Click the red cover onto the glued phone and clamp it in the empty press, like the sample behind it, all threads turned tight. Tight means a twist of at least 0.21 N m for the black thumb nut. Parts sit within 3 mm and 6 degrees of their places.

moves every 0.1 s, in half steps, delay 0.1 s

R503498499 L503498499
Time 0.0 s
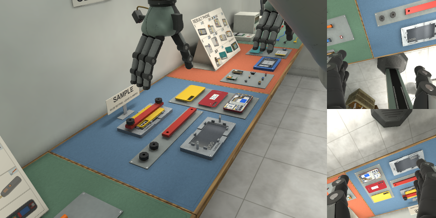C528 R582559459500600500423501437126t500425645i523574647m500574647r477574647e658476454 L498559405500600500578500563126t500576645i523426647m500426647r477426647e508478330

B502498505
B509491517
B518483533
B527475549
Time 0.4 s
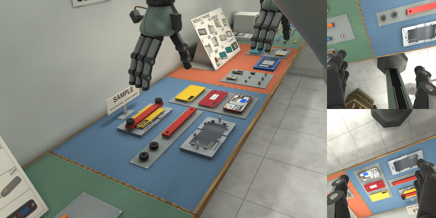C528 R579558459500600501425501434126t500425645i523574647m500574647r477574647e656476457 L497559403500600500575499566126t500576645i523426647m500426647r477426647e508478330

B533470560
B537467567
B538466569
B535468565
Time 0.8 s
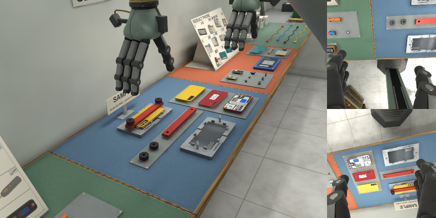C528 R559559471501600500438500422126t500425645i523574647m500574647r477574647e636476479 L488559400501600500562500578126t500576645i523426647m500426647r477426647e513478329

B532471560
R502498494 L502498494 B525478547
B518484534
B509492517
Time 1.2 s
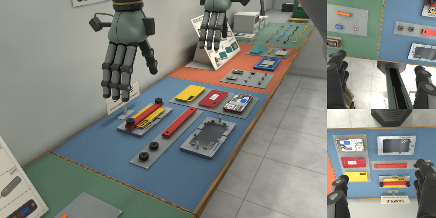C528 R539559475500600500452501412126t500425645i523574647m500574647r477574647e613476497 L481559394501600500549500587126t500576645i523426647m500426647r477426647e517478327

hold
hold
hold
hold
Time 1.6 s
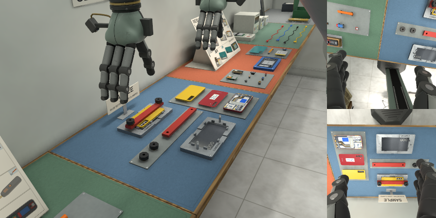C528 R538558474500600501453501412126t500425645i523574647m500574647r477574647e609476500 L481559393500600500547500588126t500576645i523426647m500426647r477426647e518478327

hold
hold
hold
hold
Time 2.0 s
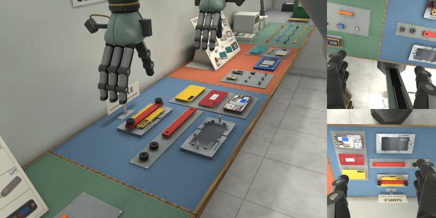C528 R537559475500600500453501412126t500425645i523574647m500574647r477574647e608476500 L480560393501600500547500588126t500576645i523426647m500426647r477426647e518478327

hold
Ri500503499r500503499
Ri500512495r500512495
Ri500518491r500518491
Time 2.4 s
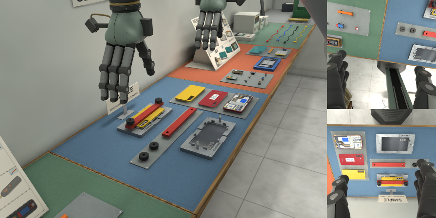C528 R537558475500600501453501412126t500425645i523575646m500574647r477575646e608476500 L480559393501600500547500588126t500576645i523426647m500426647r477426647e518478327

Ri500518490r500518490
Ri500518487r500518487
hold
hold
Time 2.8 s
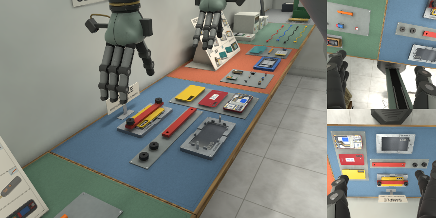C528 R537559475500600501453501412126t500424645i523598634m500574647r477598634e608476500 L480559393501600500547500588126t500576645i523426647m500426647r477426647e518478327

hold
hold
Li500497499r500497499
Li500489495r500489495
Li500483491r500483491
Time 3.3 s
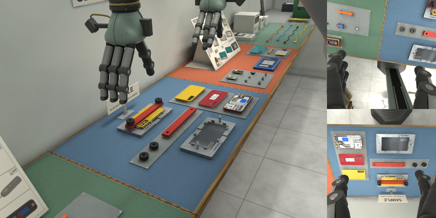C528 R537559475500600501453501412126t500424645i523602630m500574647r477602630e608476500 L480559393501600500547500588126t500576645i523424646m500426647r477424646e518478327

Li500485492r500485492
Li500484489r500484489
Li500487490r500487490
Li500490492r500490492
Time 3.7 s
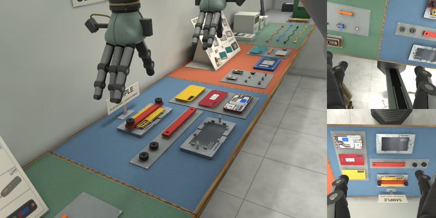C528 R537559475500600501453501412126t500424645i523602630m500574647r477602630e608476500 L480559393501600500547500588126t500576645i523405635m500426647r477405635e518478327

hold
Rt500501500 Lt500499500m500501500
R507506504500494500500t500504500m500496500 L501508504500494500500t500496500m500504500
R514518512500486500500t500507500m500493500 L501518510500486500500t500493500m500507500
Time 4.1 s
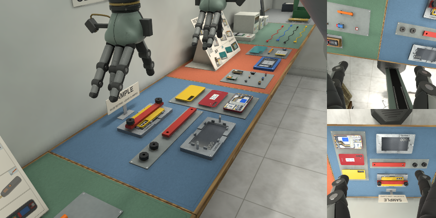C528 R537559475500600501454501411126t500425645i523602630m500573647r477602630e608476500 L480559393501600500547500589126t500575645i523397629m500427647r477397629e518478327

R522530520500478500500t500509500m500490500 L501530518500478500500t500490500m500509500
R528538526500472500500t500510500m500490500 L499542525500472500500t500489500m500510500
R533544529499466501500t500509500m500490500 L499548528500468500500t500491500m500511500
R535546531499464501500t500508499m500490499 L499550528501466501500t500493500m500511500
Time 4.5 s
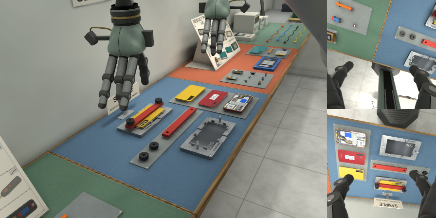C528 R542566480501600501470501405108t500436646i523602630m500561647r477602630e611479504 L480567397501600500530500595107t500564645i523397629m500439647r477397629e514482330

R535546531500464500500t500506499m500491499 L499550528501464501500t500494500m500511500
R533546529500464500500t500506500m500496500 L499550528500464500500t500494500m500511500
R533546529500464500500t500504500m500498500e517536536 L499550528500466500500t500493499m500511500
R533546529500466500500t500508501i500498501m500480499r500498501e517540536 L498550527501466501500t500493499m500511500
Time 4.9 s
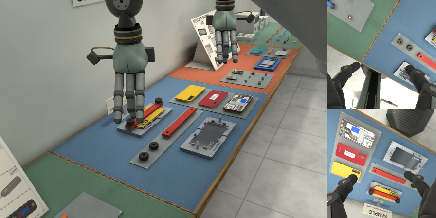C528 R549576486500600500498500400091t500443645i523602630m500552646r477602630e617485511 L479579404501600500504500600086t500556646i523397629m500452647r477397629e508488335

R535546531500466500500t500498500i500500499m500499500r500500499e520532527 L498548527501466501500t500492499m500511500
R533544529501466501500t500500499i500501499r500501499 L499548528500466500500t500492500m500512500
R533544529501466501500t500500499m500506500 L499550528500466500500t500491500m500512500
R533546529500464500500t500503500m500504500e520546530 L498550527501466501500t500491500m500505500
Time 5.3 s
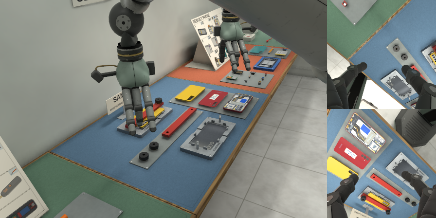C528 R556587493500600500524500403086t500445645i523602629m500549647r477602629e622492518 L479590411501600500478500598065t500548645i523397629m500466647r477397629e503495341

R532546531500464500500e522552532 L498550527501466501500t500491500m500505500
R533546529500464500500t500502500 L499550528500464500500t500491500
R533544529500466500500 L498548527500466500500t500490500
R533544529500466500500 L499548525501466501500t500499500m500503499
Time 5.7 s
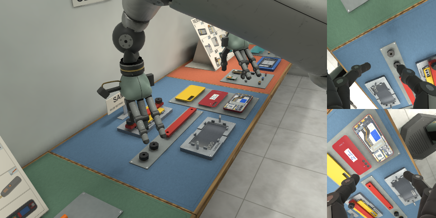C528 R563597500501600499549499413086t500447645i523603629m500551647r477603629e628502524 L478601417501600500453500588049t500538645i523397629m500472647r477397629e499502348

R533546529501464501500e525550521 L499548525501466501500t500489498i500503503m500519495r500503503
R533546529501464501500e526552519 L498546524501466501500t500498500i500501500m500500499r500501500
R530544529500466500500e525544515 L498546518500470500500t500495500m500496501
R529542528501466499500e525546515 L498548516500478500500i500499499m500491502r500499499
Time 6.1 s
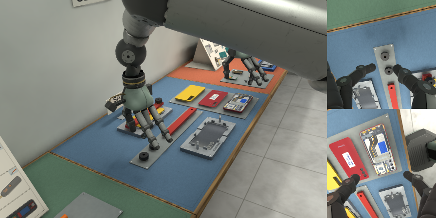C528 R570608507501600499570499429085t500448645i523603629m500551647r477603629e635512528 L477612423500600500432500574035t500532645i523399631m500479645r477399631e497510355

R526542522503468500500e519544512 L501544510500488500500i500498498r500498498
R522542518501476501500e515538508 L501540504
R515540510500486500500e507534507 L501526499t500499500i500496496r500496496
R508538503e494526505 L500510497501500501500i500497497r500497497
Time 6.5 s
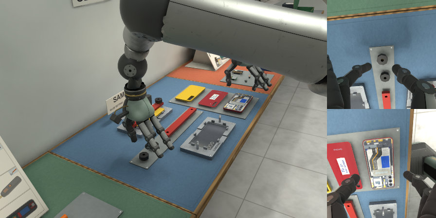C528 R575618512501600499584499445085t500448645i523603629m500551647r477603629e641521530 L478621425501600500427501568039t500530645i523401633m500473646r477401633e495517359

R503526500 Li500497498r500497498
R501510499
Li500496496r500496496
Li500498498r500498498
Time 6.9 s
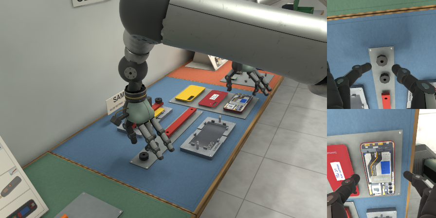C528 R575623513501600499584498446085t500448645i523603629m500551647r477603629e641525531 L477622425500600500426500568039t500529645i523399631m500473646r477399631e495518359

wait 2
L502498496
R500496494 L500496494
hold
L502498496
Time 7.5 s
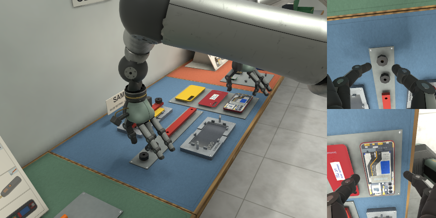C528 R575622513501600499584499446085t500448645i523603629m500551647r477603629e641525531 L477622425500600500426500568039t500529645i523398629m500473646r477398629e495517359

hold
hold
R496510493e486508502
R492524488e480516505
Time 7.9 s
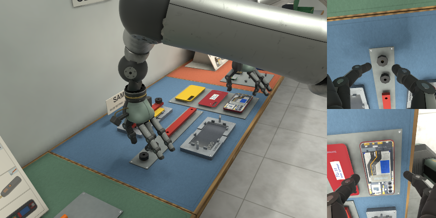C528 R575622512501600499584499446085t500448645i523603629m500551647r477603629e641525531 L477621425500600500426500568039t500529645i523398629m500473646r477398629e495517359

R492536488e474518505
R493538490e480518505
R496532493e484518504
R499522496e493516504
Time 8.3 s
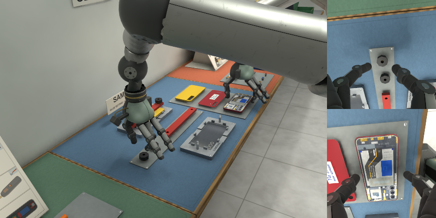C528 R573631510501600499584498446085t500448645i523603629m500551647r477603629e636529532 L477622425500600500427500568039t500529645i523398629m500473646r477398629e495517359

R500510497
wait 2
Rt500501500m500498500
Rt500505500m500495500
R500500497
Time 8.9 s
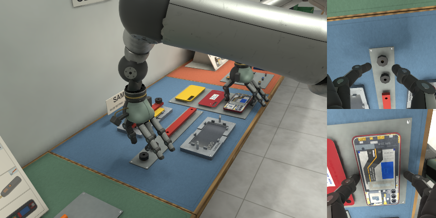C528 R573633510501600499584499446085t500448645i523603629m500551647r477603629e636531532 L477621425500600500426500568039t500529645i523398629m500473646r477398629e495517359

Rm500495500
Rt500498500m500495500
Rm500495500
Rt500501500
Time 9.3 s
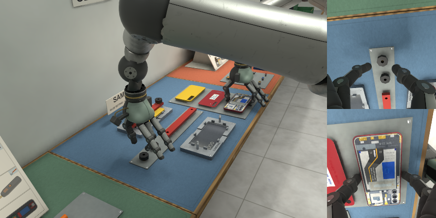C528 R573633510501600499584499446077t500451645i523603629m500545647r477603629e635531532 L477621425500600500426500568039t500529645i523398629m500473646r477398629e495517359

Rt500509500i500496504m500487499r500496504
Rt500516499i500494505m500478497r500494505
Rt500517499i500494505m500475496r500494505
Rt500520498i500494505m500473495r500494505
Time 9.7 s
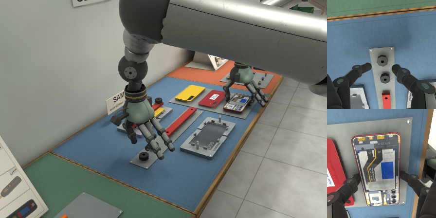C528 R573633510501600499584499446073t500451645i523600632m500542647r477600632e635531532 L477621425500600500427500568039t500529645i523398629m500473646r477398629e495517359

R501494499i500494505r500494505
R501488499i500493505r500493505
R499472496
R496454490
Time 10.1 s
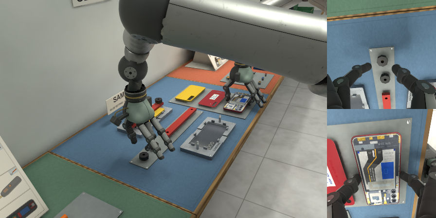C528 R573632510501600499584499446072t500452645i523592638m500542647r477592638e636531532 L477622425500600500427500568039t500529645i523398629m500473646r477398629e495517359

R484446471i500496503r500496503
R469448450i500495503r500495503
R455466429i500497502r500497502
R446488419e404470489
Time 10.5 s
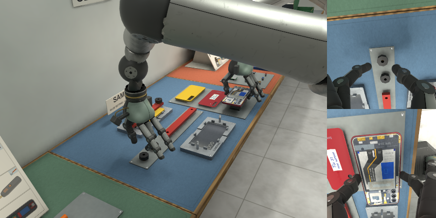C528 R569622505501600499584499446072t500452645i523587641m500542647r477587641e632527532 L477621425500600500427500568039t500529645i523398629m500473646r477398629e495517359

R442498412e392474481
R446498414499500501500e399482474
R444496412e399488469
R447496415e402492463
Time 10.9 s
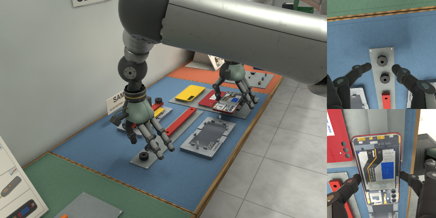C528 R557621487501600500584499446072t500452645i523586642m500542647r477586642e610521528 L477622425500600500426500568039t500529645i523398629m500473646r477398629e495517359

R443496414e404490456
R443498414e407496451
R444498415e411500447 L501498499
R446500416499500501500e418502445
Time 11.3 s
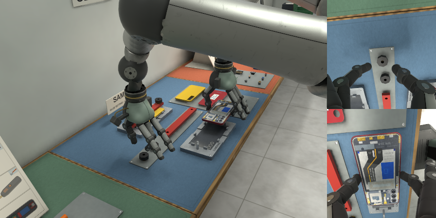C528 R544621469501600500584499446072t500452645i523586642m500542647r477586642e589519519 L477622425500600500427500568039t500529645i523398629m500473646r477398629e495517359

R457512434e436512456
R470526451e451520466
R485532476e469524479
R496530493e486522494
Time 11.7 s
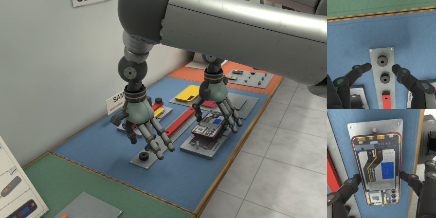C528 R535623455500600500584499446072t500452645i523586642m500542647r477586642e574521508 L477622425500600500427500568039t500529645i523398629m500473646r477398629e495517359

R503518500e496512498
hold
hold
hold
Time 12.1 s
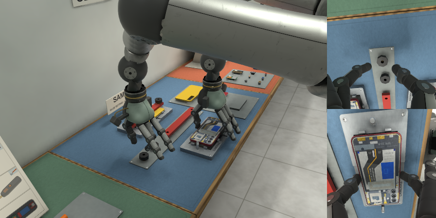C528 R534629454500600499584500446072t500452645i523586642m500542647r477586642e572524507 L477622425500600500427500568039t500529645i523398629m500473646r477398629e495517359

hold
hold
R503498500
hold
R503498500
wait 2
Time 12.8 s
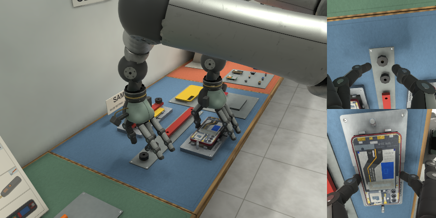C528 R534629454500600499584500446072t500452645i523586642m500542647r477586642e572524507 L477622425500600500426500568039t500529645i523398629m500473646r477398629e495517359

R497500500498500507500
R493500501498500516500
R496502501498500516500
R501502499
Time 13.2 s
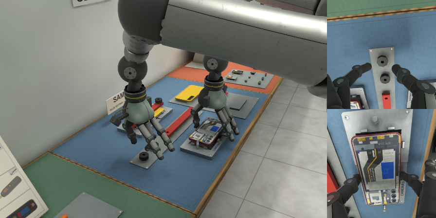C528 R533629454493600498584505446072t500452645i523586642m500542647r477586642e574524509 L477622425500600500427500568039t500529645i523398629m500473646r477398629e495517359

R504502499500500503500
R506500500
R510498502
R511498500
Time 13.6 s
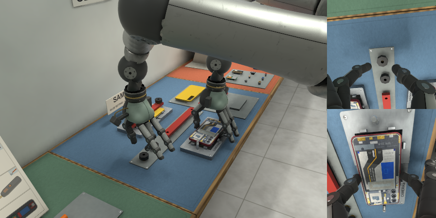C528 R533630454491600498584507446072t500452645i523586642m500542647r477586642e575525510 L477622425500600500426500568039t500529645i523398629m500473646r477398629e495517359

R508498500500500497500
hold
R503500500499500493500
R503502500499500490500
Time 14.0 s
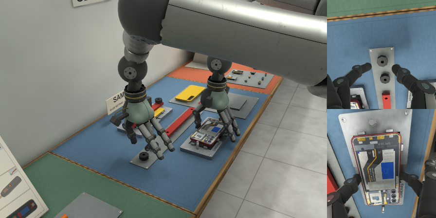C528 R534630454493600498584505446072t500452645i523586642m500541647r477586642e576525511 L477622425500600500426500568039t500529645i523398629m500473646r477398629e495517359

R501506499500500492500
R500508500500500494500
R500508500
R500506500
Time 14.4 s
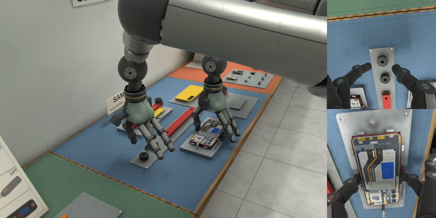C528 R534632454498600497584500446072t500452645i523586642m500542647r477586642e574526509 L477622425500600500427500568039t500529645i523398629m500473646r477398629e495517359

R501502499
hold
hold
Rt500510500m500486499
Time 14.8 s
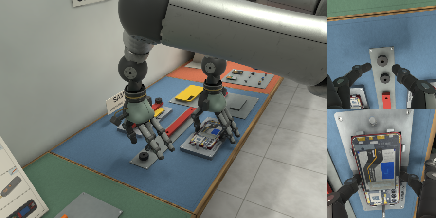C528 R534632454498600497584500446072t500452645i523586642m500542647r477586642e573527509 L477621425500600500427500568039t500529645i523398629m500473646r477398629e495517359

R501496499t500501500m500500501
R501494499t500499500m500501500
hold
R501494499t500499500m500500499
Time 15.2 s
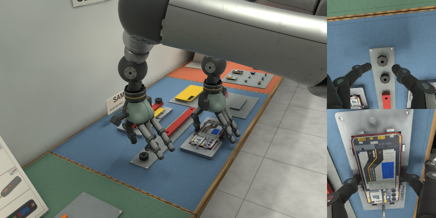C528 R534632454498600497584500446075t500451645i523586642m500544647r477586642e573527509 L477622425500600500426500568039t500529645i523398629m500473646r477398629e495517359

R501488499t500498500
R503472500501500499500t500495500i500505496m500507500r500505496
R503456506t500495500i500509494m500508500r500509494
R508452531t500497500i500513491r500513491
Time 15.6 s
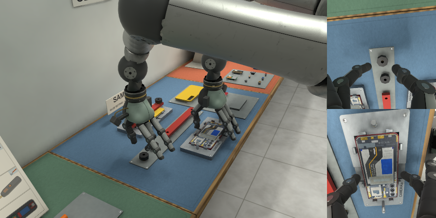C528 R534628454499600498584500446081t500448645i523588640m500547647r477588640e574525509 L477622425500600500427500568039t500529645i523398629m500473646r477398629e495517359

R517460558t500499500i500510492r500510492
R522474584e564480541
R526490597501500499500i500504497r500504497
R524498598i500506495r500506495
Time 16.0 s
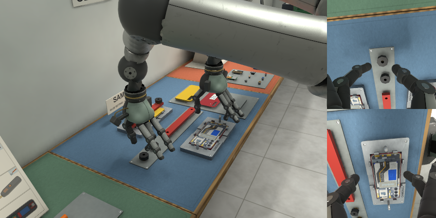C528 R537621468499600498584500446086t500447645i523597634m500551647r477597634e584519516 L477621425500600500427500568039t500529645i523398629m500473646r477398629e495517359

R524500598501500499500
R525500600
R524498595501500499500
R524498598504500499500e556500521
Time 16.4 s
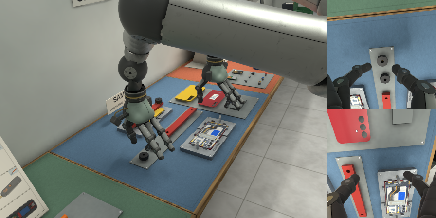C528 R542621490500600498584499446086t500447645i523602630m500551647r477602630e600521524 L477622425500600500426500568039t500529645i523398629m500473646r477398629e495517359

R524498595e548500515
R524502593e542506513
R523506591e538508511
R522510581
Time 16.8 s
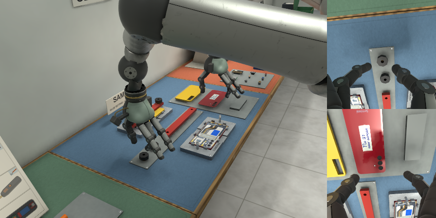C528 R548621511500600499584499446087t500447645i523602629m500551647r477602629e612521529 L477622425500600500427500568039t500529645i523398629m500473646r477398629e495517359

R521510574
R517510558
R510506537
R505502517
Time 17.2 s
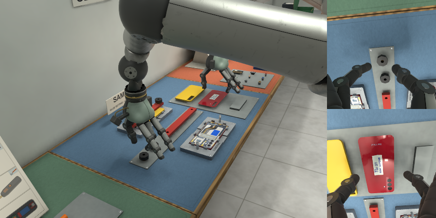C528 R551624526500600499584499446087t500447645i523602629m500551647r477602629e619524530 L477621425500600500427500568039t500529645i523398629m500473646r477398629e495517359

hold
hold
R500498497501500499500
hold
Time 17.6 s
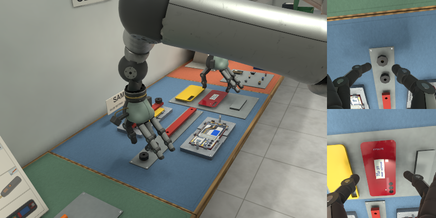C528 R552624528501600499584499446087t500447645i523602629m500551647r477602629e620524531 L477621425500600500427500568039t500529645i523398629m500473646r477398629e495517359

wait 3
R502496496
R500496494
hold
hold
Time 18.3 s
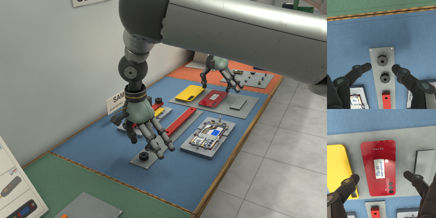C528 R552624527501600499584499446087t500447645i523602629m500551647r477602629e619524531 L477621425500600500427500568039t500529645i523398629m500473646r477398629e495517359

hold
R496516490t500501500
R492532483
R493536484
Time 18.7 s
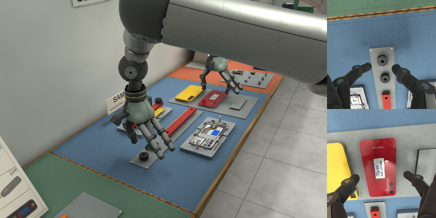C528 R551627526501600499584499446086t500447645i523602629m500551647r477602629e618524531 L477621425500600500426500568039t500529645i523398629m500473646r477398629e495517359

R496530490
R499516496
R501504499
hold
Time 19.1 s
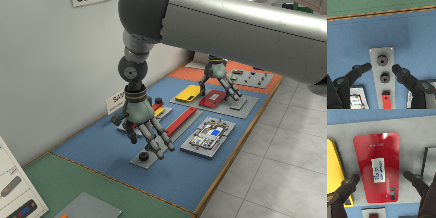C528 R550632525501600499584499446086t500447645i523602629m500551647r477602629e615527530 L477622425500600500427500568039t500529645i523398629m500473646r477398629e495517359

hold
Rt500501500m500498500
R500496497t500505500m500495500
hold
Rm500495500
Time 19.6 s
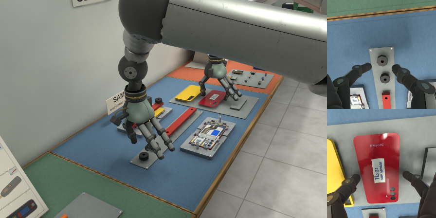C528 R550632525501600499584499446081t500449645i523602629m500548647r477602629e616527531 L477621425500600500426500568039t500529645i523398629m500473646r477398629e495517359

Rm500495500
Rt500502500m500495500
Rt500502500m500495500
Rt500503500m500495500
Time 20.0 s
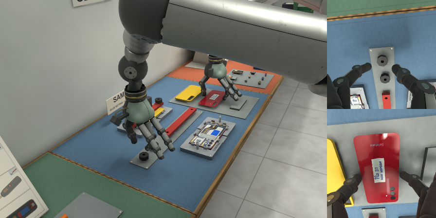C528 R550632525501600499584499446073t500452645i523602629m500543647r477602629e616527531 L477621425500600500427500568039t500529645i523398629m500473646r477398629e495517359

Rt500504500m500495500
Rm500495500
Rt500499500m500495500
Rt500499500m500495500
Rm500495500
Rm500495500
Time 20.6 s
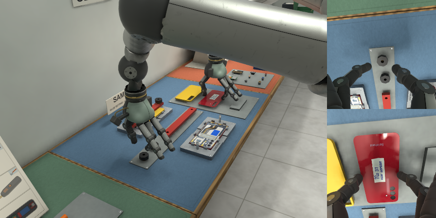C528 R550632525501600499584499446066t500453645i523602629m500538647r477602629e616527531 L477621425500600500427500568039t500529645i523398629m500473646r477398629e495517359

Rm500495500
Rm500495500
Rm500495500
Rm500499500
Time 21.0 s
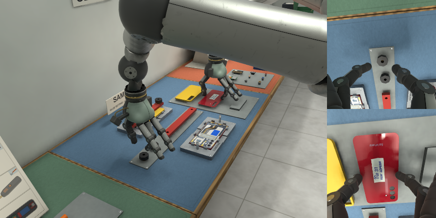C528 R550632525501600499584499446064t500453645i523602629m500534647r477602629e616527531 L477621425500600500427500568039t500529645i523398629m500473646r477398629e495517359

Rt500505500i500499500m500493499r500499500
Rt500509500i500496503m500488498r500496503
Rt500511499i500494505m500484496r500494505
Ri500494505r500494505
R500498497i500494505r500494505
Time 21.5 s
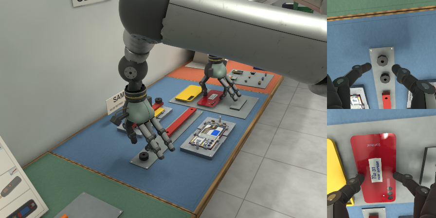C528 R550632525501600499584499446055t500457645i523598633m500530646r477598633e615527530 L477621425500600500427500568039t500529645i523398629m500473646r477398629e495517359

Ri500494505r500494505
R501496499i500493505r500493505
Ri500493504r500493504
hold
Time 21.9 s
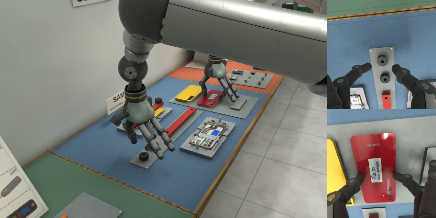C528 R550632525501600499584499446055t500457645i523590639m500530646r477590639e616527531 L477622425500600500427500568039t500529645i523398629m500473646r477398629e495517359

R502494496i500495503r500495503
R500488497i500493504r500493504
R500470494
R499454487
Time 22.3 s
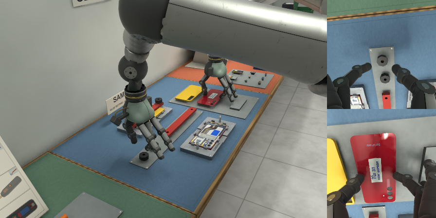C528 R550630525501600499584499446055t500457645i523583643m500530646r477583643e616527530 L477621425500600500427500568039t500529645i523398629m500473646r477398629e495517359

R494448462
R488454432
R481470408
R479490399
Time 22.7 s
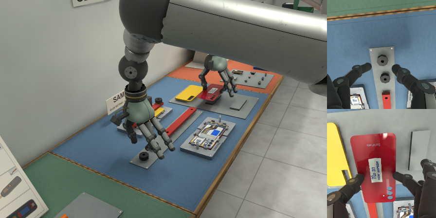C528 R548620515501600500584499446055t500457645i523580644m500530646r477580644e615523530 L477621425500600500426500568039t500529645i523398629m500473646r477398629e495517359

R477498395
R479498396e434492477
R480498395e433488473
R480498395
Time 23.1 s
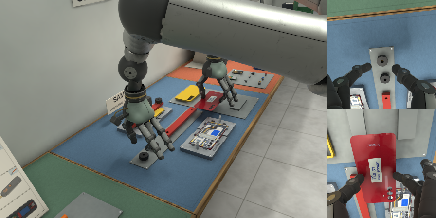C528 R543620493501600500584499446055t500457645i523580644m500530646r477580644e603521526 L477622425500600500427500568039t500529645i523398629m500473646r477398629e495517359

R480498395
R479498393
R480498395500498500500
R480500398e424498446
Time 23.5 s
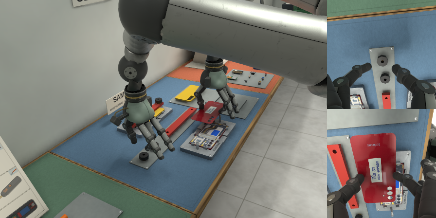C528 R538620470501600501584500446055t500457645i523580644m500530646r477580644e588520518 L477621425500600500427500568039t500529645i523398629m500473646r477398629e495517359

R484512416e436508453
R489526436e449518460
R495534466
R499532490
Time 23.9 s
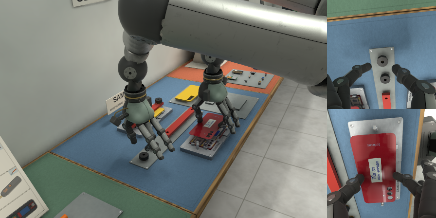C528 R534624454501600501585500447055t500457645i523580644m500530646r477580644e574522508 L477622424500600500426500568039t500529645i523398629m500473646r477398629e495517359

R503518500
hold
hold
hold
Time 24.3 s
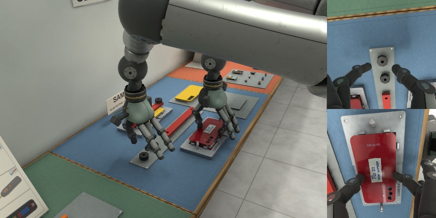C528 R534628453501600501585500447055t500457645i523580644m500530646r477580644e572525507 L477621425500600500427500568039t500529645i523398629m500473646r477398629e495517359

hold
hold
R501500501
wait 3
R500500497500500508500
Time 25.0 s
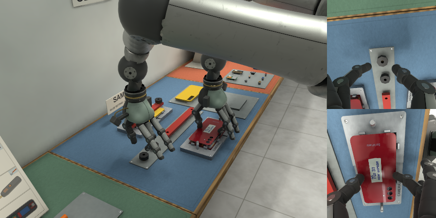C528 R534628454501600501585500447055t500457645i523580644m500530646r477580644e572525507 L477621425500600500426500568039t500529645i523398629m500473646r477398629e495517359

R500502494500500514500
R502504496501500513500
R504504499501500507500
R506502500
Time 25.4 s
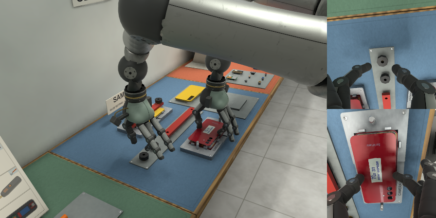C528 R534628453494600501585506447055t500457645i523580644m500530646r477580644e573525509 L477621425500600500427500568039t500529645i523398629m500473646r477398629e495517359

R507500502
R510500502
R511500500
R508500500499500499500
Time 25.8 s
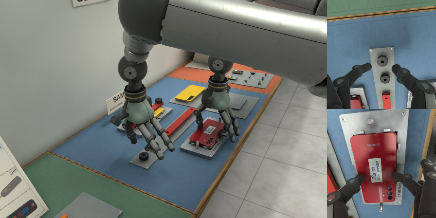C528 R535629453492600501585507447055t500457645i523580644m500530646r477580644e574526509 L477622425500600500426500568039t500529645i523398629m500473646r477398629e495517359

R504500502499500496500
R501502501500500492500
R501502501500500492500
R500504500500500492500
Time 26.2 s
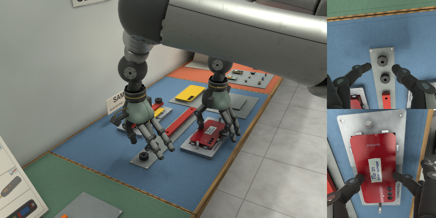C528 R535629453495600500585504447055t500457645i523580644m500529646r477580644e574526509 L477622425500600500426500568039t500529645i523398629m500473646r477398629e495517359

R499504501500500494500
R500502500500500497500
R500500500
hold
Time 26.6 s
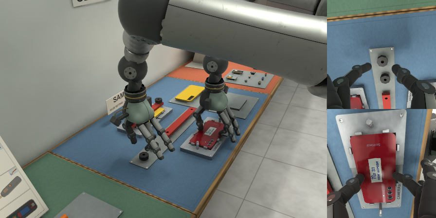C528 R535630453500600500585500447055t500457645i523580644m500529646r477580644e572527508 L477622425500600500427500568039t500529645i523398629m500473646r477398629e495517359

hold
R501498499499500499500m500489498
R500498500t500506500i500505497m500495499r500505497
R497498500t500502500i500515490m500505500r500515490
R493498501t500499500i500517489m500512500r500517489
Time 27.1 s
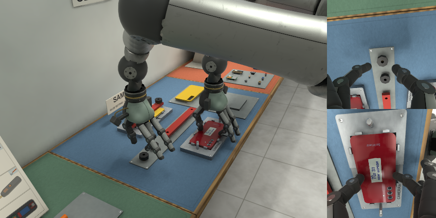C528 R535630453500600499585499447055t500457645i523581644m500530646r477581644e572527508 L477622425500600500427500568039t500529645i523398629m500473646r477398629e495517359

R490498501i500515490m500513500r500515490
R490498501t500497500i500510492m500512500r500510492
R496496501t500498500m500505500
Rt500499500m500501500
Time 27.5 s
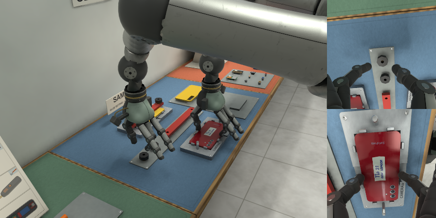C528 R533630454500600499585499447068t500457645i523600632m500542646r477600632e572527508 L477622425500600500427500568039t500529645i523398629m500473646r477398629e495517359

R501494499
R501494499m500499500
hold
hold
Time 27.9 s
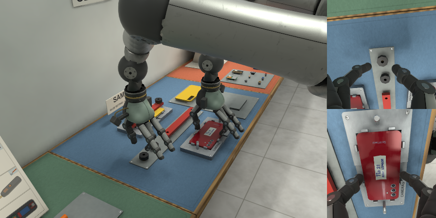C528 R533629454500600499585499447070t500456645i523602629m500543646r477602629e572526508 L477621425500600500427500568039t500529645i523398629m500473646r477398629e495517359

hold
Rt500504500m500496500
Rt500507500m500493500
Rt500510500m500490500
Rt500502500m500497500
R501500499t500505500i500498502m500492500r500498502
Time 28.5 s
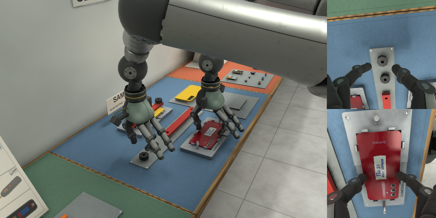C528 R533629454500600499585499447055t500463645i523602629m500536646r477602629e572526508 L477622425500600500427500568039t500529645i523398629m500473646r477398629e495517359

R501502499t500502500i500501500m500498500r500501500
R501506499t500501500m500500501
R503510500t500504500i500499501m500495500r500499501
R503514500t500501500i500499500m500499500r500499500
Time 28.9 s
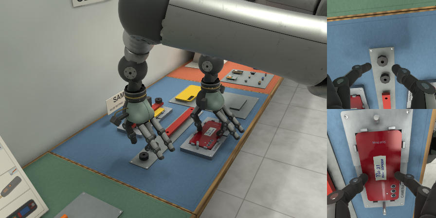C528 R532630454501600499585499447051t500464645i523603629m500533646r477603629e572527507 L477621425500600500427500568039t500529645i523398629m500473646r477398629e495517359

R503518500501502499500i500500499r500500499
R501522501t500505499i500499501m500493500r500499501
R501524501t500506499i500498502m500491500r500498502
R503524500i500497503m500491500r500497503
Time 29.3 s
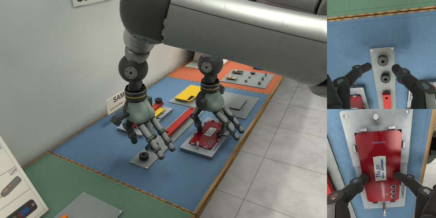C528 R532631454501600500585499447051t500465644i523602630m500533645r477602630e571527507 L477621424500600500427500568039t500529645i523398629m500473646r477398629e495517359

R503524500i500494505r500494505
Ri500494505r500494505
Ri500494505r500494505
Ri500494504r500494504
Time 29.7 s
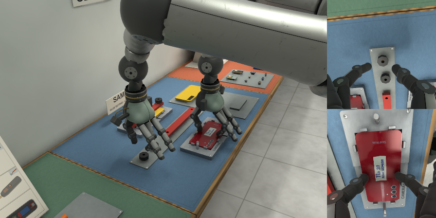C528 R532631454501600500585499447051t500465644i523596635m500533645r477596635e571528507 L477621425500600500427500568039t500529645i523398629m500473646r477398629e495518359

R503528500
R503530500
R503530500
R503532500t500506500i500498501m500489501r500498501
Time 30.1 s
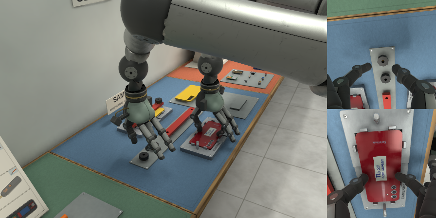C528 R532631454501600500585499447051t500465644i523590638m500534644r477590638e571528507 L478621424500600500427500568039t500529645i523398629m500473646r477398629e495518359

Rt500507499i500496503m500487500r500496503
Rt500508500i500494503m500486500r500495503
Rt500509499i500494504m500484499r500494504
Ri500494503r500495503
R504530499i500495502r500496502
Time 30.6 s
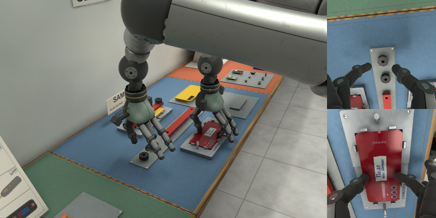C528 R532631454501600500585499447051t500465644i523585642m500534644r477585641e571528507 L478621424500600500427500568039t500529645i523398629m500473646r477398629e495518359

R504526499t500503501i500503498m500492502r500503498
R504520499t500490501i500513492m500507503r500512492
R504510499t500482501i500518489m500517503r500519487e500500503
R503502500t500480501i500516489m500520503e500496500
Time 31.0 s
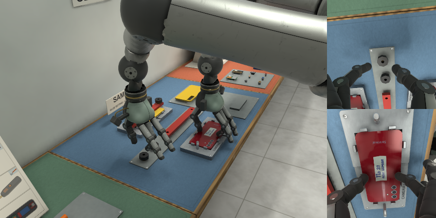C528 R532631454501600500585499447051t500465644i523586641m500533644r477587641e571528507 L477622425500600500427500568039t500529645i523398629m500473646r477398629e495518359

R503492500t500479500i500510492m500524502r500509493e503494503
R507482499t500490499m500524500e503490500
R504466502t500497500m500509499e508476503
R503454511t500501500i500503497m500498500r500501499
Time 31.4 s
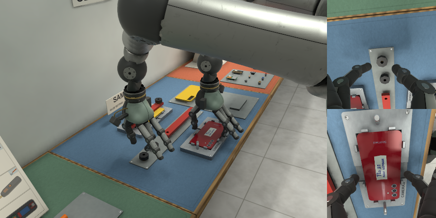C528 R532629454502600500584498446092t500445645i523601631m500555647r477602630e571526507 L477622425500600500426500568039t500529645i523398629m500473646r477398629e495517359

R500460541
R497474572m500496500
R496488595
R497496602
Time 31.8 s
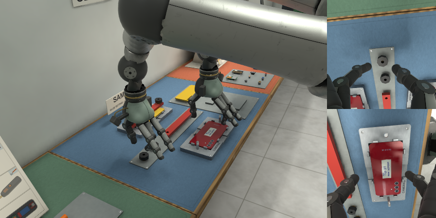C528 R532621462501600500584499446090t500446645i523600631m500554647r477602629e578521512 L477621424500600501426500568039t500529645i523398629m500473646r477398629e495517358

R496498603
R496498600
R496500600501500501500e538498522
R496500600
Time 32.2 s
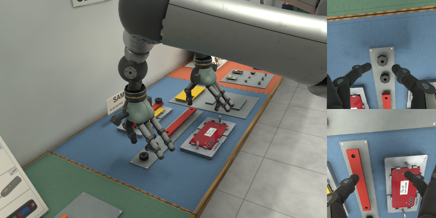C528 R531621485502600499584498446089t500446645i523600631m500552646r477603629e589521519 L477621425500600500427500568039t500529645i523398629m500473646r477398629e495517359

R496500603
R497500602
R496500598
R496500598
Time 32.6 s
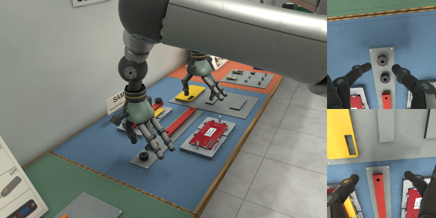C528 R530621507501600499584498446089t500446645i523600631m500552646r477603629e596521523 L477621425500600500426500568039t500529645i523398629m500473646r477398629e495517359

R496502598
R497504593e490502495
R498506585
R496504575
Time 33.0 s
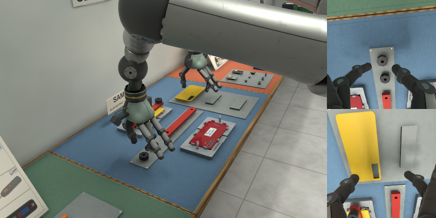C528 R529622528501600498584498446089t500446645i523600631m500552646r477603629e598522524 L477621425500600500427500568039t500529645i523398629m500473646r477398629e495517359

R498504557
R500502538
R501500518
hold
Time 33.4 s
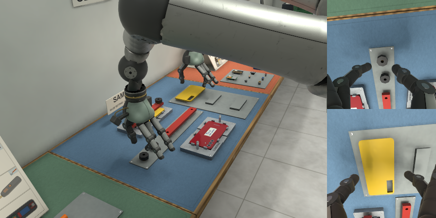C528 R529623542501600499584498446089t500446645i523600631m500552646r477603629e596524523 L477621425500600500427500568039t500529645i523398629m500473646r477398629e495517358

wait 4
R502498496
hold
hold
R500498497
hold
R502500496 L501502499
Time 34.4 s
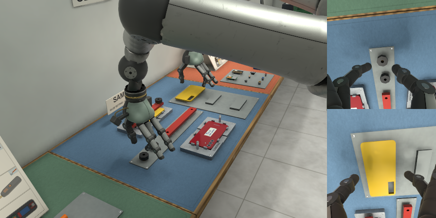C528 R528623542501600499584499446089t500446645i523600631m500552646r477603629e595524523 L477621425500600500427500568039t500529645i523398629m500473646r477398629e495517359

R497510491 L504514502500506500500
R493522487 L507528504500514500500
R492530486501500499500e480532497 L507542507500518500500
R493532487 L505546509500518500500
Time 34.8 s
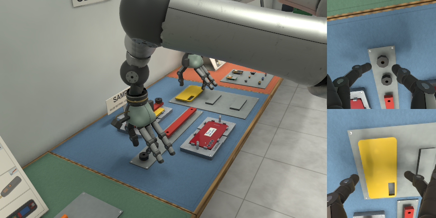C528 R527626541501600499584499446089t500446645i523600631m500552646r477603629e594526523 L478626426500600500431500573039t500529645i523398629m500473646r477398629e495519360

R497530491 L505540506500512500500
R499520496 L504530499
R502508496 L503514497
hold
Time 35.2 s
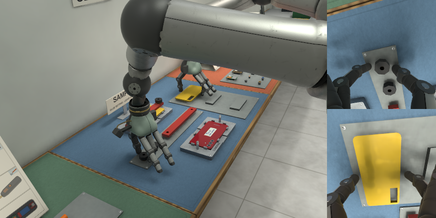C528 R527632540502600499584498446089t500446645i523600631m500552646r477603629e592530523 L479634427500600500437500577039t500529645i523398629m500473646r477398629e494524363

R503498497
R501498499
Ri500502498m500498500 L499498499t500498500m500501500
Rt500503500m500495500 Lt500495500m500505500
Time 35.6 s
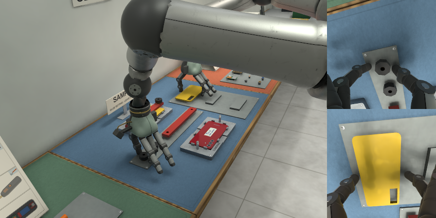C528 R527633540501600499584498446089t500446645i523600631m500552646r477603629e592531523 L479634427500600500436500577039t500529645i523398629m500473646r477398629e494524363

R501498499t500504500m500494500 L500498497
Rt500504500i500503497m500494500 Lt500495500m500505500
Rt500503500m500495500 Lt500495500m500505500
Rt500503500m500495500 Lt500495500m500505500
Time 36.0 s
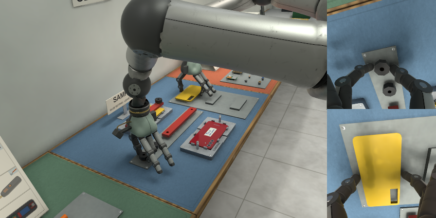C528 R527633540501600499584498446079t500449645i523599632m500546646r477603629e592531523 L479634427500600500436500577028t500524645i523398629m500478646r477398629e494524364

Rt500503500m500495500 Lt500498500m500501500
Rt500504500m500495500 Lt500497499i500501501m500506498r500501501
Rt500502500i500503497 Lt500493498i500506505m500512496r500506505
Rt500506500i500501499m500490499r500496503 Lt500490496m500517494
Rt500511500i500498502m500483498r500494505 Li500506505m500515494r500506505
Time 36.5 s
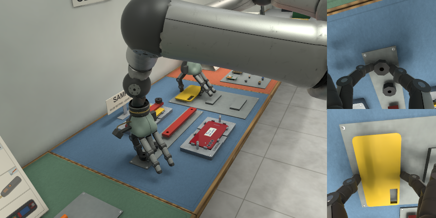C528 R527633540501600499584498446075t500451645i523599633m500543646r477602629e592531523 L479634427500600500436500577024t500522645i523401632m500480646r477401632e494524364

Ri500495504m500483498r500494505 Lt500489496i500506505m500516494r500506505
Rt500514500i500494504m500482498r500494505 Li500507505r500507505
R502496496i500494504m500482498r500494505 Li500507505r500507505
R502490496i500494504r500493505 Li500506504r500506504
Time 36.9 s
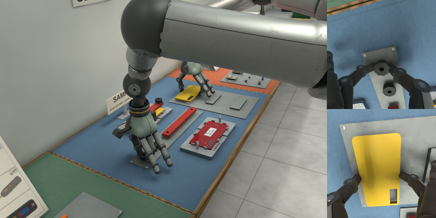C528 R527633540501600499584498446072t500451645i523594637m500541646r477596635e592531523 L479634427500600500436500577023t500522644i523407637m500481646r477407637e494524364

R502470496i500493504m500481498r500493504 Li500506504r500506504
R502452487i500493504r500494504
R504446458t500512499r500493504
R508452427i500495503r500493504
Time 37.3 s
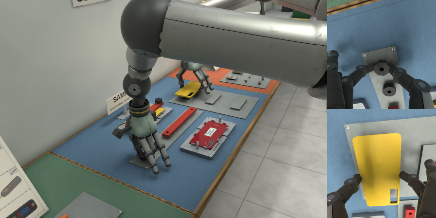C528 R527626538501600500584499446072t500452645i523585642m500542647r477587641e594528523 L479634427500600500436500577023t500522644i523414642m500481646r477415642e494524364

R510472408i500496502r500496502 L500494497
R510488394500500500500r500497501 L500488497
R509498390 L501472499e506480503
R509498390i500498501r500497501 L503456494
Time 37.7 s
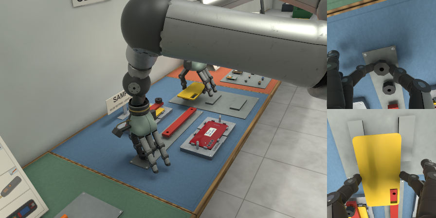C528 R528621518501600500584499446072t500452645i523580644m500542647r477581644e597524524 L479633427500600500436500577023t500522644i523415643m500481646r477415643e494524363

R510498389e473496487 L509442483500496500500
R510496389e472492485 L515442469500492500500
R510496391 L517460465500482500500
R510498389 L518480464500470500500
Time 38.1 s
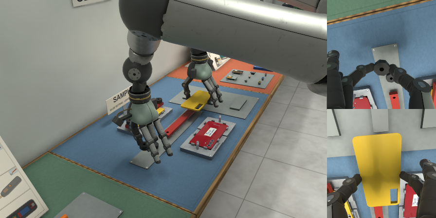C528 R530621495501600500584499446072t500452645i523579645m500542647r477579644e593523522 L480621423500600500433500574023t500522644i523415643m500481646r477415643e495516359

R509498393e453482468 L520492460500466500500
R510498391e447474459 L524496453500466500500
R512496393 L527498447500468500500
R513500394 L527496447500466500500
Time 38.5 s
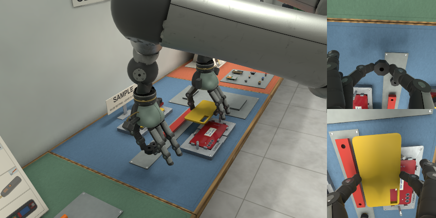C528 R532621471501600501584499446072t500452645i523579645m500542647r477579644e584520516 L485620414500600500417500555023t500522644i523415643m500481646r477415643e494515349

R510512411 L525496448500466500500
R506526434 L526498448500466500500
R504534463 L527498447500466500500
R502532490 L528496448499466499500
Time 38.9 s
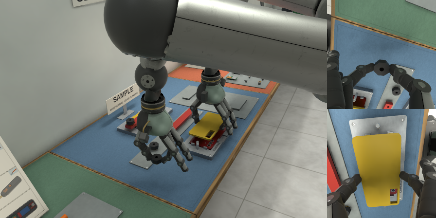C528 R533625454501600501584500446072t500452645i523579645m500542647r477579644e573523508 L490619403500600500405500532023t500522644i523415643m500481646r477415643e494516337

R503518500 L527496453499468499500e504500458
L524496458500472500500e507496463
L519498465500478500500e505502470
L512498475500486500500
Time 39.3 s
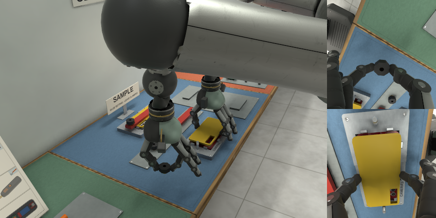C528 R533629454501600501584499446072t500452645i523579645m500542647r477579644e571526507 L495619393500600500400500510023t500522644i523415643m500481646r477415643e495516326

L507498487500492500500
hold
hold
hold
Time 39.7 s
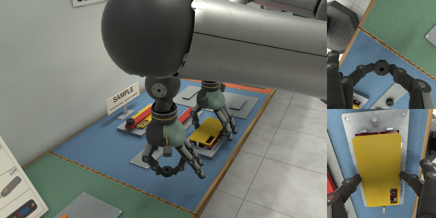C528 R533629454501600501584499446072t500452645i523579645m500542647r477579644e571526507 L496619390500600500400500504023t500522644i523415643m500481646r477415643e495517323

hold
R503500500
R504500502 L501498501
L503498503
hold
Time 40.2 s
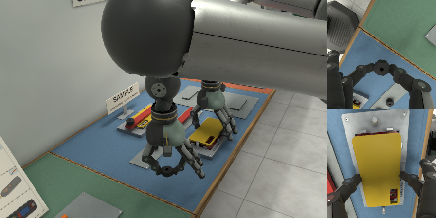C528 R533629454501600501584499446072t500452645i523579645m500542647r477579644e571526507 L496619390500600500400500504023t500522644i523415643m500481646r477415643e495517323

R501498501
hold
hold
R499498499500500506500
R496498498500500511500
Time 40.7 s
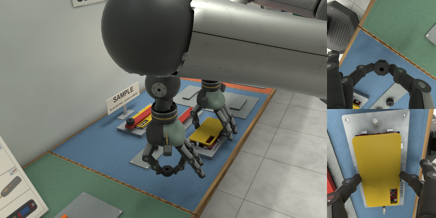C528 R533629454501600501584499446072t500452645i523579645m500542647r477579644e572526507 L496619391500600500400500505023t500522644i523415643m500481646r477415643e495517323

R497502500
R503504500500500506500
R506504500
R508500500
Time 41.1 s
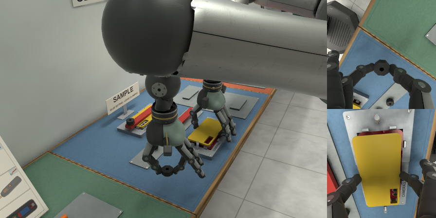C528 R532630454495600500584504446072t500452645i523579645m500542647r477579644e573526508 L496619391500600500400500505023t500522644i523415643m500481646r477415643e495517323

R510498502
R511498503
hold
R504500502499500496500
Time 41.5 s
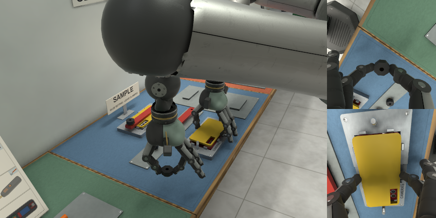C528 R534630454495600500584505446072t500452645i523579645m500542647r477579644e574527509 L496619391500600500400500505023t500522644i523415643m500481646r477415643e495517323

R503502500500500492500
R500502500499500490500
R500504500500500492500
R497506500500500494500
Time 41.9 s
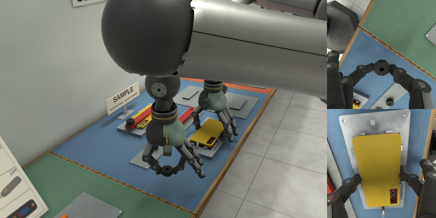C528 R534631454500600500584500446072t500452645i523579645m500542647r477579644e573527509 L496619391500600500400500505023t500522644i523415643m500481646r477415643e495517323

hold
hold
R503500500
hold
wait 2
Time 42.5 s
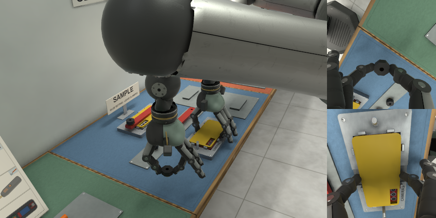C528 R533632454502600500584498446072t500452645i523579645m500542647r477579644e571528507 L496619391500600500400500505023t500522644i523415643m500481646r477415643e495517323

Rt500506500m500490499
R501496499t500499500m500499500
Rm500501500
R503496500
R501494501
R501488501
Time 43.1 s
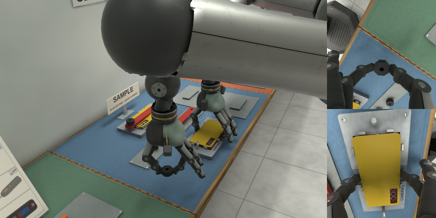C528 R534631454503600500584498446076t500450645i523579645m500544647r477579644e571528507 L496619391500600500400500505023t500522644i523415643m500481646r477415643e495517323

R501470501t500491501i500521486m500498500r500524485e506476500
R497452508t500496501m500491499r500521487
R482454536499500499500t500502501i500511493r500510494
R468466568497500497500t500503499i500509493m500509500r500507494
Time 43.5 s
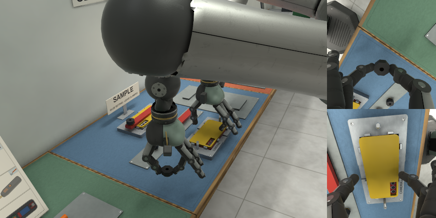C528 R532624456502600500584498446076t500446646i523596634m500539646r477597634e573523508 L496619391500600500400500505023t500522644i523415643m500481646r477415643e495517323

R458482589497500497500
R455494595497500497500t500501499
R458502592497502497500
R461504584
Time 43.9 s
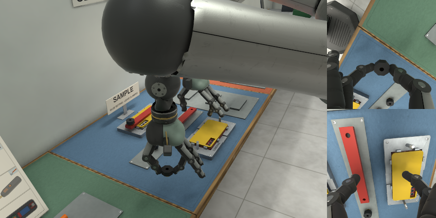C528 R523621475505600497584494446083t500448645i523602630m500549647r477602629e578521512 L496619391500600500400500505023t500522644i523415643m500481646r477415643e495517323

R470504564500500500500e492502494
R480502543e489500491
R491500520
hold
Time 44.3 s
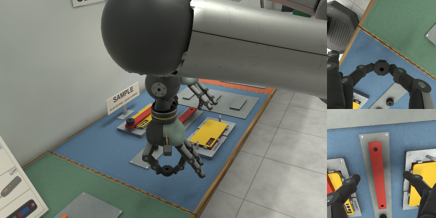C528 R517622488506600496584493446083t500449645i523602630m500550647r477602629e578522512 L496619391500600500400500505023t500522644i523415643m500481646r477415643e495517323

hold
hold
R492508483t500506500m500496500
R480520467t500509500m500493500
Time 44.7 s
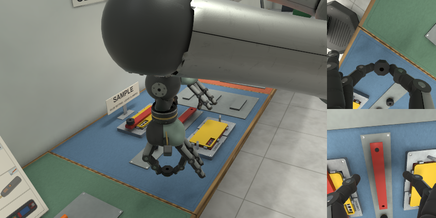C528 R517622488506600496584493446083t500449645i523602630m500549647r477602629e578522512 L496619391500600500400500505023t500522644i523415643m500481646r477415643e495517323

R472530455t500512500m500490500
R469534455500498500500m500489500
R480534470t500506500m500489500
R493528487t500506500m500488500
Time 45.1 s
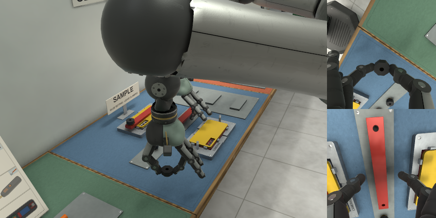C528 R511628480506600496584493446064t500459645i523602630m500540647r477602629e570526506 L496619391500600500400500505023t500522644i523415643m500481646r477415643e495517323

R501516499t500508500m500494500
Rt500510500m500495500
Rt500505500m500496500
Rt500505500
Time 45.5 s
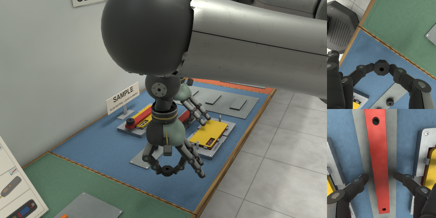C528 R510632478506600496584493447045t500468645i523602630m500530647r477602629e569529505 L496619391500600500400500505023t500522644i523415643m500481646r477415643e495517323

Rt500503499m500495499r500499501
Rt500502500m500499500r500501500
Rt500504500m500496500
Rt500504500m500496500
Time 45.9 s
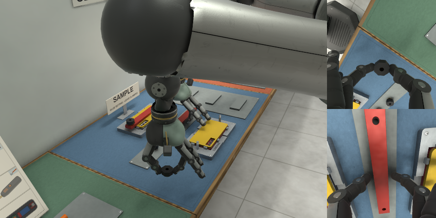C528 R510632478506600496584493447038t500471645i523602630m500526646r477603629e569529505 L496619391500600500400500505023t500522644i523415643m500481646r477415643e495517323

Rt500505500m500495500
Rt500505500m500495500
Rt500505500m500496500r500501499
Rt500505500m500496500
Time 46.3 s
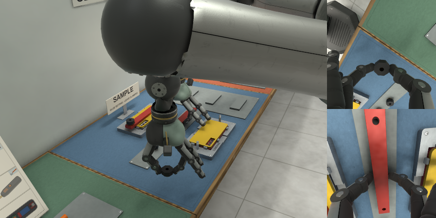C528 R510632478506600496584493447027t500476645i523602630m500521646r477601630e569529505 L496619391500600500400500505023t500522644i523415643m500481646r477415643e495517323

Rt500501500m500499500
Rt500504499i500499501m500493498r500500499
Rt500507497i500494505m500486495r500497502
Rt500510497m500483494r500494505
R501494499i500494505m500485494r500494504
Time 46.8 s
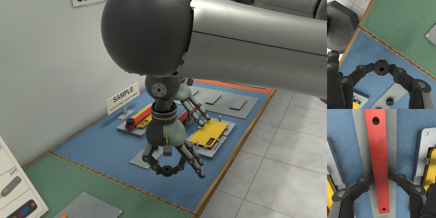C528 R510632478506600496584493447023t500478645i523599632m500519646r477596634e569529505 L496619391500600500400500505023t500522644i523415643m500481646r477415643e495517323

R501488499t500511496i500494505m500484494r500496503
R504472499i500493505r500497502
R510454493i500493505
R528450474i500494504
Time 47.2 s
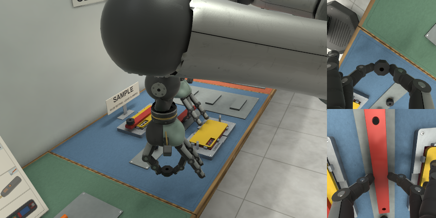C528 R510628478506600496584493447023t500478645i523591638m500518646r477589640e569527505 L496619391500600500400500505023t500522644i523415643m500481646r477415643e495517323

R548458452i500494504r500501499e515472508
R563474435
R568490430
R570498428500500500500
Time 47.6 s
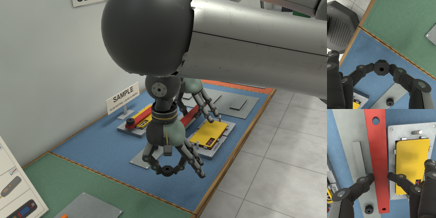C528 R519621469506600497584493447023t500478644i523586642m500518646r477586642e573522507 L496619391500600500400500505023t500522644i523415643m500481646r477415643e495517323

R563500438
R547502453
R529508470
R515506486
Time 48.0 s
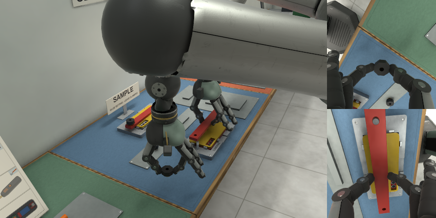C528 R532622455505600497584494447023t500478644i523585643m500518646r477585643e573523508 L496619391500600500400500505023t500522644i523415643m500481646r477415643e495517323

hold
hold
hold
R501500501
R501504501
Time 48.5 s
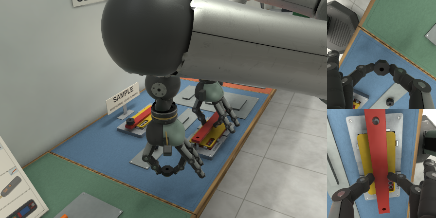C528 R533623454506600497584494447023t500478644i523585643m500518646r477585643e573524508 L496619391500600500400500505023t500522644i523415643m500481646r477415643e495517323

R501506501
R503506500
R503504500e497498497
R501504499
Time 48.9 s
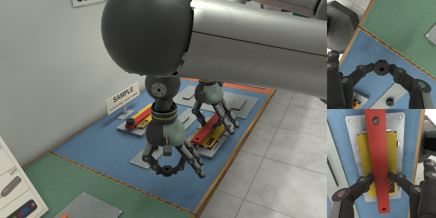C528 R533625454506600497584493447023t500478644i523585643m500518646r477585643e573525508 L496619391500600500400500505023t500522644i523415643m500481646r477415643e495517323

hold
hold
hold
R503502500
R503506500
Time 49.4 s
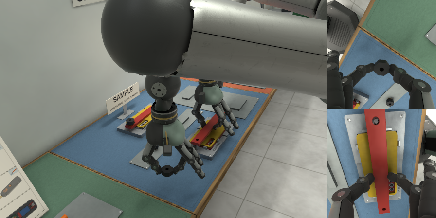C528 R533625454506600497584493447023t500478644i523585643m500518646r477585643e572524508 L496619391500600500400500505023t500522644i523415643m500481646r477415643e495517323

R503510500
R503510500
R503510500
R503506500
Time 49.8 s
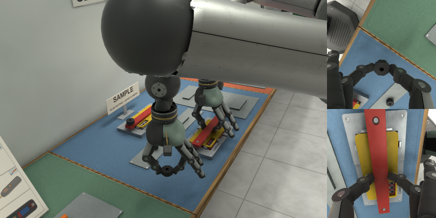C528 R533628454506600497584493447023t500478644i523585643m500518646r477585643e572526507 L496619391500600500400500505023t500522644i523415643m500481646r477415643e495517323

R503502500
hold
hold
Rt500505499m500492498r500502499
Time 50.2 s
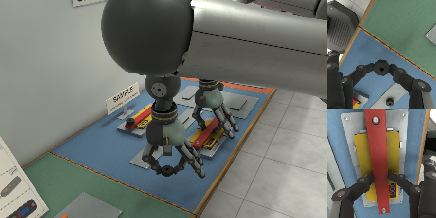C528 R533628454505600497584494447023t500478644i523585643m500518646r477585643e572526508 L496619391500600500400500505023t500522644i523415643m500481646r477415643e495517323

R503498500t500501500m500499500r500501500
Rt500499500m500501500
R501496499t500499500
R501494499t500499500m500500499r500499500
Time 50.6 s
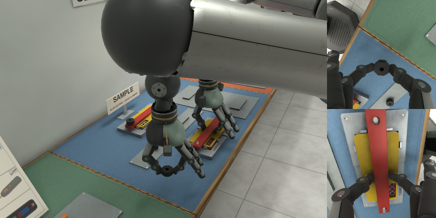C528 R533628454506600497584494447026t500477645i523585643m500521647r477585643e572526508 L496619391500600500400500505023t500522644i523415643m500481646r477415643e495517323

R500488500t500498500i500501499m500501500r500501500
R497474500t500495500i500504497m500506500r500503498
R486462497500502500500t500494500i500510493m500507500r500511493
R459468489501506501500t500496500i500512492r500511492
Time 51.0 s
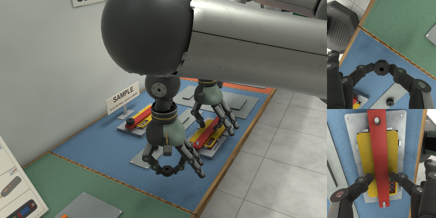C528 R532624454506600497584494447032t500474645i523587641m500523647r477586642e572525507 L496619391500600500400500505023t500522644i523415643m500481646r477415643e495517323

R430480481503512503500i500512491r500512491
R413492475504514504500i500509493r500508493
R407498475504514504500
R406500473503516506500
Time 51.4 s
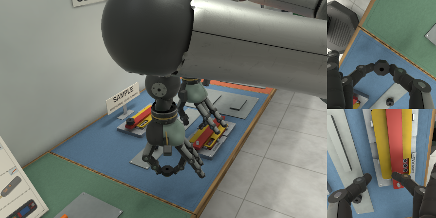C528 R516621450503600498579496439038t500471645i523599632m500527646r477598634e565523500 L496619391500600500400500505023t500522644i523415643m500481646r477415643e495517323

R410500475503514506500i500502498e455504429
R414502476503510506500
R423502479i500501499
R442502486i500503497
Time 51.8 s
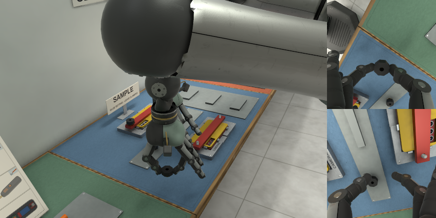C528 R496621444500600500574500432038t500471645i523600631m500527646r477598633e555524484 L496619391500600500400500505023t500522644i523415643m500481646r477415643e495517323

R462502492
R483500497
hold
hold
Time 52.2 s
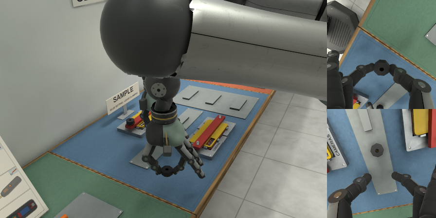C528 R488622442500600500574500433038t500471645i523600631m500527646r477598633e551526475 L496619391500600500400500505023t500522644i523415643m500481646r477415643e495517323

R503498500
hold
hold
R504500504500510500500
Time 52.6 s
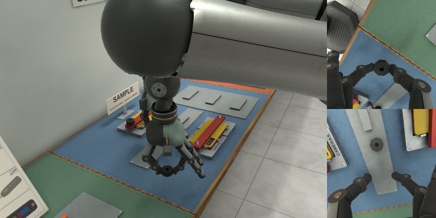C528 R488622442500600500574500433038t500471645i523600631m500527646r477598633e551526475 L496619391500600500400500505023t500522644i523415643m500481646r477415643e495517323

R508500509500520500500
R511500512500528500500
R511502512500532500500
R511502512500534500500e504500510
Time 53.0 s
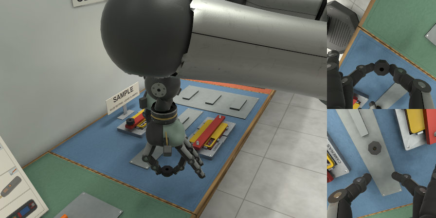C528 R490622444500600500562500422038t500471645i523600631m500527646r477598633e552527477 L496619391500600500400500505023t500522644i523415643m500481646r477415643e495517323

R512502513500534500500e504492507
R512500513500534500500e505498511
R514502512500534500500e504508513
R511502512500534500500e504510513
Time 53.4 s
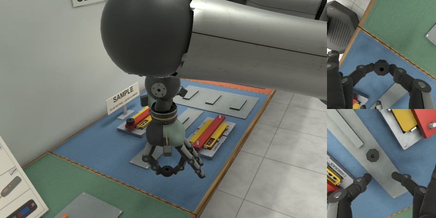C528 R492623446500600500540501408038t500471645i523600631m500527646r477598633e553527480 L496619390500600500400500505023t500522644i523415643m500481646r477415643e495517323

R511502512499534499500e504512513
R512502513499534499500e505502511
R511500512500532500500e505494509
R511500512500534500500e505496509
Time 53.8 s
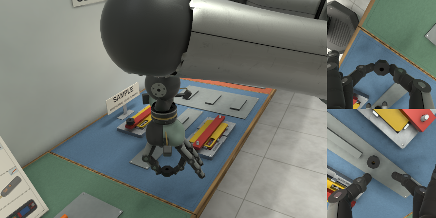C528 R493624449500600500515500401038t500471645i523600631m500527646r477598633e554528483 L496619391500600500400500505023t500522644i523415643m500481646r477415643e495517323

R512502513500534500500
R511502512500534500500
R511502512500534500500
R510504510500534500500e503502506
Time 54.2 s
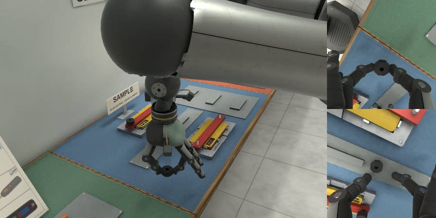C528 R495624451500600500489500401038t500471645i523600631m500527646r477598633e556528486 L496619391500600500400500505023t500522644i523415643m500481646r477415643e495517323

R507506507500532500500e501496501
R508516506500522500500e499504499
R510528507500512500500
R507532507
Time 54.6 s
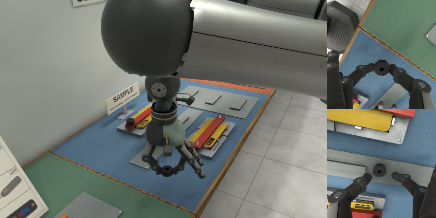C528 R497628453500600500470500405038t500471645i523600631m500527646r477598633e556528488 L496619390500600500400500505023t500522644i523415643m500481646r477415643e495517323

R504528504
R503518500
hold
Rt500498501
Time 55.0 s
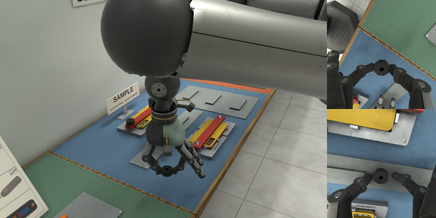C528 R497633453500600500469500405037t500472644i523600631m500527646r477598633e556532488 L496619391500600500400500505023t500522644i523415643m500481646r477415643e495517323

hold
Rt500500501i500502498m500499500r500505496
Rt500504500m500495500
R504500502t500505500
Rt500505500m500495500
Rt500505500m500495500 L503498500
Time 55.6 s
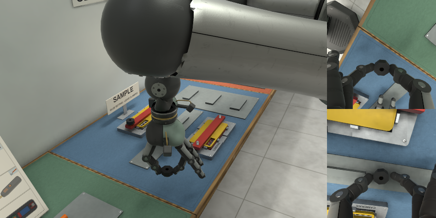C528 R497633454500600501469501405031t500475645i523600632m500524646r477601631e556532488 L496619391500600500400500505023t500522644i523415643m500481646r477415643e495517323

Rt500505500m500495500
Rt500501500m500499500
Rt500504498i500502498m500493497r500500499
Rt500508497i500499501m500486495r500497503
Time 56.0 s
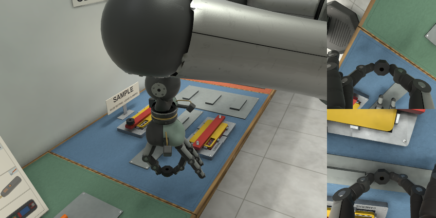C528 R497633454500600500469500405026t500478645i523600632m500522647r477601630e556532488 L496619391500600500400500505023t500522644i523415643m500481646r477415643e495517323

Rt500510496i500495504m500484494r500494505
Ri500494505r500493505
R503496500t500510497i500494505m500484495r500493505
R503488500i500495504r500493505
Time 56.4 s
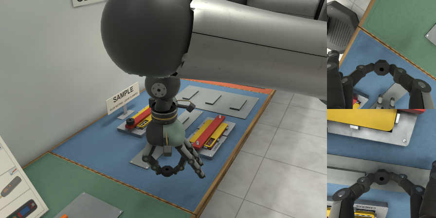C528 R497633454500600500469500405024t500479644i523595636m500520646r477595635e556532488 L496619391500600500400500505023t500522644i523415643m500481646r477415643e495517323

R503468500i500496503r500493504
R504450502
R517440506500496500500i500498501r500496503
R527440511500490500500r500494503
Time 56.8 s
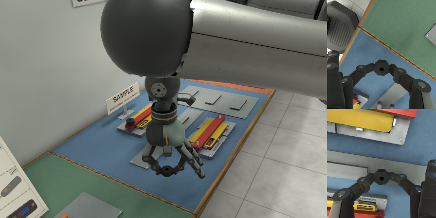C528 R498625454500600500469500405023t500479644i523590639m500520646r477586641e557529489 L496619390500600500400500505023t500522644i523415643m500481646r477415643e495517323

R527460511500478500500r500496502
R524482508500468500500i500497502r500499500 L504498504
R524494508500464500500i500496502r500498500e512486513 L512500519
R528496509500464500500e514486515 L524500540
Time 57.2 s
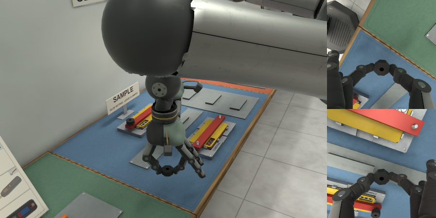C528 R503618456500600501487500401023t500479644i523587641m500520646r477583643e561522493 L497619391500600500400500504023t500522644i523415643m500481646r477415643e495517323

R532498511499466499500r500496502e515486516 L535498563499500501500
R535498514500464500500i500497502 L544498582
R535498514500464500500 L550498588
R536500512500464500500 L551500592
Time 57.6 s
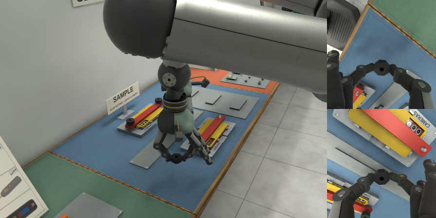C528 R508618458500600500511500401023t500479644i523584643m500520646r477579645e565519497 L503619403500600500400500504023t500522644i523415643m500481646r477415643e494516337

R535498511500464500500i500499500r500499500 L551500592e509500599
R535498511500464500500i500501499 L551500589
R535498511500464500500 L547498582
R535498511500464500500i500498500 L543500575
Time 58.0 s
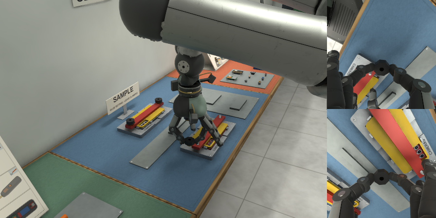C528 R516618461500600500541500409023t500479644i523582644m500520646r477577645e569517502 L515619425500600499400500505023t500522644i523415643m500481646r477415643e495516359

R534498512500464500500 L530504555
R534498509500464500500i500497501e519488515 L519508532
R532498508500466500500i500497501e519488515 L510506513
R534498509500466500500e519490515
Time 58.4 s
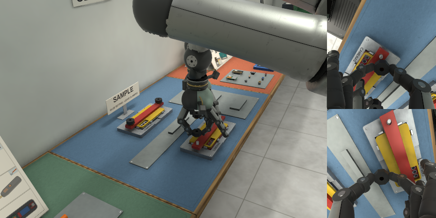C528 R524618463500600500564500423023t500479644i523579644m500520646r477577645e574515506 L521621436500600499400500505023t500522644i523415643m500481646r477415643e499518372

R534498509500464500500
R535498511500462500500
R535498511500464500500
R534498509500466500500
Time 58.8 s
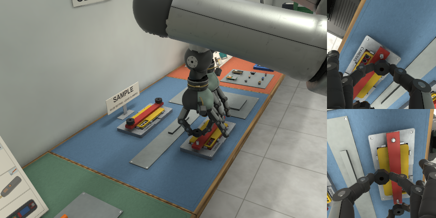C528 R531618466500600500582500443023t500479644i523577645m500520646r477577645e579512509 L521621436500600500400500505023t500522644i523415643m500481646r477415643e499519373

R534498509501464501500
R534498509501464501500
R534498509500464500500
R534500509500464500500e522494512
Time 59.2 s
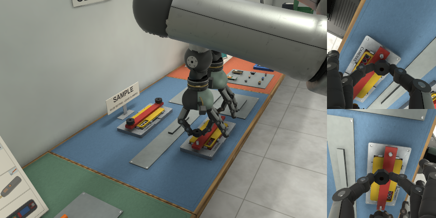C528 R538618468500600500595500467023t500479644i523577645m500520646r477577645e584511513 L521621436500600500400500505023t500522644i523415643m500481646r477415643e499519373

R532500511500466500500e522490509
R528498509500468500500
R521502505500478500500
R516508502500488500500
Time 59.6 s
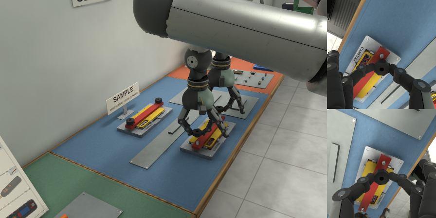C528 R544618471500600500600500492023t500479644i523577645m500520646r477577645e590509515 L521621436500600500400500505023t500522644i523415643m500481646r477415643e499519373

hold
R501502499
hold
hold
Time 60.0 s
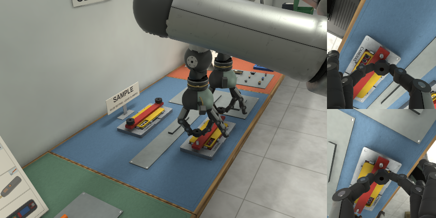C528 R545620471500600500600500495023t500479644i523577645m500520646r477577645e591510516 L521621436500600500400500505023t500522644i523415643m500481646r477415643e499519373

hold
hold
R500498497
L500498497
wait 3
R503504506 L503504489
R502508514 L503508480
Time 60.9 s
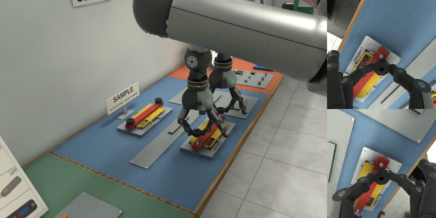C528 R545620471500600500600500495023t500479644i523577645m500520646r477577645e590510516 L521621436500600500400500505023t500522644i523415643m500481646r477415643e499519373

R502512514 L503510483
R501512507 L502512490
R503512503 L502512496
R500508500 L500510497
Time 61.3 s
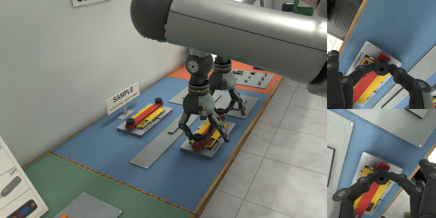C528 R545623474500600499600500495023t500479644i523577645m500520646r477577645e591512518 L521624433500600500400500505023t500522644i523415643m500481646r477415643e498520371

R501508499 L500508497
R501508499 L501506499
L501504499
R501500499
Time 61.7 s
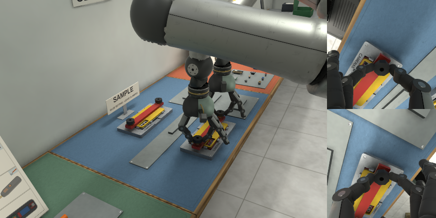C528 R545625474500600499600500495023t500479645i523577645m500520646r477577645e591513518 L521625433500600500400500504023t500522644i523415643m500481646r477415643e498521371

hold
hold
R501502499500518500500 L502502496500518500500
R501502499500540500500 L502502496500542500500e505488506
R503500500500570500500 L501502499500572500500
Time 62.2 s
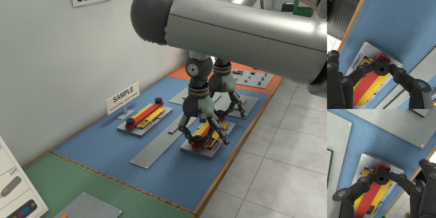C528 R545625474500600500600500490023t500479645i523577645m500520646r477577645e591514518 L521625433500600500400500509023t500522644i523415643m500481646r477415643e498521371

R503500500501598499500e498512504 L501502499500598500500
R501502499500612497500 L501500499499610501500
R501502499499610499500e501514504 L501500499499610501500
R503500500500612500500 L501500499499612499500e514476512
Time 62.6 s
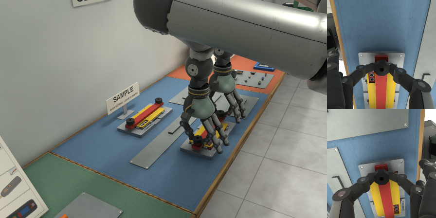C528 R546625474500600500573500432023t500479645i523577645m500520646r477577645e591516519 L521625433499600500426500568023t500522644i523415643m500481646r477415643e499517373

R503500500500610500500 L501500499499610499500
R501500499499610499500 L501500499500610500500
R501500499499610499500 L500500500500610500500e517474512
R503500497500612497500e497512503 L500500500500612500500
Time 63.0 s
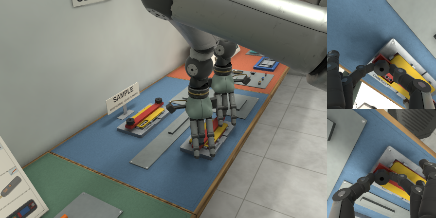C528 R546625474499600500510500401023t500479644i523577645m500520646r477577645e592519520 L521626433500600500490500599023t500522644i523415643m500481646r477415643e502511374

R503500497500608497500 L501500499500608500500
R501500499500608500500 L500500500500608500500
R501500499500610500500e500512503 L501500501499610501500
R501498499499612499500 L503498500499612501500
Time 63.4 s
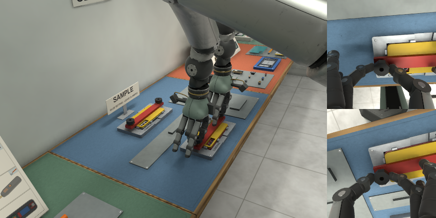C528 R546625474500600500427500432023t500479644i523577645m500520646r477577645e592522521 L521626433500600500573500568023t500521644i523415643m500481646r477415643e506505377

R501496499499608499500 L503496500499608499500e507494504
R501496499500588500500 L501496501499588499500
R500494497500562500500e499500499 L503494500500562500500
R501494499500534500500 L503494500501534501500
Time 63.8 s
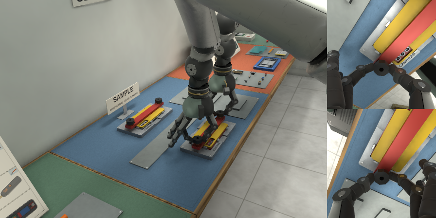C528 R546625474500600500400500502023t500479645i523577645m500520646r477577645e593525522 L521626433500600500600500499023t500521644i523415643m500480646r477415643e508502378

hold
L503496500501502499500
hold
hold
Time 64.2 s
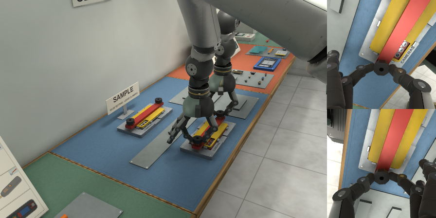C528 R546624474500600500401500517024t500479645i523577645m500520647r477577645e593524522 L521625433500600500599500483023t500521644i523415643m500480646r477415643e509501379

R501498499500498500500t500508498m500488496 L503496500500496500500t500493498m500513496
R501500499500494500500t500503499m500496499 L503498500500492500500t500498500m500505499
R501498499500484500500t500499500m500501500 L503498500500482500500t500501500m500499500
R501498499500470500500 L503498500500468500500
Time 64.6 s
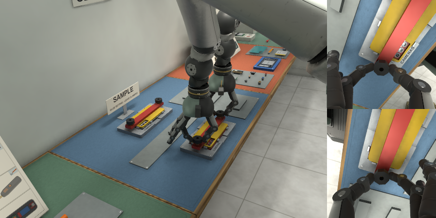C528 R546625474500600500401500514024t500478645i523577645m500520647r477577645e593524522 L521625433500600500599500485024t500522644i523415643m500480646r477415643e509501379

R501500499501444501500t500499500 L501498499501444501500t500501500
R500500497501420501500t500499500m500501500 L500498497501422501500t500501500m500500499
R502498496501404501500t500497500i500503499m500503500r500503499e495488494 L500500497501404499500t500503500m500499500
R502498496500396500500t500496500m500503500 L502500496501396499500m500499499
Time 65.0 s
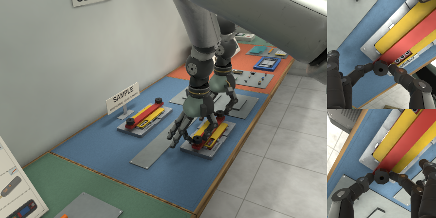C528 R546625474500600500403500475028t500477645i523577645m500523647r477577645e592524522 L521625434499600500597501524028t500523645i523415643m500477647r477415643e507504377

R501498499501394501500 L503498497501394501500t500501500
R501498499501396501500t500499500i500512494r500512493e496484493 L501498499501396501500i500497498m500499500r500497498
R501498499501394501500i500516491r500514492 L501500499501394501500i500493496r500493496
R501498499501394501500i500515490r500513492 L500500497500394500500e487526495
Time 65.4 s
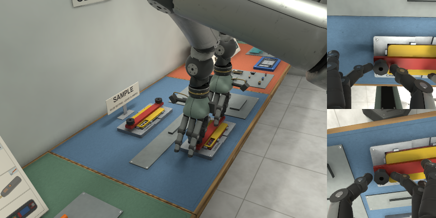C528 R546625474500600500441500419034t500473645i523581644m500525647r477581644e592521521 L521625433500600500559500581031t500525645i523415642m500476646r477415642e503510375

R501500499501392501500i500510492r500512491 L500498497503392500500t500501500i500493495r500493495
R501498499501394501500i500508494r500509493 L501498499503394500500i500492494r500492494
R500498497501394501500i500506495e493486493 L503500497500394500500i500492494r500492494e490524495
R500498497501394501500r500503497 L500498497500394500500t500501500i500492494r500492494
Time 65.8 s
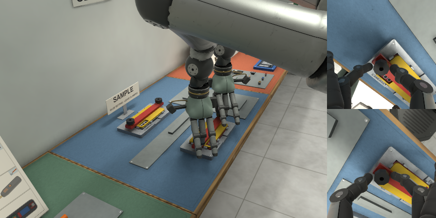C528 R546625474499600500526500403034t500473645i523599632m500525647r477599632e592518520 L521625433500600500474500597032t500526645i523406636m500475646r477406636e500516373

R501498499501394501500r500501499 L501498499501394501500
R501498499500394500500e495486491 L501500499501394501500i500497497r500497497
R500498497501396501500 L501500499501396501500i500497497r500497497
R501498499501392501500 L500498497501392501500i500496497r500496497e494520497
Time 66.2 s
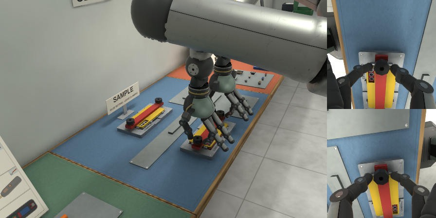C528 R546625474500600499587500450034t500473645i523602629m500525647r477602629e591515519 L521625433499600500413500550033t500526645i523400632m500475646r477400632e498521372

R501498499501394501500 L500498497501394499500e501500501
R501498499501394501500e497504500 L501498499503394500500e501496501
R503498497501394501500 L501498499501394501500i500499499r500499499
R501500499500394500500 L503500497500394500500e500500500
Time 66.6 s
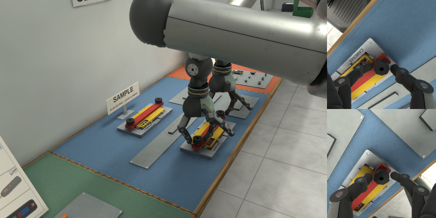C528 R546624474500600500596500528034t500473645i523602629m500525647r477602629e590513518 L521625433500600500404500472033t500526645i523397629m500475646r477397629e497522371

R499498499501394501500 L500500497501396499500e503498503
R500498497501392501500e500510503 L500498497503394500500e499502499
R503498497501392501500 L500498497501392501500e500496500
R501500499500396500500 L503498497501394501500
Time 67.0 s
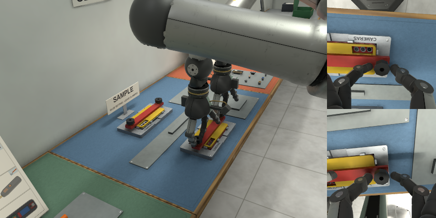C528 R545624474500600500547500589034t500473645i523602629m500525647r477602629e590513517 L521625433500600500453500412033t500526645i523397629m500475646r477397629e497523371

R501498499501394501500 L503498500501394501500e497508500
R501498499501398501500 L501500499501398499500e501496501
R500498497500412500500 L500498497501412499500
R501498499500434500500 L502498496501434501500
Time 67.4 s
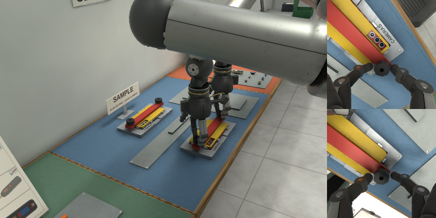C528 R546625474500600501471499596034t500473645i523602629m500525647r477602629e590511516 L521625433500600500528500404033t500526645i523397629m500475646r477397629e497523371

R501498499500464500500 L502498496501464501500
L501498499500488500500
hold
hold
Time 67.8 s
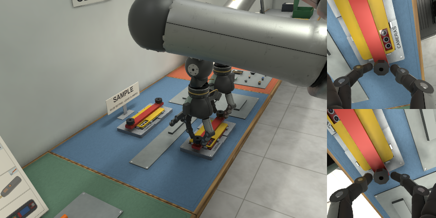C528 R546625474501600500443500582034t500473645i523602629m500525647r477602629e589510516 L521625433500600500557500418033t500526645i523397629m500475646r477397629e497524370

Rt500504500m500496500 Lt500497500m500503500
R502498496500502500500t500505500m500494500 L501500499500502500500t500495500m500505500
R502498496500506500500t500505500m500494500 L501500499500508500500
R501498499500516500500t500503499m500495498 L501498499500516500500t500498500m500501500e503492503
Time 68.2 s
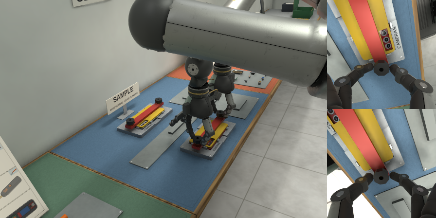C528 R546624474500600500444500583029t500476645i523602629m500523647r477602629e589510516 L521625433500600500556500417029t500524645i523397629m500478646r477397629e497524371

R501498499500540500500t500507498i500496503m500488496r500496503 L500498497500538500500t500496499i500502502m500507498r500502502
R501500499500566500500t500512496i500494505m500482493r500494505 L501498499500564500500t500491497i500506505m500514495r500506505
R501498499500588500500t500513495i500494505m500481492r500494505 L501498499500588500500t500488496i500506505m500519493r500506505e507480504
R501498499500602500500t500513496i500494505m500480493r500494505 L501498499500602500500i500506505r500506505
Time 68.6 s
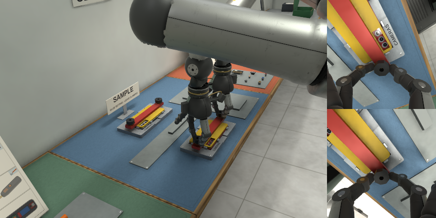C528 R546625474500600500470500595024t500478645i523599632m500520646r477599632e590512517 L521625433500600500531500405025t500523645i523399631m500480646r477399631e497522371

R501498499500606500500t500513495i500494505m500481493r500494505 L501498499500608500500t500487496i500506505m500518493r500506505
R501498499499608499500i500493505r500493505e500512506 L501498499500610500500i500506505r500506505e513472507
R501498499499608499500i500493504r500493504 L501498499497608500500i500507505r500507505
R501498499501610499500i500493504r500496503 L501498499497608500500
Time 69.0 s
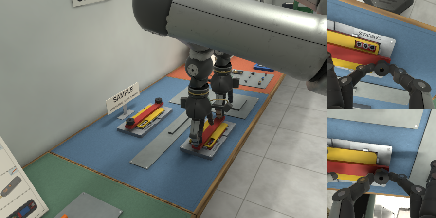C528 R546625474500600500546500589024t500478645i523592638m500520646r477592638e591515519 L521626433500600500454500411023t500522645i523406637m500481646r477406637e499517372

R500498500501610499500i500493504r500495503 L501498499500610500500e513476507
R500498500500608500500i500493504r500495503 L501498499500608500500i500502501r500502501
R501498499500608500500i500494503r500498501e503510506 L500498500500608500500i500502501r500502501
R501498499499608499500i500496502r500498501 L500498500499608499500i500503502r500503502
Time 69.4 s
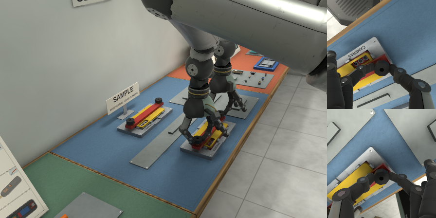C528 R546625474500600500596500527024t500478644i523583643m500520646r477585642e591519520 L521626433500600500404500473023t500522645i523412640m500481646r477412640e502511375

R500498500499608499500i500497501r500498501 L500498500499608501500i500504502r500504502e518476516
R500498500499610499500 L501498501499610501500
R503498500500610500500e500510503 L503498500500610500500e522472515
R503498500500610500500 L503498500499610499500i500502501r500502501
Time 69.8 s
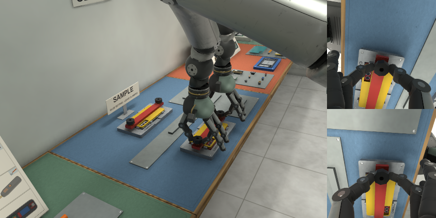C528 R545625474500600500586500449024t500479644i523579645m500520646r477583643e592522521 L521626433499600500414500551023t500522645i523416643m500480646r477416643e506506377

R503498500500608500500i500499500r500498501 L503498500500608500500i500503501r500503501e507496507
R503498500499608499500 L503498500500608500500
R501498499500612497500e499510501 L503498500500610500500i500503501r500503501e496506498
R501498499500612497500 L503498500497610500500i500503501m500519493r500503501
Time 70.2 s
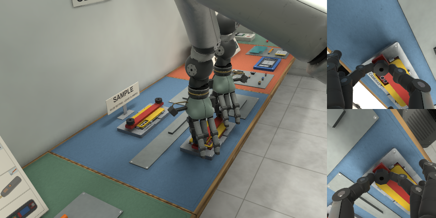C528 R545625474499600500523500403024t500479644i523577645m500520646r477582644e593524522 L521626433500600500478500597023t500521645i523419644m500480646r477419644e508502378

R501498499500610500500 L503498500499610499500e494506497
R503498500500608500500e499496499 L503498500500608500500
R501498499499608499500e496484496 L501498499500610500500e500500500
R501498499499608499500 L501498499499610501500e499504501
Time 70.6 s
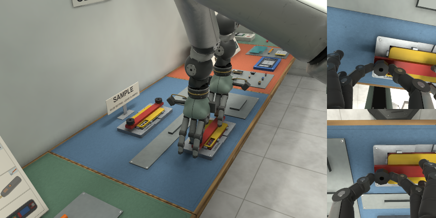C528 R545625474500600500444500417024t500479644i523577645m500520647r477582644e593525522 L521626433500600500556500583023t500521644i523422645m500480646r477422645e509502379

R501498499500608500500 L501498499500608500500e496508498
R501498499500608500500 L501498499499606499500e500504503
R501498499499592499500 L501498499499590499500
R501498499499570499500 L501498499500570500500
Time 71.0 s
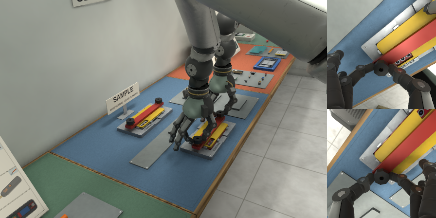C528 R546625474500600500401500483024t500479644i523577645m500520647r477582644e593526522 L521626433500600500599500517023t500521645i523422645m500480646r477422645e508502378

R501498499500540500500 L501498499501540501500
hold
L501498499500502500500
hold
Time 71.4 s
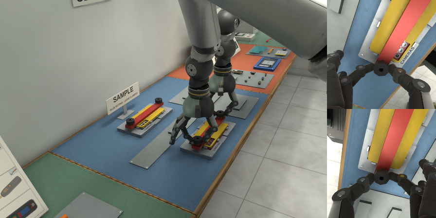C528 R546625474500600500401500517024t500479644i523577645m500520646r477581644e593527523 L521626433500600500599500483023t500521645i523422645m500480646r477422645e510500379

Rt500509497m500485495r500499500 Lt500492497m500515495
R501498499500498500500t500503499m500495498 L501498499500498500500t500497499m500505499
R501498499500494500500t500499500m500501500r500501500 L501498499500494500500t500501500m500499500
R501498499500482500500r500501500 L501498499500482500500
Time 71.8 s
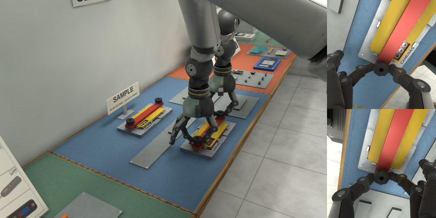C528 R546625474500600500401500516024t500478644i523577645m500520647r477580644e593527523 L521626433500600500599500484024t500521645i523422645m500479646r477422645e510500379

R501498499500468500500t500499500e496492496 L501498499500468500500t500501500
R501498499501444501500t500499500m500501500 L500498497501444501500t500501500m500500499
R500498497501422501500t500497500i500503499m500503500r500502499 L500498497501422501500t500503500m500498500
R502498496500406500500t500497500m500504500 L502500496500406500500t500503500m500497500
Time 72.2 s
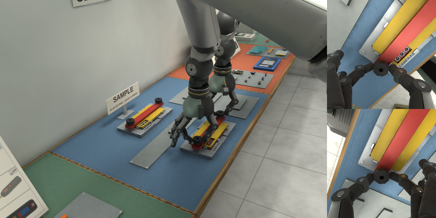C528 R546625474500600500400500491028t500477644i523577645m500522647r477582644e593526523 L521626434500600500600500509027t500523645i523422645m500478646r477422645e508502379

R500498497500398500500m500502500e495486494 L501500499501398499500t500503500
R501498499501396501500t500499500i500506497r500506496 L500498497503396500500t500501500
R500498497501394501500i500513493r500510494 L500498497501394501500t500501500i500489494r500489494
R503498497501392501500i500516490r500514490e495488494 L503500497501392501500i500483491r500483491e487526495
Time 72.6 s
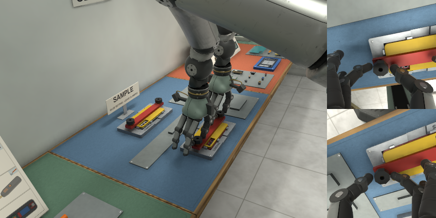C528 R546625474500600500432500427033t500474644i523581643m500525647r477584642e592524522 L521626433500600500568500573033t500526645i523422645m500475646r477422645e504508376

R501498499501394501500i500515490 L501500499501394501500
R500498497501394501500t500499501i500510492r500508493 L502498496500394500500i500487491r500487491
R500498497501396501500i500506495r500508493e495490494 L500498497501396499500i500492494r500492494
R500498497501394501500t500499500i500502498r500508493 L501498499501396501500i500494494r500494495
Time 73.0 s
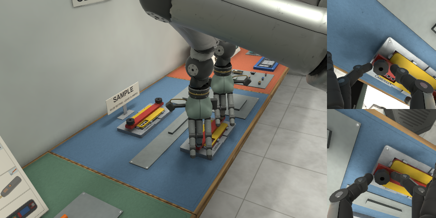C528 R546625474500600500507500400034t500474645i523600632m500525647r477595636e592521521 L521626433500600500493500600033t500526645i523405635m500475646r477404635e501513374

R501498499501394501500r500507494e496486493 L501500499501394501500r500496496e492522497
R501498499500394500500r500504496 L501500499501394501500i500496497
R503498497500394500500i500504496r500503497 L501498499501394501500i500498498
R500498497501392501500r500501499e496484493 L501498499501392499500i500496496r500496496
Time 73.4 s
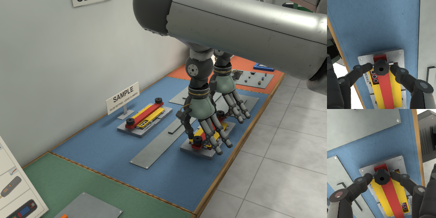C528 R546625474500600500575500434034t500473645i523599632m500525647r477602630e591518520 L521626433499600500425500566033t500526645i523401632m500475646r477400632e499518372

R500498497501392501500 L500498497501392499500i500498498r500496496
R503498497501396501500 L502498496501396501500e494518497
R501498499499394501500 L503498497501394501500e503498506
R501500499500392500500 L501500499501392501500e501494501
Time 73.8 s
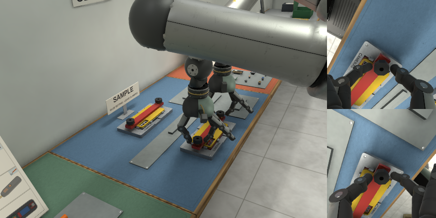C528 R545625474500600500600500508034t500473645i523599632m500525647r477603629e591515518 L521626433500600500400500492033t500526645i523398629m500475646r477401632e497524371

R501500499501394501500 L501500499501394501500e499502499
R501498499501394501500e499504501 L500498497501394499500e500498500
R500496497501392501500 L500498497501394499500
R501498499501394501500 L501498499501394501500e499510501
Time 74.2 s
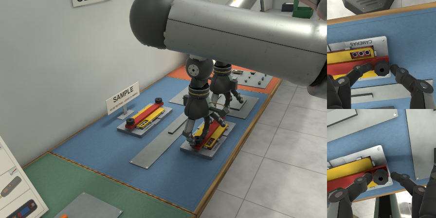C528 R546625474500600500564500577034t500473645i523599632m500525647r477603629e590514518 L521626433500600500436500423033t500526645i523397629m500475646r477401632e497523371

R501498499501392501500 L501500499501392501500e501496501
R502498496500394500500e500506503 L501498499501394501500
R502498496500396500500 L503498497503394500500
R501500499500414500500 L501498499503412500500e495518494
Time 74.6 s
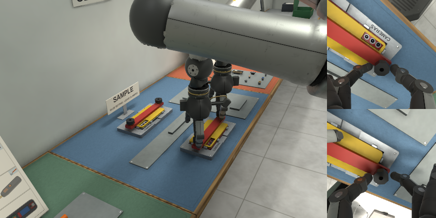C528 R546625474500600500489500599034t500473645i523599632m500525647r477603629e590513517 L521626433499600500510500400033t500526645i523397629m500475646r477401632e497523371

R501498499501434501500 L500500497500436500500
R501498499500464500500 L501498499500466500500r500496496
R501498499500488500500 L503498497500488500500
hold
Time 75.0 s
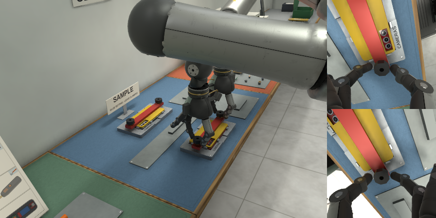C528 R546625474500600500444500583034t500473645i523599632m500525647r477603629e590513517 L521626433500600500556500417034t500526645i523397629m500475646r477401633e496526370

hold
R500498497500502500500t500501500i500504497m500498500 L501500499500502500500t500499500m500501500r500496496
R500498497500504500500t500505500m500495500 L501500499500504500500t500495500m500505500
R501500499500508500500m500495500 L501498499500508500500
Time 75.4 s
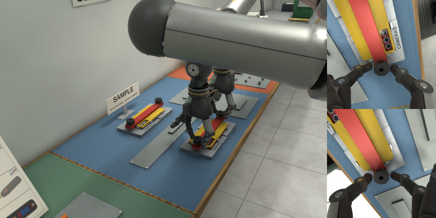C528 R546625474500600500443500582034t500473645i523599632m500525647r477603629e590513517 L521626433500600500556500417033t500526645i523397629m500475646r477402633e496526370

R501500499500514500500m500495500 L500498497500514500500t500495500m500505500
R501498499500538500500t500501500m500497499 L500498497500538500500t500498499m500503499r500496496
R501498499500566500500t500506498i500497502m500490496r500497503 L501498499500566500500t500494498i500504504m500510497r500498498
R501498499500588500500t500511496i500494505m500483493r500494505 L501498499500588500500t500489496i500506505m500517493r500501501e507480507
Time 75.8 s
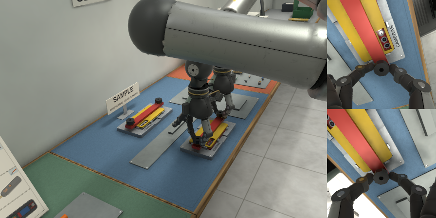C528 R546625474500600500456500590027t500476645i523602629m500521647r477603629e590513517 L521626433500600500543500410027t500523645i523397629m500478647r477402633e496526370

R501498499500600500500t500512496i500494505m500481493r500494505 L501498499500600500500t500488496i500506505m500518493r500504503
R500498497500608500500t500513496i500494505r500494505 L500498497500608500500t500487495i500506505m500518493r500505504e510474507
R500498497499610499500i500494505r500494505 L500498497499610499500t500487496i500506505r500505504
R500498497499610499500i500493505r500494505 L501498499497610500500i500507505r500505504
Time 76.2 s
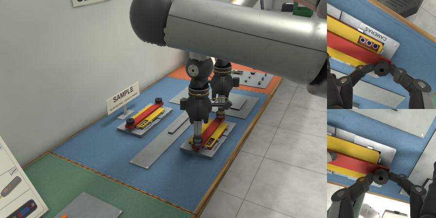C528 R546625474500600500526500597024t500477644i523596635m500519646r477597634e591517519 L521626433500600500474500404024t500522644i523403634m500480646r477406636e498521371

R501498499500610500500i500493504r500494504e500512503 L500498500500610500500e512474510
R501498499500608500500 L500498500500608500500
R501498499499610499500i500494503r500497502 L501498499500610500500i500504503
R500498500499608499500i500493504r500496502 L500498500500608500500i500505503
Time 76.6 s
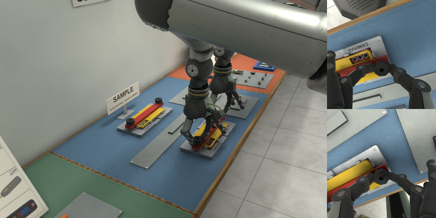C528 R546625474500600500583500555024t500478644i523588640m500520646r477590639e592520521 L521626433500600500416500445024t500522645i523410639m500480646r477411640e500515373

R500498500500610497500e499510501 L501498501499610499500i500504502e515472513
R500498500501608499500i500494503m500481493r500497502 L503498500499608501500i500501500
R500498500500610500500r500496502 L503498500500610500500i500502501
R501498501500608500500e501510504 L501498501499608499500i500504502e517476512
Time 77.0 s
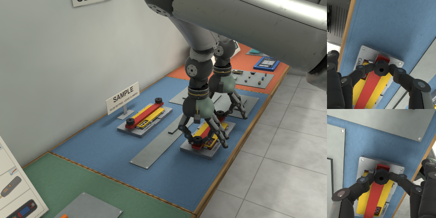C528 R546625474500600500594500467024t500478644i523581644m500520646r477586642e592523521 L521626433499600500406500533024t500522645i523415642m500480646r477412641e503510375

R503498500499610499500 L501498501499610499500
R503498500499608499500t500511496i500499501r500498501 L503498500500606500500
R503498500500608500500e499512501 L503498500500608500500i500502501
R501498499501608499500r500498501e493492496 L503498500500608500500e510490507
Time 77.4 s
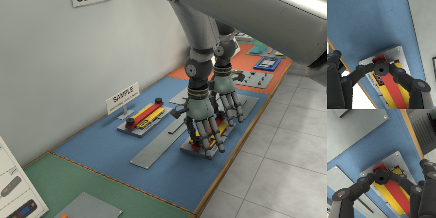C528 R545625474500600499541500409024t500478644i523579645m500520646r477582644e593526523 L521626433500600500459500591024t500521645i523418644m500480646r477412641e507505377

R501498499499608499500e493486493 L503498500500608500500
R503498500499608499500 L504498499500608500500e499502499
R503498500499610499500 L504498499499610501500e497506500
R501498499499608499500 L501498499497608500500e494510497
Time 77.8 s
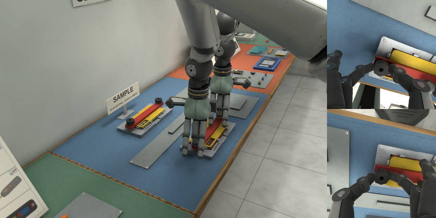C528 R545625474500600500461500408024t500479644i523578645m500520647r477580644e593525522 L521626433500600500539500592024t500521645i523419644m500479646r477412641e508502379

R501498499500608500500e496504498 L503498497497608500500
R501498499501606499500e495486494 L503498497500606500500e501498501
R501498499499604499500e495488494 L501498499500606500500e499504499
R501498499499592499500 L501498499499592499500
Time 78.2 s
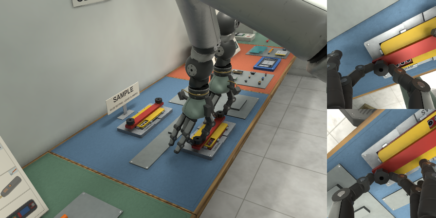C528 R546625474500600500407500464024t500479644i523578646m500520647r477580644e592525522 L521626433499600500593501536024t500521644i523420644m500479646r477412641e508502379

R501498499500572500500 L501498499500572500500
R501498499500540500500 L501498499500540500500
hold
R501498499
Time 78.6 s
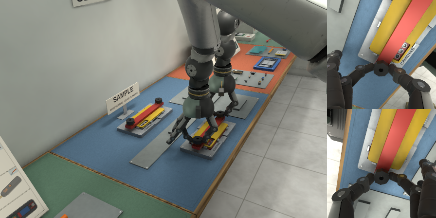C528 R546625474500600500401500516024t500478644i523578646m500520646r477580644e592526522 L521626433500600500599500484023t500521644i523420644m500479646r477412641e510501379

hold
Rt500508497i500501499m500485495r500499500 Lt500491497i500501500m500515495r500499499
R501498499500498500500t500503499i500501500m500495498 L501498499500498500500t500497499m500505499r500499500
R501498499500494500500t500499500i500500501m500501500r500501500 L501498499500494500500t500501500i500499500m500499500
R501498499500484500500i500499500r500501500 L500498497501482501500i500499500r500499499
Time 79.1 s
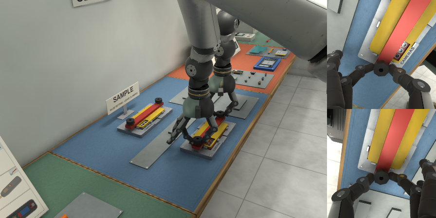C528 R545625474500600500401500516025t500478644i523579645m500520647r477579645e593526522 L521626433500600500599500484024t500521645i523421645m500479646r477414642e510501379

R501498499500470500500t500499500 L500498497501468501500t500501500
R501498499501444501500t500499500m500501500e496490496 L500498497500444500500t500501500m500499500
R500498497501420501500t500497500m500502500 L501498499500422500500t500503500m500497500
R502498496501406501500t500498500i500501500m500503500 L500500497501406501500
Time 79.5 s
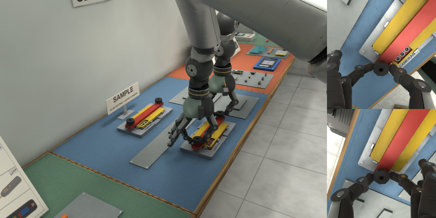C528 R546625474500600500400500491028t500476644i523577646m500522647r477580645e593525522 L521626433500600500600500509027t500523645i523419644m500477646r477413641e508502378

R502498496501396501500t500499500m500502500e495490494 L501500499503396500500m500499500
R501498499501392501500i500502500r500501499 L500498497503394500500i500496498r500497498
R501498499500392500500i500510495r500509495e496484493 L500498497500394500500t500501500i500488493r500491494
R501498499500394500500t500499500i500512493r500513492 L501498499500394500500t500501500i500487492r500489492e489524494
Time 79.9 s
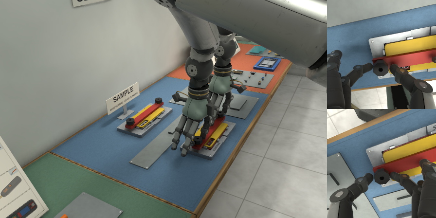C528 R546625474500600500433500426032t500475645i523579645m500525647r477580644e592523521 L521626433500600500567500574032t500525645i523419644m500475646r477412640e504508376

R500498497501394501500i500517488r500516489 L503498497501394501500i500489493r500490492
R502498496501394501500r500512491 L503498497501394501500t500501500i500491493
R500498497501396501500i500510492r500509493 L501500499503394500500i500492494
R501498499501394501500i500506495r500506496e495486494 L500500497503394500500i500493494e489524494
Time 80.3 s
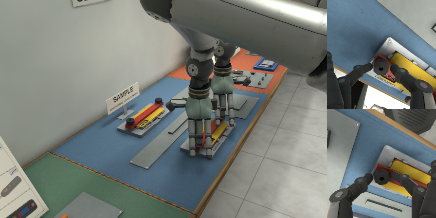C528 R546625474500600500506500400033t500474645i523596635m500525647r477596634e592520520 L521626433499600500494500600033t500526645i523404635m500475646r477403634e501513374

R501498499501392501500i500504497r500504497 L500500497500392500500
R501498499501392501500 L501498499500392500500
R501500499500392500500i500501499e495486491 L503500497501392501500
R501500499500392500500 L501498499501392501500
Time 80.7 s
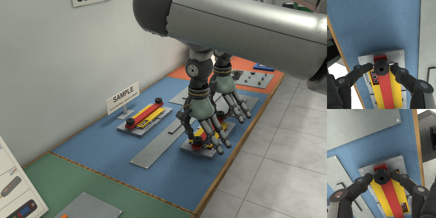C528 R546625474500600500575500434033t500474645i523602629m500525647r477603629e591517519 L521626433500600500425500566033t500527645i523398630m500475646r477403634e499519372

R500498497501396501500 L501498499503396500500e493522496
R502498496500396503500i500503497 L501498499503396500500
R502498496500394503500 L500498497500394500500e500500500
R501498499501396501500e499506501 L501500499500396500500e503496503
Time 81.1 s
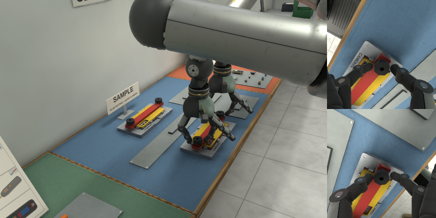C528 R546625474500600500600500509033t500474645i523600632m500525647r477603629e590514518 L521626433499600500400499491033t500527645i523398630m500475646r477403634e497524371

R501496499501394501500 L501498499501396501500e499502499
R501498499501394501500 L503498497503394500500e501500501
R501498499501394501500e496496496 L502498496503392500500
R500498497501394501500e500514506 L500498497501394501500e499508499
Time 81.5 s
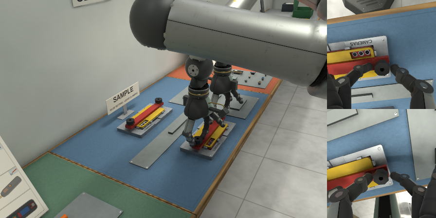C528 R546625474500600500571500571033t500474645i523600631m500525647r477603629e590513517 L521626433500600500429500430033t500527645i523398630m500475646r477403634e497523371

R500500497500394500500 L501500499500396500500e501494501
R501500499500392500500 L501500499501392499500
R501498499501398501500 L501498499503398500500e496514496
R501498499501414501500 L500498497501412501500
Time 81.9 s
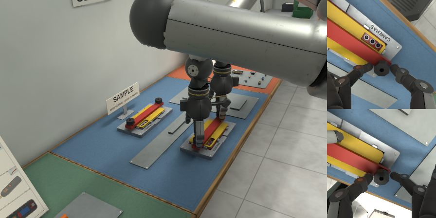C528 R545625474500600500499500600033t500474645i523600631m500525647r477603629e590514517 L521626433500600500500500400033t500527645i523398630m500475646r477403634e497524371

R500498497500438500500 L502498496500436500500
R501498499500464500500 L501498499500466500500
L501500499500488500500
hold
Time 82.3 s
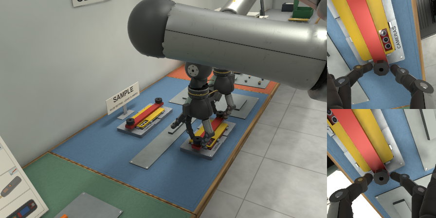C528 R545625474500600500444500583033t500474645i523600631m500525647r477603629e590512517 L521626433500600500556500417033t500527645i523398630m500475646r477403634e496527370

hold
R503498497500502500500t500501501i500502498m500498500 Lt500498500m500501500r500495495
R503498497500504500500t500504501m500495500 L501498499500504500500t500495500m500505500
R500498497500506500500t500504500m500495500 L501498499500508500500
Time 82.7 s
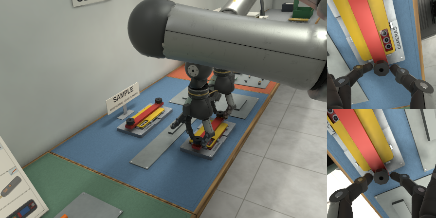C528 R546625474500600500443500582033t500474645i523600631m500524647r477603629e590512517 L521626433500600500557500418033t500526645i523398630m500476646r477403634e496527370

R500498497500514500500t500501500m500499500 L501498499500516500500t500495500m500505500
R501498499500540500500t500504499i500502498m500493498r500499501 L501498499500538500500t500497499m500505498r500496496
R501500499500566500500t500508497i500499501m500486495r500496503 L500500497500564500500t500493498i500504503m500512496r500498498e504484504
R501500499500588500500t500513495i500496503m500480492r500493506 L501500499500588500500t500488496i500506505m500518493r500502501
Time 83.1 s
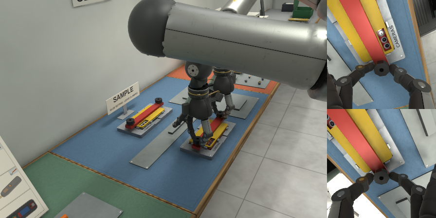C528 R546625474500600500457500590028t500476645i523599632m500522647r477602629e590513517 L521626433500600500543500410027t500523645i523398630m500479647r477402633e496526370

R500498497500600500500i500494505m500482493r500494505e500508503 L501498499500600500500i500506505m500518493r500504503
R500498497499608499500t500513496i500494505m500481493r500494505 L501498499500608500500t500487495i500506505m500519493r500504503
R500498497499608499500i500493505r500494505 L500498497500608500500i500506505r500502502e510474507
R500498500500608500500i500495503r500494505 L501498499500608500500i500507505r500501501
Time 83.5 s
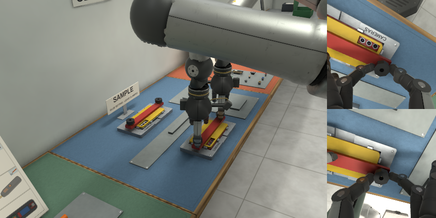C528 R546625474500600500527500596025t500478645i523594636m500520646r477596635e591515518 L521626433500600500473500404024t500522645i523404635m500480646r477409639e498522371

R500498500501608499500 L501498499499610501500i500506504
R501498499500610497500e498514504 L500498500497610500500e512474513
R500498500499610499500 L500498500499608499500i500504502r500501501
R500498500500610500500 L500498500500608500500i500504502
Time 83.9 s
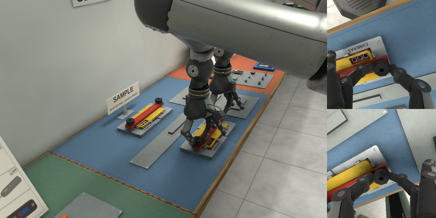C528 R546625474501600500588500547025t500478645i523585643m500520646r477588640e591519520 L521626433500600500411500454024t500522645i523411640m500480646r477411640e500516373

R501498499500610500500e501512504 L501498499500610500500i500504502e515474510
R500498500500608500500 L501498501499610501500t500487496i500505502
R501498501500608500500 L501498501499608501500
R503498500499608499500e500512503 L503498500500608500500i500505502e517474512
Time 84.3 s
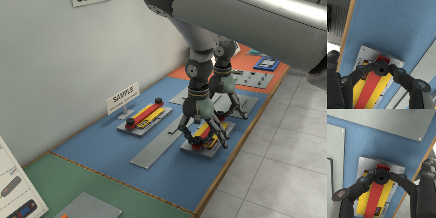C528 R546625474500600500597500477025t500478645i523584643m500520646r477588641e592522521 L521626433500600500403500523024t500522644i523416642m500480646r477411640e503510375

R503498500500606497500 L503498500500606500500
R503498500500610497500 L503498500500610500500
R503498500500610500500e501510501 L503498500499610499500
R503498500500610500500 L503498500497610500500e510490507
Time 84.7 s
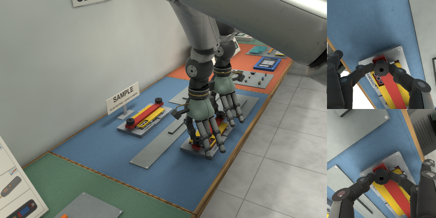C528 R545625474500600500551500414025t500478645i523584643m500521646r477588641e592525522 L521626433499600500449500586024t500522645i523421644m500480646r477411640e506505378

R503498500499608499500 L503498500499608501500
R501498499499610499500e499510501 L503498500500610500500e497502500
R501498499499610499500e496492496 L503498500499610499500
R501498499499610499500 L501498499499610499500e494508497
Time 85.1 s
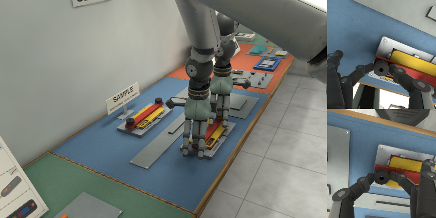C528 R545625474500600500463500407025t500478645i523584643m500521647r477588641e593526522 L521626433499600500538500593024t500521645i523421644m500479646r477411640e508503379

R503498500500610500500 L503498497500610500500
R501498499500610500500e499510501 L501498499500610500500e494508497
R501498499499608499500 L501498499499608501500
R501498499499592499500 L501498499500592500500
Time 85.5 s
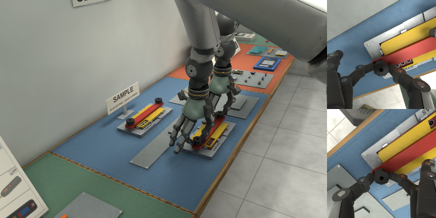C528 R546626474500600500407500464025t500478645i523584643m500521647r477588641e593526522 L521626433500600500593500536024t500521645i523421644m500479646r477411640e508503379

R501498499500570500500 L501498499500570500500
R501498499500540500500 L501498499500540500500
R501498499500514500500
Re496494496 L501498499500502500500
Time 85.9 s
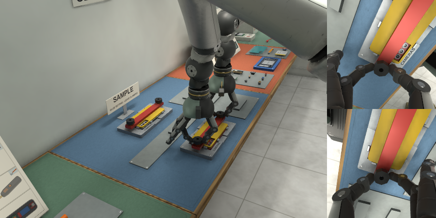C528 R546626474500600500401500515025t500478645i523584643m500521647r477588641e593529523 L521626433500600500599501484024t500521645i523421644m500480646r477411640e510501380

hold
hold
R501498499500496500500t500509497i500504498m500485495r500501499 L501498499500496500500t500491497m500515495
R501498499500492500500t500503499i500501499m500495499r500501500 L501498499500492500500t500497499m500505499
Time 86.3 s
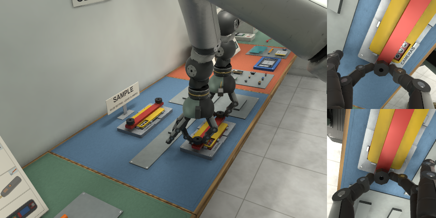C528 R546626474500600500401500517025t500478645i523584643m500521646r477588641e593528523 L521626433500600500599500483024t500521645i523421644m500479646r477411640e510501380

R501498499500484500500t500499500i500499500m500501500 L501498499500484500500t500501500m500499500
R501498499500470500500r500501499 L501498499500470500500
R501498499501444501500t500499500i500500501 L500498497500444500500t500501500
R500498497501420501500t500499500i500502499m500501500r500499501 L500498497501420501500t500501500m500500499
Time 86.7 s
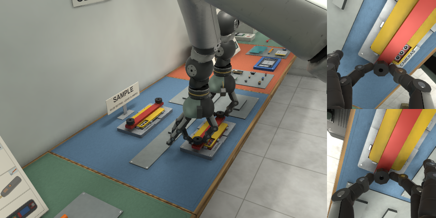C528 R546626474500600500400500503028t500477645i523584643m500522647r477587641e593527523 L521626433500600500600500496027t500522645i523421644m500477647r477411640e509502379

R500498497501406501500t500497500i500504498m500503500r500501499e495488494 L500500497503406500500t500503500m500497500
R500498497501400501500r500503499 L502500496503398500500t500503500m500497500
R502498496501394501500 L502498496500394500500m500498500
R503500497500394500500i500507495r500507495e495490494 L501498499500394500500i500492496r500495497
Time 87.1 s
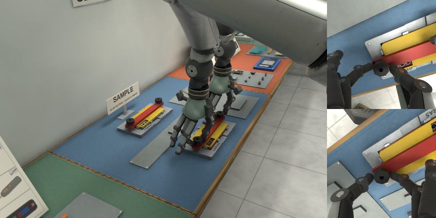C528 R545625474499600500419500441032t500475645i523587641m500525647r477587641e593525522 L521626433500600500580500560031t500525645i523421644m500475647r477411640e505507377

R501498499500394500500t500499500i500509494r500510493 L501500499501396501500t500501500i500484491r500493495
R500498497501392501500i500511491r500510492 L501500499501392501500i500484490
R500498497501394501500i500507495r500508493e495486494 L500498497503394500500i500486490m500501500r500496497e489524491
R501498499501392501500r500506495 L500498497503394500500i500491493r500496496
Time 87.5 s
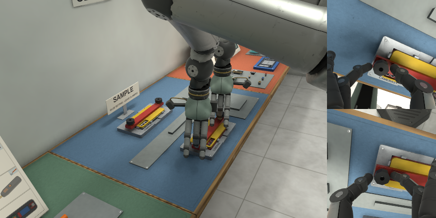C528 R546626474500600500486500401034t500474645i523596635m500525647r477596634e592523522 L521626433499600500514500599034t500526645i523408637m500474647r477406637e501513375

R501498499501394501500i500504497 L503498497501394501500i500494495r500496496
R503498497501394501500i500505496e495488494 L503500497500392500500i500496497
R500498497501394501500 L501498499500394500500
R500498497501394501500 L500498497501396501500r500495496
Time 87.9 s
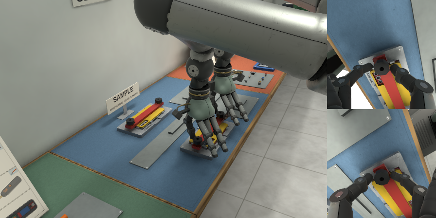C528 R546626474500600500553500415034t500474645i523600632m500525647r477603629e592520520 L521626433499600500447500585033t500526645i523400631m500475647r477405636e499518373

R501500499500394500500e496486493 L500500497501394501500e492522494
R501498499500396500500 L501500499503394500500
R501496499501392501500 L501498499503392500500r500496497
R502498496501392501500e495486491 L500498497500394500500r500496496e497502500
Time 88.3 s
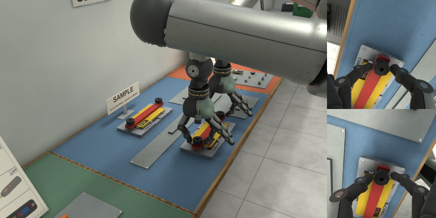C528 R546626474500600500599500488034t500474645i523603629m500525647r477602629e591517519 L521626433500600500401500512033t500526645i523398629m500475647r477402633e497523371

R500498497501392501500 L501498499500392500500e501492501
R501498499501392501500 L501498499501392501500r500497497e500498500
R503498497499396501500 L503500497501396501500e500498500
R501498499500396500500e501508504 L501498499503396500500
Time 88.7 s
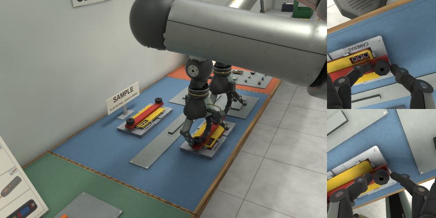C528 R546626474500600500577500564034t500474645i523603629m500525647r477602629e590514517 L521626433500600500423500436033t500526645i523398629m500475647r477398630e497524371

R501500499501392501500 L501498499503392500500e497508497
R500500497501392501500 L500500497500392500500e500494500
R500498497501396501500 L500500497500396500500
R503498497500396500500 L501498499501396501500
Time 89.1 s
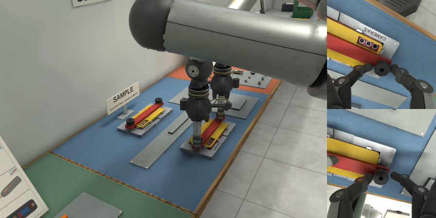C528 R546626474500600500509500600034t500474645i523603629m500525647r477602629e590513517 L521626433500600500490500400033t500526645i523398629m500475647r477398629e497524371

R503498497500414500500 L503498497503414500500e495518494
R501498499499434501500 L502498496503434500500
R501498499500466500500 L501498499500466500500
R501498499
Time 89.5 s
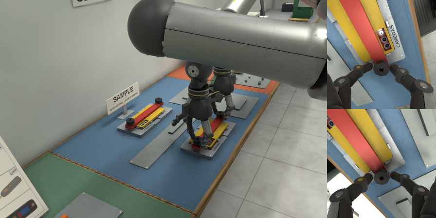C528 R546626474500600500447500585034t500474645i523603629m500525647r477602629e589511516 L521626433500600501553501415033t500526645i523398629m500475647r477398629e496527370

hold
hold
Rt500502500m500498500 Lt500498500m500502500
R501498499500502500500t500505500m500494500 L502498496500502500500t500495500m500505500
R501498499500506500500 L500498497500506500500
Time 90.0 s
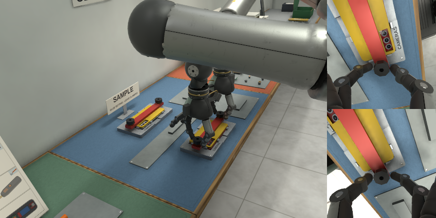C528 R546626474501600500443500583033t500474645i523603629m500525647r477602629e589511516 L521626433500600500556500417032t500526645i523398629m500476647r477398629e496527370

R500498497500516500500t500502500m500498500 L501500499500516500500t500498500m500502500
R500498497500540500500t500504498i500499501m500492497r500499501 L501500499500540500500t500497499i500501501m500506498r500501501
R501500499500564500500t500509497i500496504m500485494r500496503 L501500499500564500500t500492497i500505504m500513495r500505504
R501500499500586500500t500512496i500494505m500480492r500493506 L501500499500586500500t500488496i500506505m500519493r500506505e507480507
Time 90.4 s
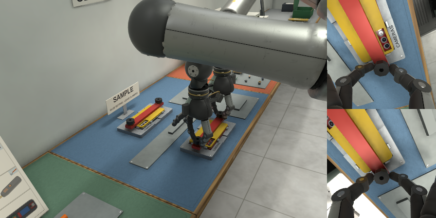C528 R546625474501600500457500590028t500477645i523603629m500522647r477602630e589512516 L521626433500600500543500410027t500523645i523398629m500478647r477398629e496526371

R501498499500600500500t500512496i500493506r500494505 L501498499500602500500i500506505r500506505
R500498497500606500500t500513496i500494505r500494505e501512504 L501498499500606500500t500488496i500506505m500518494r500506505
R500498497500608500500i500494505r500494505 L501498499499608499500t500487496i500506505r500507505e510474507
R500498497501608499500i500494504r500494504 L501498499499608499500i500507505r500507505
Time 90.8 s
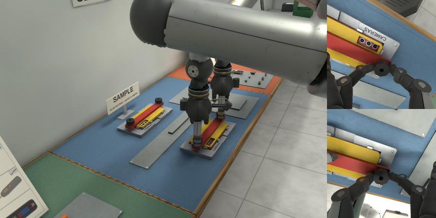C528 R546626474500600500517500599026t500477645i523597634m500520646r477596635e590515518 L521626433500600500482500402024t500522645i523404634m500480646r477404634e498522371

R500498500499612499500 L501498499500610500500r500507504
R500498500499610499500i500496502r500496502e503514506 L501498499500608500500r500507504e511474509
R500498500500610500500i500495503r500495503 L501498499499610501500i500503502r500507504
R500498500501608499500i500494504r500494503 L501498499499610501500i500503502r500507504
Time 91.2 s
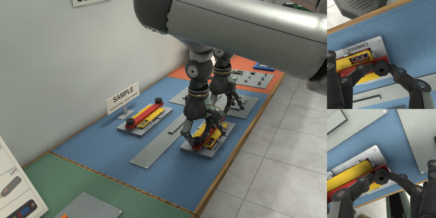C528 R546626474500600499589500546025t500477645i523589640m500520646r477589640e591518520 L521627433500600500412500453024t500522645i523411640m500480646r477413640e500516373

R500498500500610497500i500494503r500494503e500512503 L500498500499610499500r500507503e512478513
R501498501499610499500 L500498500499610499500
R501498501500608500500i500499500r500496502 L503498500500608500500e517474512
R503498500501608499500i500497501r500496502 L503498500500608500500
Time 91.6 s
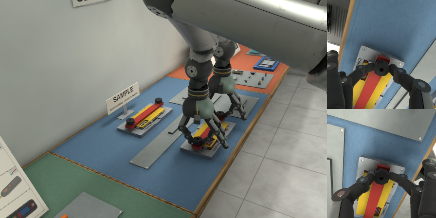C528 R545626474500600499595500467025t500478645i523582643m500521646r477582643e592521521 L521627433500600500406500533024t500522645i523414642m500480646r477421644e503511375

R503498500500608497500e499508501 L503498500500606500500
R503498500499608499500i500496502 L503498500500608500500
R503498500500610500500 L503498500499610501500e522474518
R503498500500608500500 L503498500499608501500e510490510
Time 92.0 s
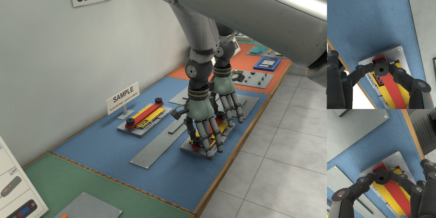C528 R545626474500600500550500414025t500478645i523580644m500521646r477579645e592524522 L521627433500600500450500586024t500522645i523414642m500480646r477422645e506505377

R503498500499608499500 L503498500500608500500
R501498499499608499500 L501498499499608499500e496506498
R503498500499610499500e499502499 L501498499499610499500
R501498499499610499500e495486494 L501498499500610500500e496506498
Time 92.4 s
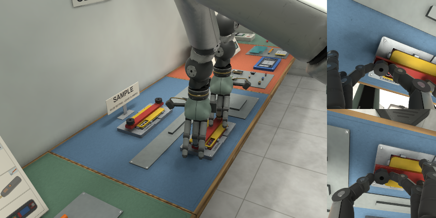C528 R545626474500600500463500407025t500478644i523578645m500521646r477579645e593527522 L521627433499600500538500592024t500521645i523414642m500479646r477422645e508503379

R503498497499610499500 L501498499500610500500
R503498497499608499500e499506501 L501498499500608500500e496508498
R501498499500606500500 L501498499499604501500
R501498499500590500500 L501498499499588501500
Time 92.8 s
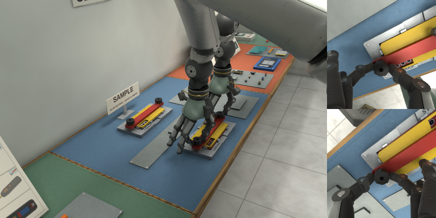C528 R546626474500600500406500465025t500478644i523578645m500521646r477579645e592526522 L521627433500600500594500535024t500521645i523414642m500479647r477422645e508503379

R501498499500572500500 L501498499500572500500
R500498497500540500500 L501498499500540500500
R500498497t500510497m500483495r500499500 L501498499500514500500
R500498497500502500500t500506498m500489497
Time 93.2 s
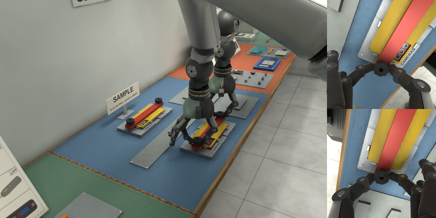C528 R546626474500600500401500516025t500478644i523578645m500521646r477579645e593528523 L521627433499600500599501484024t500521645i523414642m500479647r477422645e510501380

Rt500507498m500487496
Rt500506498m500490497 Lt500492497m500515495
R501498499500496500500t500502499m500496499 L501498499500498500500t500497499m500505499
R501498499500494500500t500501500m500501500 L501498499500494500500t500501500m500499500
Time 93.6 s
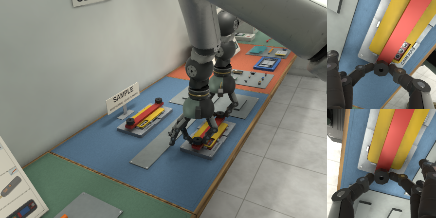C528 R546626474500600500401500517026t500477645i523578645m500521647r477577645e593528523 L521627433499600500599501483024t500521645i523414642m500479647r477422645e510501380

R501498499500486500500t500499500e497492497 L501498499500486500500
R501498499500472500500m500501500 L501498499500474500500t500501500
R500498497501450501500t500499500 L500500497500454500500t500501500m500499500
R500498497501430501500t500497500m500502500 L500500497503436500500t500503500i500499499m500498500r500498499
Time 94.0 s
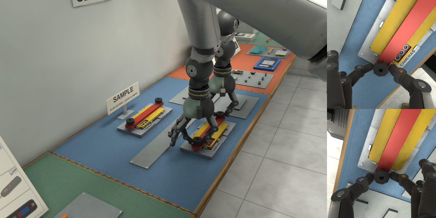C528 R546626474500600500400500505029t500476645i523578645m500523647r477577645e593527523 L521627433500600500600500494028t500523645i523414642m500477647r477422645e509501380

R500498497501416501500i500502499r500502499e496490496 L500498497503422500500t500503500m500497500
R502498496500408500500i500513493r500512494 L500498494500414500500t500503500i500492495r500490495
R503498497500406500500i500514492r500514492 L500498497500412500500i500489492r500487493
R501498499501402501500i500514492r500514492e496490496 L501500499501410501500i500490493r500483490
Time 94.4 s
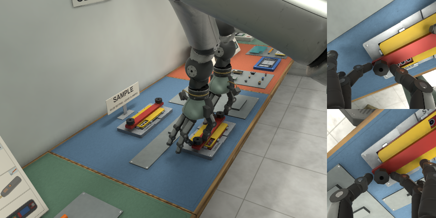C528 R546626474500600500415500448033t500474645i523581644m500525647r477581644e592525522 L521627433500600500588500548033t500525645i523412640m500475647r477419643e506506377

R501498499501404501500i500513491r500513491 L501500499501412501500t500501500r500486490
R501498499501402501500i500510492r500510492 L503498497501410501500r500490493
R500500497500402500500r500508494e496488496 L500498497503410500500i500496496
R500500497500402500500i500504496 L501498499501410499500i500496496r500497497
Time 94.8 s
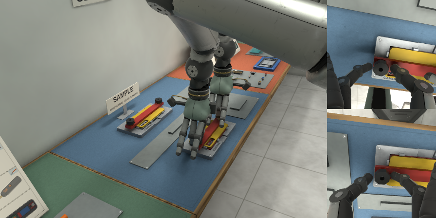C528 R546626474500600500471500404034t500473645i523599633m500525647r477598633e592523522 L521627433499600500539500592034t500527645i523403634m500474647r477401632e503511375

R501498499501404501500i500503498 L501500499500410500500
R501498499501404501500e497488494 L500500497500410500500i500498498e493518498
R501498499501404501500i500504496 L502498496501412501500
R500498497501404501500 L501498499501412501500
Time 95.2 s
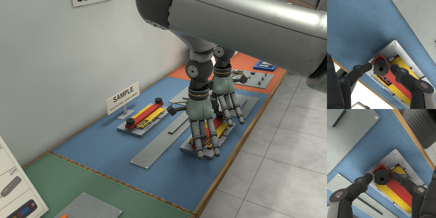C528 R546626474500600500542500409034t500473645i523600632m500525647r477603629e591520520 L521627433500600500473500596035t500527645i523403634m500474647r477398629e500515374

R502498496500420500500i500502498e496490496 L501498499500426500500i500496497
R501498499500442500500 L501500499500446500500
R501498499500470500500 L500498497501472501500i500495496
R503498497500490500500 Li500496496
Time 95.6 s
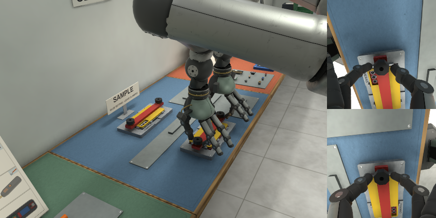C528 R545626474500600500586500449034t500473645i523602629m500525647r477602629e591518520 L521627433500600499427500568035t500527645i523403634m500474647r477398629e499519373

L501498499500498500500i500496496
hold
Li500497498
Rt500502500m500497500 Lt500499500i500496497m500502500
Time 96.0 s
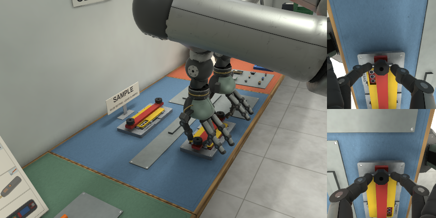C528 R546626474500600500588500453034t500473645i523603629m500525647r477602629e591518520 L521627433499600500423500564035t500527645i523401632m500474647r477398629e499519373

Rt500505500m500494500 L502498496500502500500t500495500m500506500
hold
R501498499501502501500t500505500m500494500 Lt500495500m500506500
Rt500501500m500498499 L501500499500502500500t500500501m500506500
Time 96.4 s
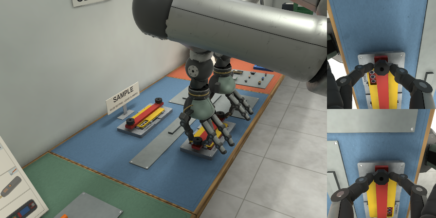C528 R546626474500600500588500452027t500476645i523603629m500521647r477602629e591518520 L521627433499600500424500565028t500524645i523399631m500478647r477398629e498519372

R501500499500502500500t500513495i500497503m500479491r500498502 Lt500494498m500510496r500500501
R501500499500506500500t500526488i500494505m500461478r500495504 L501500499500506500500t500480492i500501501m500529486r500502502
R499498499500522500500t500534481i500494505m500452466r500494505 L500500500500520500500t500468484i500504504m500544472r500506505
R499498499500542500500i500494505m500453468r500494505 L500498500500538500500t500465481i500507506m500547467r500506505
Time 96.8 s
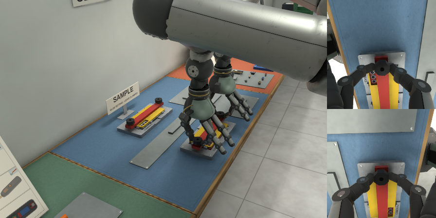C528 R546626474500600500587500450022t500478644i523600631m500519646r477601631e591518520 L521627433500600499426500567023t500522645i523399631m500481646r477398630e499519373

R501496499500562500500t500533482i500494505m500452467r500494505e500502500 L501498499500556500500i500507506m500548467r500506505
R501496499500576500500i500493505r500494505 L501496499500568500500i500506505r500506505
R501496499500582500500t500532483i500493505r500494504 L501496499500574500500i500505504r500507505e508478506
R501496499500582500500 L501496499500574500500i500504503r500507504
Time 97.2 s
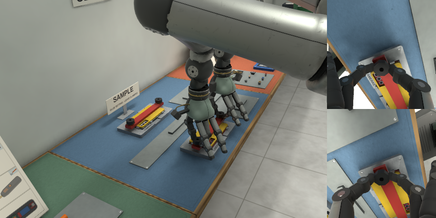C528 R546626474500600500558500418021t500480644i523593637m500519646r477593637e591520520 L521627433500600499456500590021t500520644i523407637m500481646r477405636e500517373

R501496499500582500500i500495503r500497502 L501496499500574500500t500467482r500507504
R500496500500584500500r500495503 L501496499500576500500r500507504
R500496500500574500500e500504500 L501496499500568500500r500507504
R500496500500566500500i500497502 L501496499500560500500r500507504
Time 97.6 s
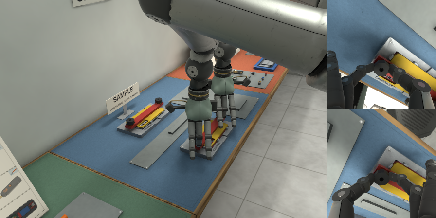C528 R546626474500600500500500400021t500480644i523586641m500519646r477588640e592523521 L521627433499600499511501599021t500520644i523411640m500481646r477414641e501513375

R500496500501556499500 L501496499500552500500e508484506
R500496500500546500500r500498501 L501496499500540500500
R500496500500530500500i500500499r500498501 L501496499501526499500
R500496500500516500500 L501496499501516499500
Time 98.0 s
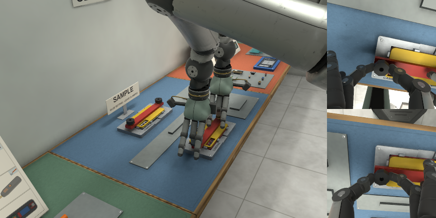C528 R546626474500600500460500408021t500480644i523584643m500519646r477585642e592523521 L521627433499600499546501589021t500520644i523411640m500481646r477420645e503510376

R500496500500510500500i500500499r500498501 L501496499500510500500
R500496500500510500500i500496502r500498501 L501496499501510501500
R500496500500510500500i500494503 L501496499501510501500
R500496500503510500500 L501496499500508500500
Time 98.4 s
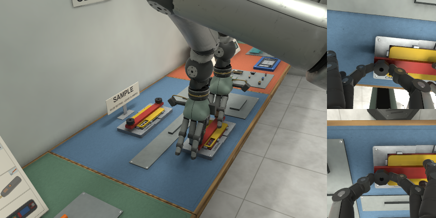C528 R546626474500600499452499412021t500480644i523583643m500519646r477582643e592524522 L521627433499600500553500585021t500520644i523411640m500481646r477421645e503510376

L500496500500506500500
R500496500500504500500
hold
hold
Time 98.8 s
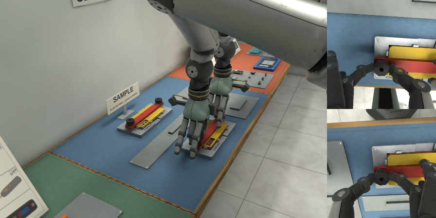C528 R546626474500600500449500414021t500480644i523578645m500519646r477582644e592524522 L521627433499600500556501583021t500520644i523411640m500481646r477421645e503510376

R500494500t500517493m500472487 Lt500482493m500528487
Rt500499500m500499500 L501494499t500501500m500501500
R500492500m500500501 L501492499m500500501
Rm500500499 Lm500500499
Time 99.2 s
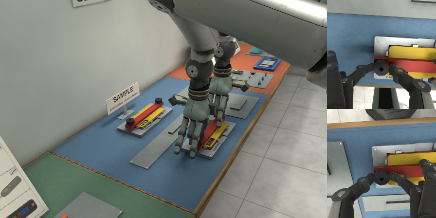C528 R546626474500600500448500414025t500478644i523578645m500521647r477582644e592524522 L521627433499600500556501583025t500522644i523411640m500479647r477421645e503509376

R501494499t500500499m500499499 L501494499t500500499m500501499
R501494499t500499500m500499499 L501494499t500501500m500501499
R501490499t500495500i500502499m500503499r500501499 L501490499t500505500i500499499m500497499r500498499
R501484499t500490500i500513493m500509499r500511493 L501484499t500510500i500493495m500492499r500488493
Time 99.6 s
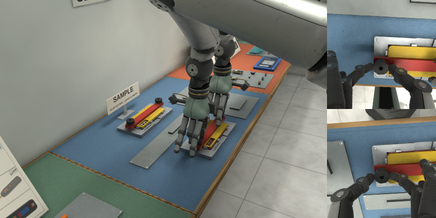C528 R546625474500600500448500415028t500477644i523578645m500523647r477582644e592523522 L521626433499600500557500582028t500523644i523411640m500477647r477421645e504509376

R503466500t500487501i500514492m500513500r500514492 L502466496t500512501i500494496m500487499r500484490
R506448503t500487501i500516490m500513500r500513491 L497448491t500513501i500489491m500487500r500484489
R515432516t500490501i500513491r500511492e537448501 L488432476t500510500r500488491
R524422535t500494500i500510492m500504500r500508494e558436503 L478424460t500506500i500493494r500492494
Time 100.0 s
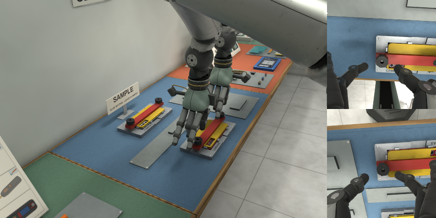C528 R546616475500600500448500415053t500464645i523594636m500535646r477595635e595520522 L520617432499600500557500582053t500535645i523404635m500465646r477405635e504504373

R533424549i500506495e573454511 L470424445i500495496r500495496
R537432553r500502498e575466512 L468432443e506456425
R531448545e561466503 L472448453r500499499
R520466530r500502498e537476498 L481466466
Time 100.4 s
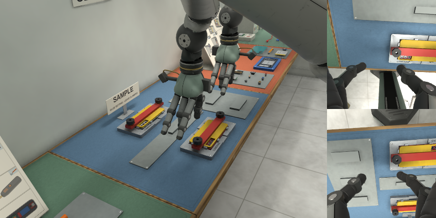C528 R553601486499600499448499415060t500460645i523602630m500538646r477601631e611509524 L514602422499600501557500582059t500539645i523397629m500462646r477398630e505494357

R508482514r500503497 L491482481
L496494493
hold
hold
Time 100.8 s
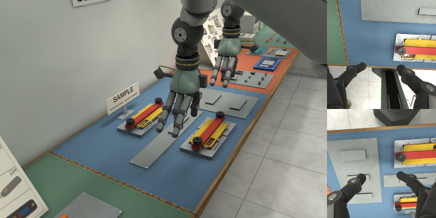C528 R555598489500600499448499415060t500460645i523602629m500538646r477600631e616506524 L512599418499600500557500582059t500539645i523397629m500462646r477398629e506491351

R503498497
hold
R501498499501500501500
hold
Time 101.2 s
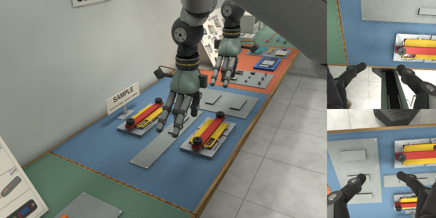C528 R555598489500600500447500415060t500460645i523602629m500538646r477600631e616506524 L512599418499600500557500582059t500539645i523397629m500462646r477398629e506491351

hold
hold
hold
hold
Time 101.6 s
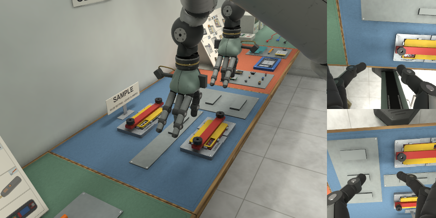C528 R555598489500600500447500415060t500460645i523602629m500538646r477600631e617506524 L512599419499600500557500582059t500539645i523397629m500462646r477398629e506491352

hold
hold
hold
hold
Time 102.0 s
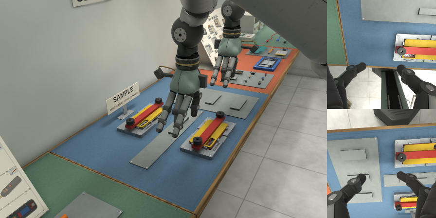C528 R555598489500600500448500415060t500460645i523602629m500538646r477600631e617506524 L512599419499600500557500582059t500539645i523397629m500462646r477398629e506491352

done
